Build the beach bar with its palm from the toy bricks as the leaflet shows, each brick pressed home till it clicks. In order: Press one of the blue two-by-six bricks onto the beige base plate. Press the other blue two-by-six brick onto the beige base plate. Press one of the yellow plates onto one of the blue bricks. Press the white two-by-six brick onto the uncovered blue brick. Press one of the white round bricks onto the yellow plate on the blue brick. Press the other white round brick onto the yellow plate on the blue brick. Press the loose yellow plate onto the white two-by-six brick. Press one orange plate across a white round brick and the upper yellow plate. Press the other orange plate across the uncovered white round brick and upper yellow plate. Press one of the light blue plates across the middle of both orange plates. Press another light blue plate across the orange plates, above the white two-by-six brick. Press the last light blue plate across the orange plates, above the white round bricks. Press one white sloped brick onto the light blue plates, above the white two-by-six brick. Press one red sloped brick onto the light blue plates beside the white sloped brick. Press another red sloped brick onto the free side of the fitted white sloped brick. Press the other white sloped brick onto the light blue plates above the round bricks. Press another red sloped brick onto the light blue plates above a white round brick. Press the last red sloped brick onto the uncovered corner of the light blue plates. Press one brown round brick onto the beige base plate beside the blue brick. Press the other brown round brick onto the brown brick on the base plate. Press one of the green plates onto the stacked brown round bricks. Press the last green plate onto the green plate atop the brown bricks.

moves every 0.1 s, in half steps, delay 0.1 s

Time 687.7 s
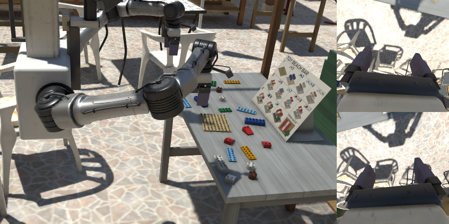C527 R538663600500600500521500402094e505629526 L512658710500600500521500402094e438625741

hold
B500500498
B500501492
B500502484
B500503476
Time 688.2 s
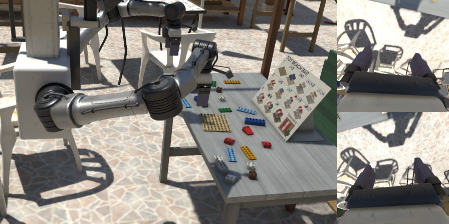C527 R538663597500600500519500402094e503629524 L514658707500600500519500402094e441625741

B500503469
B500504461
B499505454
B499507448
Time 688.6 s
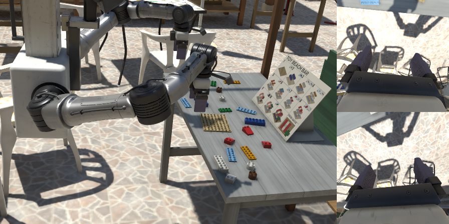C527 R535663583500600500508500400094e493629514 L525658695500600500508500400094e455625737

B499508442
B499508437
B498508432
B497509427
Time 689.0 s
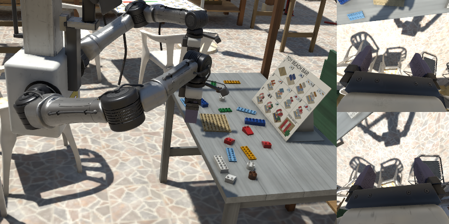C527 R528663561500600500489500401094e473629502 L538658673500600500489500401094e478625727

B497510424
B496510421
B495510419
B495510418
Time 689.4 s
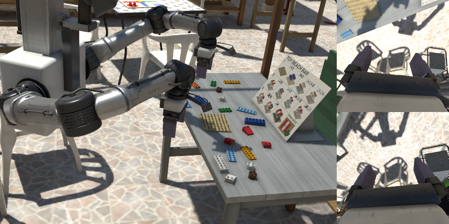C527 R511663536500600500465500406094e443629491 L548658643500600500466500406094e502625709

B494509417
B493509417
B493509418
B492508421
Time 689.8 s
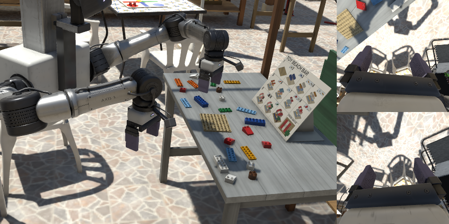C527 R486663515500600500443500418094e410629488 L548658609500600500443500418094e521625685

B492507423
B493506426
B493505430
B493504435
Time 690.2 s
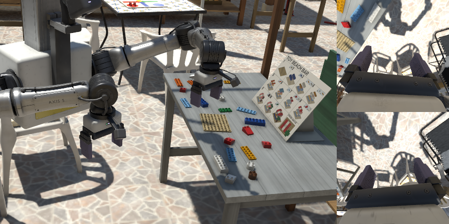C527 R459663502500600500426500433094e378629493 L540658579500600500426500433094e531625659

B493504440
B494503445
B495502452
B496502459
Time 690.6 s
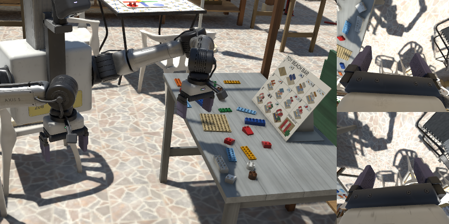C527 R436663496500600500416500446094e355629500 L530658558500600500416500446094e534625639

B496502466
B497501473
B498500481
B499500489
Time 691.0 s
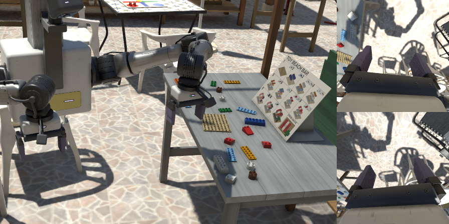C527 R424663494500600500411500453094e344629505 L523658548500600500411500453094e534625628

hold
hold
hold
hold
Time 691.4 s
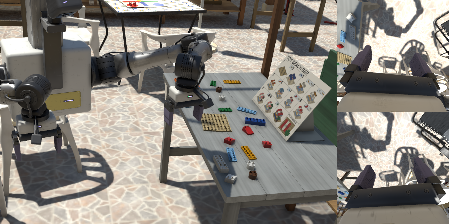C527 R424663494500600500411500454094e344629506 L523658547500600500411500454094e534625627

hold
hold
hold
R500502500 L500502500
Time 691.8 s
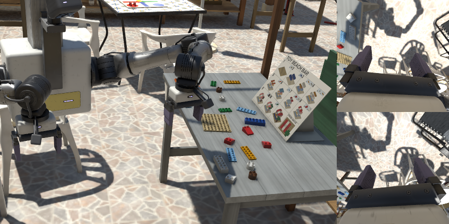C527 R423663494500600500411500454094e344629506 L522658547500600500411500454094e534625627

R500514500e500514500 L500514500e500514500
R500530500e500530500 L500530500e500530500
R499542501e500540500 L500542500e500540500
R499542501e500542500 L499542501e500542500
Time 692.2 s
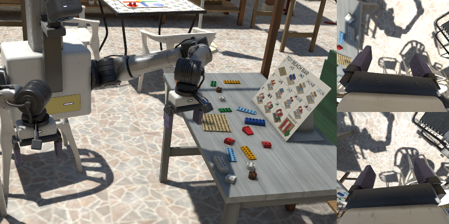C527 R423669494500600500411500454094e343635506 L522664547500600500411500454094e534630627

R500534500e500538500 L500534500e500538500
R501518499e501522501 L500520500e500522500
hold
hold
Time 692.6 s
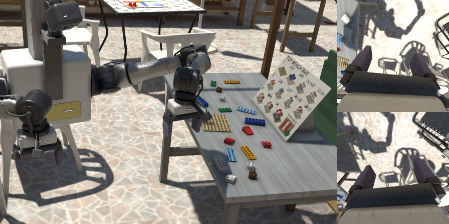C527 R423673494500600500411500454094e344640506 L522669547500600500411500454094e534635627

R500502500
hold
hold
E509499
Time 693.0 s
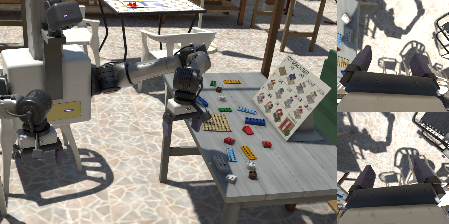C527 R423674494500600500411500454094e344640506 L522669547500600500411500454094e534635627

E532495
E565490
E598485
E623482
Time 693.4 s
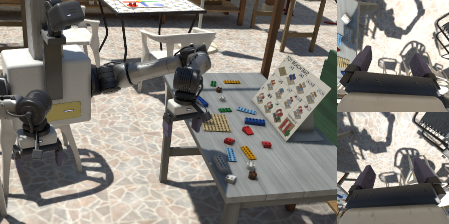C527 R423674494500600500411500454094e344640506 L522669547500600500411500454094e534635627

E636480
E636480
E621481
E594485
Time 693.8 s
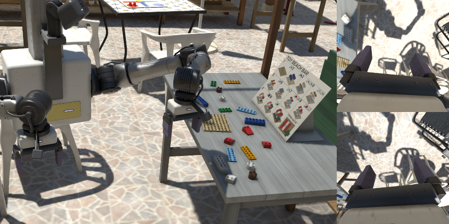C527 R423674494500600500411500454094e344640506 L522669547500600500411500454094e534635627

E559491
hold
hold
hold
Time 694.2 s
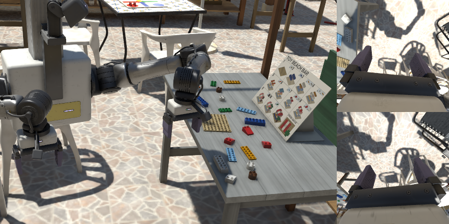C527 R423674494500600500411500454094e344640506 L522669547500600500411500454094e534635627

hold
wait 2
L505512505
L511528515500498500500
L525564536500492498500
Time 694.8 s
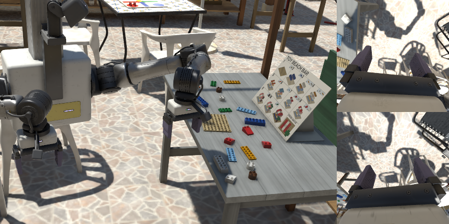C527 R423674493500600500411500454094e344640506 L523671548500600500411500454094e535637629

L538596558500488498500
L553616582499484496500e532562587
L564618597499482496460e526566602
L569606602499480496460e517568606
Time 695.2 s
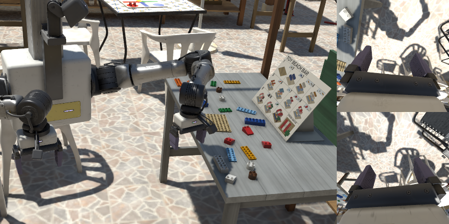C527 R423674493500600500411500454094e344640506 L533692562503600500416502445094e541650646

L569588602499480496460e507564606
L567554601499480496500e497556602
L569522604499480496460e489552602
L571504604499480496465e482550596
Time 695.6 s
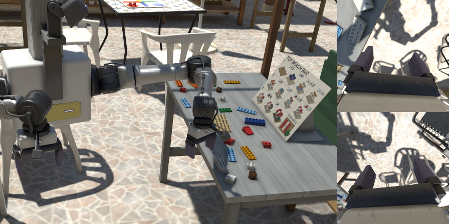C527 R423674494500600500411500454094e344640506 L547708584506600499426504433078e541663669

L569500602499478496500
L569498602499478496500
L569498602499480496500
L569500602499480494500
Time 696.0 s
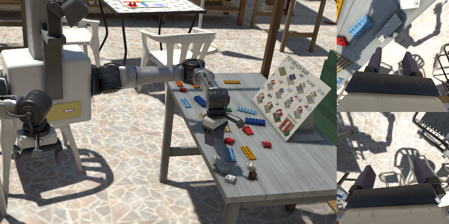C527 R423674494500600500411500454094e344640506 L563708607509600499437505422048e535673687

L571500602499480494500e469546555
L571498602497480495500e471548545
L569498602497480495500
L569498602499480496500
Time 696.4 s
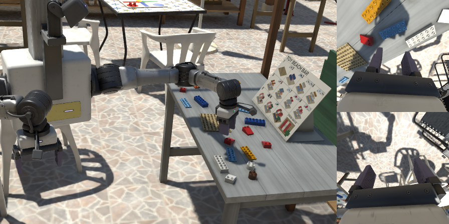C527 R423674494500600500411500454094e344640506 L578708630512599498450505414048e529683698

L569500602499480496500
R500500500 L572498600497478495500
L572498600497478493500e489514512
L571498602497480493500e495512505
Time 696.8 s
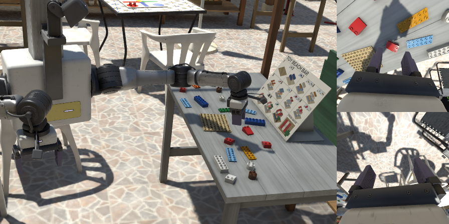C527 R423674494500600500411500454094e343640506 L593708652515599499465504407048e525686703

L572498600497480495500
L572496600497480495500
L572498600497480493500
L570510598495482493500
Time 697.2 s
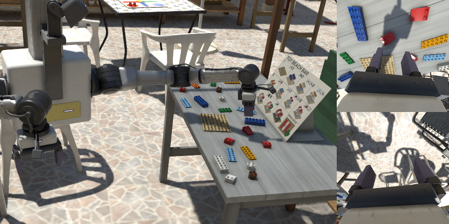C527 R423674494500600500411500454094e344640506 L608708675518598499479502402048e526684702

L566526591495482495500
L554552572497484495500
L540572550499490496500e516496475
L522570528501494496500
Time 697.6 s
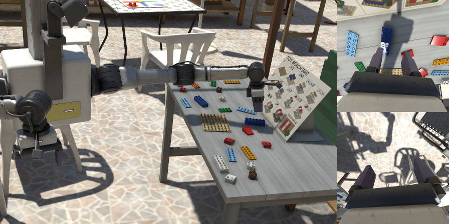C527 R423674494500600500411500454094e344640506 L620717693521598498491500400048e530681697

L510552508
L504526501
L504506499
hold
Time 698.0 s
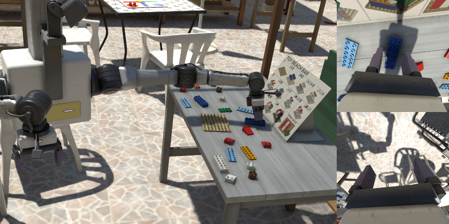C527 R423674494500600500411500454094e344640506 L622727695522597499493500400048e530682696

hold
hold
hold
hold
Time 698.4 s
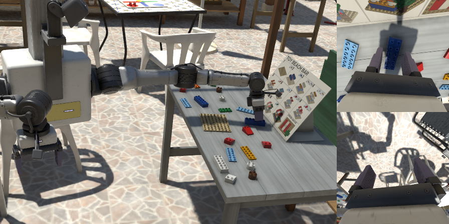C527 R423674494500600500411500454094e344640506 L622726695523597499493500400048e530682696

L498506500498502500500
L498514500498504500500
L496524499500504500500
L498528498500504500500
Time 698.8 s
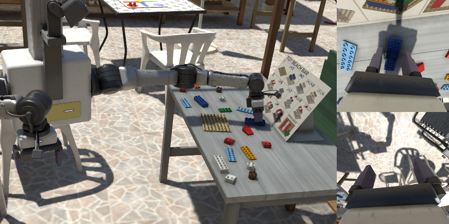C527 R423674494500600500411500454094e344640506 L622729695523597498491500400048e530683696

L500524500
L500514500500500500460
L500504500500500500460
L500500500500500500460
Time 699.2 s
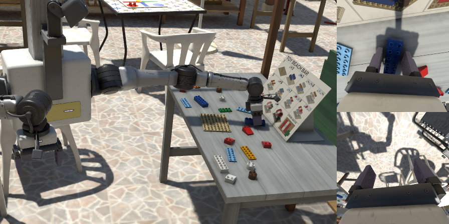C527 R423674494500600500411500454094e344640506 L622733695523597497490500400042e530683696

L500500500500500500460
L500500500500500500467
hold
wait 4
L498486500
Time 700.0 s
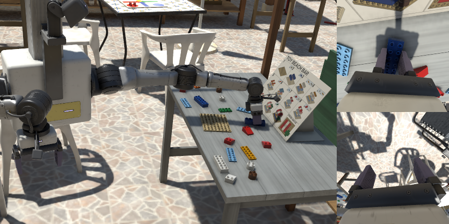C527 R423674494500600500411500454094e344640506 L622733695523597497490500400030e530683696

L494472499500504500500
L478468497500516502500
L458474497501530504500
L429486496503548505500e452542557
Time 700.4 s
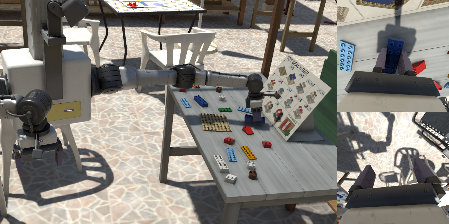C527 R424674493500600500411500454094e344640506 L619727694522598496482499402030e526685702

L405496493503564505500
L391502492503572505500
L388502489501578506500
L390500489499578506500e425534553
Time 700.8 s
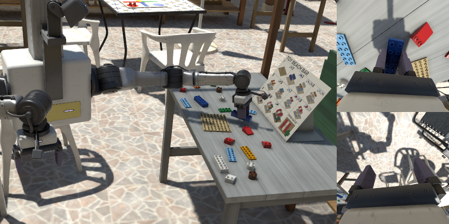C527 R423674494500600500411500454094e344640506 L598726693515598490439501421030e510695716

L388500489495578503500e426532547
L390502487494578501500
L396504489494574499500e428500545
L416504491494558499500e440490538
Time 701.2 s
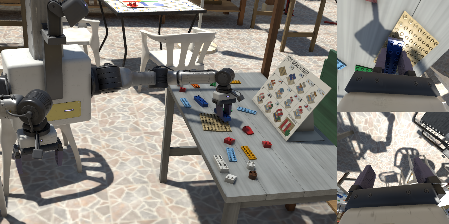C527 R423674494500600500411500454094e343640506 L574726691506598481405500467030e494699726

L440506495496542501500e458498523
L468514495496524501500
L487520495498510502500
L497514497
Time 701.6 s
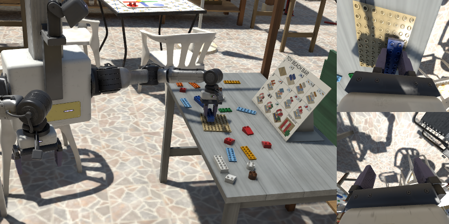C527 R423674494500600500411500454094e344640506 L563728690501597478400500493030e488699730

hold
hold
hold
hold
L500504502
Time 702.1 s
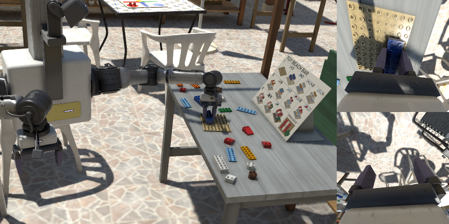C527 R423674494500600500411500454094e344640506 L563729690501598478400499494030e488699730

L501508504498500498500
L502508502
L500506502500498500500
hold
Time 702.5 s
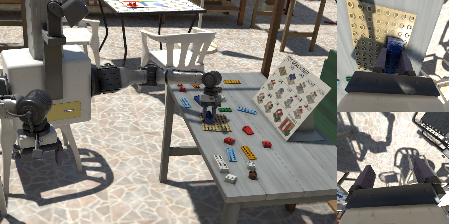C527 R423674494500600500411500454094e344640506 L563730690502597477400500494030e487700730

L500502502500500500500
L498502502
L496502501
L497502497
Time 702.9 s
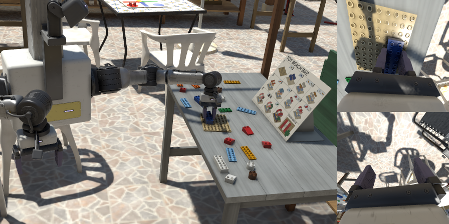C527 R423674494500600500411500454094e344640506 L563730690502597477400500493030e487700730

L499502496
L503502497
L504502499
L502502500
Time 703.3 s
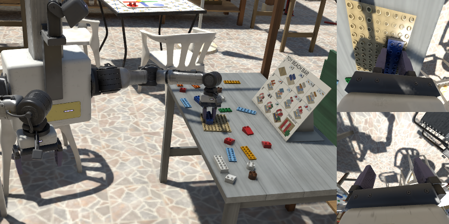C527 R423674494500600500411500454094e344640506 L563730690502597477400500493030e488700730

L498504502
L496516501
L494526501
L494536501
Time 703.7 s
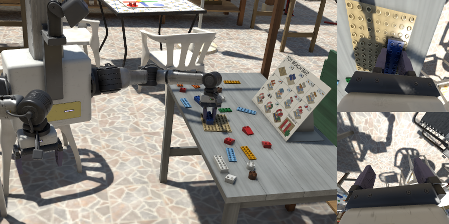C527 R424674494500600500411500454094e344640506 L563731690502597477400501493031e487700730

L492542500
L492536500
hold
hold
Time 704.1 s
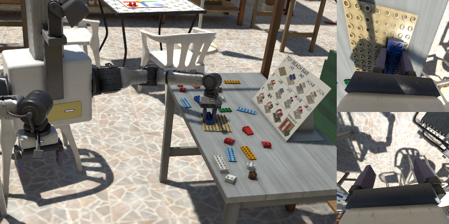C527 R424674494500600500411500454094e344640506 L563732690502597477400500493031e487700730

L494522499
L496512499e501510496
L498506500
L500502500500500500510
L500500500500500500509
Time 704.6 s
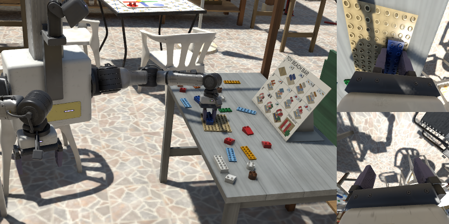C527 R423674494500600500411500454094e344640506 L563732690501597477400500493031e487700729

hold
hold
hold
hold
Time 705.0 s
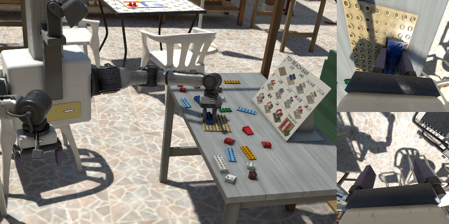C527 R423673494500600500411500454094e344640506 L563732690501597477400500493040e487700729

L500498500
L500486500
L499472504500498500504
L497456522502496500500
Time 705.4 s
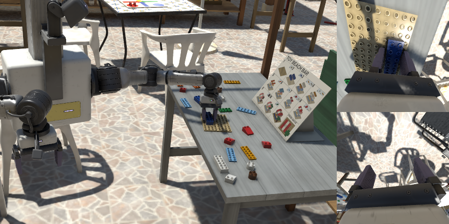C527 R423674494500600500411500454094e344640506 L563730690502597477400500493040e488699730

L496450544506492501500e490452518
L491466576511484505500
L487488602513478505500
L486500618513474505500
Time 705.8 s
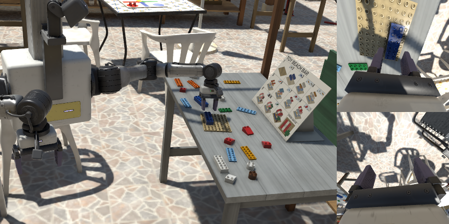C527 R423674494500600500411500454094e344640506 L562722703501599483401499484044e483690734

L485502622516474504500e468482515
L485502620518474504500e473484512
L487502610516476504500
L491504586512480501500
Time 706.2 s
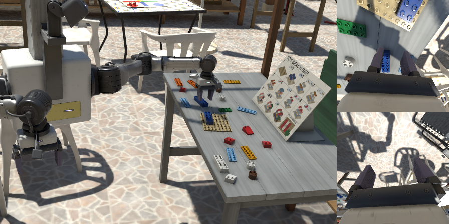C527 R423674494500600500411500454094e344640506 L559722728500600495406498465044e477686737

L493508558508486500500
L495514530
L498516510502498500500
L500512502
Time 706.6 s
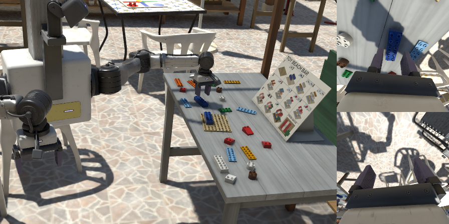C527 R423674494500600500411500454094e344640506 L557724739500600499410500457044e476686737

hold
hold
hold
hold
L500506500500500500496
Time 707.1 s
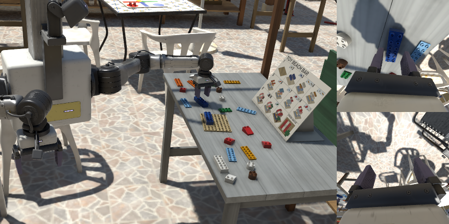C527 R423674494500600500411500454094e344640506 L557725740500600500410500457044e476686737

L500512502
L500522502502498500500
L500528502
L500522500
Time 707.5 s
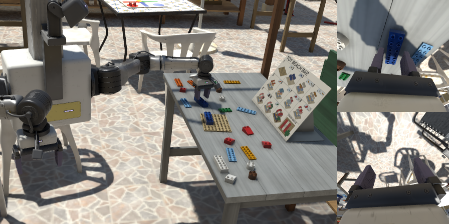C527 R423674494500600500411500454094e344640506 L557729740500600501410500456040e476688737

L500512500
L502504500
L502500500500500500460
hold
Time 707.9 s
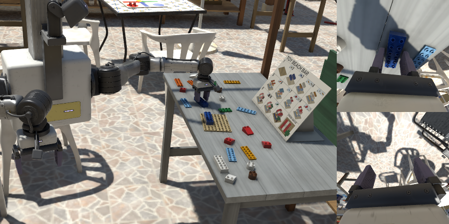C527 R423674494500600500411500454094e344640506 L557731740500600500410500456031e476688737

hold
hold
hold
hold
L500486500
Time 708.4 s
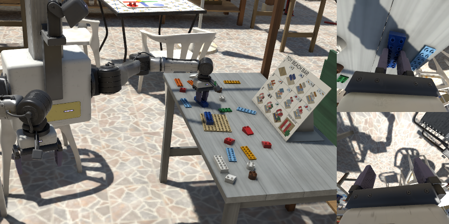C527 R423674494500600500411500454094e344640506 L558731740500600500410500456025e476688737

L501470496
L508450481500504500500
L517440463500510500500e521480497
L531456435500516500500e537488490
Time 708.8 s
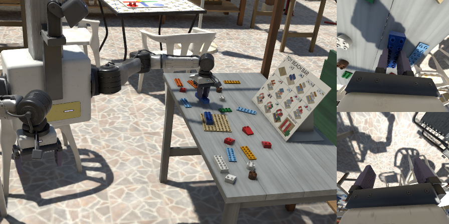C527 R423674494500600500411500454094e344640506 L559721736500600501409500459025e478684737

L543484411500522500500e551496483
L550498396500524502500e559500476
L551500391500526500500
L551500391500526500500
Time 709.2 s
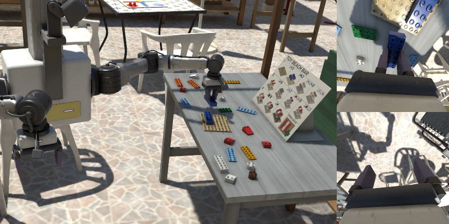C527 R423674493500600500411500454094e344640506 L569719715500600501403500476025e490683732

L550502396500524500500
L540512413500520500500e555500467
L529524435498516500500e539508474
L516536465498510500500e524510483
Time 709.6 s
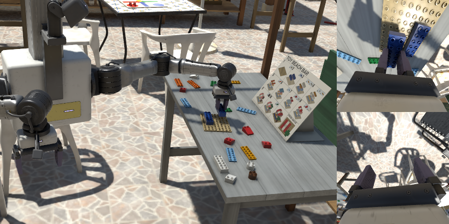C527 R424673493500600500411500454094e344640506 L578721696500600501400500492025e502683725

L507538485
L502524498
L500508500
hold
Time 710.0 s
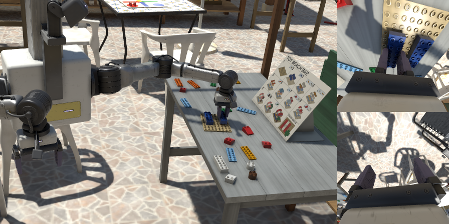C527 R423674494500600500411500454094e344640506 L579727694500600500400500493025e504684724

hold
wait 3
L500504502
L500508502
L500508502500500498500
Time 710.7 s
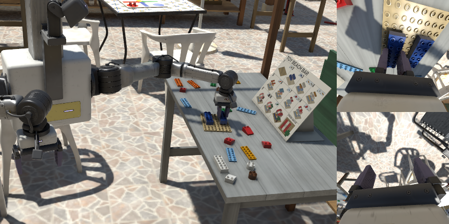C527 R423674494500600500411500454094e344640506 L579727694500600500400500493025e503684724

L500506502
hold
L499502504
L498502502
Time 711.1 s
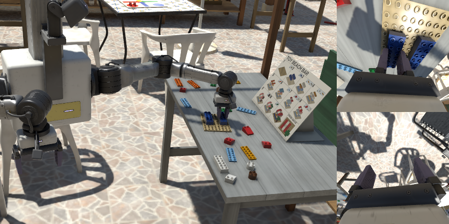C527 R423674494500600500411500454094e344640506 L579728694501600500400501493025e503684725

L497502497
L499502496
L503502497
hold
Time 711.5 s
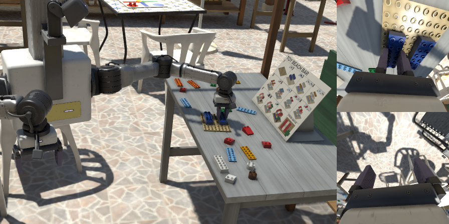C527 R423674494500600500411500454094e344640506 L579728694501600501400501493025e503684725

L504502501
L500502502
L498504502
L496516499
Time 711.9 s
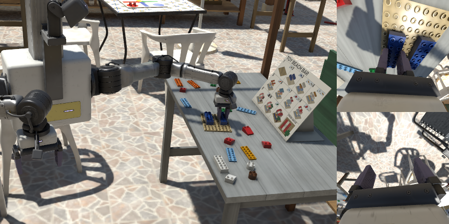C527 R423674494500600500411500454094e344640506 L579728694501600501400501493025e503684724

L494526499
L492536498
L492542498
L492540498
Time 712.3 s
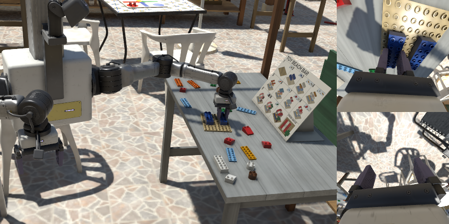C527 R424674494500600500411500454094e344640506 L579729694501600500400501493025e503684725

L492538498502500500500
hold
hold
L494526499
L496514501
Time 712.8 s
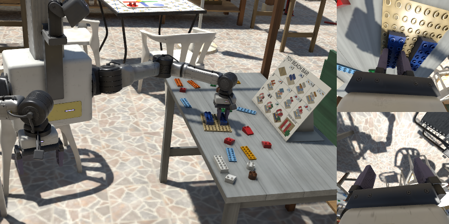C527 R424674494500600500411500454094e343640506 L579729694501600500400501493025e503684725

L498508502e505504497
L500502500502500500510e503506497
L500500500502500500509
hold
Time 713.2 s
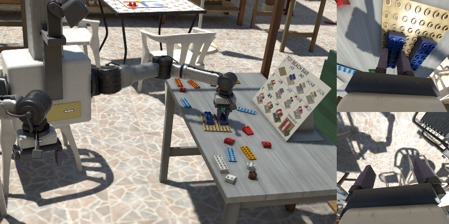C527 R423673494500600500411500454094e344640506 L579729694501600501400501493025e503685724

hold
hold
hold
L500498500
L501486494
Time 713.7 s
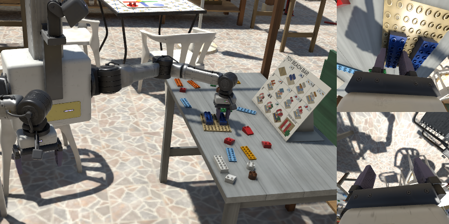C527 R423674494500600500411500454094e344640506 L579729694500600501400500493034e504685724

L505474485500498500510
L513472460500496500500
L524476432500494500500
L531486407498492500500
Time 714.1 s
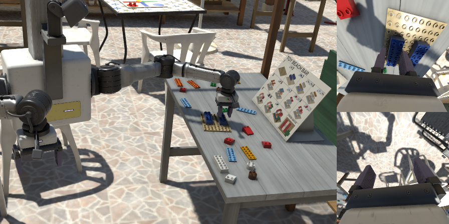C527 R423674494500600500411500454094e344640506 L582724686500600501400501491037e509682721

L535496391498492500500e561490446
L537500383500490500500e566492435
L539500382500490500500
L539500382500490500500
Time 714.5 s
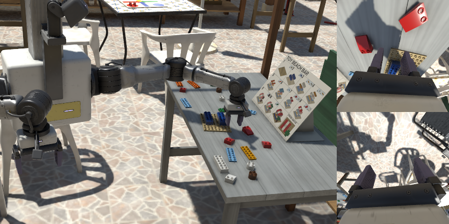C527 R423673494500600500411500454094e344640506 L590723661500600501401500483044e523679707

L537502383500490500500
L536500387498490500500
L534502395498492500500
L527508418498494500500
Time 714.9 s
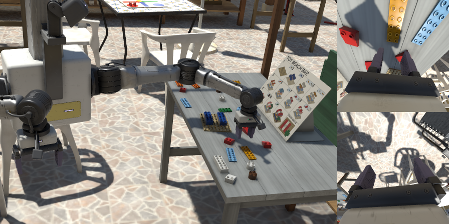C527 R423674494500600500411500454094e344640506 L598723636500600500403500476044e535673688

L519514443500496500500
L511520472500496500500
L502522490
L500514500
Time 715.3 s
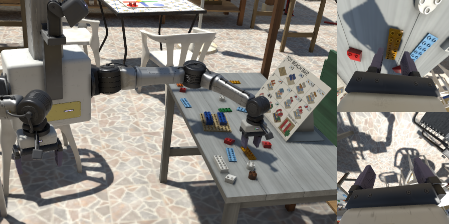C527 R423674494500600500411500454094e344640506 L601727628500600500404500474044e538672680

hold
hold
L500500500
hold
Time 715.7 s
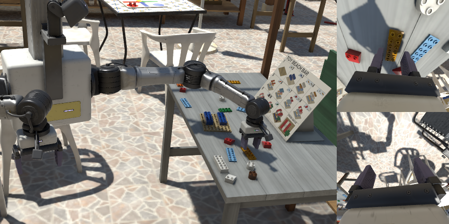C527 R423674494500600500411500454094e344640506 L601728628500600500403500474044e538672680

hold
L500506500500500500496
L502514500500502500500
L502524500
L500528500
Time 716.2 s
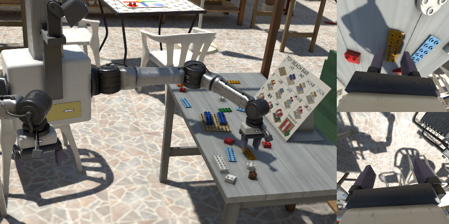C527 R423674494500600500411500454094e344640506 L601730628500600500403500475040e538673679

L500522500
L500514500
hold
L500502500500500498460
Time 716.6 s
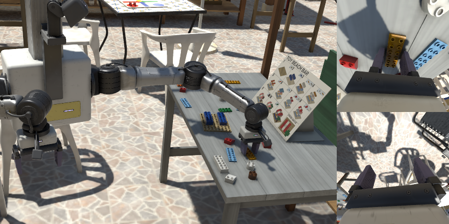C527 R423674494500600500411500454094e344640506 L601734628500600500403500475040e539673679

hold
L500500500500500500500
hold
hold
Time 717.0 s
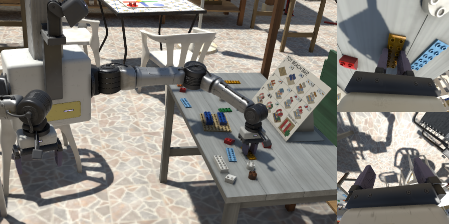C527 R423674494500600500411500454094e344640506 L601734628500600500403500475025e539673679

hold
L500486502
L497468503
L490450518500502500500
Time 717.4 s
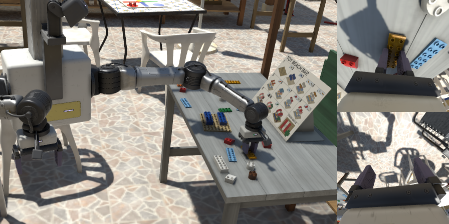C527 R423674494500600500411500454094e344640506 L601731629500600500403500475025e538673680

L479444536500504500500
L463462563500506500500
L450484585500506500500e453526588
L442498602500508502500e442538595
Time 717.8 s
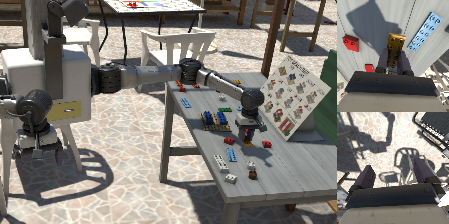C527 R423674493500600500411500454094e344640506 L594722641501600500402501478025e531675695

L437502607500508502500
L437502605500508500500
L439502605502510500500
L439500607502510502500e420524574
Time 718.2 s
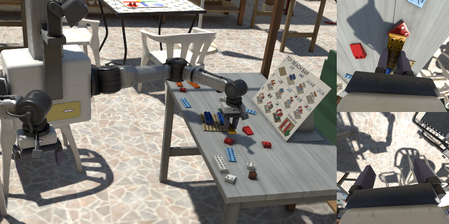C527 R423674494500600500411500454094e343640506 L580722664501600500401501485025e516682715

L439500607500508500500e415524569
L440502601500508500500e414514563
L446502594500508500500e421506552
L459504573500506500500e439506535
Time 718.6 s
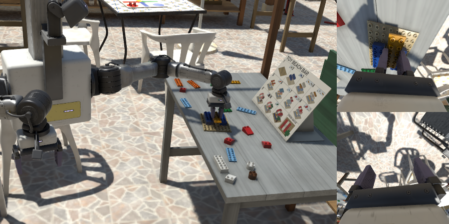C527 R423674494500600500411500454094e344640506 L567723687501600500400501491025e497685728

L473508547502504500500e458506521
L487512522
L496516507
hold
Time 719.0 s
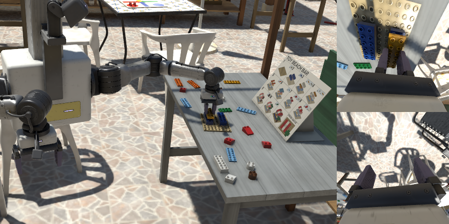C527 R423674494500600500411500454094e344640506 L563725693501600501400501493025e491686731

hold
hold
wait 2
L498504498498502500500
L498508500
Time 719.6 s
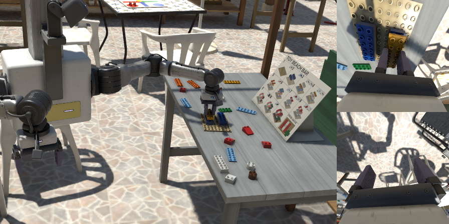C527 R423674494500600500411500454094e344640506 L563726693501600501400501493025e491687731

L498508500
L498506500
L498504498
L497504497
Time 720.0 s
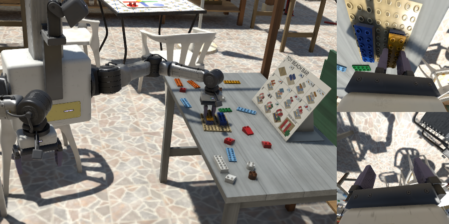C527 R423674494500600500411500454094e344640506 L563727693501600500400501494025e491687731

L498504498
L502504498
L504502501
L501502504
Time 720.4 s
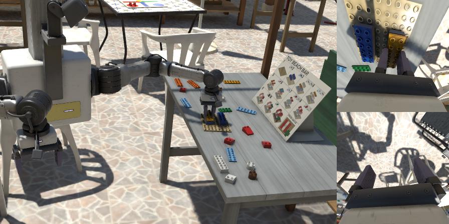C527 R423674494500600500411500454094e344640506 L563727693501600500400501494025e491687731

L497502503
L495502503
L496502499
L498506498
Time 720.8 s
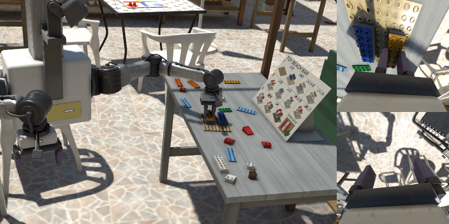C527 R423674494500600500411500454094e344640506 L563727693501600500400501494025e490687732

L498516498
L497528497
L497536497
L495540497e498518498
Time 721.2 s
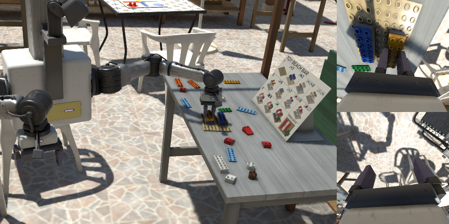C527 R424674494500600500411500454094e344640506 L563728693501600500400501494025e490687732

hold
L495538497
hold
hold
L497528497
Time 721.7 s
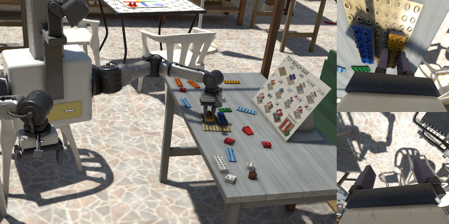C527 R424674494500600500411500454094e344640506 L563728693501600500400501494025e490688731

L498516498
L498508498
L500502498500500500510
L500502498500500500509
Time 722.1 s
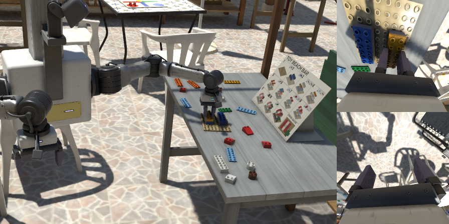C527 R423674494500600500411500454094e344640506 L563728693501600500400501494025e491687731

hold
hold
hold
hold
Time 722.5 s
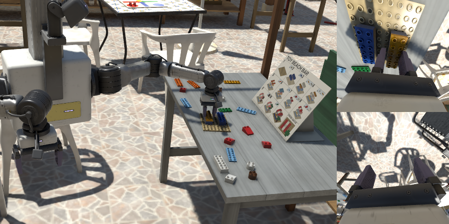C527 R423673494500600500411500454094e344640506 L563728693501600500400501494033e491687731

L498500500
L499488494
L502474484500498500510
L503470458
L506476430500498500500e537500480
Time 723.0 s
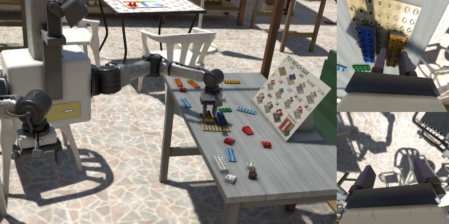C527 R423674494500600500411500454094e344640506 L563724691501600500400501493034e493685730

L508488403500496500500e554498469
L508496385500494500500e564492461
L507500377500494502500e570492452
L508498375498494502500e574490443
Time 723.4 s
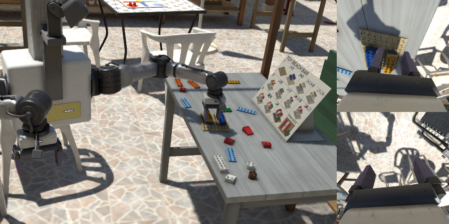C527 R423674494500600500411500454094e344640506 L565722669501600500401501490044e507684722

L507500377500494500500e573484439
L507500379500494500500e573476432
L507500379e570476426
L507500377498496500500
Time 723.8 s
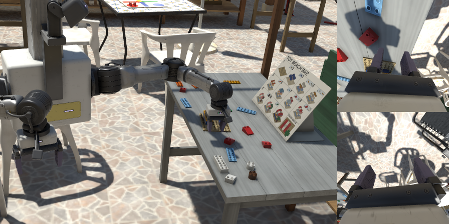C527 R423674494500600500411500454094e344640506 L566722642500600500401500485044e523680707

L509500377498494500500
L507500379500494500500
L507500389500494500500
L506502401
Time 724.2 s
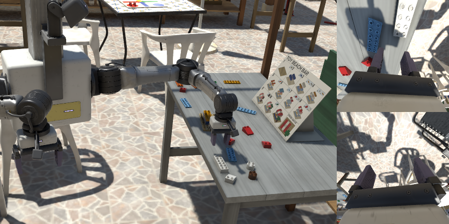C527 R423674494500600500411500454094e344640506 L568721615500600500402500481044e535673687

L503508431500498500500
L501514459500498500500
L502516484
L501512496
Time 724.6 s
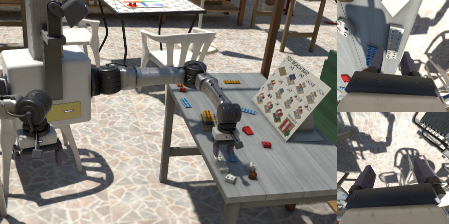C527 R423674493500600500411500454094e344640506 L569724601500600500402500480044e539671677

hold
hold
hold
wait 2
L500506500500500500496
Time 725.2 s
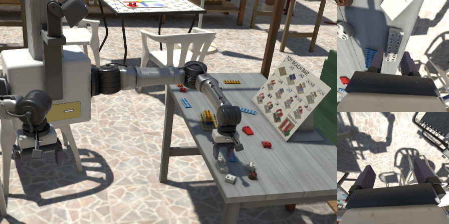C527 R423674494500600500411500454094e344640506 L569725601500600500402500480044e539672677

L500514502
L500522502498498500500
L500528502
L500522502
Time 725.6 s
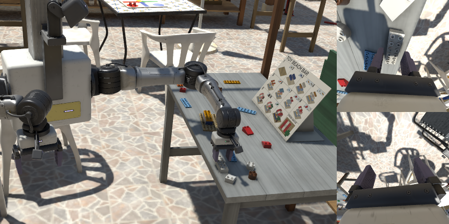C527 R423674494500600500411500454094e344640506 L569729602500600499402500479040e539672677

L500514500
hold
L500502500500500500460
L500500500
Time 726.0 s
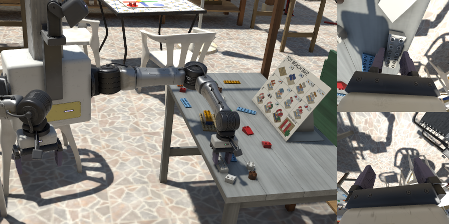C527 R423674494500600500411500454094e344640506 L569731602500600499402500479031e539672677

hold
hold
hold
hold
L500484500
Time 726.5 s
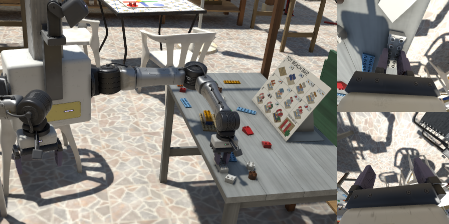C527 R423674494500600500411500454094e344640506 L569731602500600499402500479025e539672677

L501468504
L503452521
L505444542500502500500
L506460571500504500500
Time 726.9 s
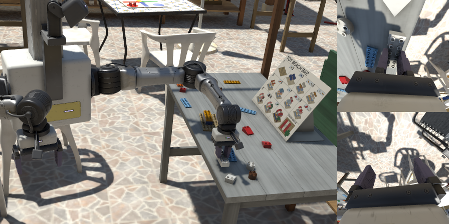C527 R423674493500600500411500454094e344640506 L569721606500600499402500479025e538672682

L511484597502506500500
Re500500500 L513498616502506500500e457528582
L513502622500504500500
L511502622500506502500
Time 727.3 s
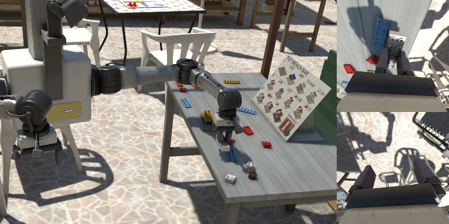C527 R423674494500600500411500454094e344640506 L572719630500600499401500483025e528677699

L513502622502506500500
L515500622500506500500e445528563
L513500622500506500500
L513502622500504500500
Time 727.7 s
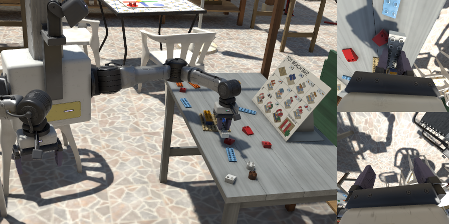C527 R423674494500600500411500454094e344640506 L575719656500600499401500488025e517683713

L513502622502504500500
L516500620500506498500e455512537
L515500616500506498500e460514530
L510500601500504500500
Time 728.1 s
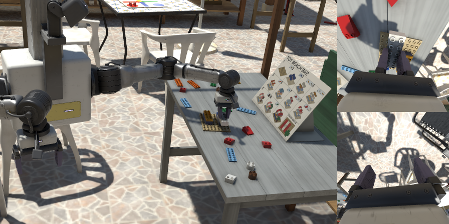C527 R423674494500600500411500454094e344640506 L578720683500600499400500492025e507685722

L507502577502504500500
L506512546
L504518519
L501514506
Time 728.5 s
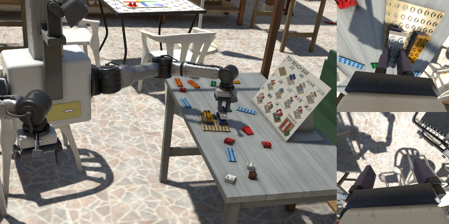C527 R423674494500600500411500454094e344640506 L579722694500600499400500494025e503685724

hold
L500502500
hold
hold
hold
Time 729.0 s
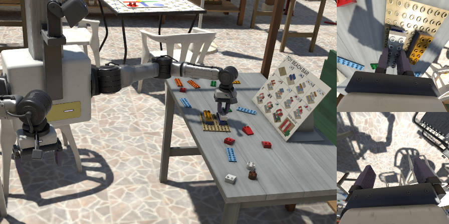C527 R423674494500600500411500454094e344640506 L579723695500600499400500494025e503685724

L498504498
L497506497500498498500
L496506499
L498506500
L498504498
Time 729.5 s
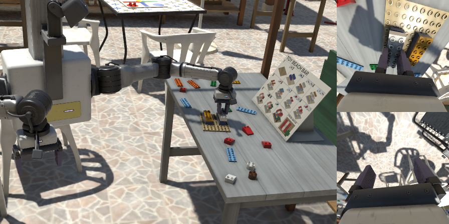C527 R423674494500600500411500454094e344640506 L579723694501600500400501493025e503685725

L497504497
L498504498
L500504498
L502504500
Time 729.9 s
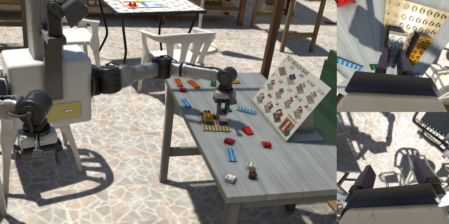C527 R423674494500600500411500454094e344640506 L579723694501600500400501493025e503685725

L502504502
L500504502
L498504502
hold
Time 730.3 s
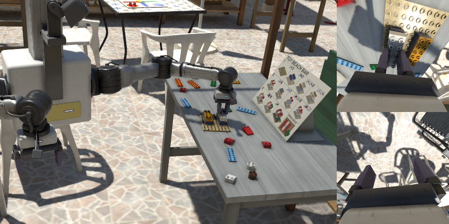C527 R423674494500600500411500454094e344640506 L579723694501600500400501493025e503685725

L498508500
L497518497
L494530499
L494540499
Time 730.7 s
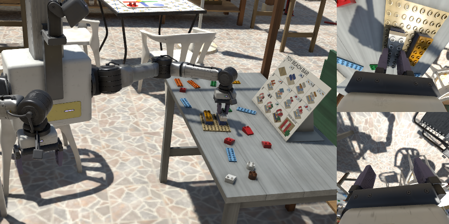C527 R424674494500600500411500454094e344640506 L579724694501600499400501493025e502685725

L492546498e494520501
L492548498e494520501
hold
hold
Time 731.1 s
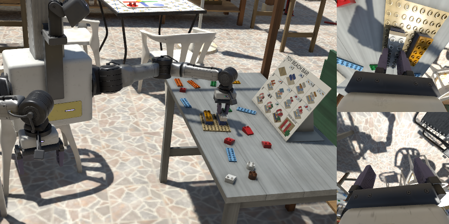C527 R424674494500600500411500454094e344640506 L579724694500600500400500493025e502686725

L494532499
L496518499
L498510498
L500502498
L500498498
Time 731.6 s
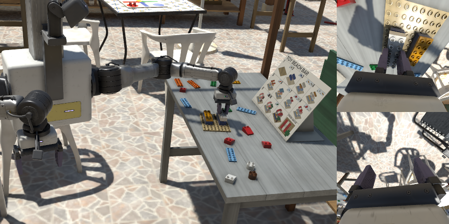C527 R423674494500600500411500454094e344640506 L579724694500600500400500493025e503686724

L500496498
L500496500500502498500
hold
L498504502
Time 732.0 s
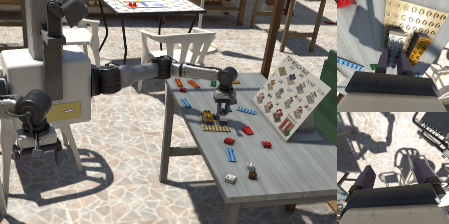C527 R423673494500600500411500454094e344640506 L579723694502600500400502494025e503685725

L498508500
L498506498
L498502498
L500502498
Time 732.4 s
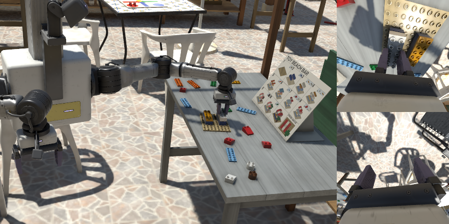C527 R423674494500600500411500454094e344640506 L578724694502600500400502494025e502685725

L502502498
L504502501
L503502503
L499502504
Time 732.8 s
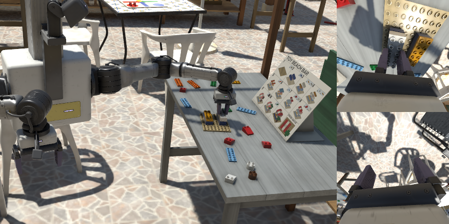C527 R423674494500600500411500454094e344640506 L579724694501600500400501494025e503685725

hold
L498504500
L498506498
L497516497
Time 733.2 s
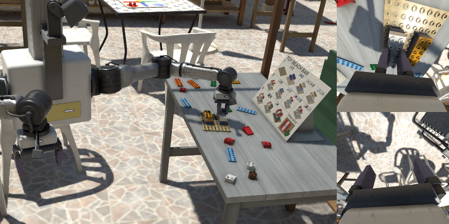C527 R423674494500600500411500454094e344640506 L579724694502600500400502494025e502685725

L497528497
L495538497
L493544496e494518501
L493540496
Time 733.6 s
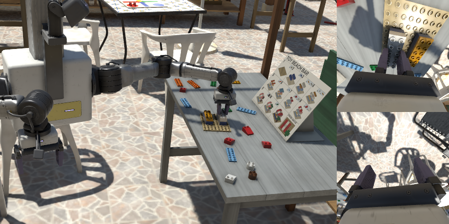C527 R424674494500600500411500454094e344640506 L579725694501600500400501494025e502686725

hold
hold
hold
L495528497
L498516498
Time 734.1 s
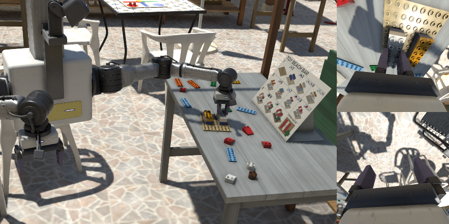C527 R424674494500600500411500454094e343640506 L579725694501600500400501494025e502686725

L498508498
L500502498500502498510
L500500498500502498509
hold
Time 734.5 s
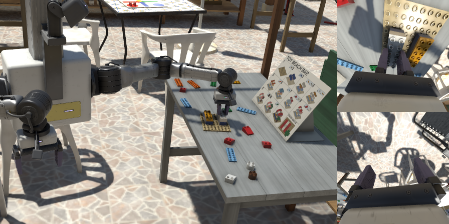C527 R423674494500600500411500454094e343640506 L579725694501600500400501494025e503686725

hold
L500500502
L501486506
L504474517500498500514
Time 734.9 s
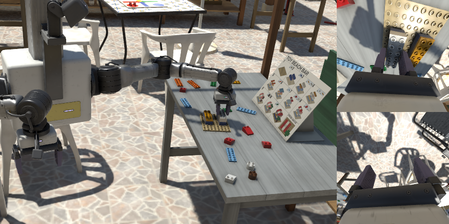C527 R423673494500600500411500454094e344640506 L579724695502600500400502495034e502685725

L507472543500496500500
L509476570500494502500
L511488597500494502500e495498505
L516498612500492500500
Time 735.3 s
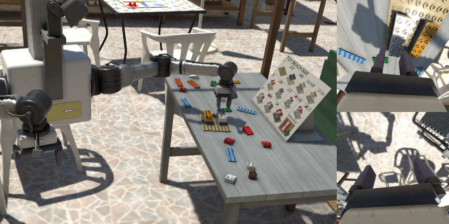C527 R423674494500600500411500454094e344640506 L580718706501600500400501491045e501684726

L516502620500492500500
L515500622500492500500
L518500621502492500500
L517504617502492500500
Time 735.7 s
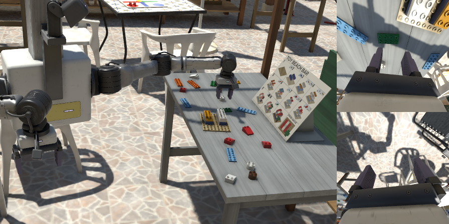C527 R423674494500600500411500454094e344640506 L584718732501600499401500485048e503680725

L513516597502492500500
L510530572502494500500
L507542543
L504544519
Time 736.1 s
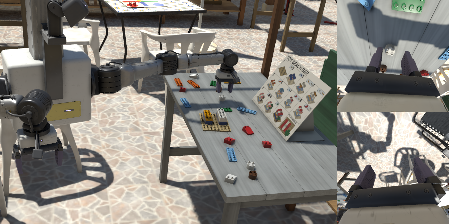C527 R423674494500600500411500454094e344640506 L586723751500600499402500481048e512679718

L503528507
L502510502
hold
hold
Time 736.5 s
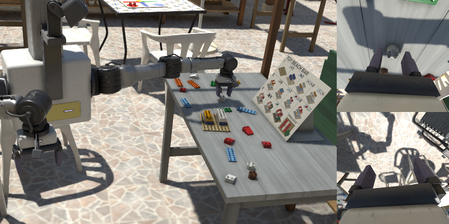C527 R423674494500600500411500454094e344640506 L587728752500600500402500481048e513681717

hold
hold
hold
L497506503500498500500
L497512505
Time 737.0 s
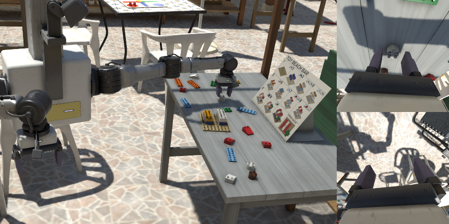C527 R423674494500600500411500454094e344640506 L587728752500600500402500480048e513681717

L496522507
L499528506
L500522502
L500512500500500500460
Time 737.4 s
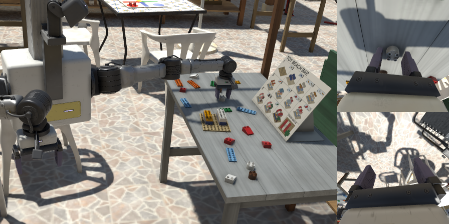C527 R423674494500600500411500454094e344640506 L586733754500600500402500480048e513683717

L500506500500500500460
L500502500498500500460
hold
L500498500500500500460
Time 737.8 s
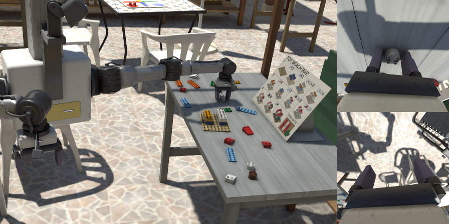C527 R423674494500600500411500454094e344640506 L586734754500600499402500480039e513683716

L500500500502500500466
L500500500
hold
hold
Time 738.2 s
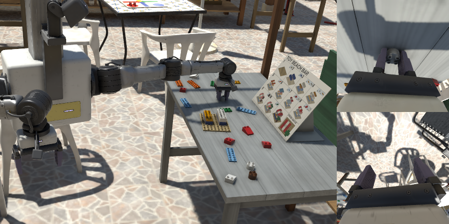C527 R423674494500600500411500454094e344640506 L586734754500600500402500480030e513683716

hold
L500486500
L499470496
L493448484
L485434468498502500500
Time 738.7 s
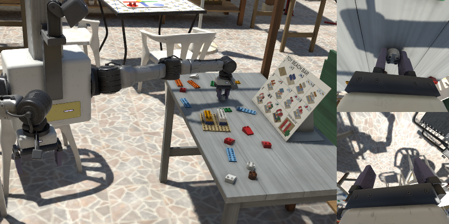C527 R423674494500600500411500454094e344640506 L586729753500600500402500480030e510681719

L472452442498506500500
L461478419500506500500
L453496401500506502500
L449500390498508502500
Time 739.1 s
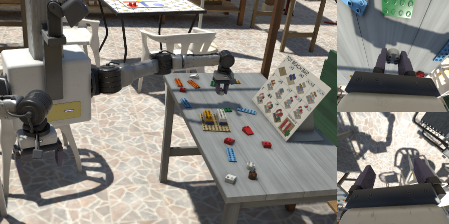C527 R423674494500600500411500454094e344640506 L579720739501600501401501483030e497682729

L448502386498508502500
L449500388498508502500e461506518
L452502395498508502500e475494513
L456502404498508502500
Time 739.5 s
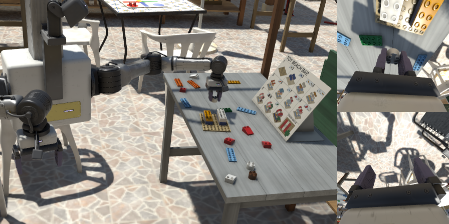C527 R423674494500600500411500454094e344640506 L568720715501600500401501489030e488684733

L469508429
L481516457500502502500
L490516479500502502500
L497512493
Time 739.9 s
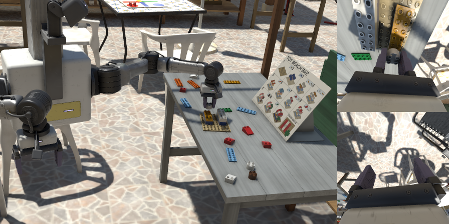C527 R423674494500600500411500454094e344640506 L562722702500600500400500492030e487684733

hold
L500502500
hold
hold
hold
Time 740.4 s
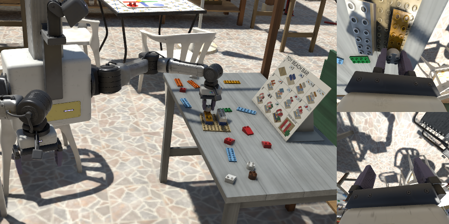C527 R423674494500600500411500454094e343640506 L562723701500600500400500493030e487684733

L498504500498502500500
L498510498
L498510498
L500506500
L500502498
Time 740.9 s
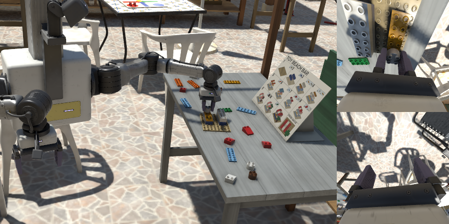C527 R423674494500600500411500454094e343640506 L562725701500600499400500494030e487685733

hold
L500500498
L504500501
L503500503
L501500504
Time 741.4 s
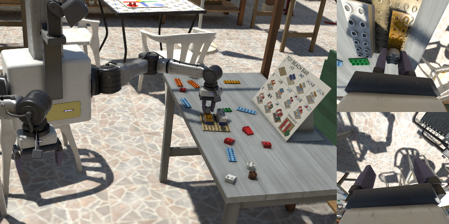C527 R423674494500600500411500454094e343640506 L562725701500600499400500494030e487685733

L495500503
L494500501
L498500498
L503504497
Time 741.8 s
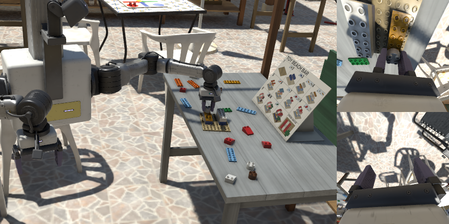C527 R423674494500600500411500454094e344640506 L562725702500600499400500494030e487685733

L502512498
L498520498
L496526499
L494528499e498512500
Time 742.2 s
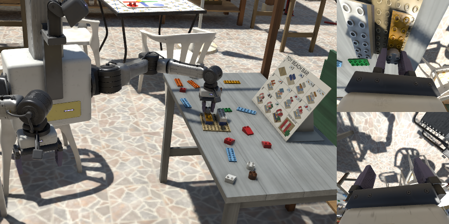C527 R424674494500600500411500454094e344640506 L562726701500600499400500494030e487685733

Le496518499
L495526497
hold
hold
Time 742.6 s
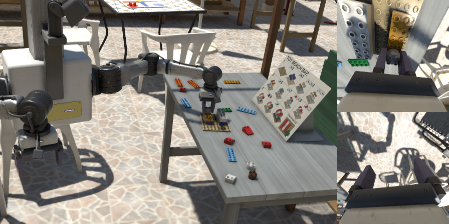C527 R424674494500600500411500454094e344640506 L562726701500600499400500494030e486686733

L496518499
L498510500
L498506500
L500502500500500500510
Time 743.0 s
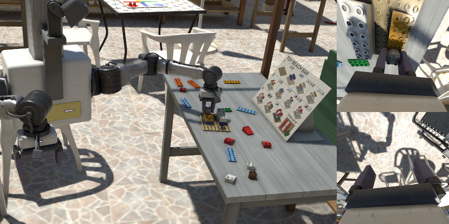C527 R423674494500600500411500454094e343640506 L562726701500600499400500494030e487686733

L500502500500500500509
hold
hold
hold
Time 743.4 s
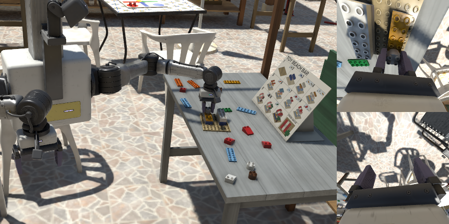C527 R423674494500600500411500454094e344640506 L562727701500600499400500494039e487686733

L500500500
L500496500
L500484498
L501472494500500500509
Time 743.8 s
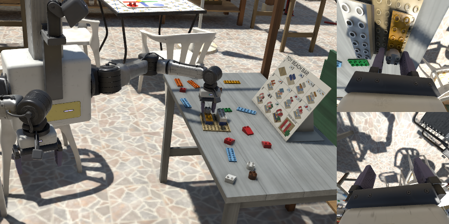C527 R423674494500600500411500454094e344640506 L562725701500600499400500494039e487685733

L509462479
L516460458
L527474428500498500500e553490475
L536492404500494500500e570496463
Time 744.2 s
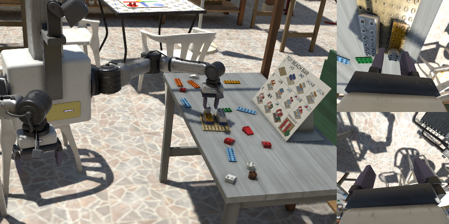C527 R423674494500600500411500454094e344640506 L565718692500600499400500493048e494683730

L541500390500494500500e578498452
L542500386500494500500e580490446
L543500385500494500500e579486440
L543500385500496500500e579488432
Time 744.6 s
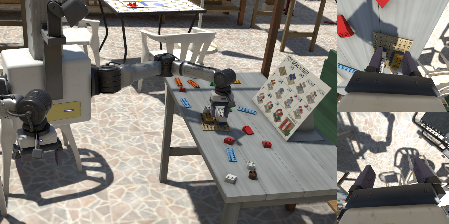C527 R423674494500600500411500454094e344640506 L574718668500600499401500488048e511681719

L543498385500496500500
L541500384500494500500
L541500384500494500500
L543500385500496500500
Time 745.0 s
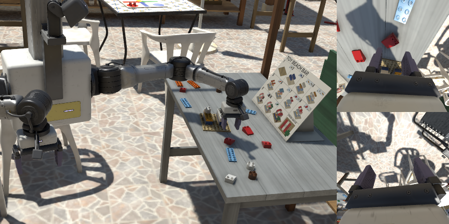C527 R423674494500600500411500454094e344640506 L584718642499600500401499484048e527676701

L543500385500496498500
L541500384500494498500
L543500385498494500500
L541502390498494500500
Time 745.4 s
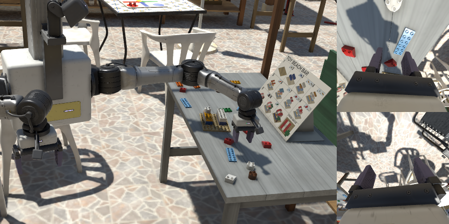C527 R423674494500600500411500454094e344640506 L593718617499600500402499480048e539671678

L533514407e524488401
L527528428500498498500e516492420
L518540459500498498500
L506546481
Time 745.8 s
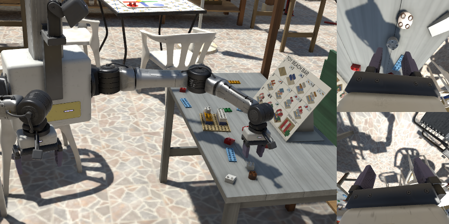C527 R423674493500600500411500454094e344640506 L599723601500600500402500478048e543670660

L501532496
L502512500
L502502500
hold
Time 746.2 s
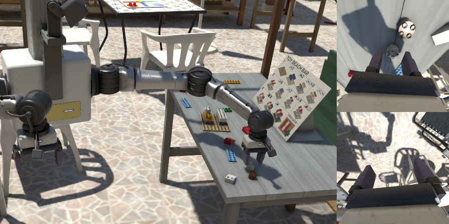C527 R423674494500600500411500454094e344640506 L599727600500600500402500478048e543671659

hold
hold
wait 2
L499506506
L496512509
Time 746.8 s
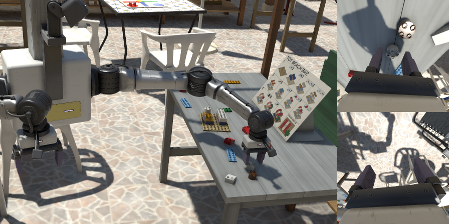C527 R423674494500600500411500454094e344640506 L599728600500600500402500478048e543671660

L496524509
L498530508
L499524504
L500512500500498500460
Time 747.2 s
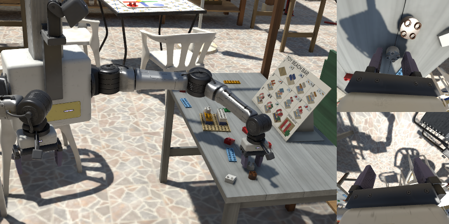C527 R423674494500600500411500454094e344640506 L598733602500600500402500478048e543673661

L500506500500498500460
L500502500500500500460
hold
L500500500500500500460
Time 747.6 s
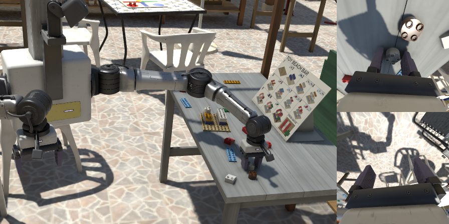C527 R423674494500600500411500454094e344640506 L598734602500600500403500477036e543673661

L500500500500500500464
hold
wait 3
L500484500
L499468504
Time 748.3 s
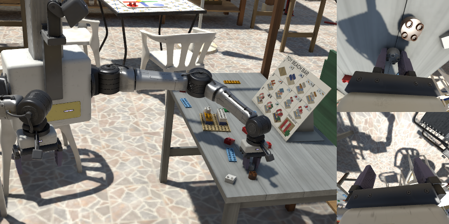C527 R423674494500600500411500454094e344640506 L598734602500600500403500477031e543673661

L494448517500498500500
L486436536500496500500
L473452566500492502500
L461480590500488502500
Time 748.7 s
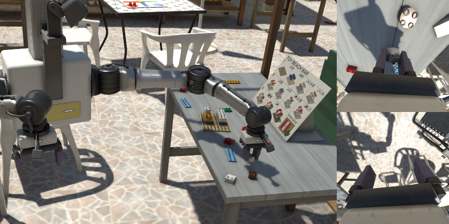C527 R423674493500600500411500454094e343640506 L596722607501600499403500475031e541671671

L453496606500488500500
L450500614502488500500
Re500500500 L452502614502486502500e445522607
L452502614500486502500e438526603
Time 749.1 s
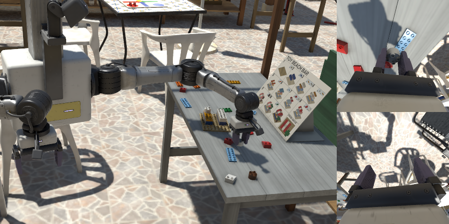C527 R423674494500600500411500454094e343640506 L586720631501600500406501466031e531674695

L450502612500486502500e431526597
L451502616502486500500e426522590
L452500614500486500500e424518581
L452500612500486502500e417518578
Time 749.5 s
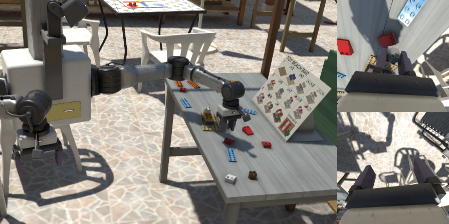C527 R423674494500600500411500454094e344640506 L576721655501600500410500456031e515679715

L453500610500486502500e419516566
L456502605502488500500e419514558
L462502588502490500500
L473504564500492500500
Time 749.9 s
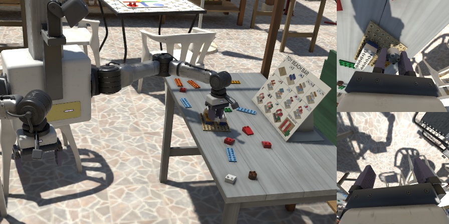C527 R423674494500600500411500454094e343640506 L565721679500600500415500448031e498682728

L486512536
L495518515500498500500
L499514504
hold
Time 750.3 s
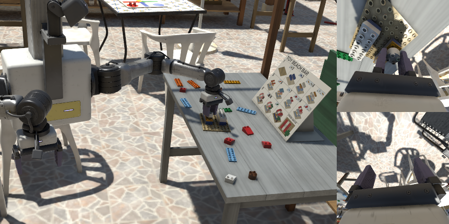C527 R423674494500600500411500454094e343640506 L562723686500600500416500445031e494683730

hold
L500500500
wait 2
L500504498
L502506498
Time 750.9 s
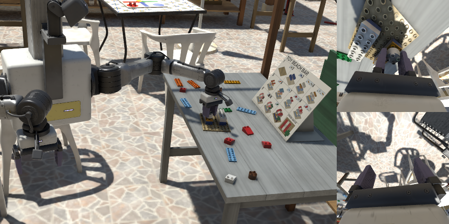C527 R423674494500600500411500454094e343640506 L562724686500600500417500445031e494683730

L502506500
L500504500
L500502498
hold
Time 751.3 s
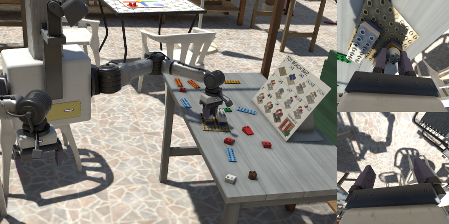C527 R423674494500600500411500454094e344640506 L563725686500600500417500445031e494683730

hold
L502500502
L499500504
L497500503
L496500499
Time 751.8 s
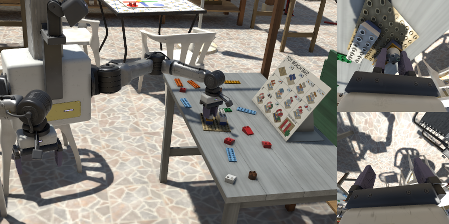C527 R423674494500600500411500454094e343640506 L563725686500600500417500445031e494683730

L497500495
L500502498
L502504500
L502512500
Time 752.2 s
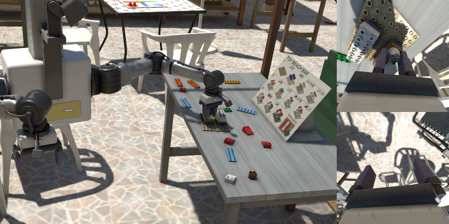C527 R423674494500600500411500454094e343640506 L562725686500600500417500445031e494683730

L498522500e498514500
L496526499e498512500
L496528499e498510500
L496530499e500504500
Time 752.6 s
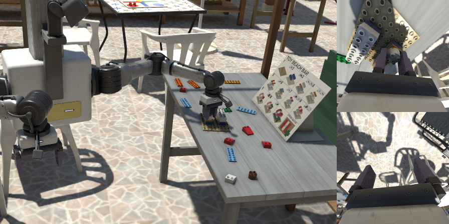C527 R424674494500600500411500454094e344640506 L563726686500600499416500445031e493684730

Le500504500
hold
hold
hold
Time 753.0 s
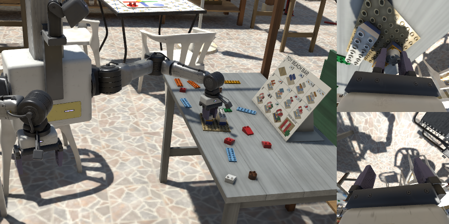C527 R424674494500600500411500454094e344640506 L563727686501600500416501445031e494684730

L496516499
L498510500
L498506500
L500502500500500502510
L500502500500500502509
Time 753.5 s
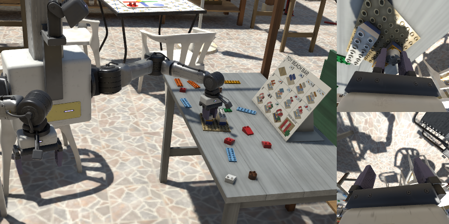C527 R423674494500600500411500454094e344640506 L563727686501600500416501445031e494684730

hold
hold
hold
hold
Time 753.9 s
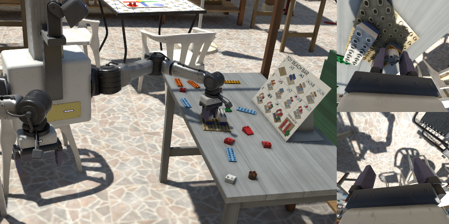C527 R423673494500600500411500454094e344640506 L563727686500600500416500445040e494683730

L500498500500498502500
L500486500500494500500
L500472500500488500500
L500460500500472500500e502500498
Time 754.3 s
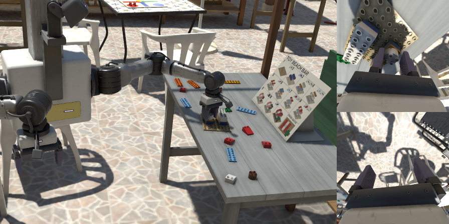C527 R423674494500600500411500454094e344640506 L563725686500600500418500443040e494683730

L500456500500456500500
L500470498500448500500
L500490500500450500500
L500500500500464500500
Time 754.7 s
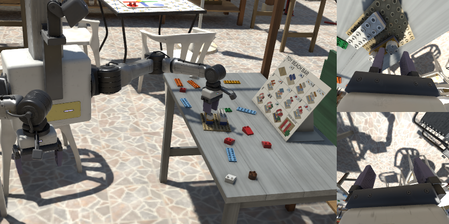C527 R423674494500600500411500454094e344640506 L563717686500600500441500419040e495682730

L500500500500478500500
L500500500
hold
hold
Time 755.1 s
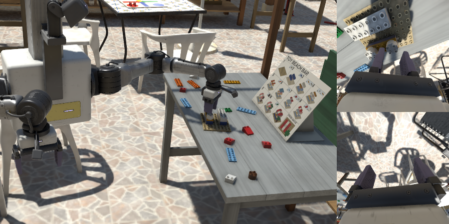C527 R423674494500600500411500454094e344640506 L563717686500600500453500412040e495682730

B498500500
B491502500
B481505500
B470508500
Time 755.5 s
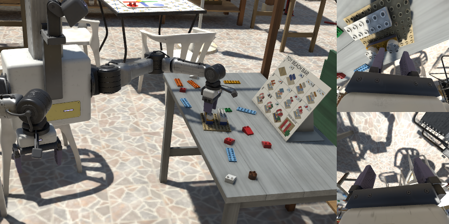C527 R422673496500600500411500454094e343640510 L562717688500600500453500412040e494682734

B461511500
B453512500
B447513500
B442515500
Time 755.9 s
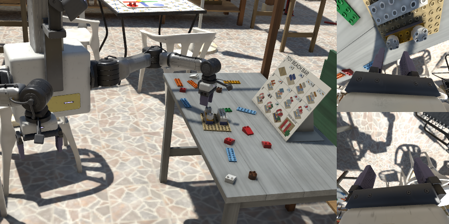C527 R418673517500600500411500454094e338640529 L557717709500600500453500412040e489682754

B438517500
B435517500
B434517501
B436517501
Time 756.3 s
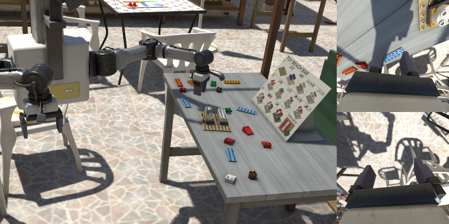C527 R412674546500600500411500454094e332640558 L551717738500600500453500412040e483682782

B439516500
B443515500
B448514500
B455512500
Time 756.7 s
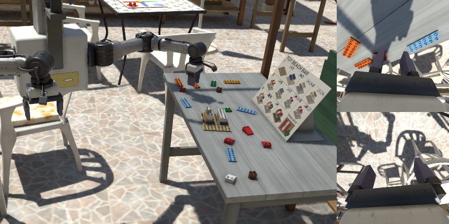C527 R406674571500600500411500454094e326640583 L545717764500600500453500412040e477682808

B463509500
B472507500
B483505500
hold
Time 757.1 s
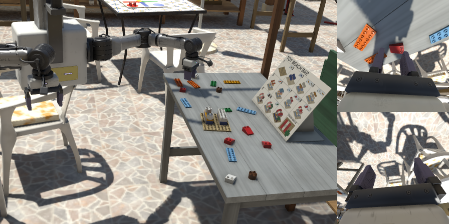C527 R403674585500600500411500454094e323640596 L542717777500600500453500412040e474682821

hold
hold
hold
hold
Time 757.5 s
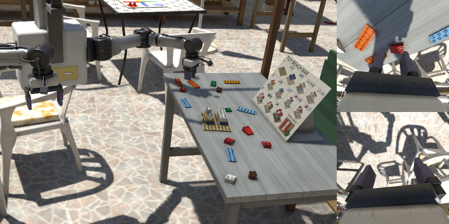C527 R403673583500600500411500454094e323640596 L542717776500600500453500412040e474682820

hold
hold
hold
hold
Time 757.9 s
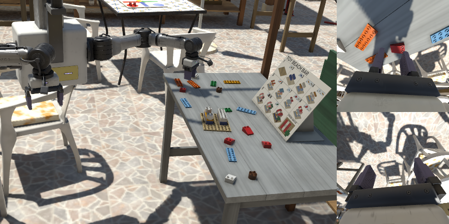C527 R403674584500600500411500454094e323640596 L542717776500600500453500412040e474682820

hold
L505484503500500498500
L517472508501500496460e506478499
L540470521504502493500e513474495
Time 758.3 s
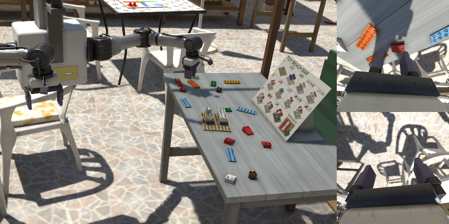C527 R403674584500600500411500454094e323640596 L544714777501600500453501412040e475680820

L564476535507504487500e521486488
L588486547508506481500e531488482
L604496557511506478500e538488478
L613498563514506476500e541496472
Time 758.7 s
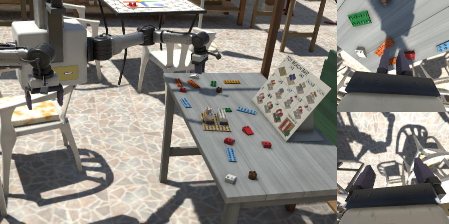C527 R403674584500600500411500454094e323640596 L561711787513599506451512414011e481677817

L615498563514506474500
L615498563514506474500
L613500563514508474500
L611502560514508476500
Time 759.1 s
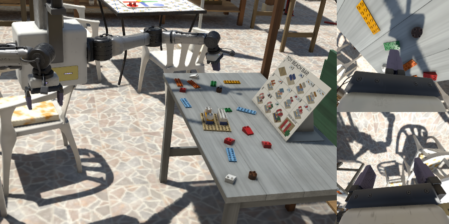C527 R403674584500600500411500454094e323640596 L586711800531594514450529418000e492675809

L606510559514506476500
L587534549511504480500
L566558535509502486500
L536562521506502491500
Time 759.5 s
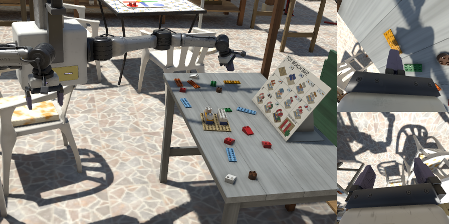C527 R403674584500600500411500454094e323640596 L605718811543588520452541423000e503676797

L516550510503502495500
L505530505
L502512500
hold
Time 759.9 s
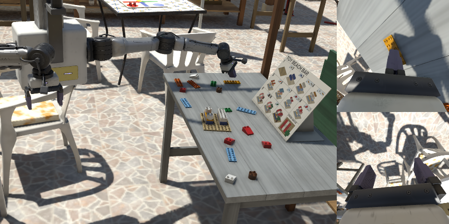C527 R403674584500600500411500454094e323640596 L607725812545587521452543424000e505677794

hold
hold
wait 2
L500502500
L498514500500498500500
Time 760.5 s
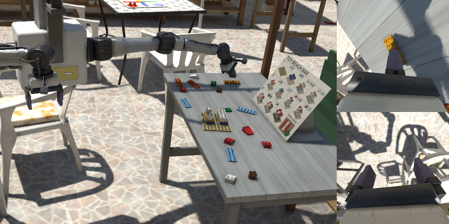C527 R403674584500600500411500454094e323640596 L607725812545587521452543424000e505677794

L498526498
L500530498
L500528500
L498518502
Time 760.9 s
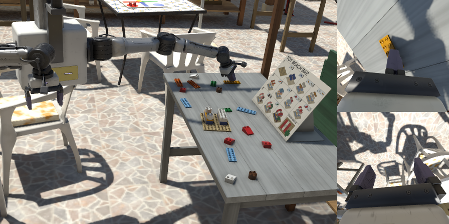C527 R403674584500600500411500454094e323640596 L607731812545587521453543423000e506678793

hold
L489506504
L480502508
L470502516e471508538
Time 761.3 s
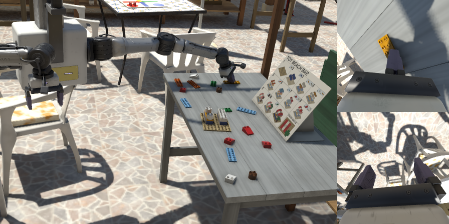C527 R403674584500600500411500454094e323640596 L605732813545587521453543423000e504678796

L463502520
L455500525
L451500528
L449500527
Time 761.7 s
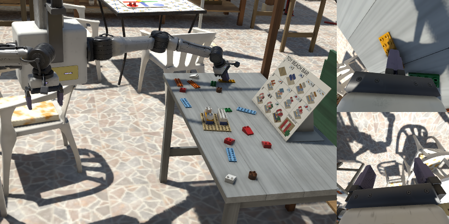C527 R403674584500600500411500454094e323640596 L596732818545587521453543423000e494679806

L449500527
L447502527
L446502529
L448500529
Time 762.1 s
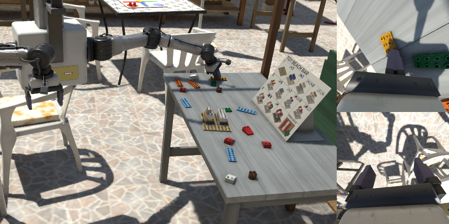C527 R403674584500600500411500454094e323640596 L584732824545587521453544423000e482678816

L448500529
L449500527
L447502527
L447502527e449504525
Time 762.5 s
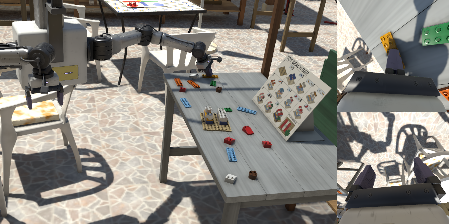C527 R403674584500600500411500454094e323640596 L573732830546586521453543423000e471677822

L446502529
L449502527
L451502526
L463502520
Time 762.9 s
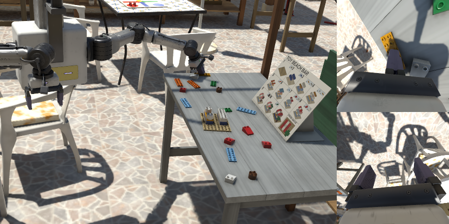C527 R403674584500600500411500454094e323640596 L562732836546586521453544423000e460677827

L474504515
L488502506
hold
hold
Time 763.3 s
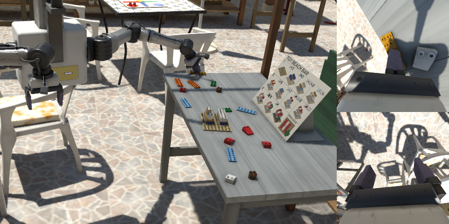C527 R403674584500600500411500454094e323640596 L558732838545587521453543423000e457677828

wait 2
L500500500
L500498500
L500486500498498502500
L502474500493492503540
L504476501485480511540
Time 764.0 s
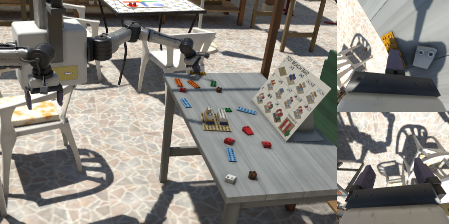C527 R403674584500600500411500454094e323640596 L558729838544588520454541421000e457675828

L504484501475468519540
L503492503469456526540
L502500502466446531500
L502502500470444534500
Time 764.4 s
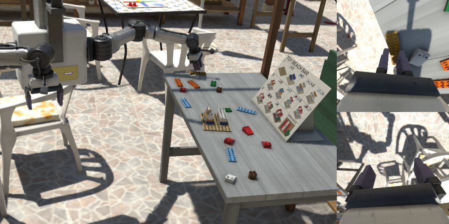C527 R403674584500600500411500454094e323640596 L558727838522597510478515404031e468674824

L502502500476450533500
L502500500484464525500
L502502500493476515500
L500504502498488508500
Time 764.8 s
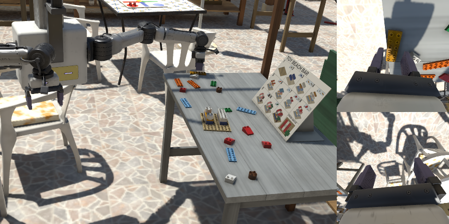C527 R403674584500600500411500454094e323640596 L559727838501600500505500400044e479674818

hold
hold
L500500500
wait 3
L500506500500500500496
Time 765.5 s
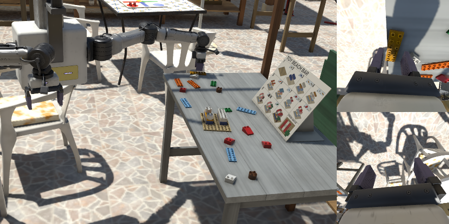C527 R403674584500600500411500454094e323640596 L559728839500600500506500400044e480674818

L500514500
L498524498498502500500
L498528498
L500522500
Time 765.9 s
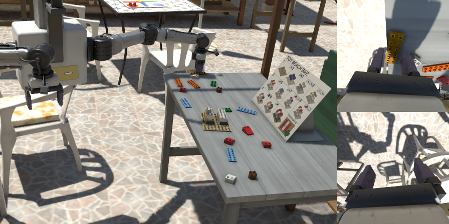C527 R403674584500600500411500454094e323640596 L559731838500600500506500400040e480676817

L502512500
L500506500
L500502500500500500460
hold
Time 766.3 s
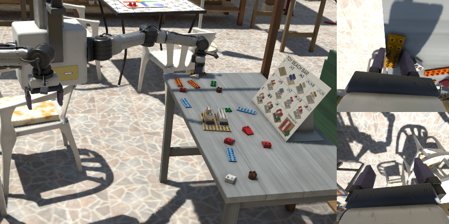C527 R403674584500600500411500454094e323640596 L559734838500600500506500400036e480677817

hold
hold
hold
hold
L500486500
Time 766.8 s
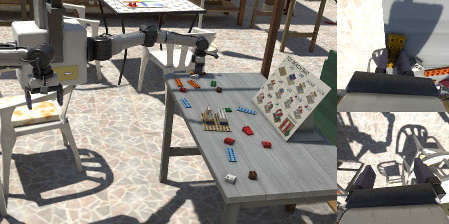C527 R403674584500600500411500454094e323640596 L559734838500600499506499400025e481677817

L500468498
L502442484500506500500
L504424464500512500500
L509436434500520500500
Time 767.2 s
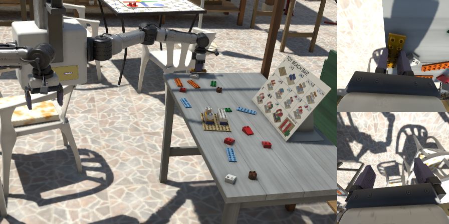C527 R403674584500600500411500454094e323640596 L559725836500600500502500400025e479671818

L513464409500528500500
L515486389500534500500
L515496378500538502500
L516500376500538502500
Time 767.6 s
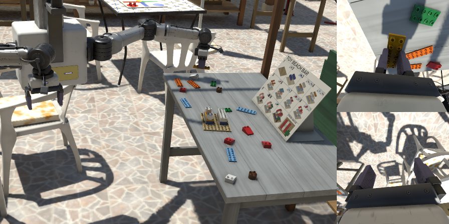C527 R403674584500600500411500454094e323640596 L562717815501600500481500402025e481668817

L518500377498538500500e529506480
L517500379498538500500e534508475
L518500377500538500500e540504468
L518500377500538500500e548506462
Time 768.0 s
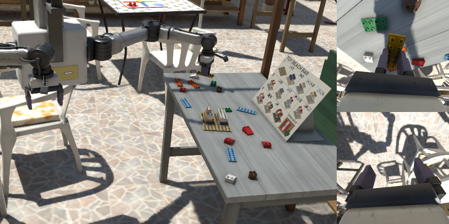C527 R403674584500600500411500454094e323640596 L565718789500600500453500412025e488669811

L518500377500540500500
L515500378500540500500
L515500378500538500500
L515500378498538500500
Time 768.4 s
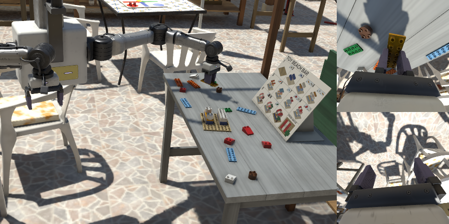C527 R403674584500600500411500454094e323640596 L569718762500600500429500429025e500669801

L517500379498538500500
L517500379500538500500
L518500377500538500500
L516500376500538500500
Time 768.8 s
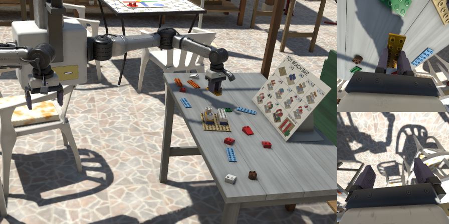C527 R403674584500600500411500454094e323640596 L573717735500600500412500453025e511670785

L515500378500538500500
L517500381500536500500
L516500385500536500500
L514500403500530500500
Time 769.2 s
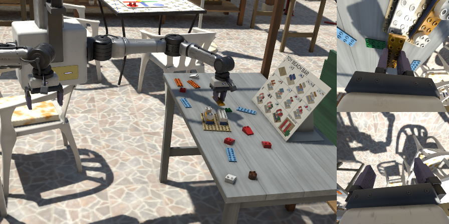C527 R403674584500600500411500454094e323640596 L576718709499600500402499479025e520673764

L511502427500522498500
L505512458498514498500
L502520482498506500500
L501514496500502500500
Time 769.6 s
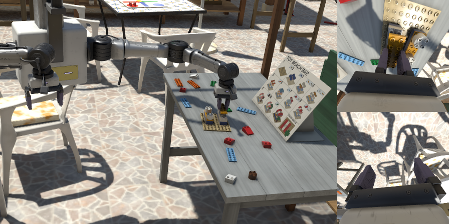C527 R403674584500600500411500454094e323640596 L578719695500600500400500494025e522674754

L500504500
hold
hold
hold
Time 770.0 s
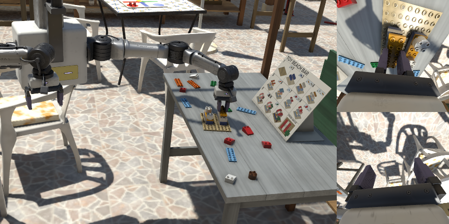C527 R403674584500600500411500454094e323640596 L578720694500600500400500495025e522675754

L503506503
L507510504500502502500
L506510501
L502506498
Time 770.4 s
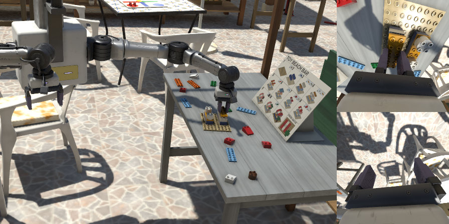C527 R403674584500600500411500454094e323640596 L579722695499600500400499496025e522675753

L502504500
L502502500
L500502502
L497502503
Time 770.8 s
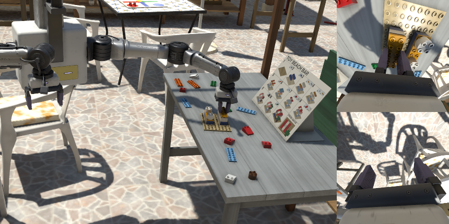C527 R403674584500600500411500454094e323640596 L580722695499600500400499496025e522675753

L496502501
L495502497
L497502495
L501502496
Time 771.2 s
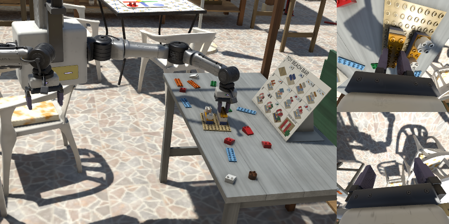C527 R403674584500600500411500454094e323640596 L579722695499600500400499495025e522675753

hold
L500506500
L498516502
L498528502
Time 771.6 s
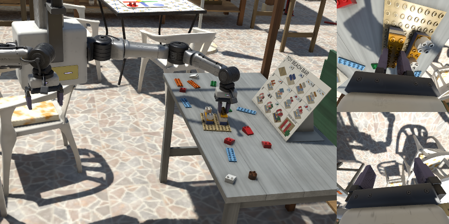C527 R403674584500600500411500454094e323640596 L579722695499600499400499495025e522675753

L495536503
L493542503
L493540503
hold
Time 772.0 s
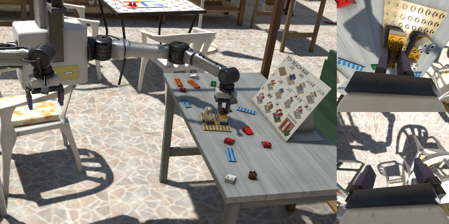C527 R404674584500600500411500454094e323640596 L579723695500600499400499495025e522675754

hold
L495528503
L498516502
L500508502
L500502502500500500510e502492498
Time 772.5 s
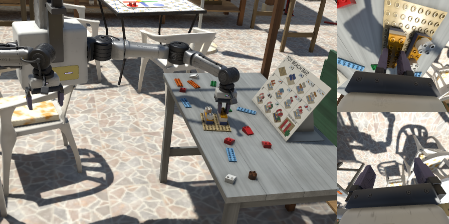C527 R403674584500600500411500454094e323640596 L579723695499600499400499495025e522676753

L500502500500500500509
hold
hold
hold
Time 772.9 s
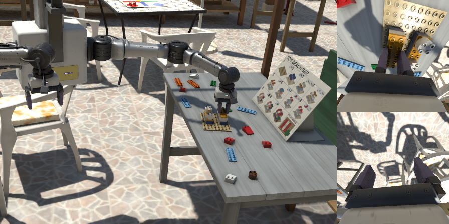C527 R403673584500600500411500454094e323640596 L579723695499600499400499495033e522675753

hold
L500500500
L500488500500496500500
L500476500500492500500
L500474500500490500500
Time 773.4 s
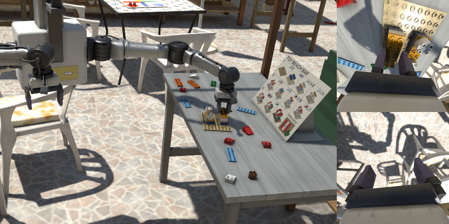C527 R403674584500600500411500454094e323640596 L579721695500600500400499493034e522674753

L500482500500490500500
L500492500500494500500
hold
hold
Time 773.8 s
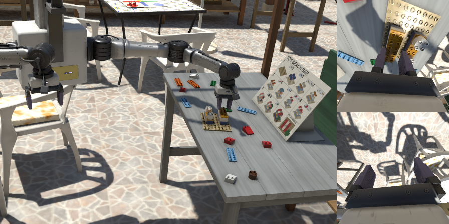C527 R403674584500600500411500454094e323640596 L579718695500600500401500488034e522673753

B501500500
B507498500
B517495500
B530492500
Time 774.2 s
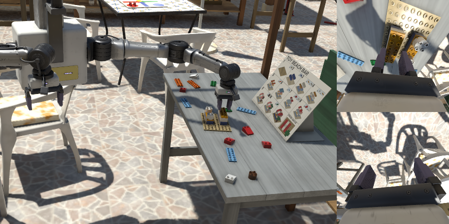C527 R404674582500600500411500454094e324640593 L580718693500600500401500488034e523673750

B542489500
B551487500
B557485500
B560484500
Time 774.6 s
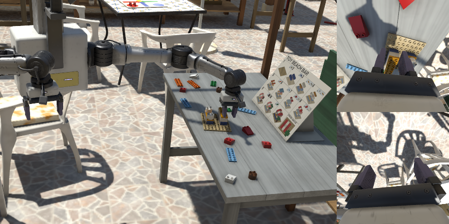C527 R409674560500600500411500454094e329640572 L585718670500600499401500488034e528673729

B560484500
B558485500
B553487500
B544488500
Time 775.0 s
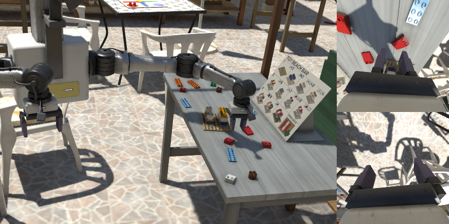C527 R415673533500600500411500454094e335640546 L591718644500600499401500488034e534673703

B534490500
B523494500
B510498500
hold
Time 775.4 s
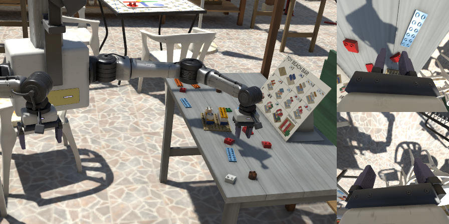C527 R417673522500600500411500454094e337640535 L593718633500600499401500488034e536673692

hold
hold
hold
hold
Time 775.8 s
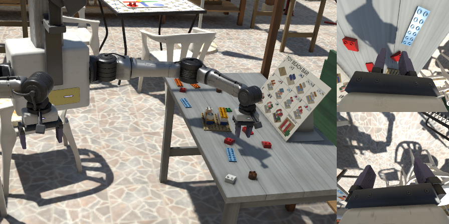C527 R417674524500600500411500454094e337640536 L593718635500600500401500488034e536673693

hold
hold
hold
hold
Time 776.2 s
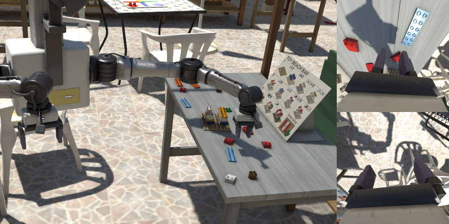C527 R417674524500600500411500454094e337640536 L593718634500600500401500488034e536673693

L499484504
L495472511
L498480510
Re500500500 L499494504e500512502
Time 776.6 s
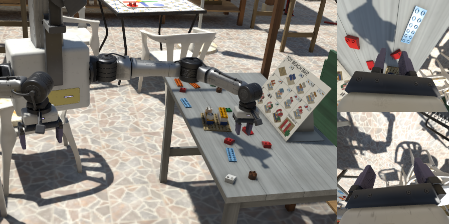C527 R417674523500600500411500454094e337640535 L592714636500600500401500488034e536673695

Le498520498
Le498520498
hold
Le499518496
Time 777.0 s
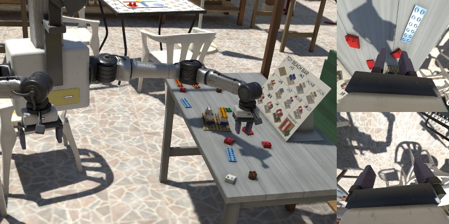C527 R417674523500600500411500454094e337640536 L592714636500600499401499488034e536676694

Le499522496
Le499522496
Le499522494
L500500500500500500510e499520494
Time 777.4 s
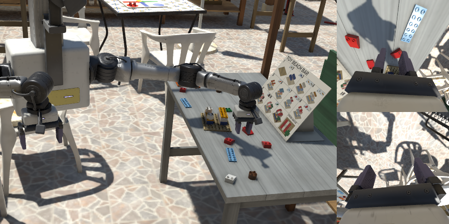C527 R417674523500600500411500454094e337640535 L592714636500600499401499488034e535681693

L493494521e496508520
L480484551
L469484583500498500500
L462494604
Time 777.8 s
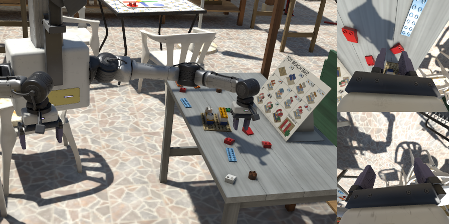C527 R417674523500600500411500454094e337640535 L589712645500600499401500487041e533678705

L458500613500498500500
L455500615e443398608
L453498614500498502500
L453500616
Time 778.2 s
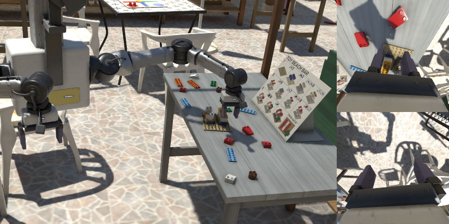C527 R417674523500600500411500454094e337640536 L579712670500600500401500486044e521657728

L454502619500498502500
L454500619
L455500617500498500500
L455500615
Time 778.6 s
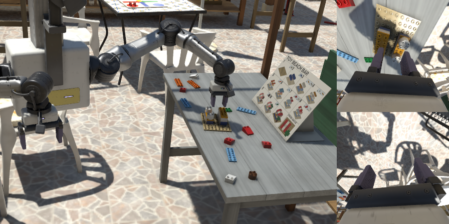C527 R417674523500600500411500454094e337640536 L569712696500600499401500485044e506643742

L455500615500498500500
L455500615
L455500615502498502500
L457500615
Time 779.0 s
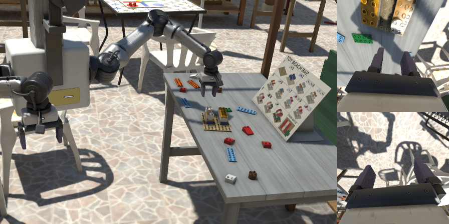C527 R417674523500600500411500454094e337640536 L559712721500600499401500484044e489638752

L458500613500498500500
L455500615
L455500615502498500500
L455500615502498500500
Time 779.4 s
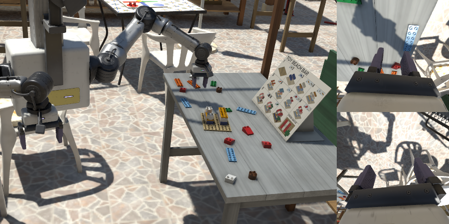C527 R417674523500600500411500454094e337640536 L550712746500600499402500482044e474638760

L455500615500498500500
L455500615500498500500e451506518
L456500611e482458488
L458500611502498500500e507432469
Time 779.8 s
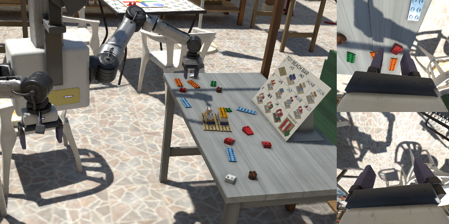C527 R417674524500600500411500454094e337640535 L540713771500600499402499481044e465636762

L461504608e511458478
L462514604e499506504
L465538589500498500500e494540519
L473564566e499554522
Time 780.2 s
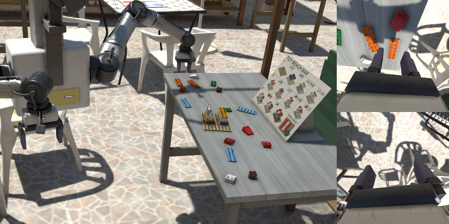C527 R417674523500600500411500454094e337640535 L532716793500600499402500480044e465635761

L486570536
L497554512
L502532502
hold
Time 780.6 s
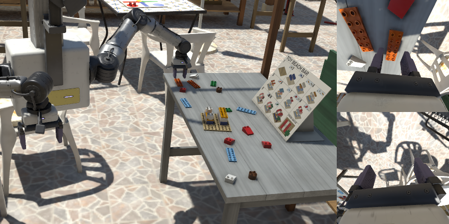C527 R417674523500600500411500454094e337640536 L530728798500600499402500479044e466643764

L500502500
hold
hold
hold
L498506500502500500496
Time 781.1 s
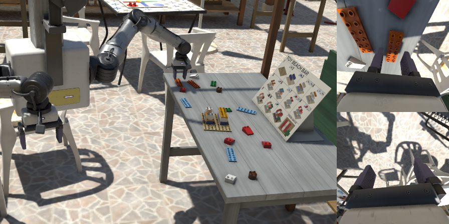C527 R417674523500600500411500454094e337640536 L530728798500600499402500479044e466643764

L498514502
L500522502
L500528502
L500522500
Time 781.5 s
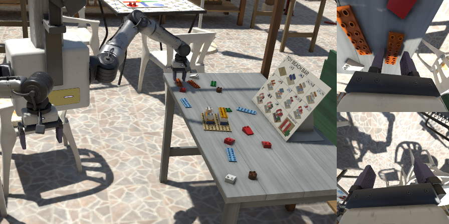C527 R417674523500600500411500454094e337640536 L529732799500600500402500480040e467646765

L500512500
L500506502
L500502502500500498460
hold
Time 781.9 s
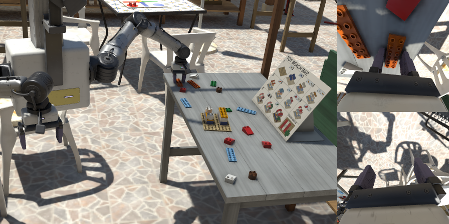C527 R417674523500600500411500454094e337640536 L529734799500600500402500479031e467647765

hold
hold
hold
hold
L500488498
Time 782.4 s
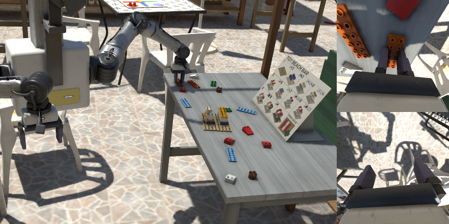C527 R417674523500600500411500454094e337640536 L529734799501600500402501479025e466647765

L501470496500498500500
L506440485500492502500e499454485
L513418468500486502500e501434476
L528430441500476500500e511432470
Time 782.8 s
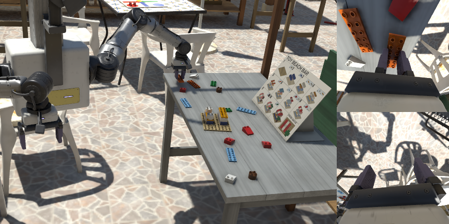C527 R417674523500600500411500454094e337640536 L531722795500600501403500474025e466638762

L538456416500466500500e524440465
L544480397498458500500e540446460
L548494390498454500500e551452454
L549500386500452500500e559458450
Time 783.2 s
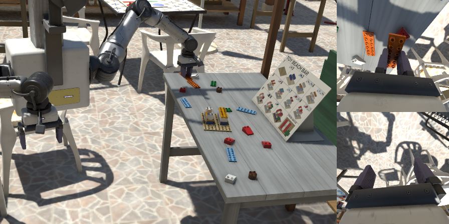C527 R417674523500600500411500454094e337640535 L540716774500600501415500447025e474625754

L549500386500452500500e560464446
L549500386498452500500e562468442
L549500386498452500500e563472439
L548500388500452500500e562478436
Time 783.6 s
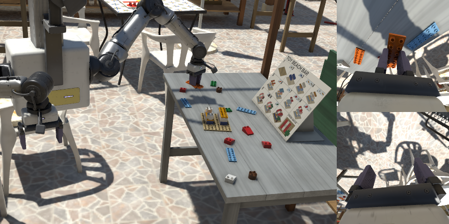C527 R417674523500600500411500454094e337640535 L550716749500600501440500420025e488618741

L548502388500452500500e553492448
L548502388500454500500e547502457
L549500386498454500500e546504459
L548498388498452500500e548502450
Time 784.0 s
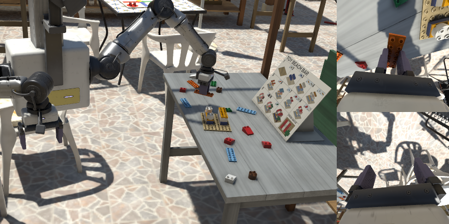C527 R417674523500600500411500454094e337640536 L561716725499600501471500404025e499617730

L547500394500454500500e548506449
L539502408500462500500e539514464
L531502429500470498500e529512472
L518510459500480498500e521510480
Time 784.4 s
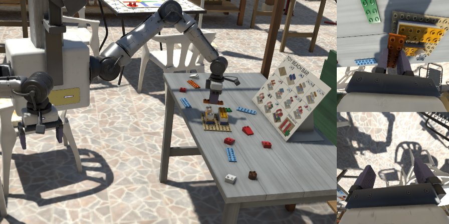C527 R417674523500600500411500454094e337640535 L570717705499600501500501400025e508619720

L508518483e515512489
L503514495498498500500e509508496
Le504504499
hold
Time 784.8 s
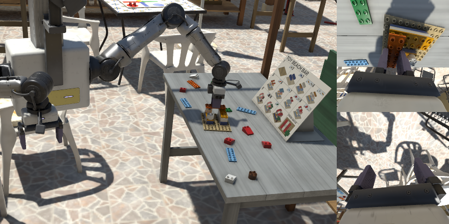C527 R417674523500600500411500454094e337640536 L571719702499600500504500400025e510621719

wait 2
L503504503
L505506503502502500500
L504506501
L502506500
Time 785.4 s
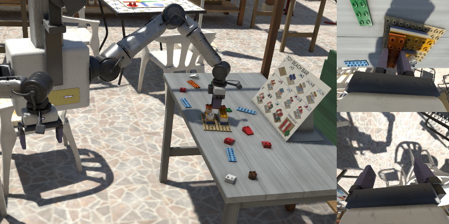C527 R417674523500600500411500454094e337640536 L571720703499600501503501400025e511622719

L502504500
hold
L500502502
L497502503
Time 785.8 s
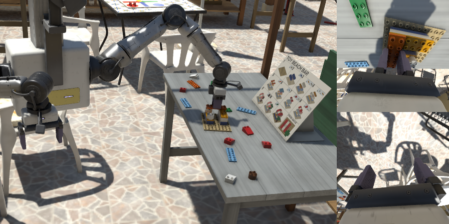C527 R417674523500600500411500454094e337640536 L572720703499600501503501400025e511622719

L496502501
L495502497
L497502495
L503502497
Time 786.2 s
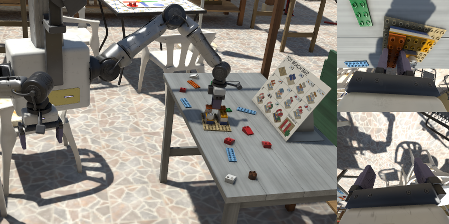C527 R417674523500600500411500454094e337640535 L571720702499600501503501400025e511621719

hold
L500504502
L497514503
L496526501
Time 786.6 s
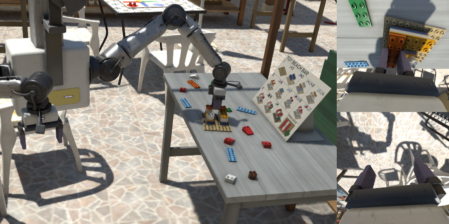C527 R417674523500600500411500454094e337640536 L572721702499600501503501400025e511622719

L494532501500500500500
L494534501
L494534501
hold
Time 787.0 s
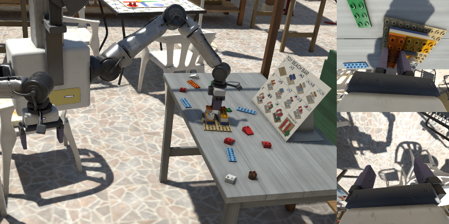C527 R417674524500600500411500454094e337640535 L572721702500600501503501400025e512622719

hold
L496524501
L498514502
L498508502
L500502502500500500510
L500500500500500500509
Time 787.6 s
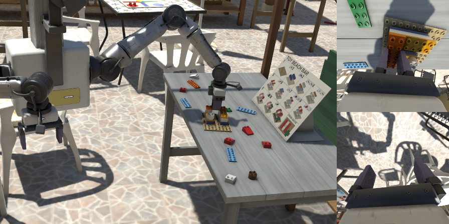C527 R417674523500600500411500454094e337640536 L572721702500600501503501400025e511623719

hold
hold
L500498502
L499486506500502500500
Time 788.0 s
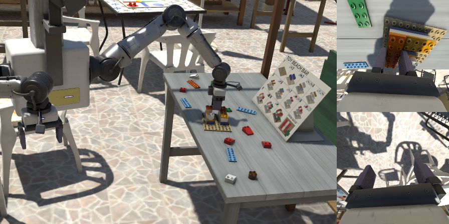C527 R417673523500600500411500454094e337640536 L572721702500600501503501400034e511622719

L496474516500506500510
L491472541500514500500
L484476570500524500500e467490536
L478486596500532500500e462498549
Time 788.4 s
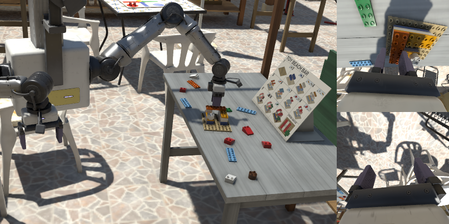C527 R417673523500600500411500454094e337640535 L570716709500600501496501400034e506620724

L476494614500538500500e458508560
L473500619500542500500e457518564
L472502621500542500500e455522562
L472500621502542500500
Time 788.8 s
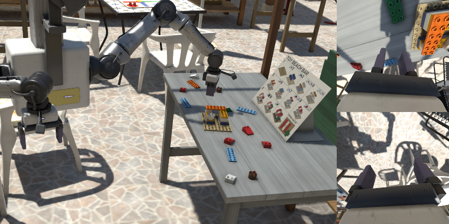C527 R417674523500600500411500454094e337640536 L565715733500600500467500406043e496623738

L473500619502542500500
L473500619500542500500
L472500621500542500500e463536547
L474500621502542500500
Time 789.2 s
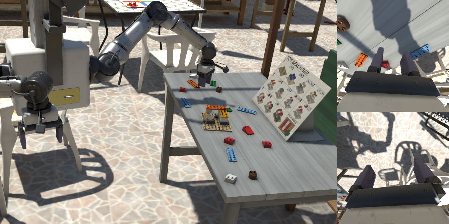C527 R417674523500600500411500454094e337640536 L559715759500600500439500421044e487631750

L475500619502542500500
L476502615500542500500
L475510609500538500500
L480532588502530500500e497554522
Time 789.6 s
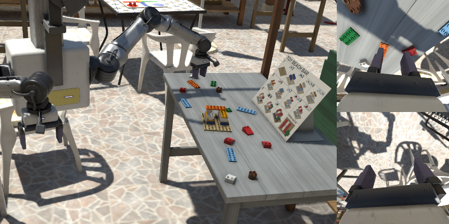C527 R417674523500600500411500454094e337640536 L553716785500600499418500443044e481642758

L488552561502522500500e507554514
L495554532500514500500e511542507
L500542510e509530504
L502522502e504512501
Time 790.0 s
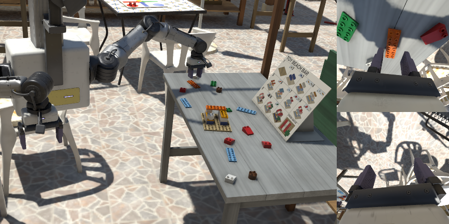C527 R417674523500600500411500454094e337640535 L550726797499600499411499455044e483652761

L502508500502500498500
hold
hold
hold
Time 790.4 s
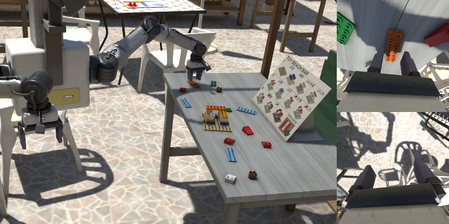C527 R417674523500600500411500454094e337640535 L550728797500600500410500455044e483652761

L502506502500498500496
L502514502500496500500
L502524502500496500500
L500530502
L500524500
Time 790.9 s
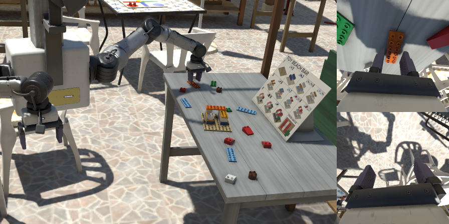C527 R417674523500600500411500454094e337640535 L551731797500600500412500453040e484655761

L500514500
hold
L502502500500498500460
L500500500
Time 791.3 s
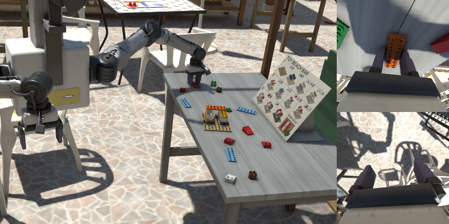C527 R417674523500600500411500454094e337640535 L551734797500600500412500453040e484657761

hold
hold
hold
hold
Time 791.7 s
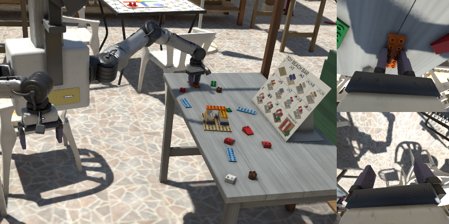C527 R417674523500600500411500454094e337640535 L550734797500600500412500453025e484656761

hold
hold
L500488500
L501470496
L504438484500496500500
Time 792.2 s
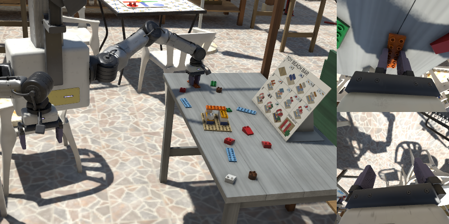C527 R417674523500600500411500454094e337640535 L550732797500600500412500453025e484655761

L508418467500490500500
L512428439500482500500e494426480
L518454410500474500500e504428472
L521478390498470500500e513438468
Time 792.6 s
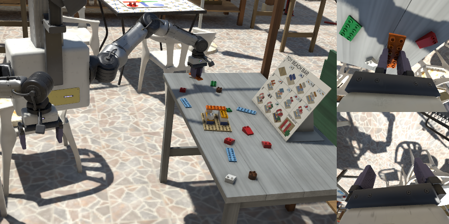C527 R417674524500600500411500454094e337640535 L553717787500600501417501444025e482639757

L523494380498466500500
L524502378498464502500
L524502376498466502500
L524502376500466500500
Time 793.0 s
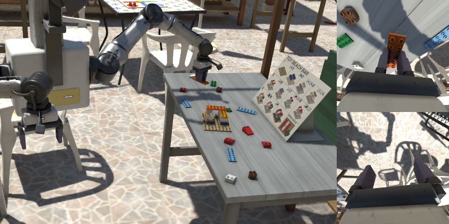C527 R417674523500600500411500454094e337640536 L558716762500600501434500425025e488629749

L524502378500464500500e541464448
L524500378498464500500e543468444
L526500379498466500500e543476444
L526500379498466500500e543482444
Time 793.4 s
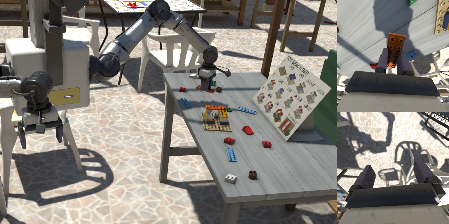C527 R417674523500600500411500454094e337640536 L563716735500600501456500410025e497622737

L523502380500464500500e544486442
L524502378500464500500e545488438
L523500380498466500500e543492436
L522500386498466500500
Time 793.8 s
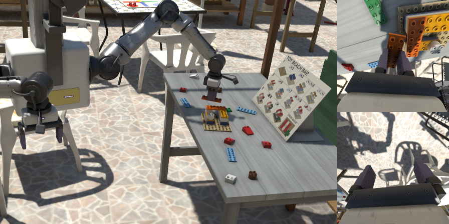C527 R417674523500600500411500454094e337640535 L568716708499600501481501402025e507619723

L522500396500468500500
L516504422500476500500
L510510449498486500500
L505512477498494500500
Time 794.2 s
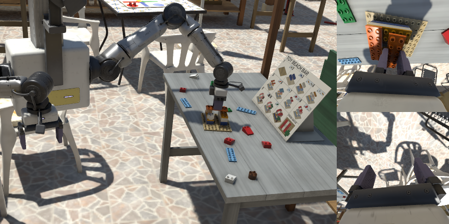C527 R417674523500600500411500454094e337640536 L572717688499600501502501400025e513621713

L501514494
hold
hold
L500500500
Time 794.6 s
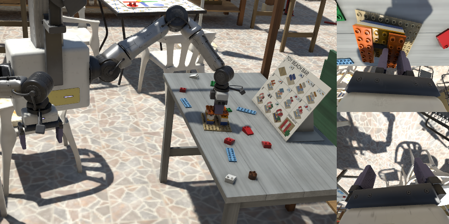C527 R417674523500600500411500454094e337640536 L572719686499600500503500400025e514622713

hold
hold
L500504500500498498500
L500508500
L500508500
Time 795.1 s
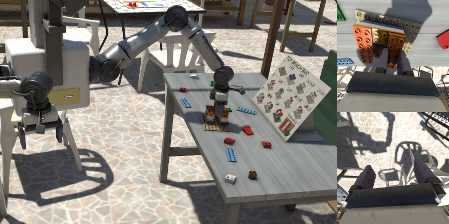C527 R417674523500600500411500454094e337640536 L572720686500600500504500400025e515622713

L500506500
L498504500
L496502499
L498502498
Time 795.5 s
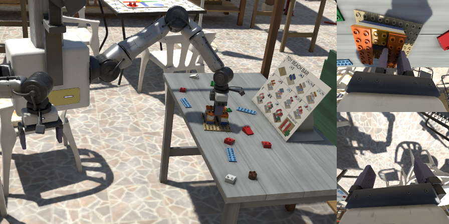C527 R417674523500600500411500454094e337640536 L572720686500600500504500400025e515622713

L503502497
L504502499
L503502503
L501502504
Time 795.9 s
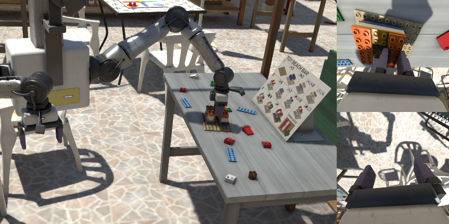C527 R417674523500600500411500454094e337640536 L573720686500600500504500400025e515622713

L497502505
L498502502e499494494
L498504498
L497514497
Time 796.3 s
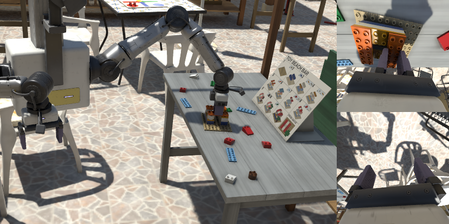C527 R417674524500600500411500454094e337640535 L572720686500600500504500400025e515622712

L496524499
L494532499
L494536499
L492534498
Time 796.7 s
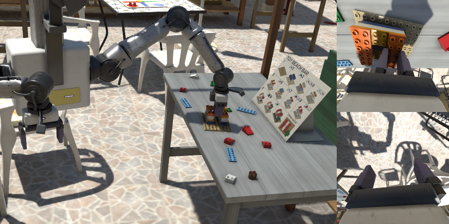C527 R417674524500600500411500454094e337640535 L572721686500600500504500400025e515622712

hold
hold
L496524499
L498514500
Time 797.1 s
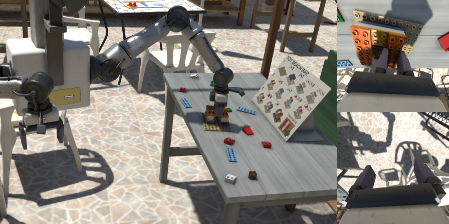C527 R417674524500600500411500454094e337640535 L572721686500600500504500400025e515622712

L498508500
L500502500500500500510
L500500500500500500509
hold
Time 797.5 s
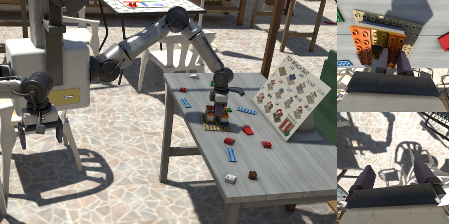C527 R417674523500600500411500454094e337640536 L572721686500600500504500400025e515622712

hold
hold
hold
L500498500
L505486503500502500500
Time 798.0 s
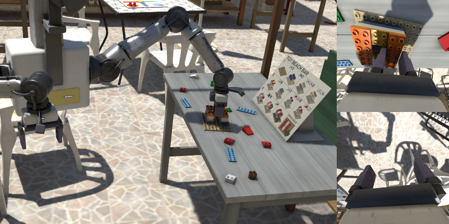C527 R417674523500600500411500454094e337640536 L572721686500600500504500400034e515622712

L514472511498504498514
L533470528497510493500
L555476547496516489500e496516528
L573488566495520485500e505536534
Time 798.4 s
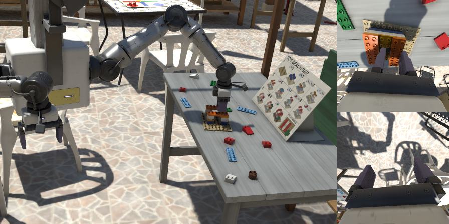C527 R417674523500600500411500454094e337640535 L579716692505600498497498400043e514623716

L587496577494524482500e510552539
L592500581496526481500
L594500581497526479500
L594502581497524479500
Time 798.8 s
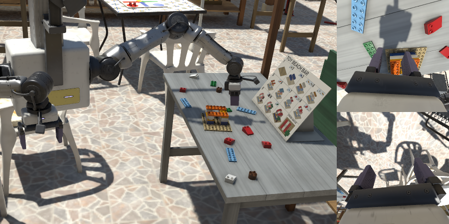C527 R417674523500600500411500454094e337640536 L599715709518598492478496403048e517637725

L589506578499524479500
L573524566500520482500
L555542547501514486500
L533550528502508490500
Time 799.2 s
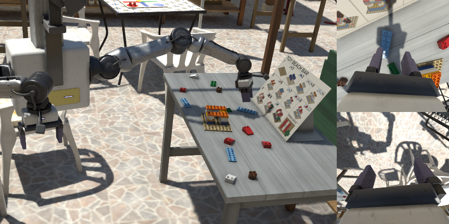C527 R417674524500600500411500454094e337640536 L615719724528595488463499407048e523655725

L516548512
L505530503500500498500
L502512500
hold
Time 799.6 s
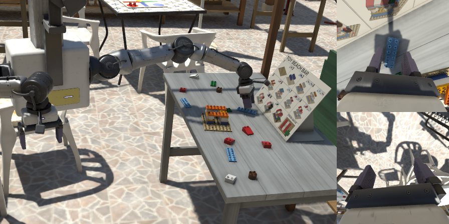C527 R417674523500600500411500454094e337640536 L617726725530595488462500408048e524661724

hold
hold
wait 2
L500508502
L500516502
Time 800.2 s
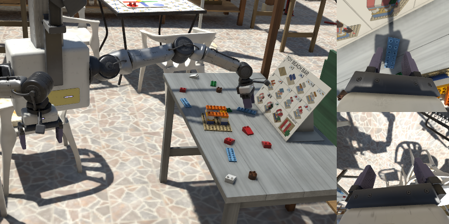C527 R417674523500600500411500454094e337640536 L617727725530595488462500408048e524661724

L498528500
L498536500
L500530500
L500516500500500500460
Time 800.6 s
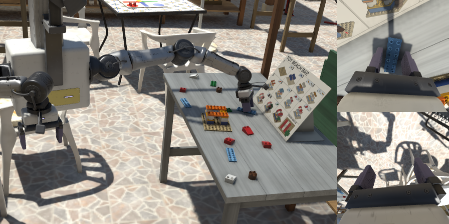C527 R417674523500600500411500454094e337640536 L617733725530595488462500408048e525664723

L500506500500500500460
L500502500500500500460
L500502500500500500460
L500502500500500500467
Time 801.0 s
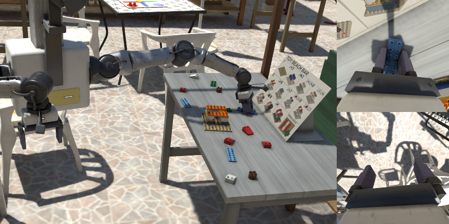C527 R417674523500600500411500454094e337640536 L617734726530595488462500407031e525665723

hold
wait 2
L500488500
L497470497500502500500
L488438491500508502500
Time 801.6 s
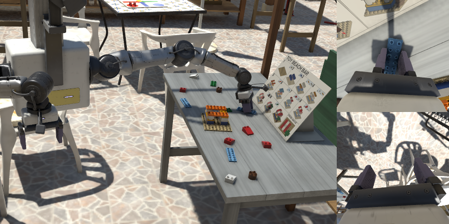C527 R417674523500600500411500454094e337640536 L617732725530595488462500408031e525663724

L475414482502520502500e475426519
L449420462503538505500
L425444442505554505500
L407472430503568505500
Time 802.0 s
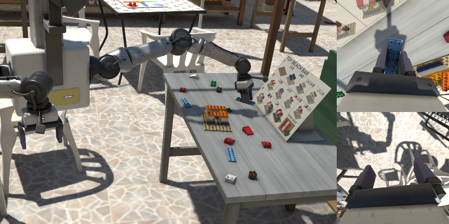C527 R417674524500600500411500454094e337640536 L609716719525595484444501417031e517646729

L398492425499574504500
L396500423497576503500
L398500424496576501500e465478529
L409500432494568501500e470484524
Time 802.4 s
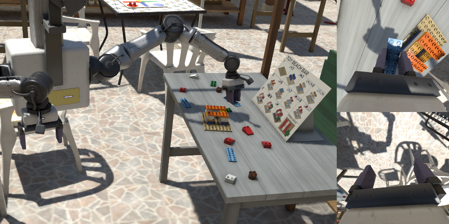C527 R417674523500600500411500454094e337640536 L587714703512596474409500459031e508638737

L425502444494556499500
L449512462494538499500
L472520479496522499500
L490516491
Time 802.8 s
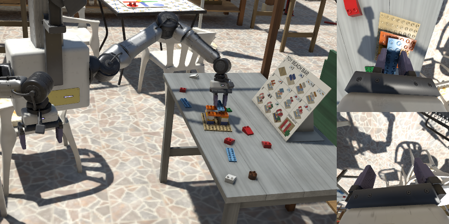C527 R417674523500600500411500454094e337640535 L573715693503595468400501493031e505638740

L498508498
hold
hold
hold
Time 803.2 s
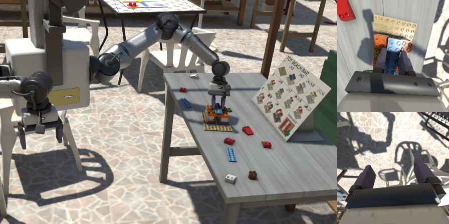C527 R417674523500600500411500454094e337640535 L572717692502595468400501496031e505639740

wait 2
L500504500
L502508500
L502508500
L500506500
L502502500
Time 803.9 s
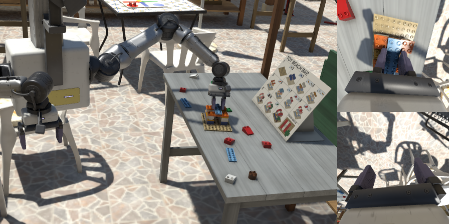C527 R417674523500600500411500454094e337640535 L572718692502595468400501496031e506639740

hold
hold
L499502504
L498502502
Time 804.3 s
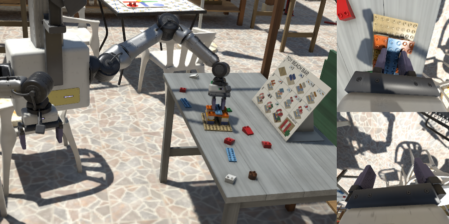C527 R417674523500600500411500454094e337640536 L573718692502595468400501496031e506640740

L494502499
L497500497
L499502496
L500502498
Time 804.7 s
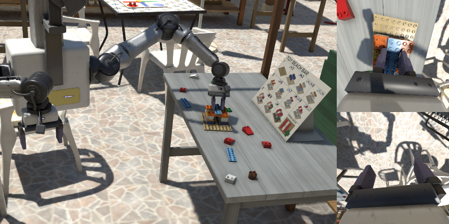C527 R417674523500600500411500454094e337640535 L572718692502595468400501495031e505639740

L502504500
L500514500
L498524500
L496532499
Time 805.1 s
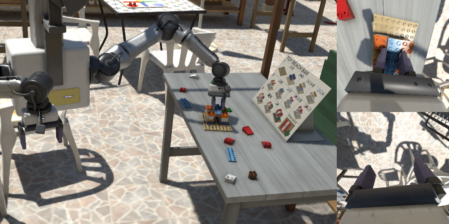C527 R417674523500600500411500454094e337640535 L572719692502595467400501495031e506640740

L494534499
L494532499
L494530499
hold
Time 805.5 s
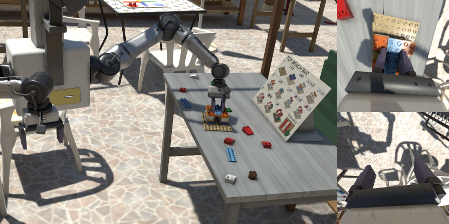C527 R417674523500600500411500454094e337640535 L572720692503595467400501495031e506640740

hold
L496518499
L498510500
L498504500
L500500500500502502510
L500500500500502502509
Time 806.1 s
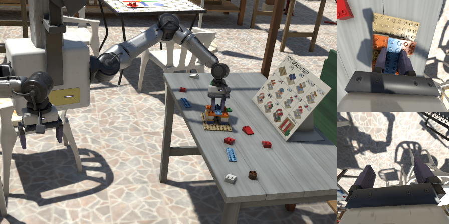C527 R417674523500600500411500454094e337640536 L572720692503595467400501496031e506641740

L500500500500500502500
hold
hold
hold
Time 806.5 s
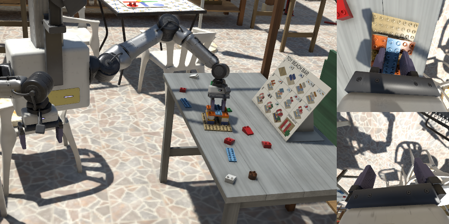C527 R417674523500600500411500454094e337640536 L572720692502595467400500496040e506641740

L500498498
L502486492502496502500
L502474484503490503540
L507472461505476507540e513474472
L511478433507460514540
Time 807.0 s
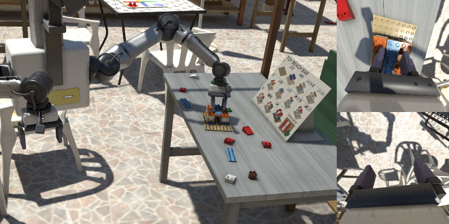C527 R417674523500600500411500454094e337640536 L573717690502595469401499490040e507637737

L515488405512444517540
L517496389514432518540
L516502383514428518540
L516502387513428515533
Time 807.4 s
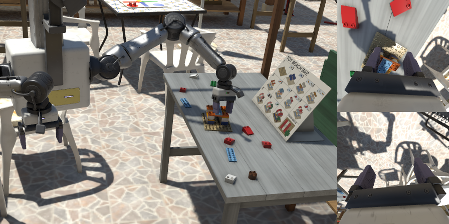C527 R417674523500600500411500454094e337640536 L576714669501598479415490448066e518636722

L515502399512434511500
L514500411510442509500
L513498417510446509500
L513500415511446507500
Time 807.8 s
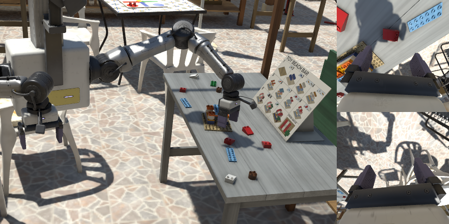C527 R417674523500600500411500454094e337640536 L579715647500599489449490414094e527639705

L514500411509444504500
L512514412510446502500e517498397
L510536420510452502500e515512397
L507554440508462502500
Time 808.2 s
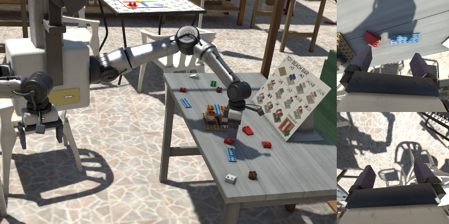C527 R417674523500600500411500454094e337640536 L582717629500600497488497401094e531639682

L504558466504478501500
L501546488
L502524500500498498500
L502508502
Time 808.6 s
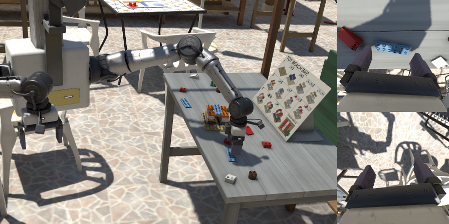C527 R417674523500600500411500454094e337640536 L583727622499600500502500400094e533644674

hold
hold
hold
hold
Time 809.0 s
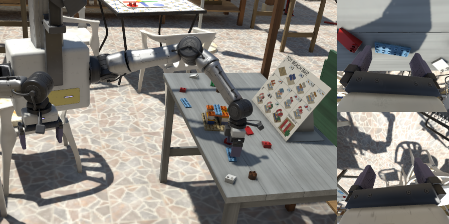C527 R417674523500600500411500454094e337640536 L583728622500600500503500400094e533643674

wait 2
L500506500
L500514500
L500524500498500500500
L500528500
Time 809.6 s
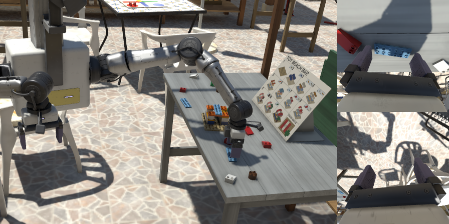C527 R417674523500600500411500454094e337640536 L583730622500600500503500400094e533645674

L500524500
L500514500
hold
L500500500500500500460
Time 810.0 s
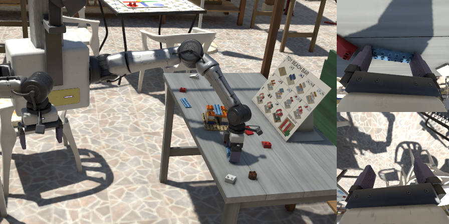C527 R417674523500600500411500454094e337640536 L583734622500600500502500400094e534647673

L500500500500500500460
L500500500500500500460
hold
L500500500500498500460
L500500500500498500490
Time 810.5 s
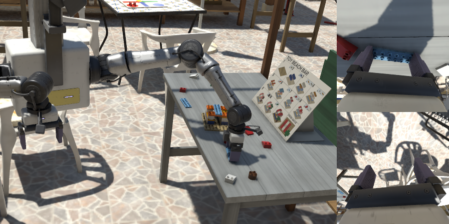C527 R417674523500600500411500454094e337640536 L583734622500600500503500400089e534647673

L500500500500500500490
L500500500500502500490
hold
hold
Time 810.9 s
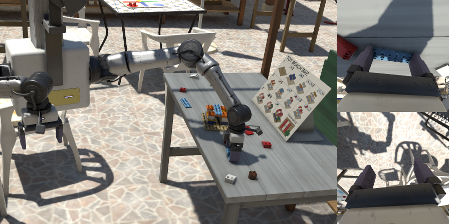C527 R417674523500600500411500454094e337640536 L583734622500600500502500400089e534647673

hold
hold
L500486500
L500468502
L501438515
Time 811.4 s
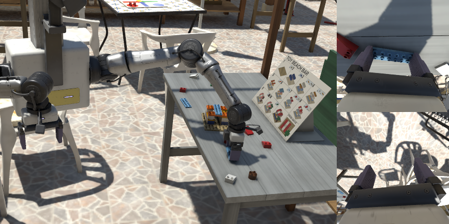C527 R417674523500600500411500454094e337640536 L583731622500600499503499400089e533645674

L501416533
L499422566e486462573
L499446594e483474591
L499474613502498502500e483494603
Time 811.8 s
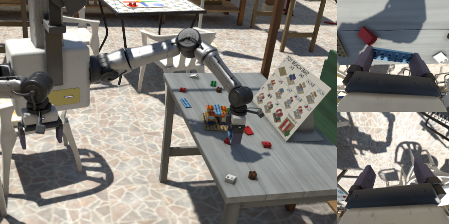C527 R417674523500600500411500454094e337640535 L583715635501600499502499400089e530638690

L497494620e479504602
L496502624e472500594
L496504624e467490581
L498502625e464480566
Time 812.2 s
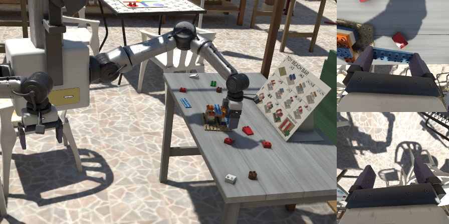C527 R417674523500600500411500454094e337640536 L582714662500600499503499400089e524637710

L500500625e463474555
L499500621500498500500e465476547
L499502611e470484540
L499504586e479492530
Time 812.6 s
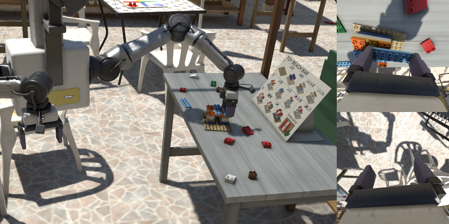C527 R417674523500600500411500454094e337640536 L582715687500600499504499400089e517633721

L499506557e487498520
L500512529e496502507
L502516509e504506499
hold
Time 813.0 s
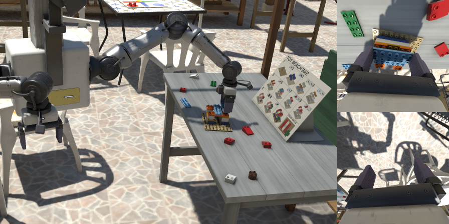C527 R417674523500600500411500454094e337640536 L582717695500600499504499400089e515633724

L500504500
hold
hold
hold
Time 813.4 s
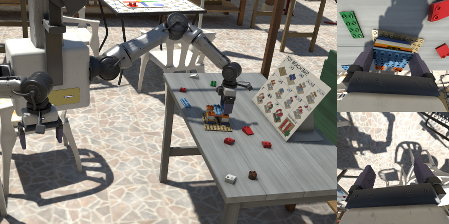C527 R417674523500600500411500454094e337640535 L582718695500600499504499400089e516633724

L500502500500502500500
L500506500
L500508500500502500500
L498506500
L500502500
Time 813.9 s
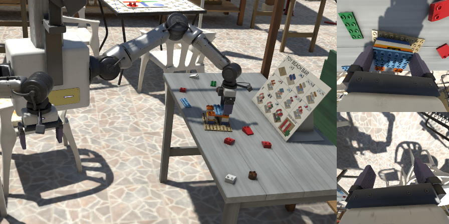C527 R417674523500600500411500454094e337640535 L582719695500600499503499400089e516634724

hold
L498502502
hold
L496502501
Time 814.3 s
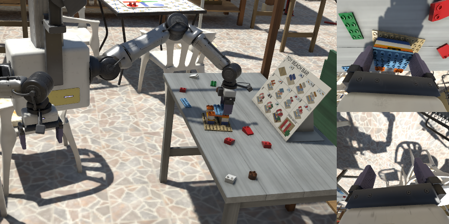C527 R417674523500600500411500454094e337640535 L582719696500600499503499400089e516634724

L495502497
L497502495
L501502496
hold
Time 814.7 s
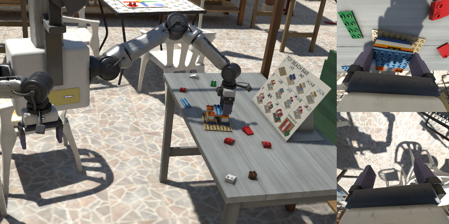C527 R417674523500600500411500454094e337640535 L582719695500600499503499400089e516634724

L500506500
L498516502
L496526501
L494534501
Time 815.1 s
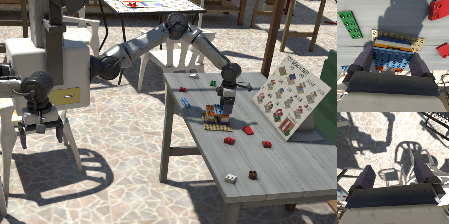C527 R417674523500600500411500454094e337640535 L582719695500600500503500400089e516634724

L494540501
L494542501
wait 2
L496528501
L498516500
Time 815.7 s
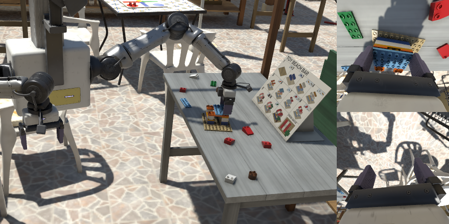C527 R417674523500600500411500454094e337640535 L582719695500600500503500400089e516634724

L498508500
L500500500
L500498500
L500496498
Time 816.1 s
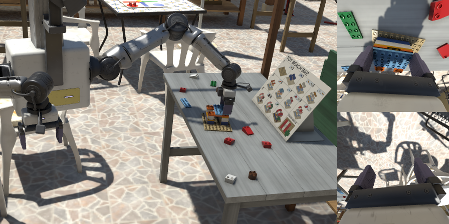C527 R417674523500600500411500454094e337640536 L582719695500600499503499400089e516634724

L502496498
L504498499502500500500
L502502498
L500506500
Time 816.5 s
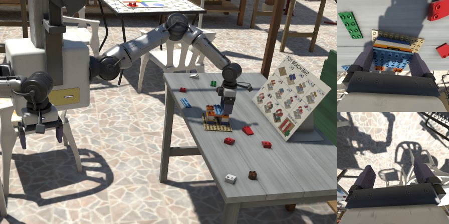C527 R417673523500600500411500454094e337640536 L582718695499600500503500400089e516634724

hold
hold
L500502502
L497502503
L496502501
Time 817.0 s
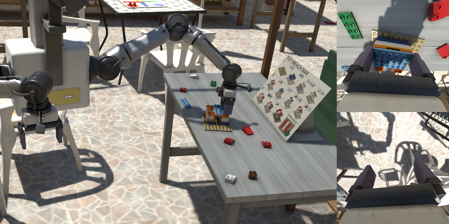C527 R417674523500600500411500454094e337640536 L582719695499600500503500400089e516634724

L494502499
L497502495
L501500496
L502502498
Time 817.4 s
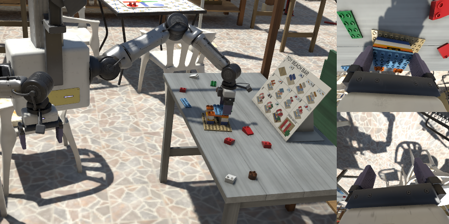C527 R417674523500600500411500454094e337640536 L582719695500600500503500400089e516634724

L502504502
L500514502
L498524502
L496532501
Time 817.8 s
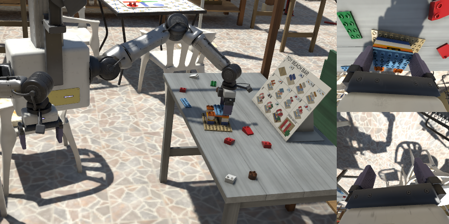C527 R417674523500600500411500454094e337640535 L582719695499600500503500400089e516635724

L494536501
hold
hold
L492534500
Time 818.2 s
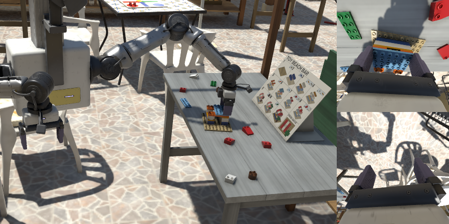C527 R417674523500600500411500454094e337640535 L582720695500600500503500400089e516635724

hold
hold
L494524499
L496514499
L498506500
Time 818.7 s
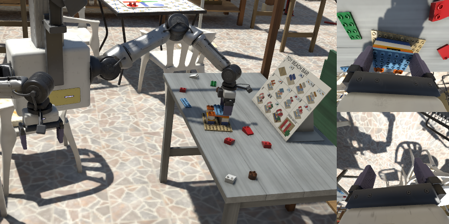C527 R417674523500600500411500454094e337640535 L582720695500600500503500400089e516635724

L500502500500500500510
L500500498
hold
hold
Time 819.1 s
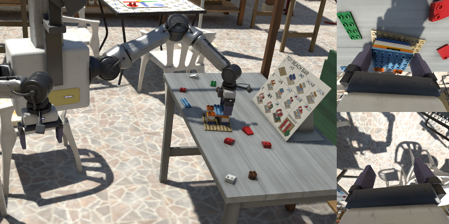C527 R417674523500600500411500454094e337640536 L582720694500600500503500400094e516635724

L500498500
L500486500500494500500e497488495
L500472500500488500500e493480494
L500470502500484500500e493480496
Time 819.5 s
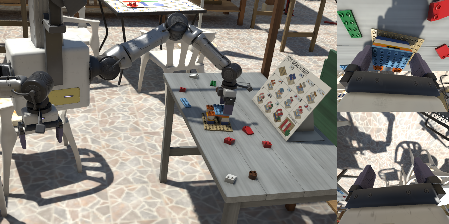C527 R417674523500600500411500454094e337640536 L582717694500600500507500400094e516633723

L500476500500482500500e493484496
L500486500500488500500
hold
hold
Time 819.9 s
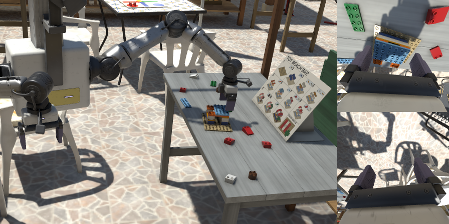C527 R417674523500600500411500454094e337640536 L582713695500600500516500401094e515630723

hold
B496501500
B484504500
B468508500
B456512500
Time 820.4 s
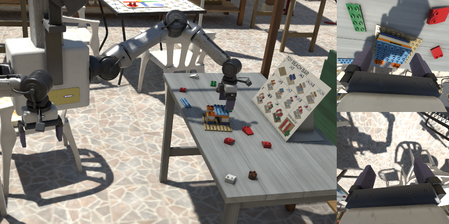C527 R415673528500600499411500454094e335640542 L581713699500600500516500401094e513631729

B452513500
B457511500
B469508499
B485504499
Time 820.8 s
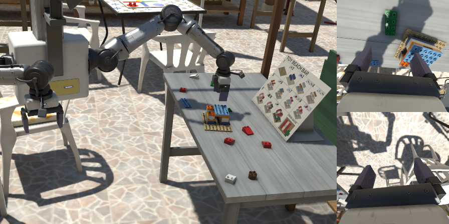C527 R411674550500600500411500454094e331640561 L576713721500600500516500401094e509631748

hold
hold
hold
hold
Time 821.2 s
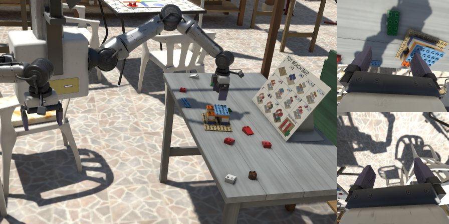C527 R411673549500600500411500454094e331640561 L576713719500600500516500401094e509631748

hold
hold
hold
L494486501
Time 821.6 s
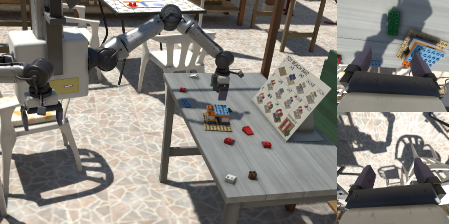C527 R411674549500600500411500454094e331640561 L576713720500600500516500401094e509631748

L484472507500498500500
L459470517500496500500
L435476526500494500500
L410486535500490500500
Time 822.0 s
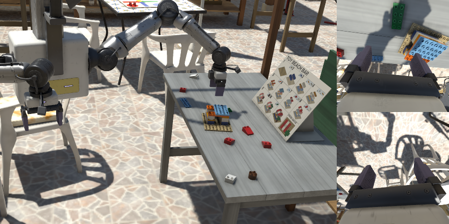C527 R411674549500600500411500454094e331640561 L568708723500600500518500402094e501623752

L395500540500490500500
L390520543500490502500e434452522
L397540540500490502500
L417566530500492500500
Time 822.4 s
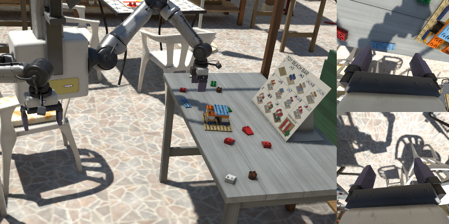C527 R411674549500600500411500454094e331640561 L545711732500600500526500403094e487613757

L442582522500494500500
L469574511
L489552504
L500528502
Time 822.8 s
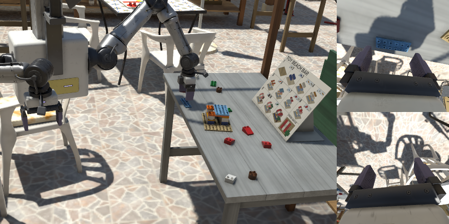C527 R411674549500600500411500454094e331640561 L537727735500600500529500404094e491616756

hold
L500500500
hold
hold
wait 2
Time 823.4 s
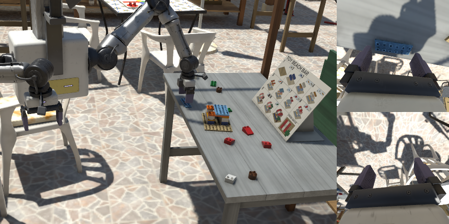C527 R411674549500600500411500454094e331640561 L537728735500600500528500404094e492616756

L500506500500498500500
L500514498
L500522498
L498528498
L498522500
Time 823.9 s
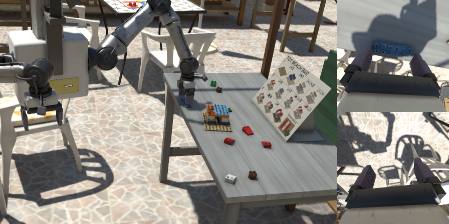C527 R411674549500600500411500454094e331640561 L537731735500600500529500404094e495619755

L500514500
hold
L500502500500500500460
L500500500500500500460
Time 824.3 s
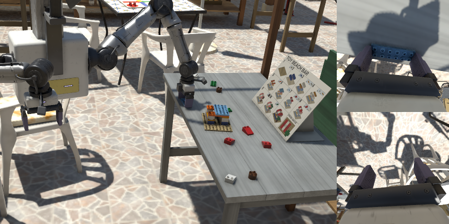C527 R411674549500600500411500454094e331640561 L537734735500600500529500404094e496620755

L500500500500500500460
L500500500500500500460
L500500500500500500490
L500500500500500500490
L500500500500500500490
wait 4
L500486500
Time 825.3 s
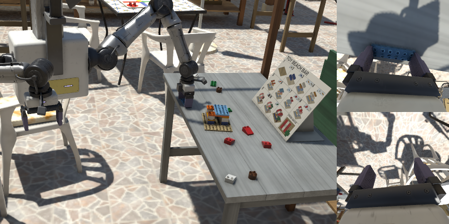C527 R411674549500600500411500454094e331640561 L537734735500600500529500404089e496620755

L502468498
L509438488500502500500
L519416471500506500500
L535424446500510500500e489478487
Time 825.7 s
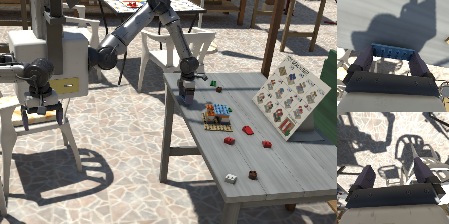C527 R411674549500600500411500454094e331640561 L538724733500600500528500404089e490614756

L550446423500514502500e520496474
L560472407500518502500
L566492398500518500500
L564502398500518500500
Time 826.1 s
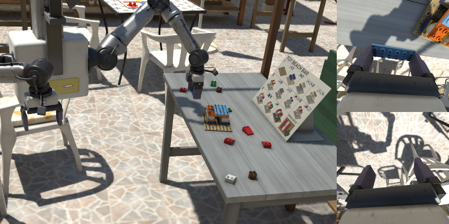C527 R411674549500600500411500454094e331640561 L549714716499600500517500401089e499617749

L560502405498518500500
L550502423498514498500e549538464
L537506445498510498500e536528469
L522514468500508500500
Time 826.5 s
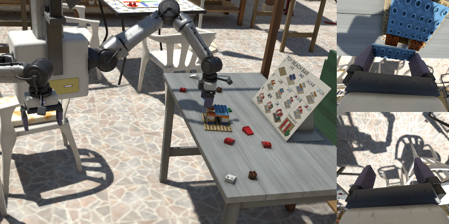C527 R411674549500600500411500454094e331640561 L561714697500600500506500400089e510625741

L509520488500504500500
L500514498
hold
L500500500
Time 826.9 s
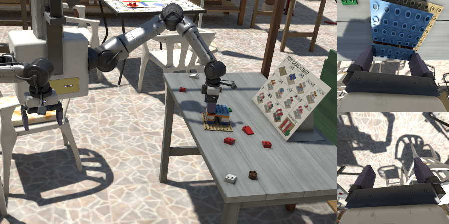C527 R411674549500600500411500454094e331640561 L563717694500600500503500400089e511628740

hold
hold
hold
L502504500
L504506499
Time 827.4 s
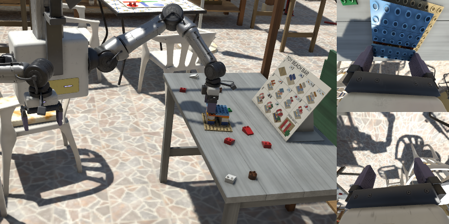C527 R411674549500600500411500454094e331640561 L563718694500600500503500400089e512628740

L504506499
L502506500
hold
L498502500
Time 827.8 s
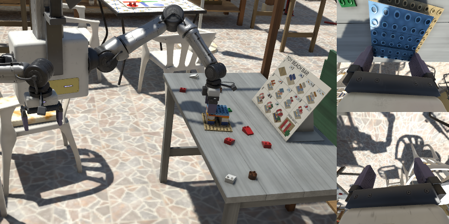C527 R411674549500600500411500454094e331640561 L564719694500600500503500400089e512629740

L498500498
L501500496
L504500499
L503500503
L501500504
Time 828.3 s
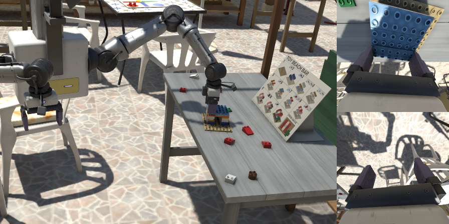C527 R411674549500600500411500454094e331640561 L564719694500600500503500400089e513629740

L497500505
L498502502
L498504498
L499514496
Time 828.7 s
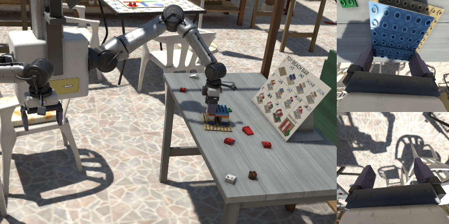C527 R411674549500600500411500454094e331640561 L564719694500600500503500400089e512629740

L497524497
L494532499
L494534499
L494534499
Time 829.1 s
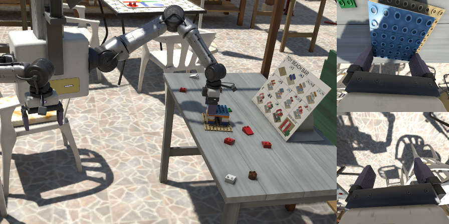C527 R411674549500600500411500454094e331640561 L564720694500600500503500400089e513629740

hold
hold
L496522499
L496514499
L498506500
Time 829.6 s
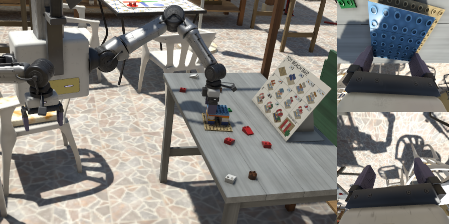C527 R411674549500600500411500454094e331640561 L564720694500600500503500400089e513630740

L500502500500500502510
L500500500
hold
hold
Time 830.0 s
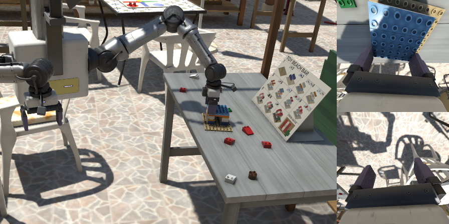C527 R411674549500600500411500454094e331640561 L564720694500600500503500400089e513630741

hold
hold
L500498502
L499486506
L498474516500502500500
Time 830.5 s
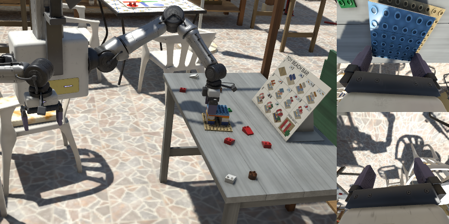C527 R411674549500600500411500454094e331640561 L564719695499600500503500400094e512629741

L497472542500504500500
L494478570500508500500e466474531
L492486597500510500500e460478542
L492496615500512500460e458486550
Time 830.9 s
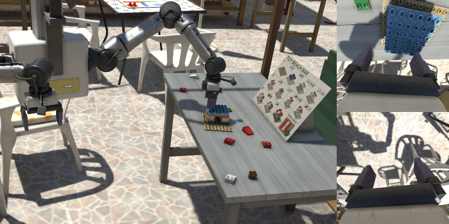C527 R411674549500600500411500454094e331640561 L563714706500600500499500400094e505624748

L491500623500512500460
L491500623500512500460
L489500623502512500460
L491500623502514500466
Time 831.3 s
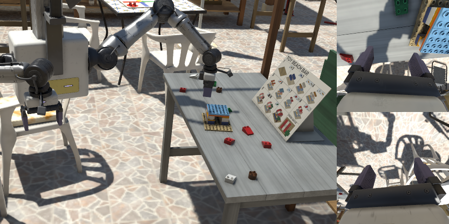C527 R411674549500600500411500454094e331640561 L561714732500600499490499401077e496624760

L491500623500514500500
L491500623500512500500
L491500623502512500500e470514534
L491500623502514500500
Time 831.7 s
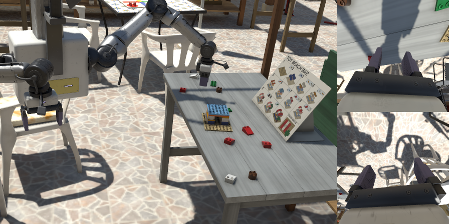C527 R411674549500600500411500454094e331640561 L559714759499600499480499402048e488628769

L491500621500514498500
L491500623500512498500
L490500625502512500500
L491500623502514500500
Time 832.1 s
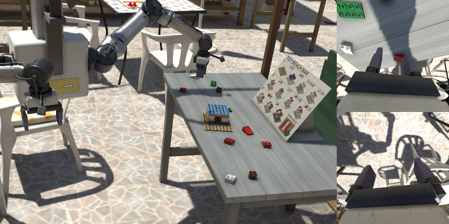C527 R411674549500600500411500454094e331640561 L557714786500600499470499405048e482635777

L491500621502514500500e498544520
L492506617502512500500e507552516
L494524601502510498500e513560515
L496544581500508498500e518566510
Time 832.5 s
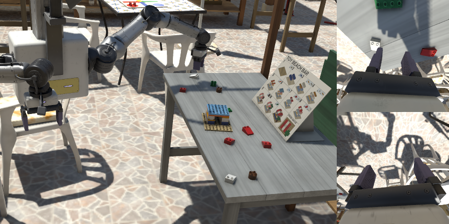C527 R411674549500600500411500454094e331640561 L554715812499600500461499408048e483647782

L497558551500506500500e521562505
L501560525
L503540507
L502516500
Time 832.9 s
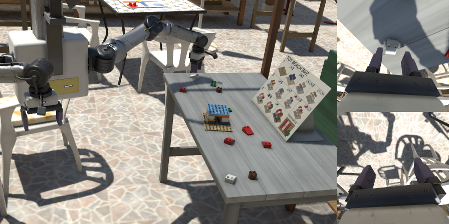C527 R411674549500600500411500454094e331640561 L554727822500600499458499409048e486658783

L502504500
hold
hold
hold
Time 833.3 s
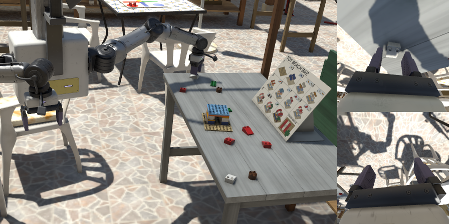C527 R411674549500600500411500454094e331640561 L554728822500600500458500409048e486658783

hold
L498506502
L495514503502500498500
L493524503
L494528501
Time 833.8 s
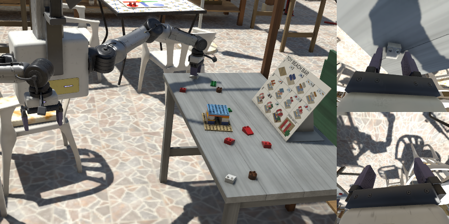C527 R411674549500600500411500454094e331640561 L553731823500600501458501409048e486659783

L498522502
L500514500500500500460
L500506500500500500460
L500502500500500500460
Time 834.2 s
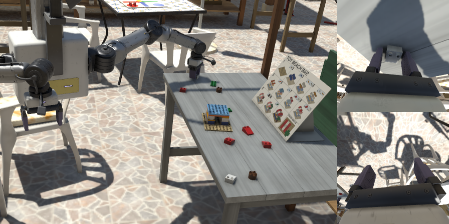C527 R411674549500600500411500454094e331640561 L553734823500600501458501409048e486661783

hold
hold
L500500500500500500462
hold
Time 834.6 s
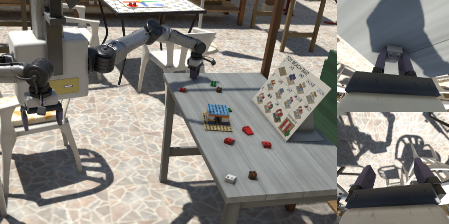C527 R411674549500600500411500454094e331640561 L553734823500600501458501409031e486661783

hold
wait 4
L500486500
L501470496500502500500
L503438486500510500500
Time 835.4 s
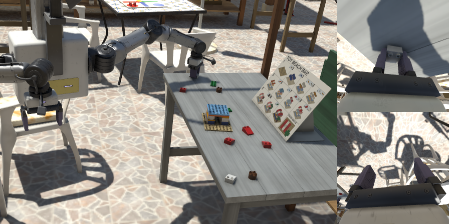C527 R411674549500600500411500454094e331640561 L553731823500600501457501410030e485659784

L507412471500518500500e487434495
L513414441500536500500e488424489
L518438412498552502500
L521468390498564502500
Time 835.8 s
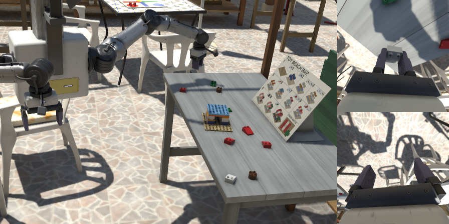C527 R411674549500600500411500454094e331640561 L555714811500600501436501423030e482645782

L523490380498570502500
L524500376500574500500
L525500379500574500500
L525500379498572500500e522494484
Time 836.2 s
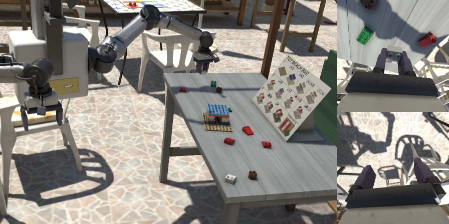C527 R411674549500600500411500454094e331640561 L560713784500600501405501468030e483641780

L525502379498572502500e529498480
L525502379498572500500
L525500379498572500500
L523500380500572500500
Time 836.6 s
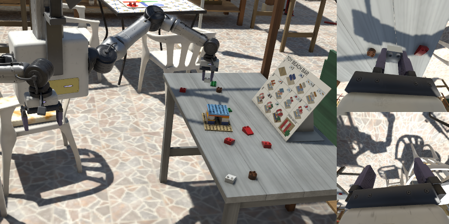C527 R411674549500600500411500454094e331640561 L566713758500600500402500522030e490641775

L523500380500572500500
L525500379500572500500
L525502379500572500500
L525502379498572500500
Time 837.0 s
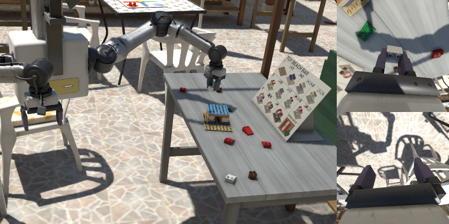C527 R411674549500600500411500454094e331640561 L571713731500600500429500570030e501647768

L523500378498572500500
L523500382500570500500
L524502386500568500500
L520502404498558500500
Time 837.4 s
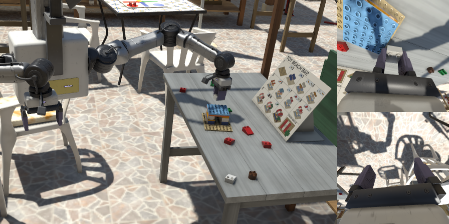C527 R411674549500600500411500454094e331640561 L576713705500600500475500597030e513657757

L514502427498542500500
L507512459500526500500
L504520482500512500500
L501516496
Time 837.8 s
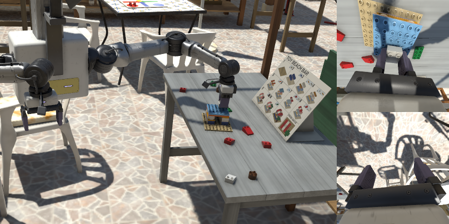C527 R411674549500600500411500454094e331640561 L578715695500600500497500600030e518663750

hold
hold
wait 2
L502504500
L504508501500500502500
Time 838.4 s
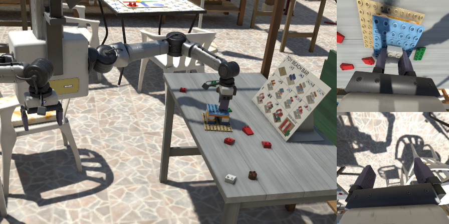C527 R411674549500600500411500454094e331640561 L578716695500600499497501600030e519663750

L504508499
L502504498
L502502500
L502502500
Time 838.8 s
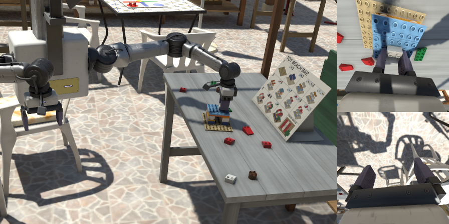C527 R411674549500600500411500454094e331640561 L579717695499600499497501600030e519664749

L500502502
L497502503
L496502501
L496502499
L497502497
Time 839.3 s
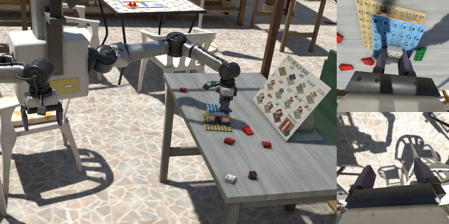C527 R411674549500600500411500454094e331640561 L579717695499600499497501600030e519663750

L499502496
L500502498
L502506500
L500514502
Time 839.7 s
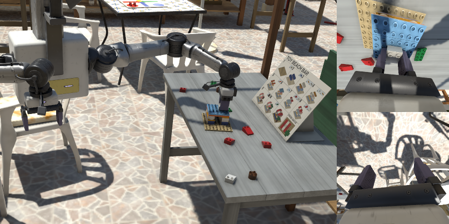C527 R411674549500600500411500454094e331640561 L579717695499600499497501600030e519664749

L498522502
L496528501502500500500
L496528501
L496530501
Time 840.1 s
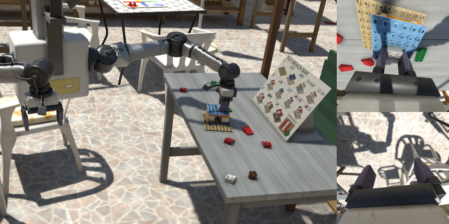C527 R411674549500600500411500454094e331640561 L579718695499600499497501600031e519663750

hold
hold
L498520502
L498512500
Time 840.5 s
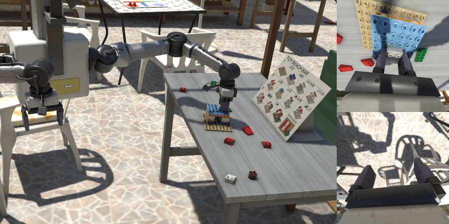C527 R411674549500600500411500454094e331640561 L579718695498600499497501600030e519663750

L500504500
L500500500500500500510
L500500500500500500509
hold
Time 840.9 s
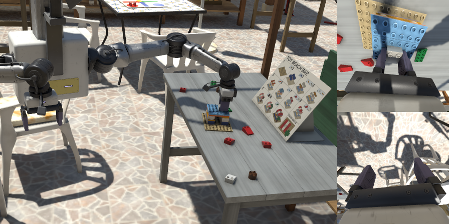C527 R411674549500600500411500454094e331640561 L579718695498600499497501600030e519664749

hold
hold
hold
L500498500
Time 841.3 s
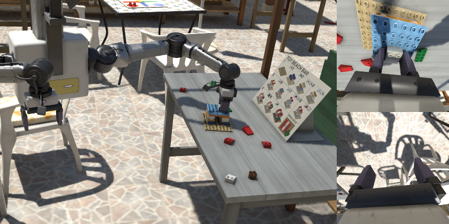C527 R411674549500600500411500454094e331640561 L579718695498600499497501600039e519664749

L500484500502494500500
L500470500502486500500
L502458500500476500500
L502456500500470500500
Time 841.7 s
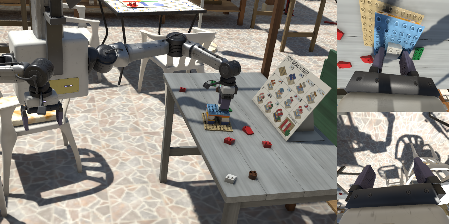C527 R411674549500600500411500454094e331640561 L579712695498600500486500599039e519663749

L500470500500476500500
L498490500500488500500
L500500500
hold
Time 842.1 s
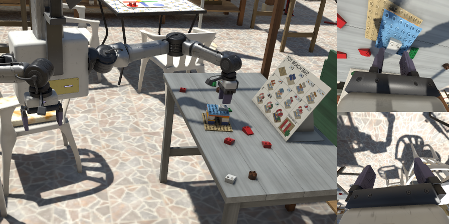C527 R411674549500600500411500454094e331640561 L579709695498600499475500597039e519663749

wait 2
B503499500
B510497500
B521495500
B532492500
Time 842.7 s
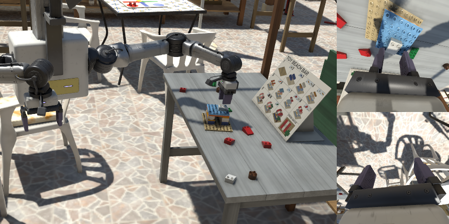C527 R411674547500600500411500454094e332640557 L579709693498600500475500597039e520663745

B542489500
B550487500
L499500496 B556485500
B560484500
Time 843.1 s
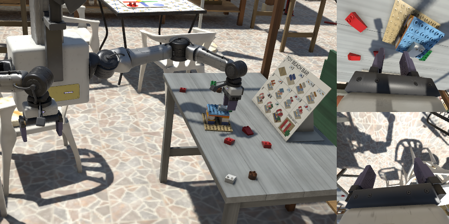C527 R416674527500600500411500454094e337640536 L584709673498600499475500597039e525663724

B563484500
B564484500
B562484500
B558484500
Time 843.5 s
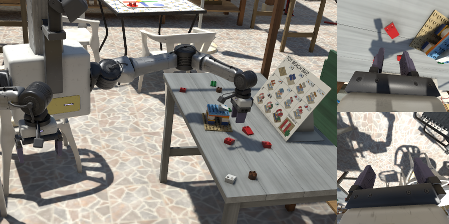C527 R422674499500600500411500454094e343640508 L591709645498600499475500597039e531663696

B553486500
B546488500
B537490500
B527493500
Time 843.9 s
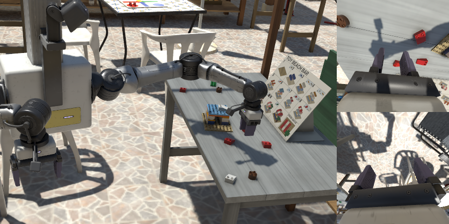C527 R427673476500600500411500454094e348640487 L595709622498600499475500597039e536663675

B517496500
hold
hold
hold
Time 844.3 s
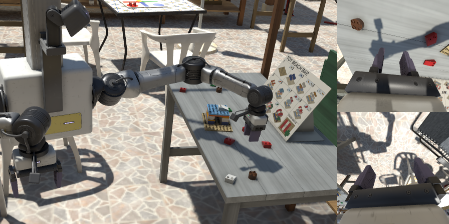C527 R429673470500600500411500454094e349640483 L597709615498600499475500597039e537663671

hold
hold
hold
hold
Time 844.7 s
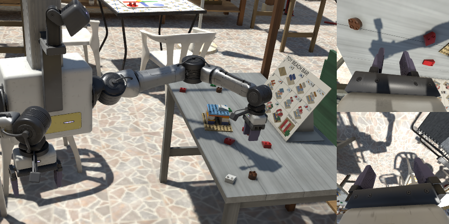C527 R428674471500600500411500454094e349640483 L597709616498600499475500597039e537663671

hold
L501486506
L502472517500498500505
L507468543500496500500
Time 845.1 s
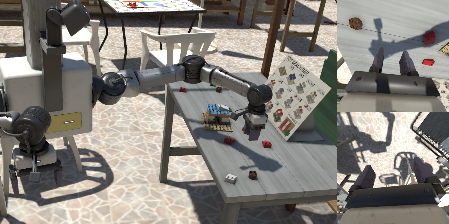C527 R428674471500600500411500454094e349640483 L597707617498600499475500597039e536662672

L511476570500492500500
L515486598500490500500
L517496615500488498500
L518500621500488498500
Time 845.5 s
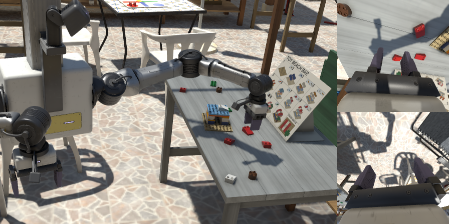C527 R428674471500600500411500454094e349640483 L599702634499600499469500595044e530656679

L518502621502488498500
L518510621502488500500
L517524617500488500500
L514552604500488498500
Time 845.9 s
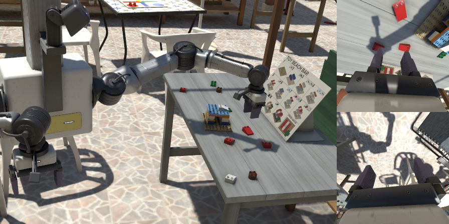C527 R428674471500600500411500454094e349640483 L603704660499600500461500592044e525653685

L512578583500490498500
L507586551
L505576524502498500500
L502548509
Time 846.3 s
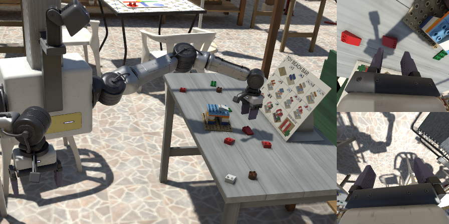C527 R428674471500600500411500454094e349640483 L605720676500600499455500590044e526658685

L502522500
L500508500
hold
hold
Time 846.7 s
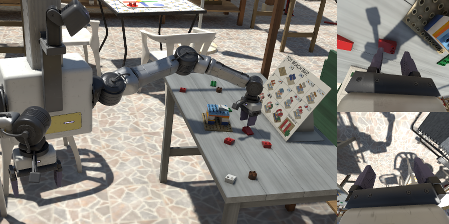C527 R428674471500600500411500454094e349640483 L606725677500600500455500589044e527659684

hold
hold
L504504501500500498480
L505512503500502498500
L505522503
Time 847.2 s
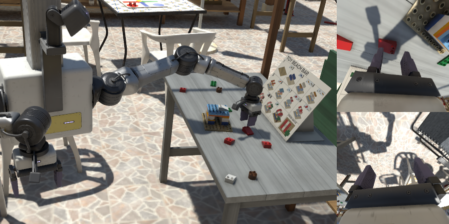C527 R428674471500600500411500454094e349640483 L606726677500600500456500590044e527659684

L506528501
L504522501
L500514500
L500506500
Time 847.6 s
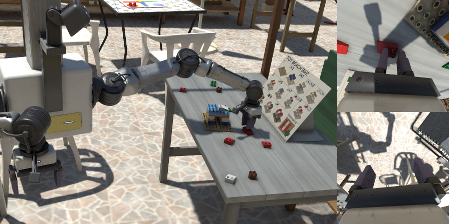C527 R428674471500600500411500454094e349640483 L607731677500600500456500590024e528661683

L500502500500500500476
hold
hold
hold
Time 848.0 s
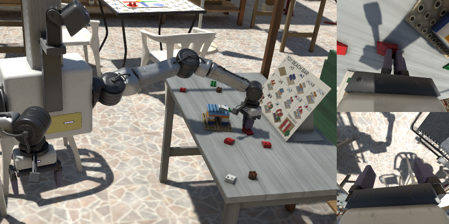C527 R428674471500600500411500454094e349640483 L607731677500600500456500590009e529661683

hold
hold
L500488500
L498470502
L492436506500492500500
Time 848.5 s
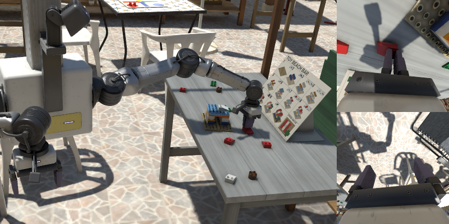C527 R428674471500600500411500454094e349640483 L607728677500600500456500590009e528660684

L484406515500482500500
L466398531500464500500
L447412545500446502500
L431444558498432502500
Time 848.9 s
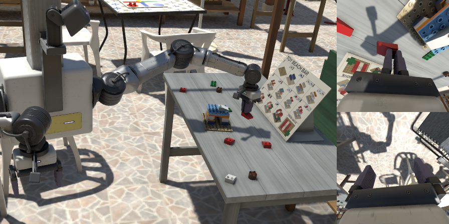C527 R429674471500600500411500454094e349640483 L600708683501600501434500575009e519650691

L426476563500424500500
L424494565500422502500
L426500563500424502500
L434508557500432500500
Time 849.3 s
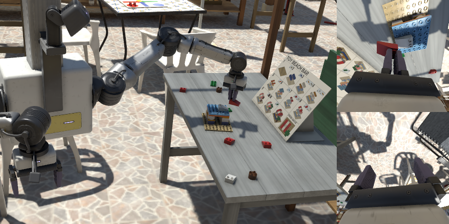C527 R428674471500600500411500454094e349640483 L584705697500600501404500527009e503642700

L447516545500444500500
L465530529500462500500e477490509
L482540514500480500500
L495532505
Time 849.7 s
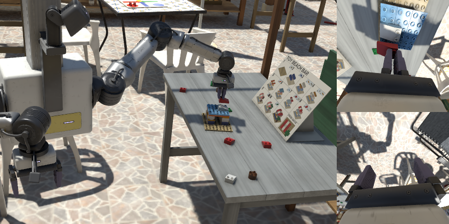C527 R428674471500600500411500454094e349640483 L575711705500600501400500497009e497640703

L500514502
hold
L500500500
hold
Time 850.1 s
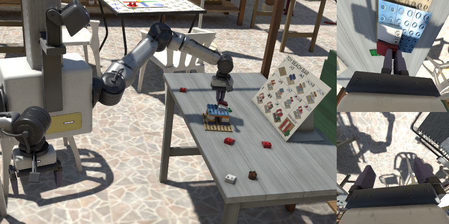C527 R428674471500600500411500454094e349640483 L575713705500600500400500497009e497641703

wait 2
L500506498502500502500
L500510498
L501510496
L500506498
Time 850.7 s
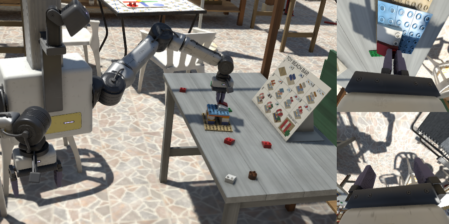C527 R428674471500600500411500454094e349640483 L575714704499600501400499497009e498641703

hold
L500504500
L498504498
L497504497
L497504495
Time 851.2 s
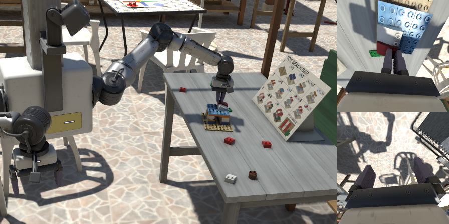C527 R429674471500600500411500454094e349640483 L575714704499600501400499497009e498641703

L499504494
L503504497
L504504499
L502504500
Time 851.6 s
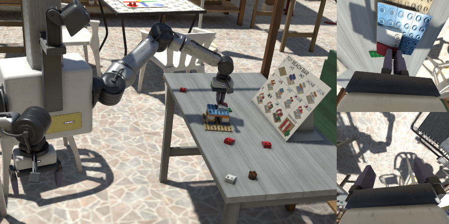C527 R428674471500600500411500454094e349640483 L575714704499600501400499497009e498642703

L498506500
L496516499
L494530499
L495536497
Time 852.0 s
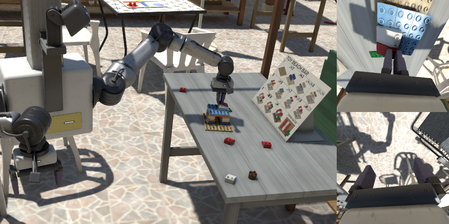C527 R429674471500600500411500454094e349640483 L575715704500600501400500497009e498642703

L493540496502500502500
L493542496
hold
hold
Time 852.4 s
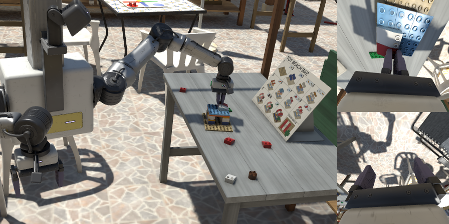C527 R429674471500600500411500454094e349640483 L575715704500600500400500497009e498642704

L495528497
L496518499
L498508500
L500502500502500502510
L500502500502500502509
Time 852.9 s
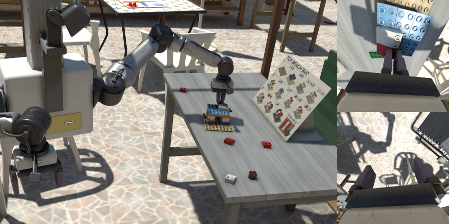C527 R429674471500600500411500454094e349640483 L575715704499600500400499497009e498643703

hold
hold
L500502500
hold
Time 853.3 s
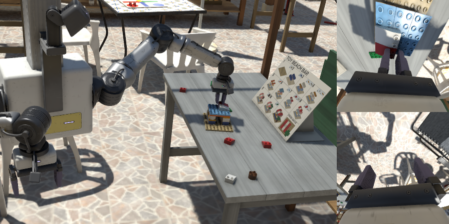C527 R428674471500600500411500454094e349640483 L575715704498600501400498497017e499642703

L500500498
L501486494500498500500
L502474484500492500526
L505472458500480498500
L512476431500468498500
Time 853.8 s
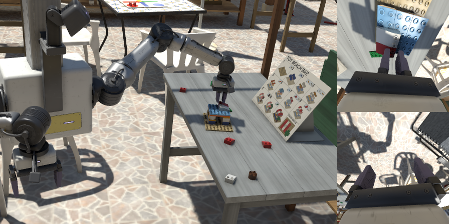C527 R428674471500600500411500454094e349640483 L576711701499600501400499492018e499639702

L514488403500458500500
L516498385500450500500e536468461
L517500379500446500500
L517502379500444500500
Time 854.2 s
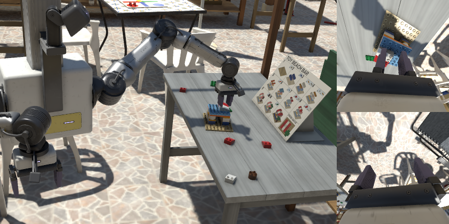C527 R428674471500600500411500454094e349640483 L579709679499600501408500460040e506633694

L517504379498444498500
L516510383498446498500
L513532398498454500500
L510556418498462500500
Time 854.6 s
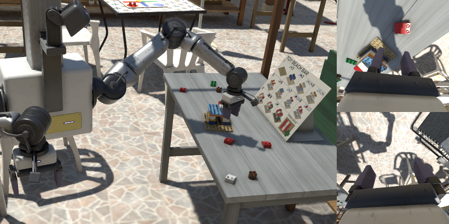C527 R428674471500600500411500454094e349640483 L583711654500600501432500427044e516632684

L507566450500476500500
L503562476500488500500
L501540494
L500516500
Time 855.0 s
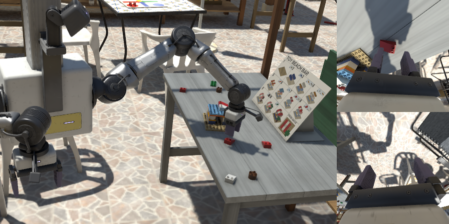C527 R428674471500600500411500454094e349640483 L584724644499600500444500417044e523638680

L500504500
L500502500
hold
hold
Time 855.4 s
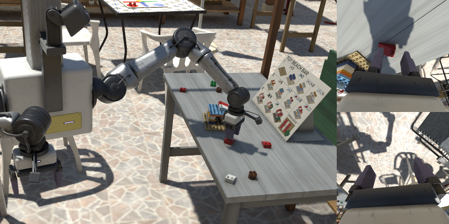C527 R428674471500600500411500454094e349640483 L584725644500600500444500417044e523638680

hold
L497504503500500500480
L493512505500498498500
L493522505
L493528505
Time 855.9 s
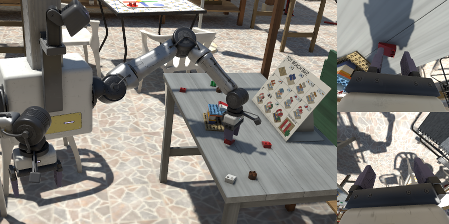C527 R428674471500600500411500454094e349640483 L583727645501600500444501417044e523638680

L497522503
L500512502
hold
L500502500500500500476
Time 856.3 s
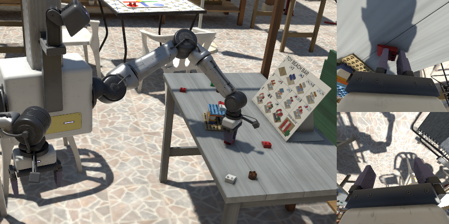C527 R428674471500600500411500454094e349640483 L582731645501600500444501417024e524639680

hold
hold
hold
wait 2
L500488500e497488497
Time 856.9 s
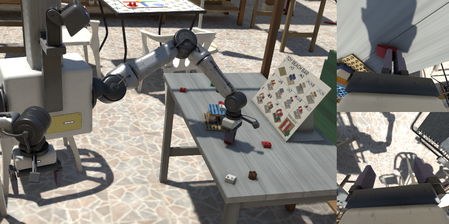C527 R428674471500600500411500454094e349640483 L582731645500600500444501417009e524639680

L500470502500502500500
L499436512500510500500
L496412528500520500500
L491414559500538500500
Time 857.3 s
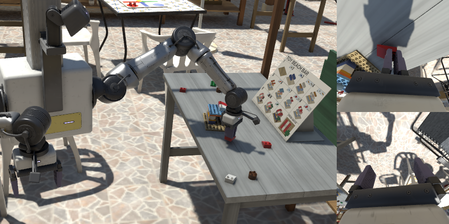C527 R428674471500600500411500454094e349640483 L582721647501600500440501420009e518633683

L487436585500556502500
L482466605500570502500
L481490611500576500500
L482500605500572500500
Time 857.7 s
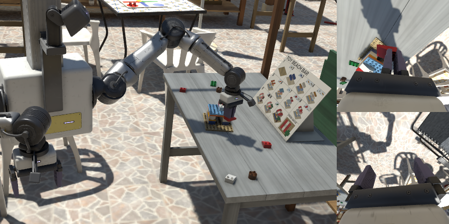C527 R428674471500600500411500454094e349640483 L579709666500600500412500453009e506633694

L485502593502564500500
L489508567502546500500
L496514538500528500500
L498514516500514500500
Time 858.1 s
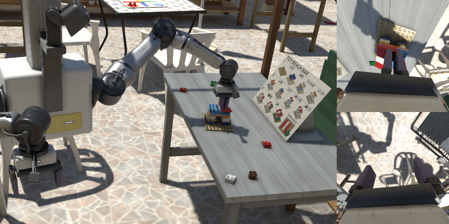C527 R428674471500600500411500454094e349640483 L576711684500600500400500492009e500637700

L499510506
L500504500
hold
hold
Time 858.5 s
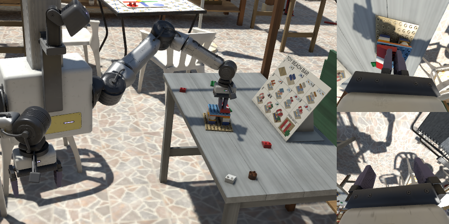C527 R428674471500600500411500454094e349640483 L576712685500600500400500496009e500638700

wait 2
L504506501502502500500
L506510501502504500500
L506510501
L502506502
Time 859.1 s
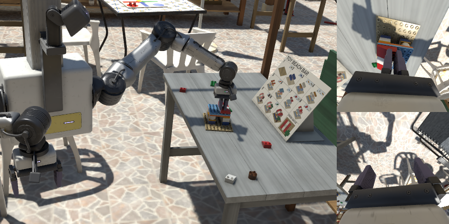C527 R428674471500600500411500454094e349640483 L577714685500600500400500498009e502639700

L500504500
hold
L502504500
L502504502
L501504504
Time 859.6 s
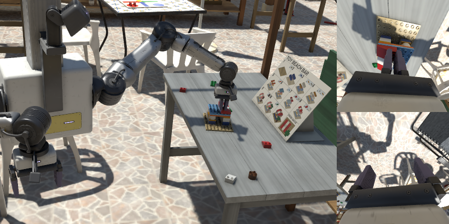C527 R428674471500600500411500454094e349640483 L577714685500600500400500498009e502639700

L497504505
L495504503
L494504499
hold
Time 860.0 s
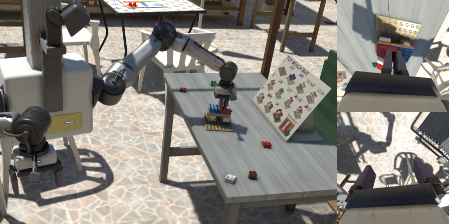C527 R429674471500600500411500454094e349640483 L577714686500600501400500498009e501639700

L500506498
L500516498
L498528498
L497534497
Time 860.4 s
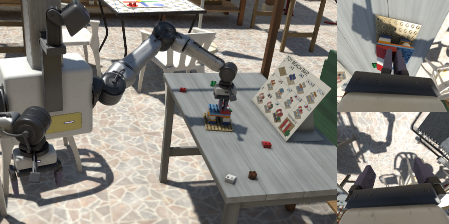C527 R429674471500600500411500454094e349640483 L577715686500600500400500498009e502639700

L493538496
L493540496
hold
hold
L495528497
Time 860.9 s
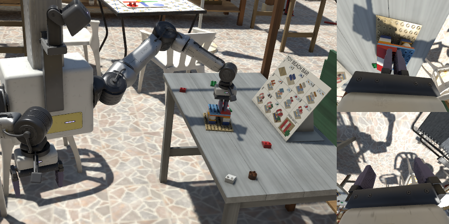C527 R429674471500600500411500454094e349640483 L577715686501600500400501498009e501639700

L497516497
L498508500e510498494
L500502500500502502510
L500502500500502502509
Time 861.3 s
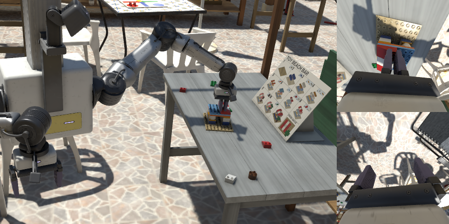C527 R428674471500600500411500454094e349640483 L577715686500600500400500498009e502639700

hold
hold
hold
hold
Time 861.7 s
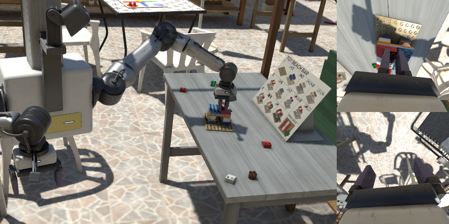C527 R428674471500600500411500454094e349640483 L577715686500600500400500499017e502639700

L500500498
L500486492
L500474482500502500530
L499472459500504500500
L499476430500508500500
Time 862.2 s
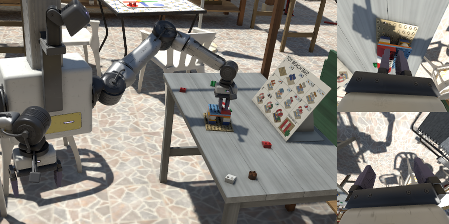C527 R428674471500600500411500454094e349640483 L577711681500600500400500500018e502637699

L497488403500512500500
L497498385500514500500
L499500377500516500500
L499500377500516500500
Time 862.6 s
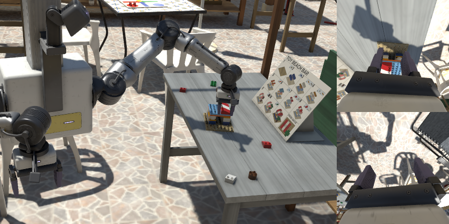C527 R428674471500600500411500454094e349640483 L576709658500600501401500510048e508635693

L499500377500514500500
L497502376498514500500
L497502376498516500500
L497502376500516500500
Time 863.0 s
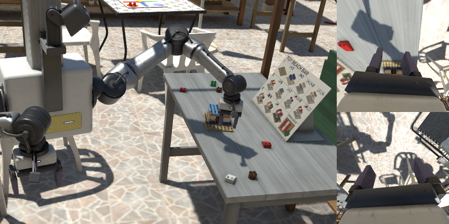C527 R428674471500600500411500454094e349640483 L576709631500600500402500522048e520640685

L499500377500516500500
L499500377498514500500
L499502377498514500500
L497506378500516500500
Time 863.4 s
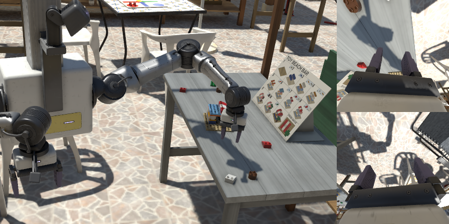C527 R429674471500600500411500454094e349640483 L576709604500600500405500533048e534653673

L498522383500514500500
L498542393500512500500
L498566420498510500500
L499578449498508500500
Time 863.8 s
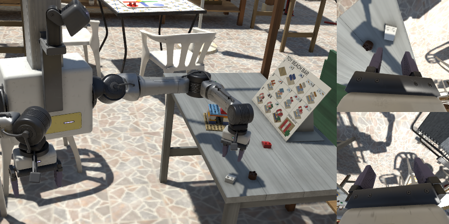C527 R428673471500600500411500454094e349640483 L575717581500600500409500541048e543679656

L499568477
L500544492
L500520498
hold
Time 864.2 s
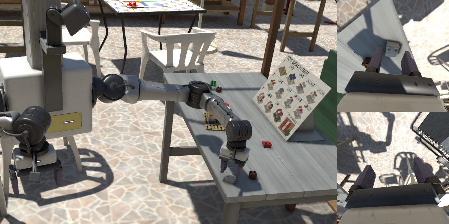C527 R428674471500600500411500454094e349640483 L575728578500600500410500543048e544684653

hold
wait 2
L503506505
L506514508
L506524508
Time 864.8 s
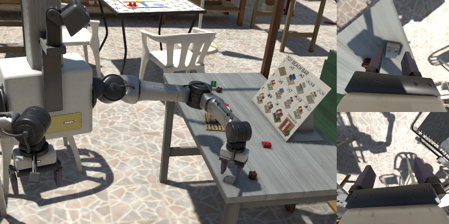C527 R428674471500600500411500454094e349640483 L576729579500600500410500543048e544684654

L503528505502498500500
L502522502
L500514500500500500460
L500506500500500500460
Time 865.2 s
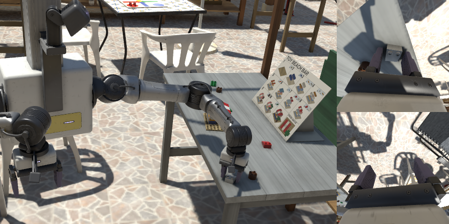C527 R428674471500600500411500454094e349640483 L576734579500600501409500542048e544685654

L500500502500500500460
hold
L500500500500500500460
hold
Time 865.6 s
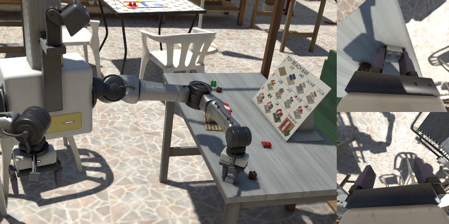C527 R428674471500600500411500454094e349640483 L576734580500600501410500543031e544685654

hold
hold
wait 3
L500488500
L500472502
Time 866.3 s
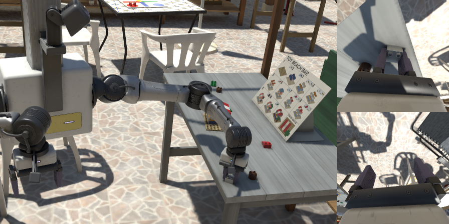C527 R428674471500600500411500454094e349640483 L576733580500600501409500543030e544685654

L501436513500494500500
L500406527500486500500
L497396557500472500500
L495410587500458500500
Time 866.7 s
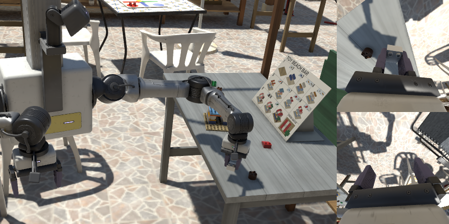C527 R428673471500600500411500454094e349640483 L576716586500600500405500532030e542673660

L492442609500446500500e447352582
L490474619500440502500e434366575
L491492623500438502500e427392568
L491498623500438500500e427416559
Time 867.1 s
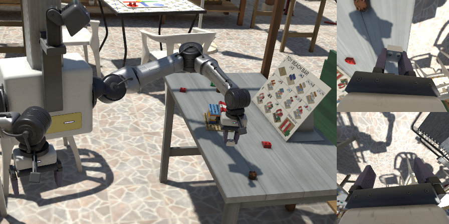C527 R428674471500600500411500454094e349640483 L574708611500600500401500489030e529645677

L491500623500438500500
L491500623500438500500
L493498623500438500500
L493498623502440500500
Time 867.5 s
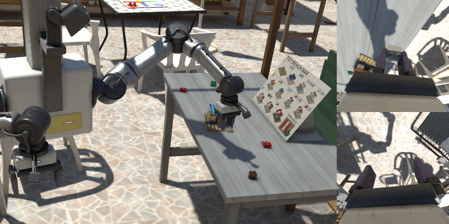C527 R428674471500600500411500454094e349640483 L572708638500600500417500445030e514633687

L491500623502438500500
L491500623500438500500
L493500623500438500500
L493500623500440500500
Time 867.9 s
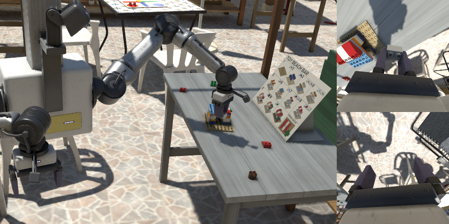C527 R428674471500600500411500454094e349640483 L570708665500600499451500413030e502628694

L492498619500440500500
L490500615502442500500
L492512597502452500500
L496524573500464500500
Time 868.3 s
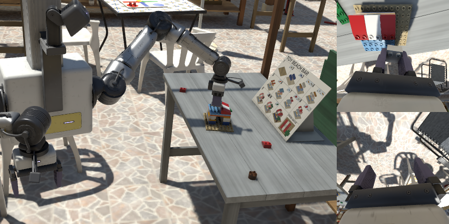C527 R428674471500600500411500454094e349640483 L568709689500600500491500400030e495627698

L499534541500478500500
L498538516
L499526504502498500500
hold
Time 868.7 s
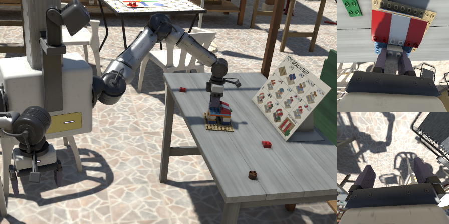C527 R428674471500600500411500454094e349640483 L568715695500600500501500400030e496631699

hold
hold
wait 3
L502506498498500500500
L503510497498500498500
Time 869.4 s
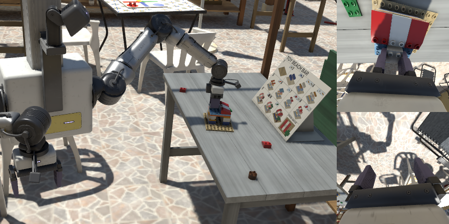C527 R428674471500600500411500454094e349640483 L568716695500600500501500400030e496631699

L503510497
hold
L500502500
hold
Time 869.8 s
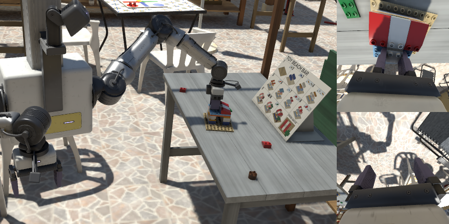C527 R428674471500600500411500454094e349640483 L568717695501600499501499400030e497631699

L500502498e505496495
L503502497
L504502499
L504502501
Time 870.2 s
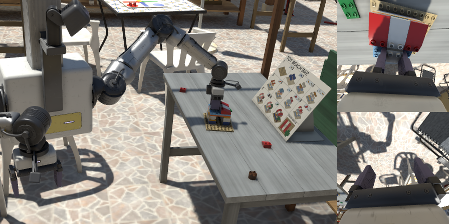C527 R428674471500600500411500454094e349640483 L569717694501600499501499400030e497631698

L501502504
L497502503
L498502502
L498504498
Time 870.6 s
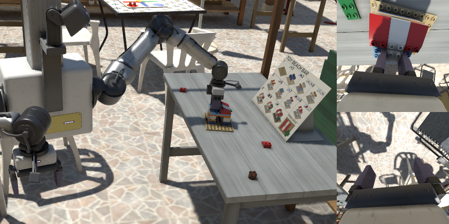C527 R429674471500600500411500454094e349640483 L569717695501600499501499400030e497631699

L498512498
L497522497
L497528497
L495528497
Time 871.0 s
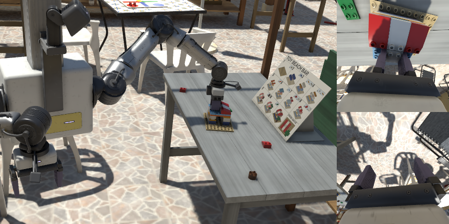C527 R429674471500600500411500454094e349640483 L569718695501600499502499400031e497631699

L495528497
hold
hold
L497518497
L497512497
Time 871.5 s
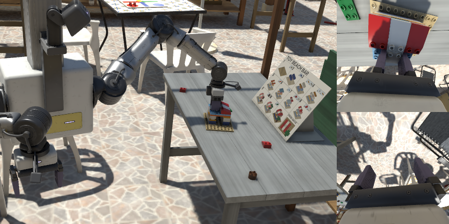C527 R429674471500600500411500454094e349640483 L569718695502600499502499400030e497631699

L498506498
L498502500499500504510
L500502500500500502509
L500502500500500502500
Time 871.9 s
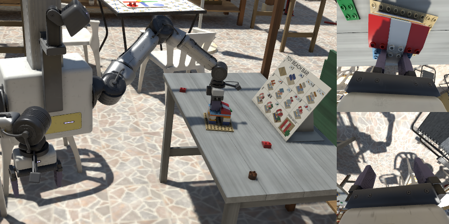C527 R428674471500600500411500454094e349640483 L569718695502600499501499400036e497632699

hold
L500496500
L500484500
L497470503500500500505
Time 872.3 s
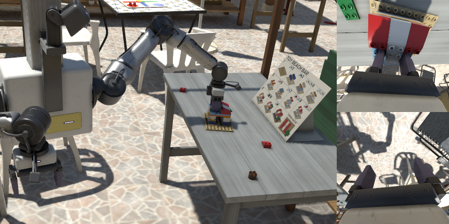C527 R428674471500600500411500454094e349640483 L569717695501600499501499400039e497631699

L491462521500502500500
L482460543
L472474571500504500500
L460492594500506500500
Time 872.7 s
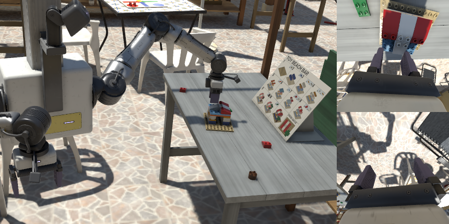C527 R429674471500600500411500454094e349640483 L565710704501600499499499400044e490630701

L453500606500506500500
L453502610502506500500e459520526
L452502612502508500500e464522523
L452500614500508500500e468530524
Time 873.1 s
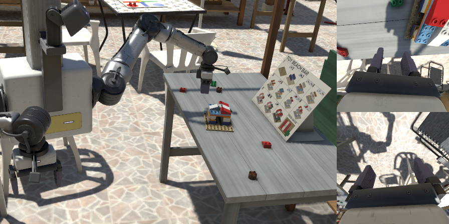C527 R428674471500600500411500454094e349640483 L555710728501600500494500400044e481635707

L452500614500506502500
L452500614502506500500
L454502613502506500500
L455508609502506500500
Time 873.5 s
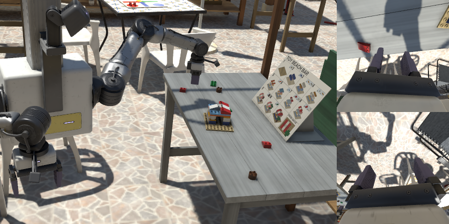C527 R428674471500600500411500454094e349640483 L544710753500600499489499401044e476644712

L462528594502506500500
L468550577502504500500
L481562549e517552506
L493562523502502500500
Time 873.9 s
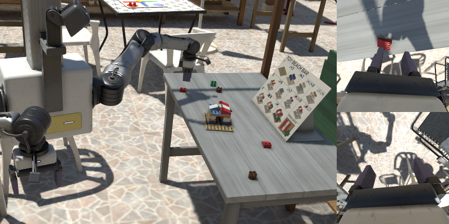C527 R428674471500600500411500454094e349640483 L537719769500600499486499401044e479657715

L501540506
L502518500
hold
hold
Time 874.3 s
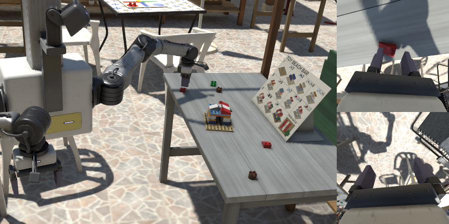C527 R428674471500600500411500454094e349640483 L537725770500600500485500401044e479660715

hold
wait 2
L496506499500500500480
L492514500
L492522500500498500500
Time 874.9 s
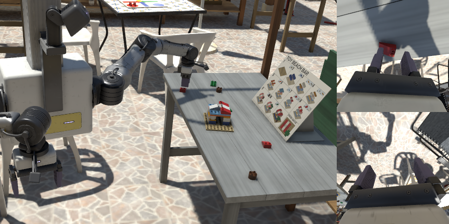C527 R429674471500600500411500454094e349640483 L537725770500600500485500401044e479660715

L494526501
L498522502
L500512500
L500504500
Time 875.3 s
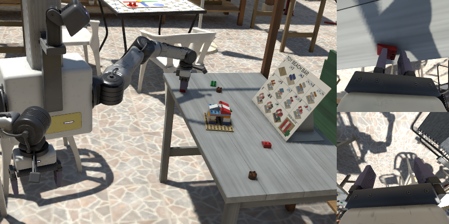C527 R428674471500600500411500454094e349640483 L536730770500600500486500401024e478663716

L500502500500500500476
hold
hold
hold
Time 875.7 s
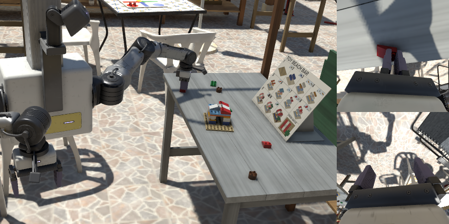C527 R428674471500600500411500454094e349640483 L536731770500600500486500401009e478663716

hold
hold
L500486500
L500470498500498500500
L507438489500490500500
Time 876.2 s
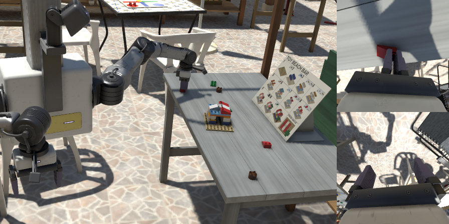C527 R428674471500600500411500454094e349640483 L536729770500600500486500401009e478661716

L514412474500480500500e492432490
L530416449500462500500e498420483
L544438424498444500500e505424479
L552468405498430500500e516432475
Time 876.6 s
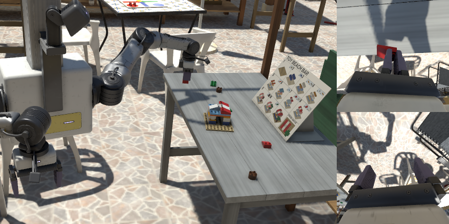C527 R428674471500600500411500454094e349640483 L540712762500600501508501400009e477645713

L556490398498424500500e525440471
L558500396498422500500e536448467
L558500396498420500500e544450461
L558500396498420500500e551452456
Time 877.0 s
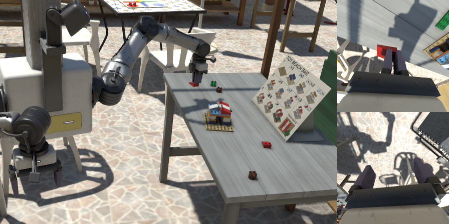C527 R428674471500600500411500454094e349640483 L552710740500600500561500421009e485633705

L558500396498420500500
L556500398498420500500
L555502400498424500500
L548502414500436500500
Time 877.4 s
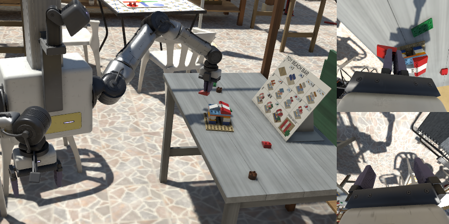C527 R428674471500600500411500454094e349640483 L565710718500600500595500469009e498624694

L537502435500448500500e533490471
L521510460498468500500e517504489
L510520484498484500500e511510498
L503516497
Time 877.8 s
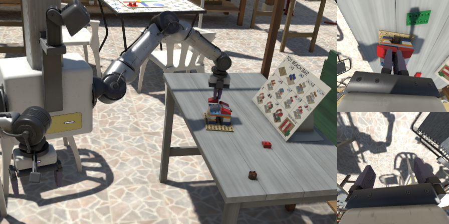C527 R429674471500600500411500454094e349640483 L572711705500600499600500500009e503624690

hold
L500500500
hold
hold
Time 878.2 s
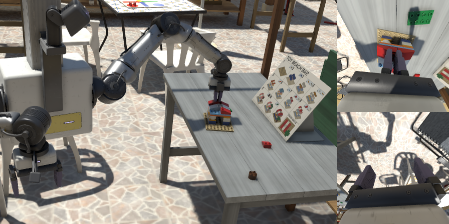C527 R428674471500600500411500454094e349640483 L572713705500600499600500502009e504624690

L502502498502502500500
L505506495
L503506495502502500500
L500506498
hold
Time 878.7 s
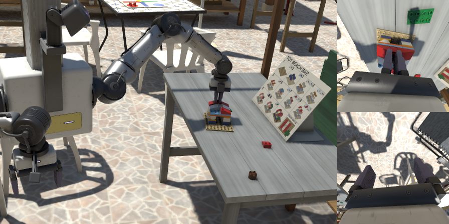C527 R429674471500600500411500454094e349640483 L573714704500600500600500501009e505624689

hold
L498502498
L499502496
L501502496
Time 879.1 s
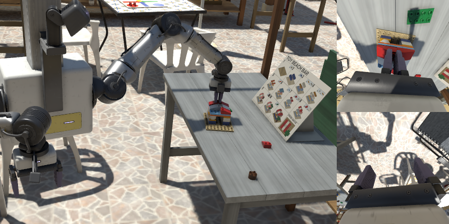C527 R429674471500600500411500454094e349640483 L573714704500600501600500501009e505624689

L504502499
L504502501
L501502504
L500502502
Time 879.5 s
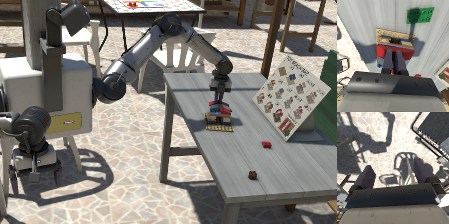C527 R428674471500600500411500454094e349640483 L573714704500600500600500501009e505625689

L498502500
L498504500
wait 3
L500502500
L500500500
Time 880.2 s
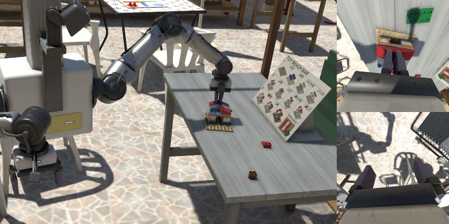C527 R429674471500600500411500454094e349640483 L573714704500600500600500501009e505625689

L500500500500500500511
hold
hold
hold
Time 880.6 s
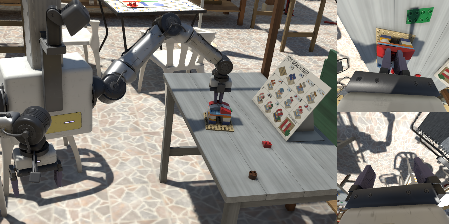C527 R428674471500600500411500454094e349640483 L573714704500600500600500501020e505625689

L500498500
L500492500
L498486502
L487488501
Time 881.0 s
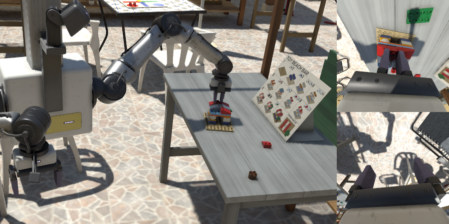C527 R428674471500600500411500454094e349640483 L573712704500600500600500501020e504624689

L476496499500500500480
L469500499
L471502500
L484514500
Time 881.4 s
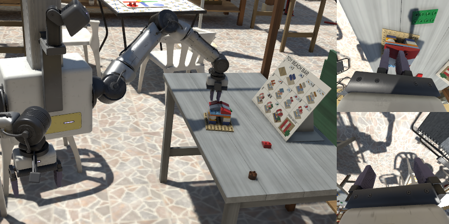C527 R428674471500600500411500454094e349640483 L567712704500600500600500501013e500621690

L496526499
L498530498
L498524498
L497524497
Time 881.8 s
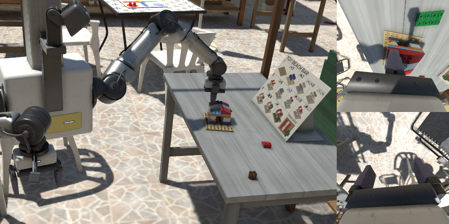C527 R429674471500600500411500454094e349640483 L567716704501600500600499501000e501622691

L497524497
hold
L495524497
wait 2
L496516499
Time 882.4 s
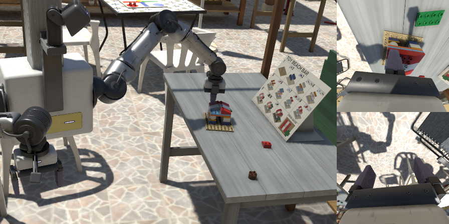C527 R429674471500600500411500454094e349640483 L567716704501600500600499501000e500622691

L498510500
L498504500
L500498500
L503486497502504500500
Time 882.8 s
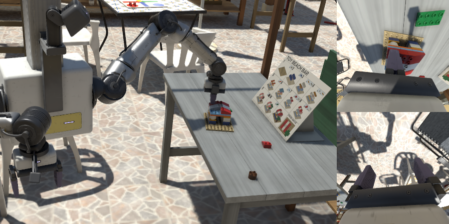C527 R428674471500600500411500454094e349640483 L567716704500600500600500501000e501623691

L511472488502510500540
L529470470500522500540
L550476450500538500540
L569488430500552500540e543518481
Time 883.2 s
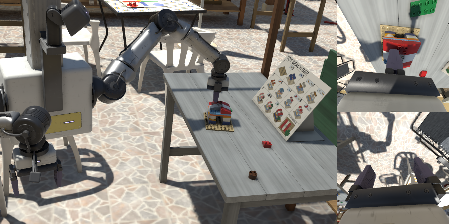C527 R428674471500600500411500454094e349640483 L573710698501600501599500484000e503622689

L580496418500560500540e557530476
L583500412500564500539e563540475
L584502410500566500500
L586502411500566500500
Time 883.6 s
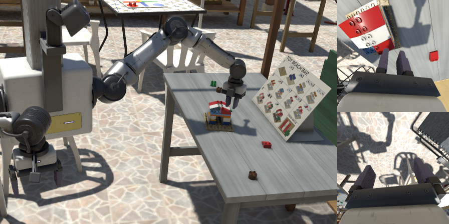C527 R428673471500600500411500454094e349640483 L591709679500600501580500440032e516630683

L586502411500566500500
L586500411500566500500
L583500412500564500500
L568504427500554500500
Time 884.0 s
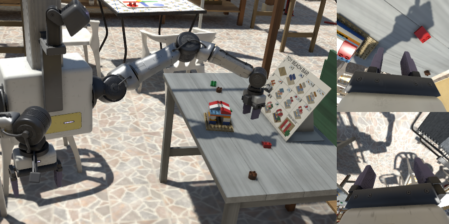C527 R428674471500600500411500454094e349640483 L609709660500600500542500409044e531645674

L554508444500542500500
L546510451500536498500e539580462
L543522456500532498500e536602461
L537540461498528498500e532612450
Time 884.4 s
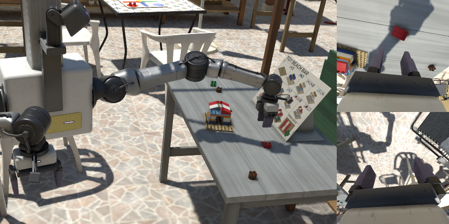C527 R428674471500600500411500454094e349640483 L620712649500600501513501401044e540664665

L532556468498524500500e525606442
L519556478500514500500e517572453
L509544486502506498500
L504524499
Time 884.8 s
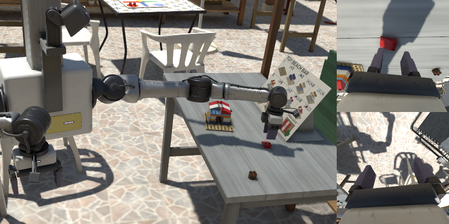C527 R428673471500600500411500454094e349640483 L624723644499600500502500400044e544680656

L504508501
L502500500
hold
hold
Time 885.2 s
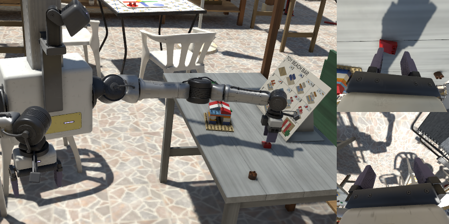C527 R428674471500600500411500454094e349640483 L624725644500600501501501400044e544680656

hold
hold
L496506499498500500480
L492512498
L492522500
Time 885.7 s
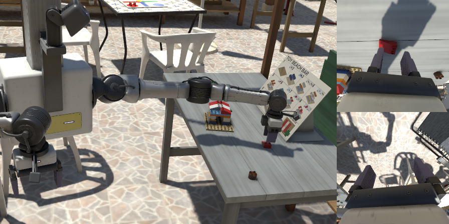C527 R429674471500600500411500454094e349640483 L624725644500600500501500400044e543679658

L494526499
L496522499500502502500
L498512498
hold
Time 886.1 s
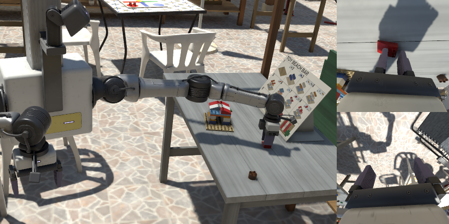C527 R428674471500600500411500454094e349640483 L623730644500600500501500400024e543680658

L500502500500500498476
hold
L500500502500500500500
hold
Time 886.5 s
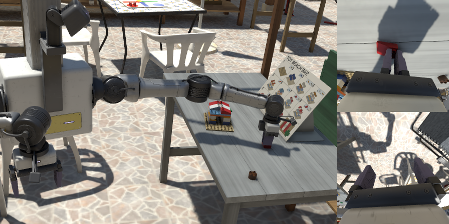C527 R428674471500600500411500454094e349640483 L623731643500600500501500400009e542679659

hold
hold
L500488500
L500470502500498500500
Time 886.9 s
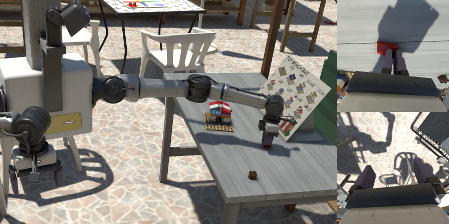C527 R428674471500600500411500454094e349640483 L623730643500600500501500400009e542679659

L492434508500492500500
L483408513500484500500
L475412521500476500500
L467436529498470502500
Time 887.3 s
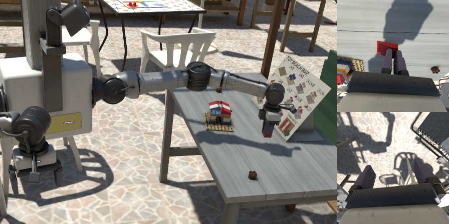C527 R429674471500600500411500454094e349640483 L620713646501600500512500401009e540661664

L460448534498466502500
L448458540500456502500
L432472556500440500500
L419488570500426500500e431410550
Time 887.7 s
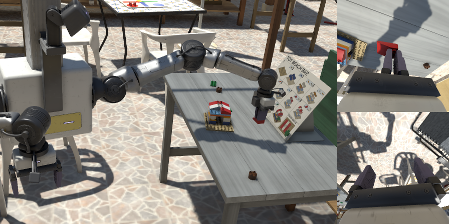C527 R428674471500600500411500454094e349640483 L608704655501600500545499411009e530643674

L411496576500420502500
L409500574500420502500
L412500572500422502500
L414500571500424502500
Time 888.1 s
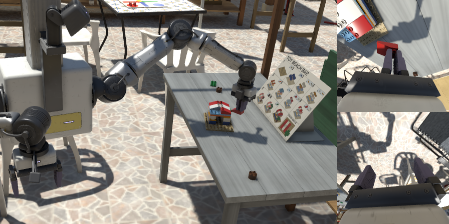C527 R428674471500600500411500454094e349640483 L589704672500600500588499452009e514626683

L419500566500428500500
L432510556502438500500e456460504
L452528540502456502500e480480499
L472538522500474502500e498498500
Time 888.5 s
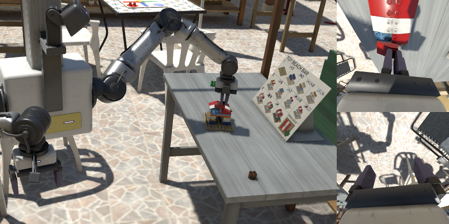C527 R428674471500600500411500454094e349640483 L574707684500600500600500495009e504618685

L490532510500488500500e504506501
L498520502
L500510500
hold
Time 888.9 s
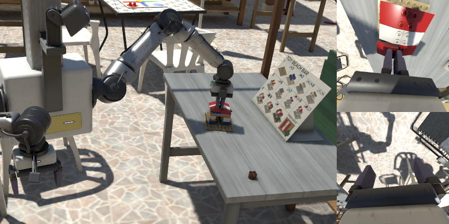C527 R428674471500600500411500454094e349640483 L572712685500600500600500501009e505620685

hold
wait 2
L502504500
L503508503500500498500
L503508503
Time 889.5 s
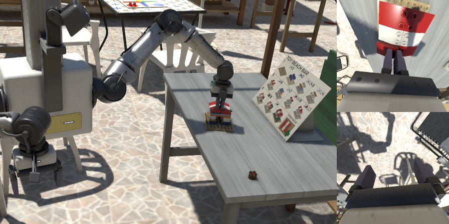C527 R428674471500600500411500454094e349640483 L573713685500600500600500501009e506620685

L502506502
hold
L500502498
L502502498
L504502499
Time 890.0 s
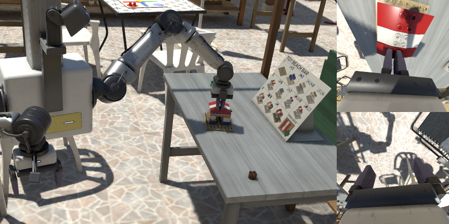C527 R428674471500600500411500454094e349640483 L573714686501600501600499501009e506621685

L504502501
L501500504
L497500503
L495502503
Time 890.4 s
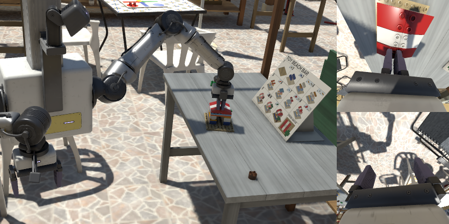C527 R428674471500600500411500454094e349640483 L574714686501600500600499501009e506621685

L496502499
L500502498
L500504498
hold
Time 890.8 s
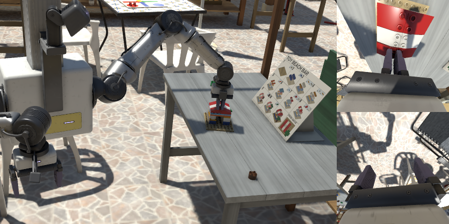C527 R428674471500600500411500454094e349640483 L573714686501600501600499501009e506621685

hold
hold
L500502500
L500500500
L500500500500498500511
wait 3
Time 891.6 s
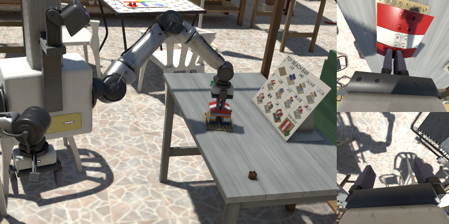C527 R428674471500600500411500454094e349640483 L573714686501600501600499501009e506621685

hold
hold
L502498498
L500492500
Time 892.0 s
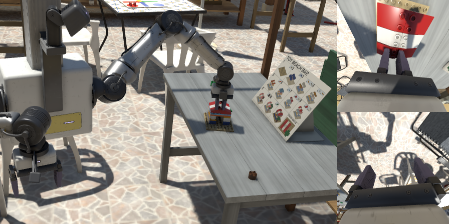C527 R428674471500600500411500454094e349640483 L573714686501600501600499501020e506621685

L498486500
L488490499
L477496501500500502480
L471500502
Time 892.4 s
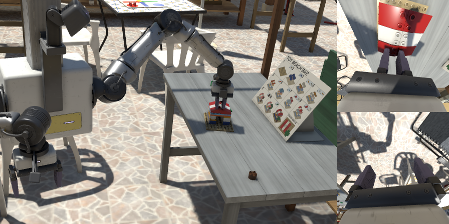C527 R429674471500600500411500454094e349640483 L572712686500600501600499501020e504619685

L471502500
L484514500
L496526501
L498528500
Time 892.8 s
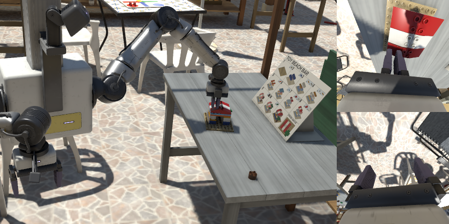C527 R428674471500600500411500454094e349640483 L567714686500600500600500502000e503618686

L498524498
L497526497
L495526497
hold
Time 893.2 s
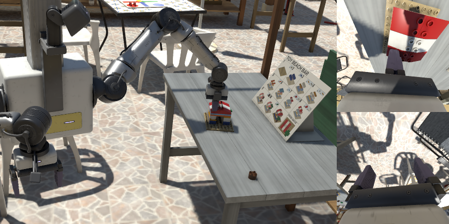C527 R429674471500600500411500454094e349640483 L567716686501600500600499502000e503619686

hold
hold
L497518497
L498510498
L500506500
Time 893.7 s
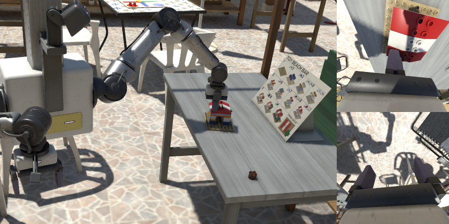C527 R429674471500600500411500454094e349640483 L567716686501600500600499502000e503619686

L500500498
L504486493
L506472483500502500540
L513468460500502500540
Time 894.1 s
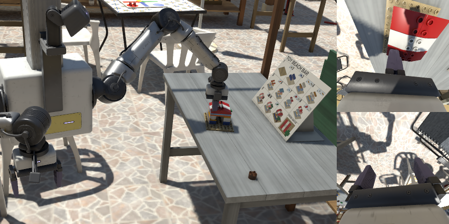C527 R428674471500600500411500454094e349640483 L568714685500600500600500501000e502618685

L521476433500502500540
L529488408500504500540
L535496391500504500539e546494451
L537500383e551498446
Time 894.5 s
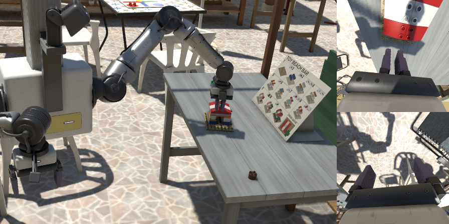C527 R428674471500600500411500454094e349640483 L573709669500600501600500499023e509615677

L537502381498504500500e551506448
L537502383
L537500383500504500500
L537500383500504500500
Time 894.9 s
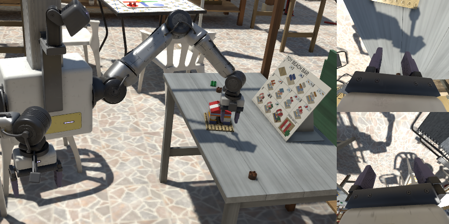C527 R428674471500600500411500454094e349640483 L581710643500600500600500497048e520617666

L537500381498504500500
L537500383498504500500e547524437
L537500383500504500500e546526431
L537502383500504500500e545530428
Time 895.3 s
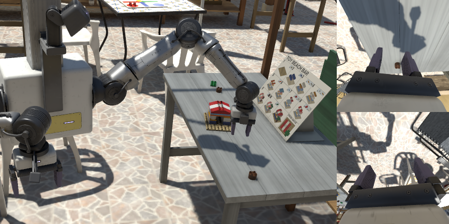C527 R428674471500600500411500454094e349640483 L589709617500600500600500493048e530623652

L537506383e542534423
L534528395498504498500e540540421
L528552412e538548424
L518568440498502500500e530548441
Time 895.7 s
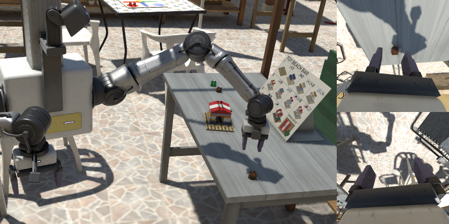C527 R429673471500600500411500454094e349640483 L597714594500600501600500491048e539631635

L509570467
L505550487
L503526497
L502510500
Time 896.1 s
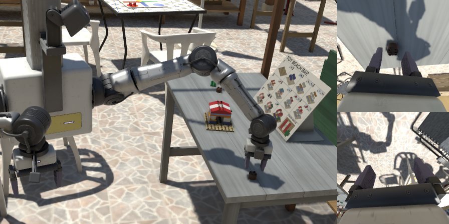C527 R428674471500600500411500454094e349640483 L598726587500600500600500491048e543638629

hold
L500500500
hold
hold
L500506498
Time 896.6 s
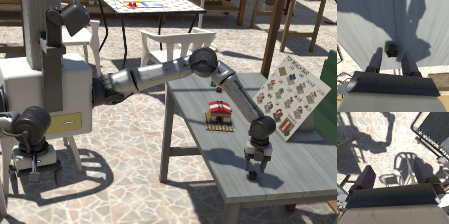C527 R428674471500600500411500454094e349640483 L599727587500600500600500490048e543638629

L499512494
L497524493
L497530495
L498524498
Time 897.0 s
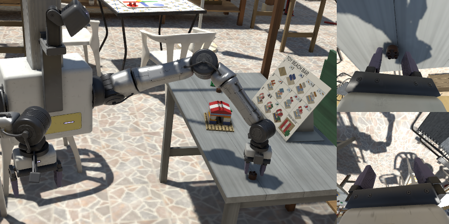C527 R428674471500600500411500454094e349640483 L598731586500600500600500490048e544641628

L500512500500500500460
L502504500500500500460
L500502500500500500460
L500500500500500500460
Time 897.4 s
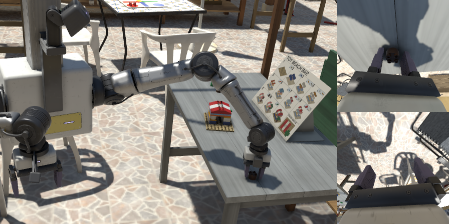C527 R428674471500600500411500454094e349640483 L598733586500600500600500491034e544642627

L500500500500500498466
hold
L500500500500500500500
hold
hold
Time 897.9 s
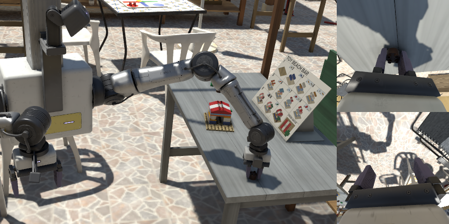C527 R428674471500600500411500454094e349640483 L598733586500600500600500491030e544642627

L500486502
L497470505
L493466523
L486470544500502500500
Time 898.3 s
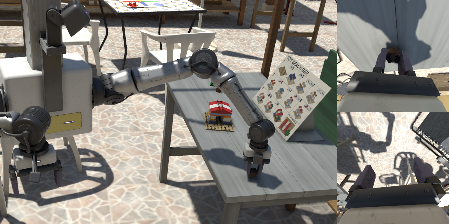C527 R428674471500600500411500454094e349640483 L598728588501600500600499490030e543638631

L475482574500504500500e482468563
L466494597502506500500e475468574
L462500612502506500500e470470579
L461502616500506502500e464468576
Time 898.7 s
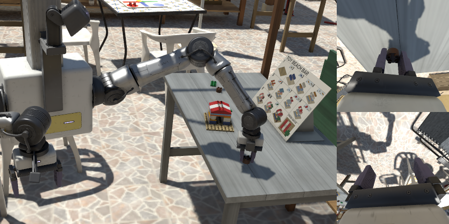C527 R428674471500600500411500454094e349640483 L591726607501600500599499487030e537632646

L461500618500506500500
L461500618502506500500
L461500618502506500500
L461500618502506500500
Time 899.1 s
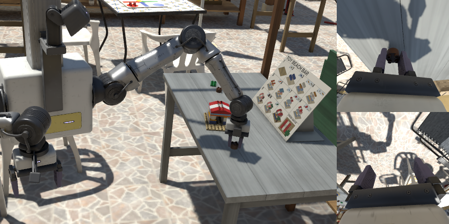C527 R428674471500600500411500454094e349640483 L582726633501600500598499482030e528625661

L461500618502506500500
L461500616500506500500e454482549
L462500614500506500500
L462498612502506500500
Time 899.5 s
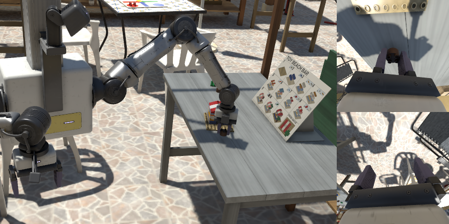C527 R428674471500600500411500454094e349640483 L574726658501600500597499478030e518621673

L468500595
L475502572500504500500
L486512542
L494518519
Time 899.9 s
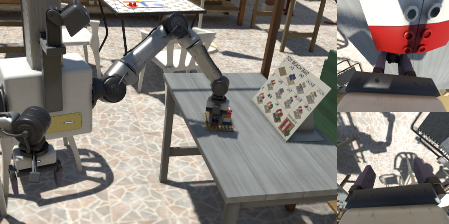C527 R428674471500600500411500454094e349640483 L568727675501600500597499475030e511622681

L499514506
hold
L500502500
hold
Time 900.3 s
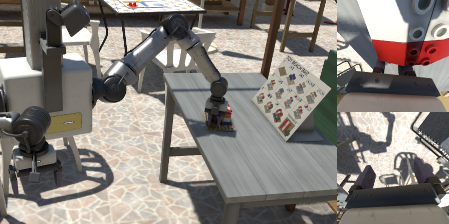C527 R428674471500600500411500454094e349640483 L568729675501600500597499475030e512623681

hold
hold
L498504498
L498508498502498502500
L498510498
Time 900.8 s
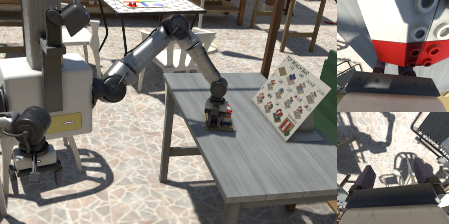C527 R428674471500600500411500454094e349640483 L568730675500600500597500475030e513623681

hold
L498502500
L498502500
L500502498
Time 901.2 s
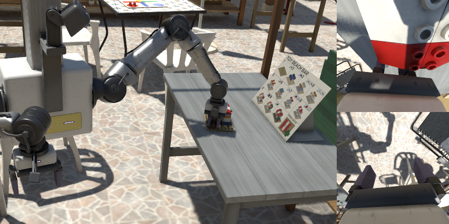C527 R428674471500600500411500454094e349640483 L568730675500600501597500475030e513623680

L502500498
L504500501
L503500503
L499500504
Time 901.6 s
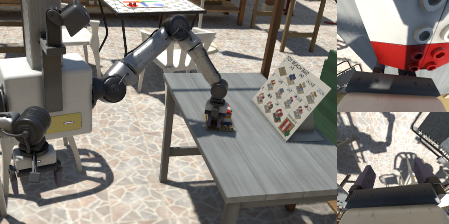C527 R428674471500600500411500454094e349640483 L568731675500600500597500475030e513624681

L495500503
L498502502
L500504498
L501512496
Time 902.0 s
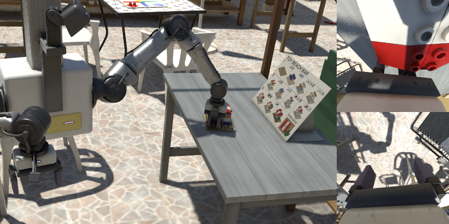C527 R428674471500600500411500454094e349640483 L568731675500600501597500475030e513624681

L498520498
L497526497
L495528495
L495530495
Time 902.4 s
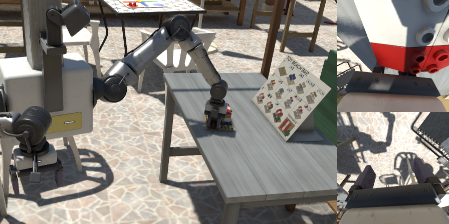C527 R429674471500600500411500454094e349640483 L568731676501600502597500475030e514623680

hold
hold
L497520495
L499512496
L498506498
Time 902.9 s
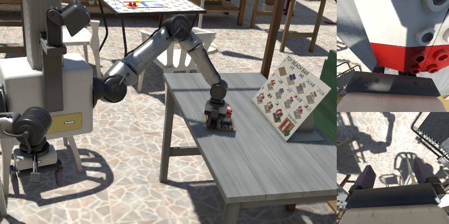C527 R429674471500600500411500454094e349640483 L568731676501600502597500475030e514624680

L500500498496500501510
L500500498496500501509
hold
hold
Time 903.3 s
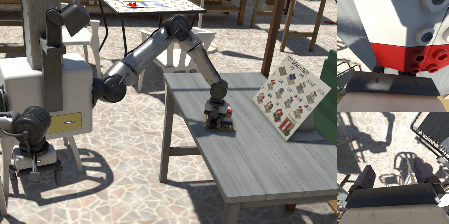C527 R428674471500600500411500454094e349640483 L568731675501600502597500475030e514624680

hold
hold
L500498500
L500490500
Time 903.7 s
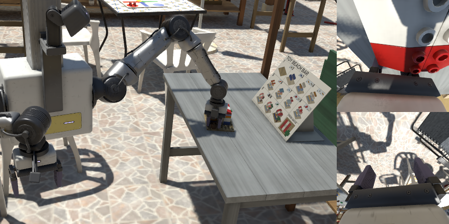C527 R428674471500600500411500454094e349640483 L568731675500600501597500475039e514624681

L500472500500498500500
L500438500500496500500
L500410500500494500500
L500408500e460454495
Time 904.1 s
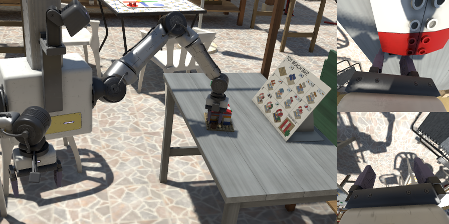C527 R428674471500600500411500454094e349640483 L568719675500600501598500478039e507617681

L500428500500498502500e469466493
L500460500e482482496
L500486498
L500498500
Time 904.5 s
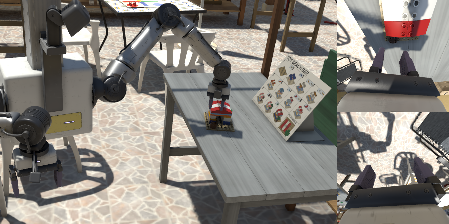C527 R428674471500600500411500454094e349640483 L568708675500600500598500479039e503612680

hold
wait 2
B497501500
B491502500
B481505500
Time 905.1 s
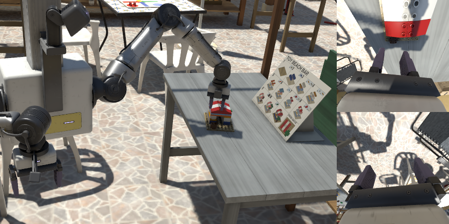C527 R428673472500600500411500454094e348640485 L568708676500600500598500479039e503613681

B471508500
L500498508 B462510501
B454512501
B447514500
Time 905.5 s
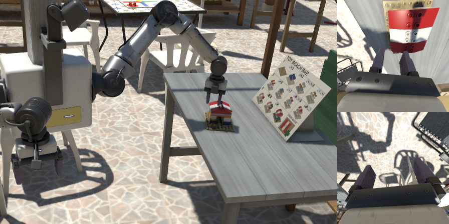C527 R425673488500600500411500454094e345640500 L564708693500600500598500479039e499613697

B442515500
B438516501
B435517501
B435517501
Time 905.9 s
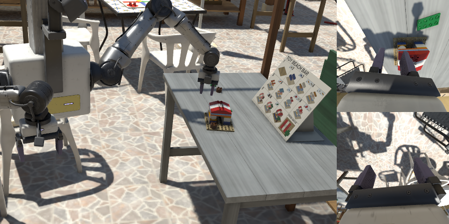C527 R419674515500600500411500454094e339640527 L558708720500600500598501479039e493613724

B436517501
B438517501
B442515500
B447514500
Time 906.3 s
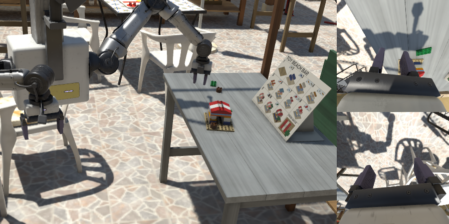C527 R413674543500600500411500454094e333640555 L551708748500600501598500479039e487613752

B454513500
B462510501
B471507501
B480505500
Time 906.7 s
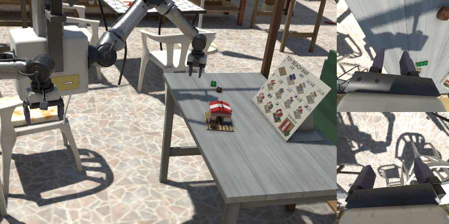C527 R409674561500600500412500453094e329640572 L547708766500600501598501479039e482613770

B490503500
hold
hold
hold
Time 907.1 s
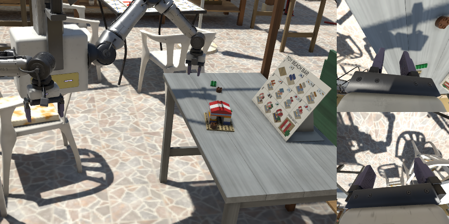C527 R409674563500600500412500453094e329640575 L547708768500600500598500479039e482613772

hold
hold
hold
hold
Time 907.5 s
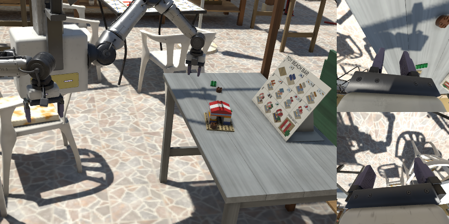C527 R409674563500600500412500453094e329640575 L547708768500600500598500480039e482613772

hold
hold
L502498500
L506484501
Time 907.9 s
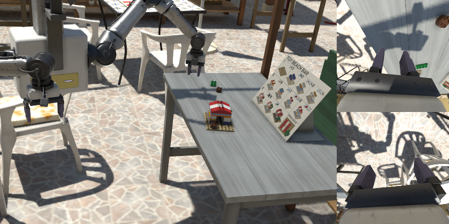C527 R409674563500600500412500453094e329640575 L547708768500600500598500480039e482613772

L515472506500500500509
L540472513e507520516
L566478524500498500500e526544520
L591490534500496500500e553558508
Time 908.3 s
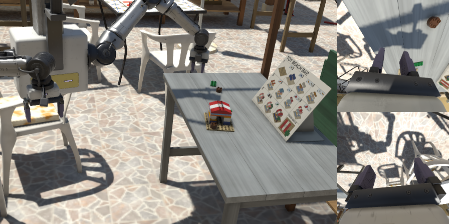C527 R409674563500600500412500453094e329640575 L555703771500600500598501480039e484617775

L608508538e574572493
L611538536500498500500
L601566534
L578590528500498498500
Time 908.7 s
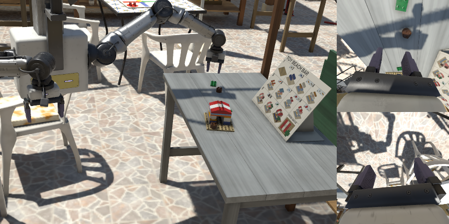C527 R409674563500600500412500453094e329640575 L578710779499600500598501482048e502637772

L553600521
L526582510
L509556504
L503528503
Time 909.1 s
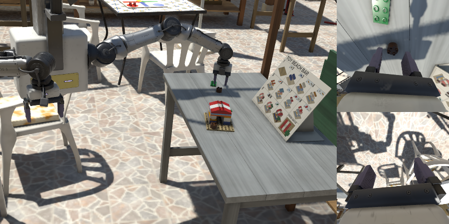C527 R409674563500600500412500453094e329640575 L585727782499600500598500483048e510652770

hold
hold
hold
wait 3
L499502496500510500500
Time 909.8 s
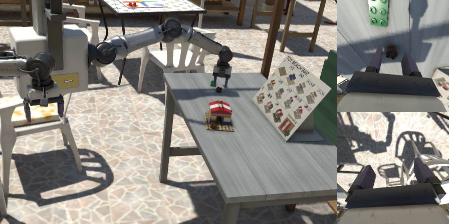C527 R409674563500600500412500453094e329640575 L585728782500600500598500483048e510653770

L497504493500522500500
L496514491500532500500
L496524493500536500500
L497528495500524500500
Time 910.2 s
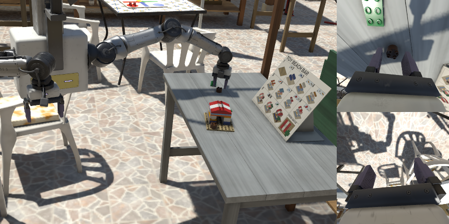C527 R409674563500600500412500453094e329640575 L585730781500600500594500465048e510654770

L500524498
L500514498
L500504500500500500460
L500500502500500500460
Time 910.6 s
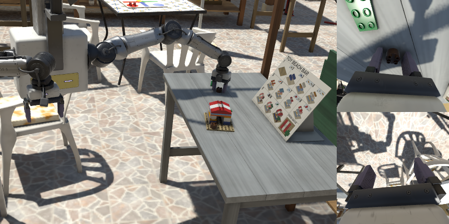C527 R409674563500600500412500453094e329640575 L585734780500600500591500458048e510655770

L500500500500500500460
hold
L500500500500500500460
L500500500500500500466
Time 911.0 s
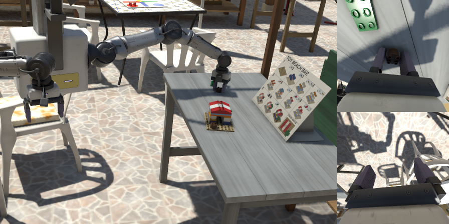C527 R409674563500600500412500453094e329640575 L585734780500600500591500458031e510655770

hold
hold
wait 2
L500488500
L500470498
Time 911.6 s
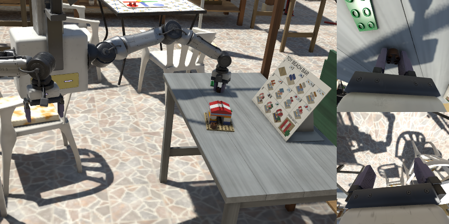C527 R409674563500600500412500453094e329640575 L585734780500600500591500458030e510655770

L498436489500498500500
L496406474500496500500e484438500
L492396447500492500500
L489408415500490500500
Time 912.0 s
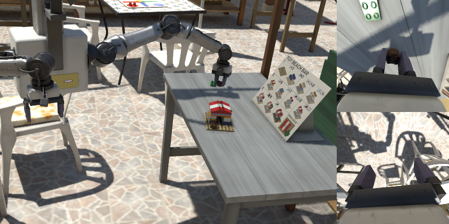C527 R409674563500600500412500453094e329640575 L584718776500600501592500460030e506643770

L484442392500488500500
L481474380500486502500
L479494378498486501500
L479500378498486500500e508474465
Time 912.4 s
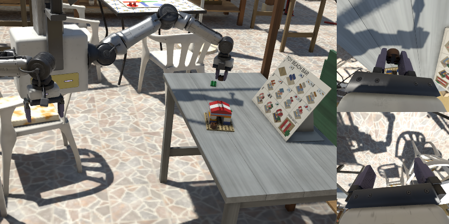C527 R409674563500600500412500453094e329640575 L580707752500600501595500469030e505633765

L481500379500486500500e514478458
L481500379500484500500e516484457
L482502377498484500500e519490455
L480502376498486501500e522494452
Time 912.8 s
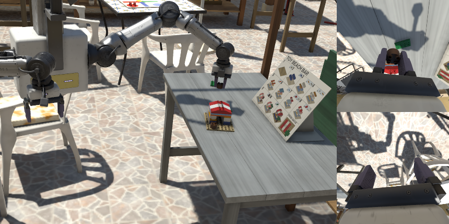C527 R409674563500600500412500453094e329640575 L576707726500600501598500480030e508629755

L479500378498486501500e523494446
L481500379500486500500
L481500379500486500500
L482502383498486500500
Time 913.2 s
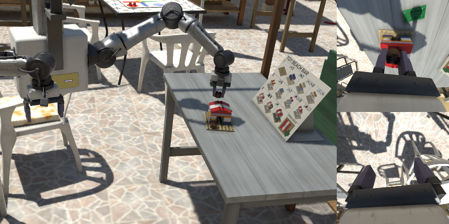C527 R409674563500600500412500453094e329640575 L572707699500600501600501491030e513628742

L484508394498486500500e515496426
L486520410498488500500e513498427
L491546440500492500500
L495568470
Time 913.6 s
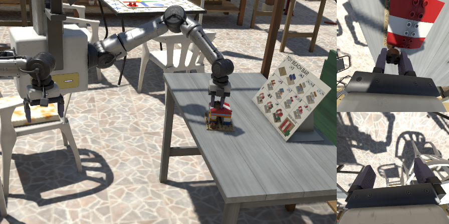C527 R409674563500600500412500453094e329640575 L568711677500600501600500500030e517628727

L498572489
L500560500498500500500
L501534502
L502512500
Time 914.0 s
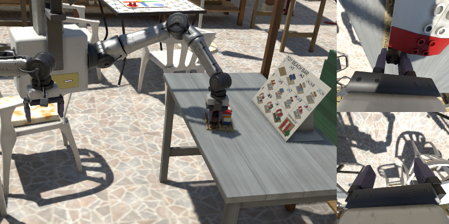C527 R409674563500600500412500453094e329640575 L567725675499600501600501501030e520634724

hold
hold
hold
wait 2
L502504500500494500500
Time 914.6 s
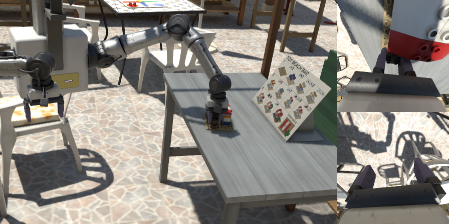C527 R409674563500600500412500453094e329640575 L568725675499600500600501501030e520635724

L502506500499490498500
L502506500499492498500
L502504500
L502504500
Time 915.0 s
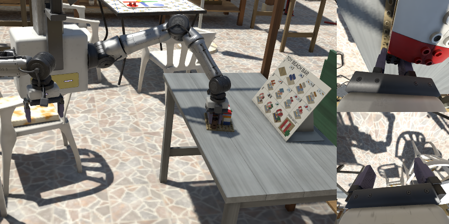C527 R409674563500600500412500453094e329640575 L568727675500600500600500506030e520635724

L502500500
L501500502
L500500502
L496500501
L495500497
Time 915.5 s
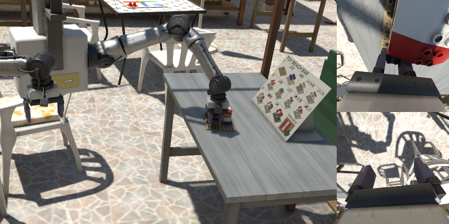C527 R409674563500600500412500453094e329640575 L568727675501600500600499506030e520635724

L499500496
L503500497
hold
L501504502
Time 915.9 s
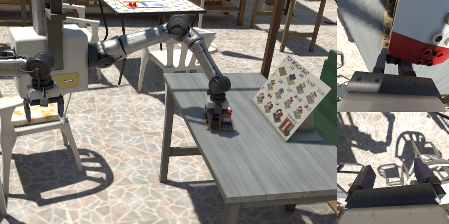C527 R409674563500600500412500453094e329640575 L568727675500600500600500506030e520635723

L499512504
L497520503
L495526503
L495526503
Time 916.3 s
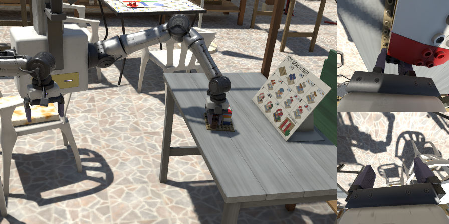C527 R409674563500600500412500453094e329640575 L568728675501600500600499506030e521636723

L495528505
hold
hold
hold
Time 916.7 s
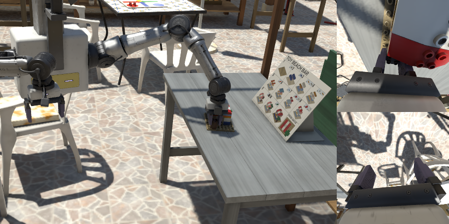C527 R409674563500600500412500453094e329640575 L568728675501600499600499506030e521636723

L497518503
L498510501
L500506502
L500502500502500500510
L500500500502500500509
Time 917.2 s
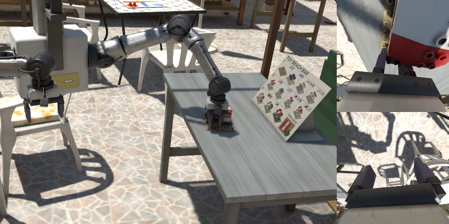C527 R409674563500600500411500453094e329640575 L568728675501600500600499506030e521636723

hold
hold
hold
hold
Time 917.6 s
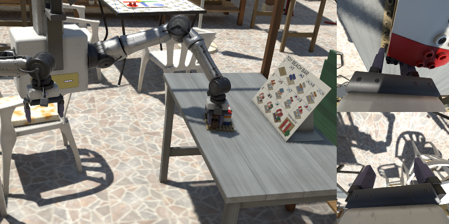C527 R409674563500600500412500453094e329640575 L568728675501600500600499506039e521636723

L500498500
L500488500
L500472500
L501442502e485470513
L504420509500500500533e479460520
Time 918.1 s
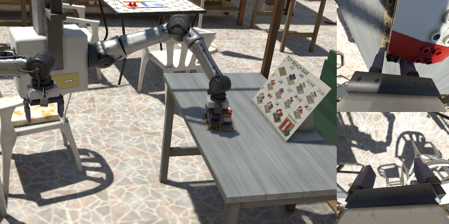C527 R409674563500600500412500453094e329640575 L568723675500600500600500506039e519632725

L514430530500496500500e483470531
L520458554500492502500e488488542
L530482583500490502500e492502552
L537496603500488500500
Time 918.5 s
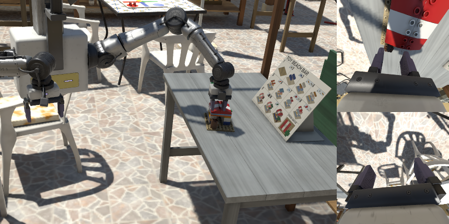C527 R409674563500600500412500453094e329640575 L572710683500600500600500510051e516629733

L543500613502488500500
L543504613502486500500
L542514610500486500500
L539528604500488500500
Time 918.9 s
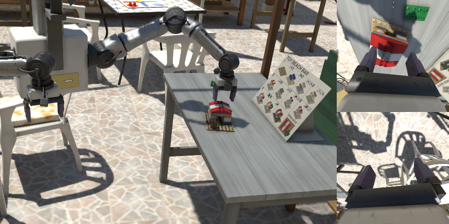C527 R409674563500600500412500453094e329640575 L581711708500600500598500520072e515634746

L530554581502490500500e510540521
L520574554502494499500e514546511
L512568529e513542507
L504548509500498500500e510530500
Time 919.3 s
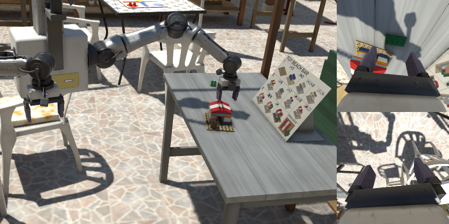C527 R409674563500600500412500453094e329640575 L587723723500600500597500526072e518643750

L501524502
hold
hold
hold
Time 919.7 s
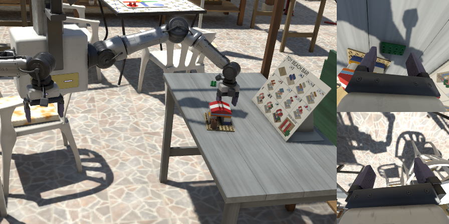C527 R409674563500600500412500453094e329640575 L587728724500600500596500527072e518645749

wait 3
L500506498
L503514497
L502524499
L500530500
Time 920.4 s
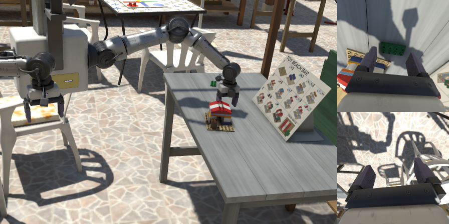C527 R409674563500600500412500453094e329640575 L587730723500600500596500526072e519647749

L500524500
L500514500
hold
L500500500500500498460
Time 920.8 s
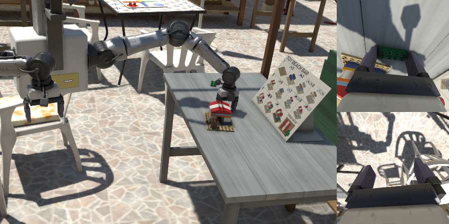C527 R409674563500600500412500453094e329640575 L587734724500600500596500526072e520650749

L500500500500500498460
L500500500500500500460
hold
L500500500500500500460
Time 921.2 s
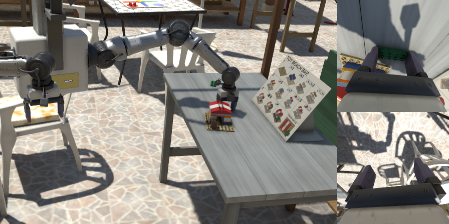C527 R409674563500600500412500453094e329640575 L587734723500600500596500526058e520650749

L500500500500500500490
L500500500500500500490
L500500500500500500490
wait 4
L500488500
L500470500
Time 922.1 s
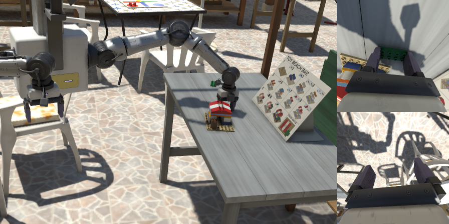C527 R409674563500600500412500453094e329640575 L587733723500600500596500526057e519649749

L500436498
L499408494
L492404480500502500500e481438492
L483418459500506502500e483444484
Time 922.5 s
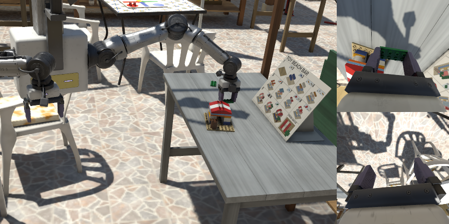C527 R409674563500600500412500453094e329640575 L587716722501600500597499526057e516638749

L472452428500510502500e492460473
L463482405500514500500
L458498391500516500500
L457500387500516500500
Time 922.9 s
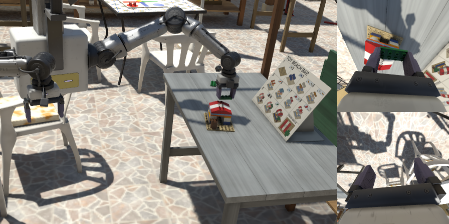C527 R409674563500600500412500453094e329640575 L579710703500600500599500517057e515631742

L457500387500516500500e505482444
L460500392498516500500e504482439
L465508412498514500500
L474516434500510500500
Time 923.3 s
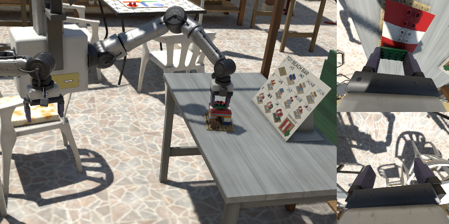C527 R409674563500600500412500453094e329640575 L570710680501600500600499505057e516628729

L484536463
L493552484
L499546498
L502526500
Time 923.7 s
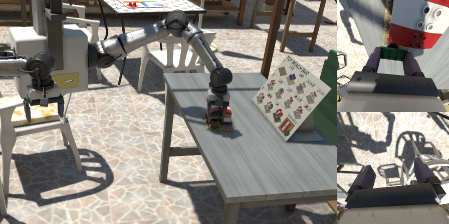C527 R409674563500600500412500453094e329640575 L568719675501600501600499503057e519631725

L502512500
hold
L500500502500502500500
hold
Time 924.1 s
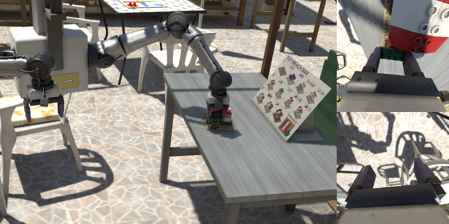C527 R409674563500600500412500453094e329640575 L568721675501600501600499502057e519632725

hold
hold
L500502500
L500506500500500502500
L500506500
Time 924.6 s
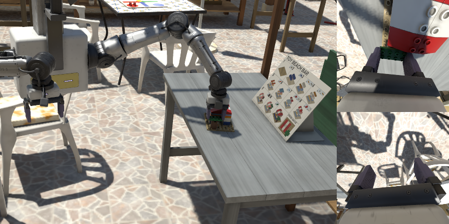C527 R409674563500600500412500453094e329640575 L568721675500600500600500502057e519633725

L500504502
L498502501
hold
L498502500
L499502498
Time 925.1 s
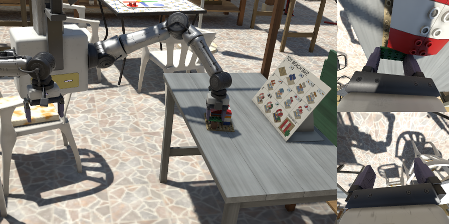C527 R409674563500600500412500453094e329640575 L568722675500600500600500502057e519633725

L501502496
L502502499
L503500503
L503500505
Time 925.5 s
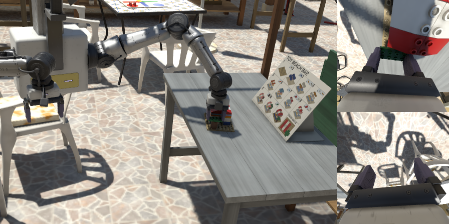C527 R409674563500600500412500453094e329640575 L568722675500600500600500502057e519633725

L500500502
L496504499
L497512497
L496522499
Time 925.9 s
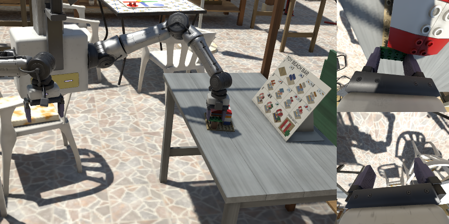C527 R409674563500600500412500453094e329640575 L568722675500600501600500502057e519633725

L494526501
L494526501
L494528501
hold
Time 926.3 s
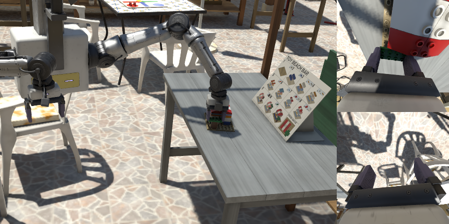C527 R409674563500600500412500453094e329640575 L568723675500600500600500502057e520634725

hold
L496518501
L498510500
L500504500
L500500498500500500510
L500500498500500500509
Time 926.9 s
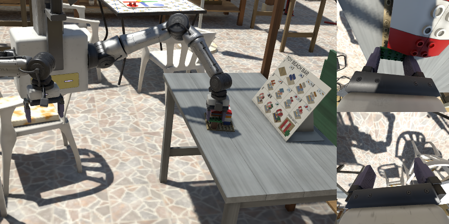C527 R409674563500600500411500453094e329640575 L568723675500600501600500502057e520634725

hold
hold
hold
hold
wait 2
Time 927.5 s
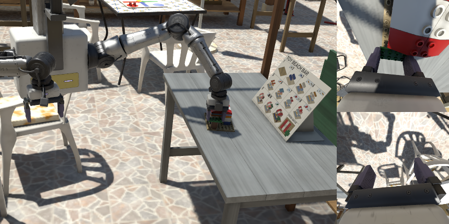C527 R409674563500600500412500453094e329640575 L569723675500600501600500502060e520634724

hold
hold
L500498500
L500486502
L501470504
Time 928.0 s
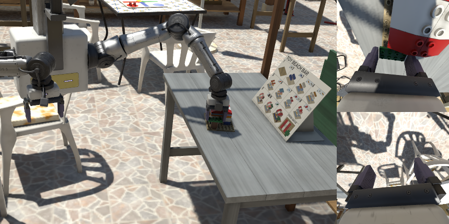C527 R409674563500600500412500453094e329640575 L568722675500600501600500502066e519633725

L502446517e485472521
L503430538500502500500e477464538
L506446569500504500500e478476560
L508474596500504500500e478490575
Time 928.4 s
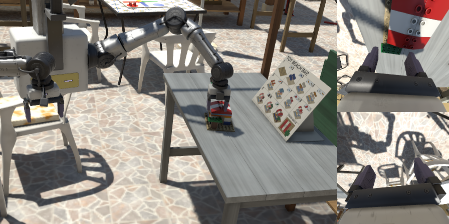C527 R409674563500600500412500453094e329640575 L569709683500600500600500501066e515627734

L509494613500504500500e477498579
L509500621500504500478e476500577
L510502624502504500500e473500570
L510500624502504500500e474498560
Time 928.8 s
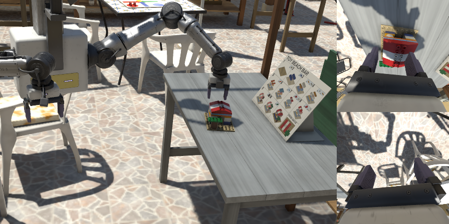C527 R409674563500600500412500453094e329640575 L571709709500600500600500498063e510627750

L510500624500504500500e473498555
L510500624500504500500e474502549
L510500624502504500500e477506546
L510500624502506500500e478508542
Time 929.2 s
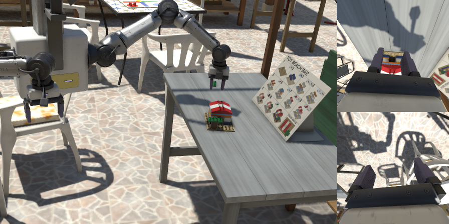C527 R409674563500600500412500453094e329640575 L573709736500600500600500494044e504628762

L513500622
L511500622500504500500
L510500624500504500500
L510500624502504500500
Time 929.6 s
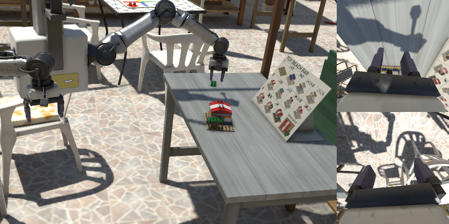C527 R409674563500600500412500453094e329640575 L576709763500600499600500491044e500632771

L511500622502504500500
L511502622500506498500
L510516617
L509534611502504500500
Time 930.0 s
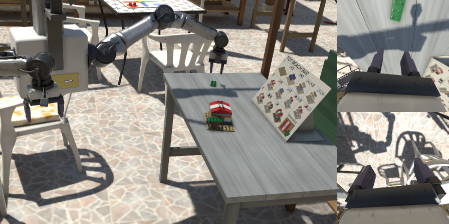C527 R409674563500600500412500453094e329640575 L578710790500600499599499487044e500641776

L509560586
L507578557502502500500
L503572530
L502550511
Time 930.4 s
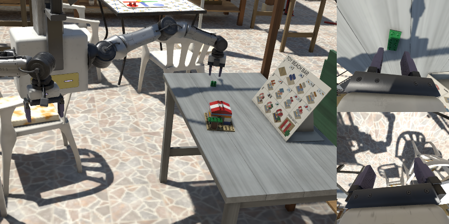C527 R409674563500600500412500453094e329640575 L579724803499600499599501485044e505656777

L501526502
hold
hold
L500500500
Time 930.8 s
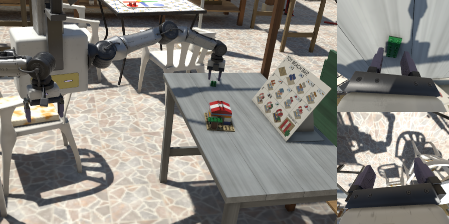C527 R409674563500600500412500453094e329640575 L579728804500600500599500486044e506658776

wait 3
L502506500500500500496
L502514500
L500524500500500498500
L500530500
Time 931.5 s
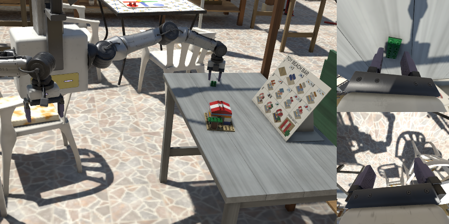C527 R409674563500600500412500453094e329640575 L579730804500600500599500486040e506659776

L500524500
L500514498
hold
L500500500500500500460
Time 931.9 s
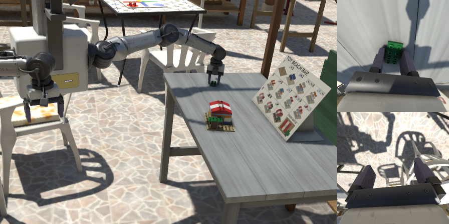C527 R409674563500600500412500453094e329640575 L579734804500600500599500486040e507661776

L500500502
hold
hold
hold
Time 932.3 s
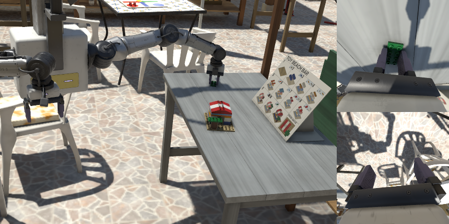C527 R409674563500600500412500453094e329640575 L579734804500600500599500486025e507661776

hold
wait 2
L500488500
L500470498
L498436489
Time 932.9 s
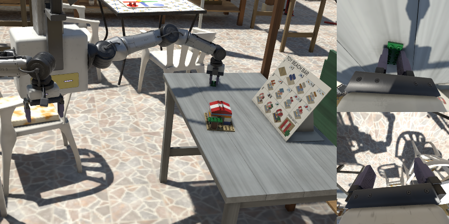C527 R409674563500600500412500453094e329640575 L579732804501600500599500486025e506659776

L498408473
L497398444498498500500
L493410414498496500500
L491444391500496500500
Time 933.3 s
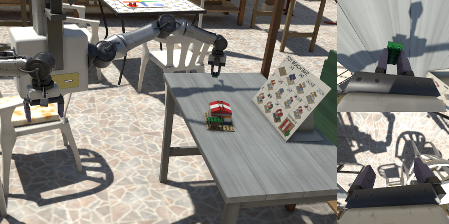C527 R409674563500600500412500453094e329640575 L579713795501600500599499487025e500643778

L489476378500496502500
L488496374498496501500
L490500376498494500500
L490502376
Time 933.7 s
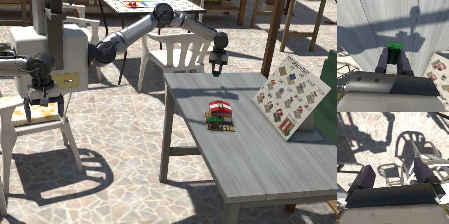C527 R409674563500600500412500453094e329640575 L576708769501600501599499490025e499634773

L490502376498496500500
L490502376498494501500
L490500376500494502500e522488460
L489500378500496500500e525490456
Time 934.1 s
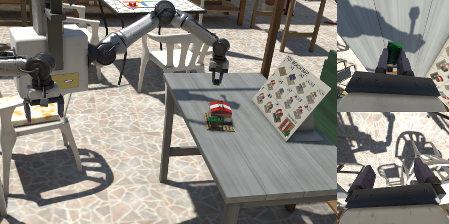C527 R409674563500600500412500453094e329640575 L574708742500600500600500494025e503631766

L490502376498496500500
L490502376498494500500
L489500378
L489500378500496500500
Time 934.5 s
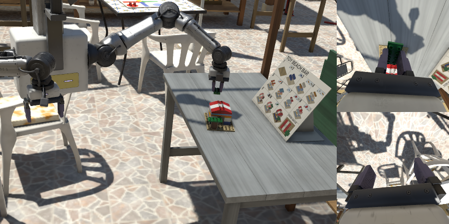C527 R409674563500600500412500453094e329640575 L572708715501600500600499497025e510632756

L490500376500494500500e533510436
L491500379e531504427
L492500383498496500500e526502424
L492504402498496500500e520502431
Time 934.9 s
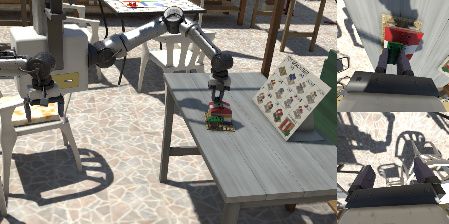C527 R409674563500600500412500453094e329640575 L570708689501600501600499501025e516633741

L493514424e514502440
L496534454498498500500
L500552482
L501544496
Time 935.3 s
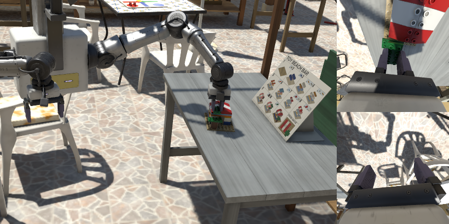C527 R409674563500600500412500453094e329640575 L569714675501600501600499503025e520636731

L500528500
L500512500
hold
hold
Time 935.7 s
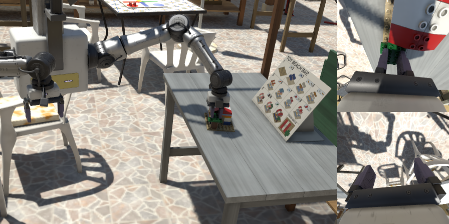C527 R409674563500600500412500453094e329640575 L569719674501600500600499503025e520637730

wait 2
L502504500
L502508500
L500508502
L500506502
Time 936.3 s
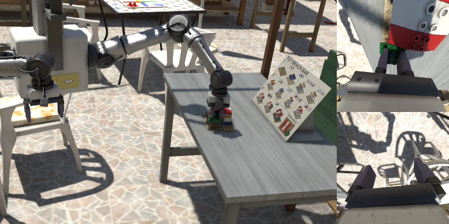C527 R409674563500600500412500453094e329640575 L569720675501600500600499503025e521638730

hold
hold
L502502500
L503502503
L501502504
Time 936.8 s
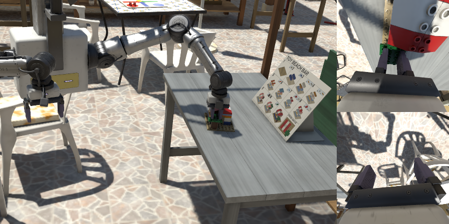C527 R409674563500600500412500453094e329640575 L569720675501600500600499503025e521638730

L499502506
L495502503
L494500499
L499500498
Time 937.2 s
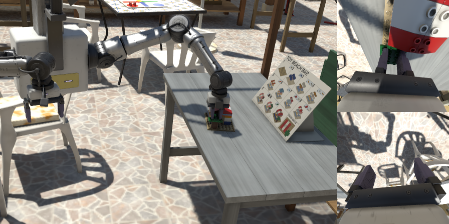C527 R409674563500600500412500453094e329640575 L569720675501600500600499503025e521638731

L502504499
L502512499
L500520500
L498526501
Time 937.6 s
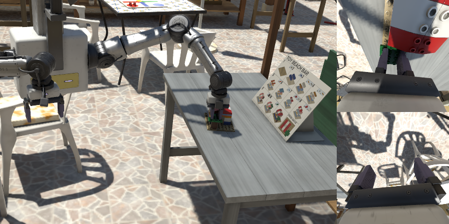C527 R409674563500600500412500453094e329640575 L569721675501600500600499503025e521638730

L495528503
hold
hold
hold
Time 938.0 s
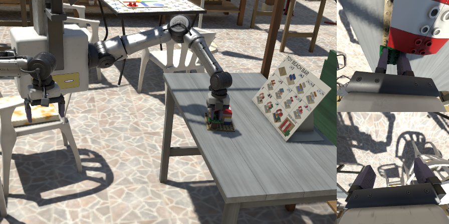C527 R409674563500600500412500453094e329640575 L569721675501600500600499503025e521638731

L498520501
L498512501
L500506502
L500502500502500500510
L500502500500500500509
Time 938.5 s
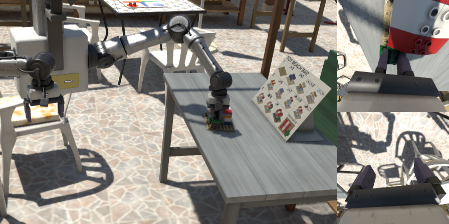C527 R409674563500600500411500453094e329640575 L569721675501600500600499503025e521639730

L500502500500500500500
hold
L498500500
L500494500
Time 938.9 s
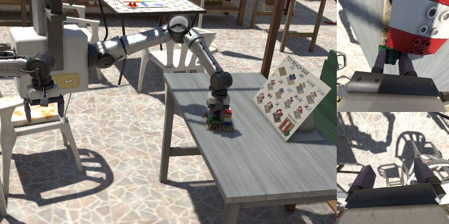C527 R409674563500600500412500453094e329640575 L569721675501600501600499503033e521639730

L500482500
L500456500
L500430500500500500540
L500412502500500500540e481460510
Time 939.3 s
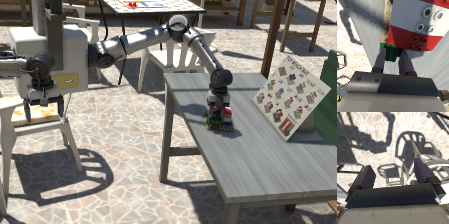C527 R409674563500600500412500453094e329640575 L569715675501600501600499503034e519635732

L498408508500500500540
L494426525500500500540
L489452547500500502540
L486478558500500502540
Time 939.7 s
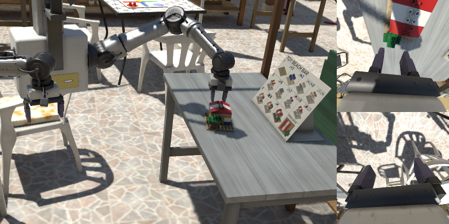C527 R409674563500600500412500453094e329640575 L568697679501600500600499503049e514628739

L487494556500500500540
L490500535
L497500514
L499500504
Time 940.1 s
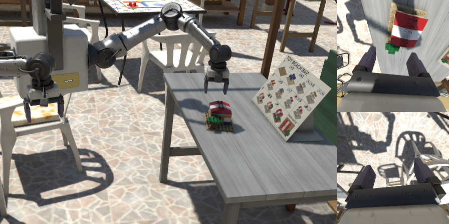C527 R409674563500600500412500453094e329640575 L565695689501600500600499503085e512628747

hold
hold
hold
hold
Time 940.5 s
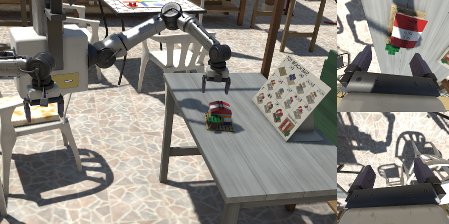C527 R409674563500600500412500453094e329640575 L565695689500600500600500503094e512628747

hold
hold
hold
hold
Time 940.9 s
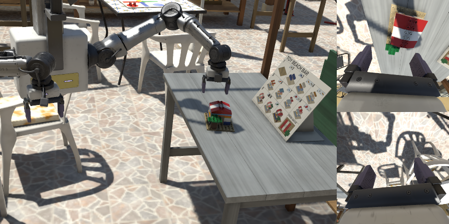C527 R409674563500600500412500453094e329640575 L565695689500600500600500503094e512628747

hold
hold
hold
hold
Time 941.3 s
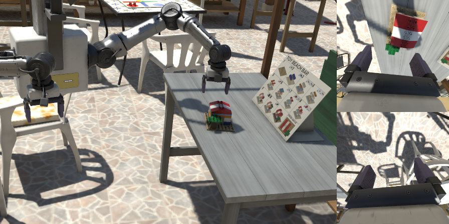C527 R409674563500600500412500453094e329640575 L565695689500600500600500503094e512628747

done
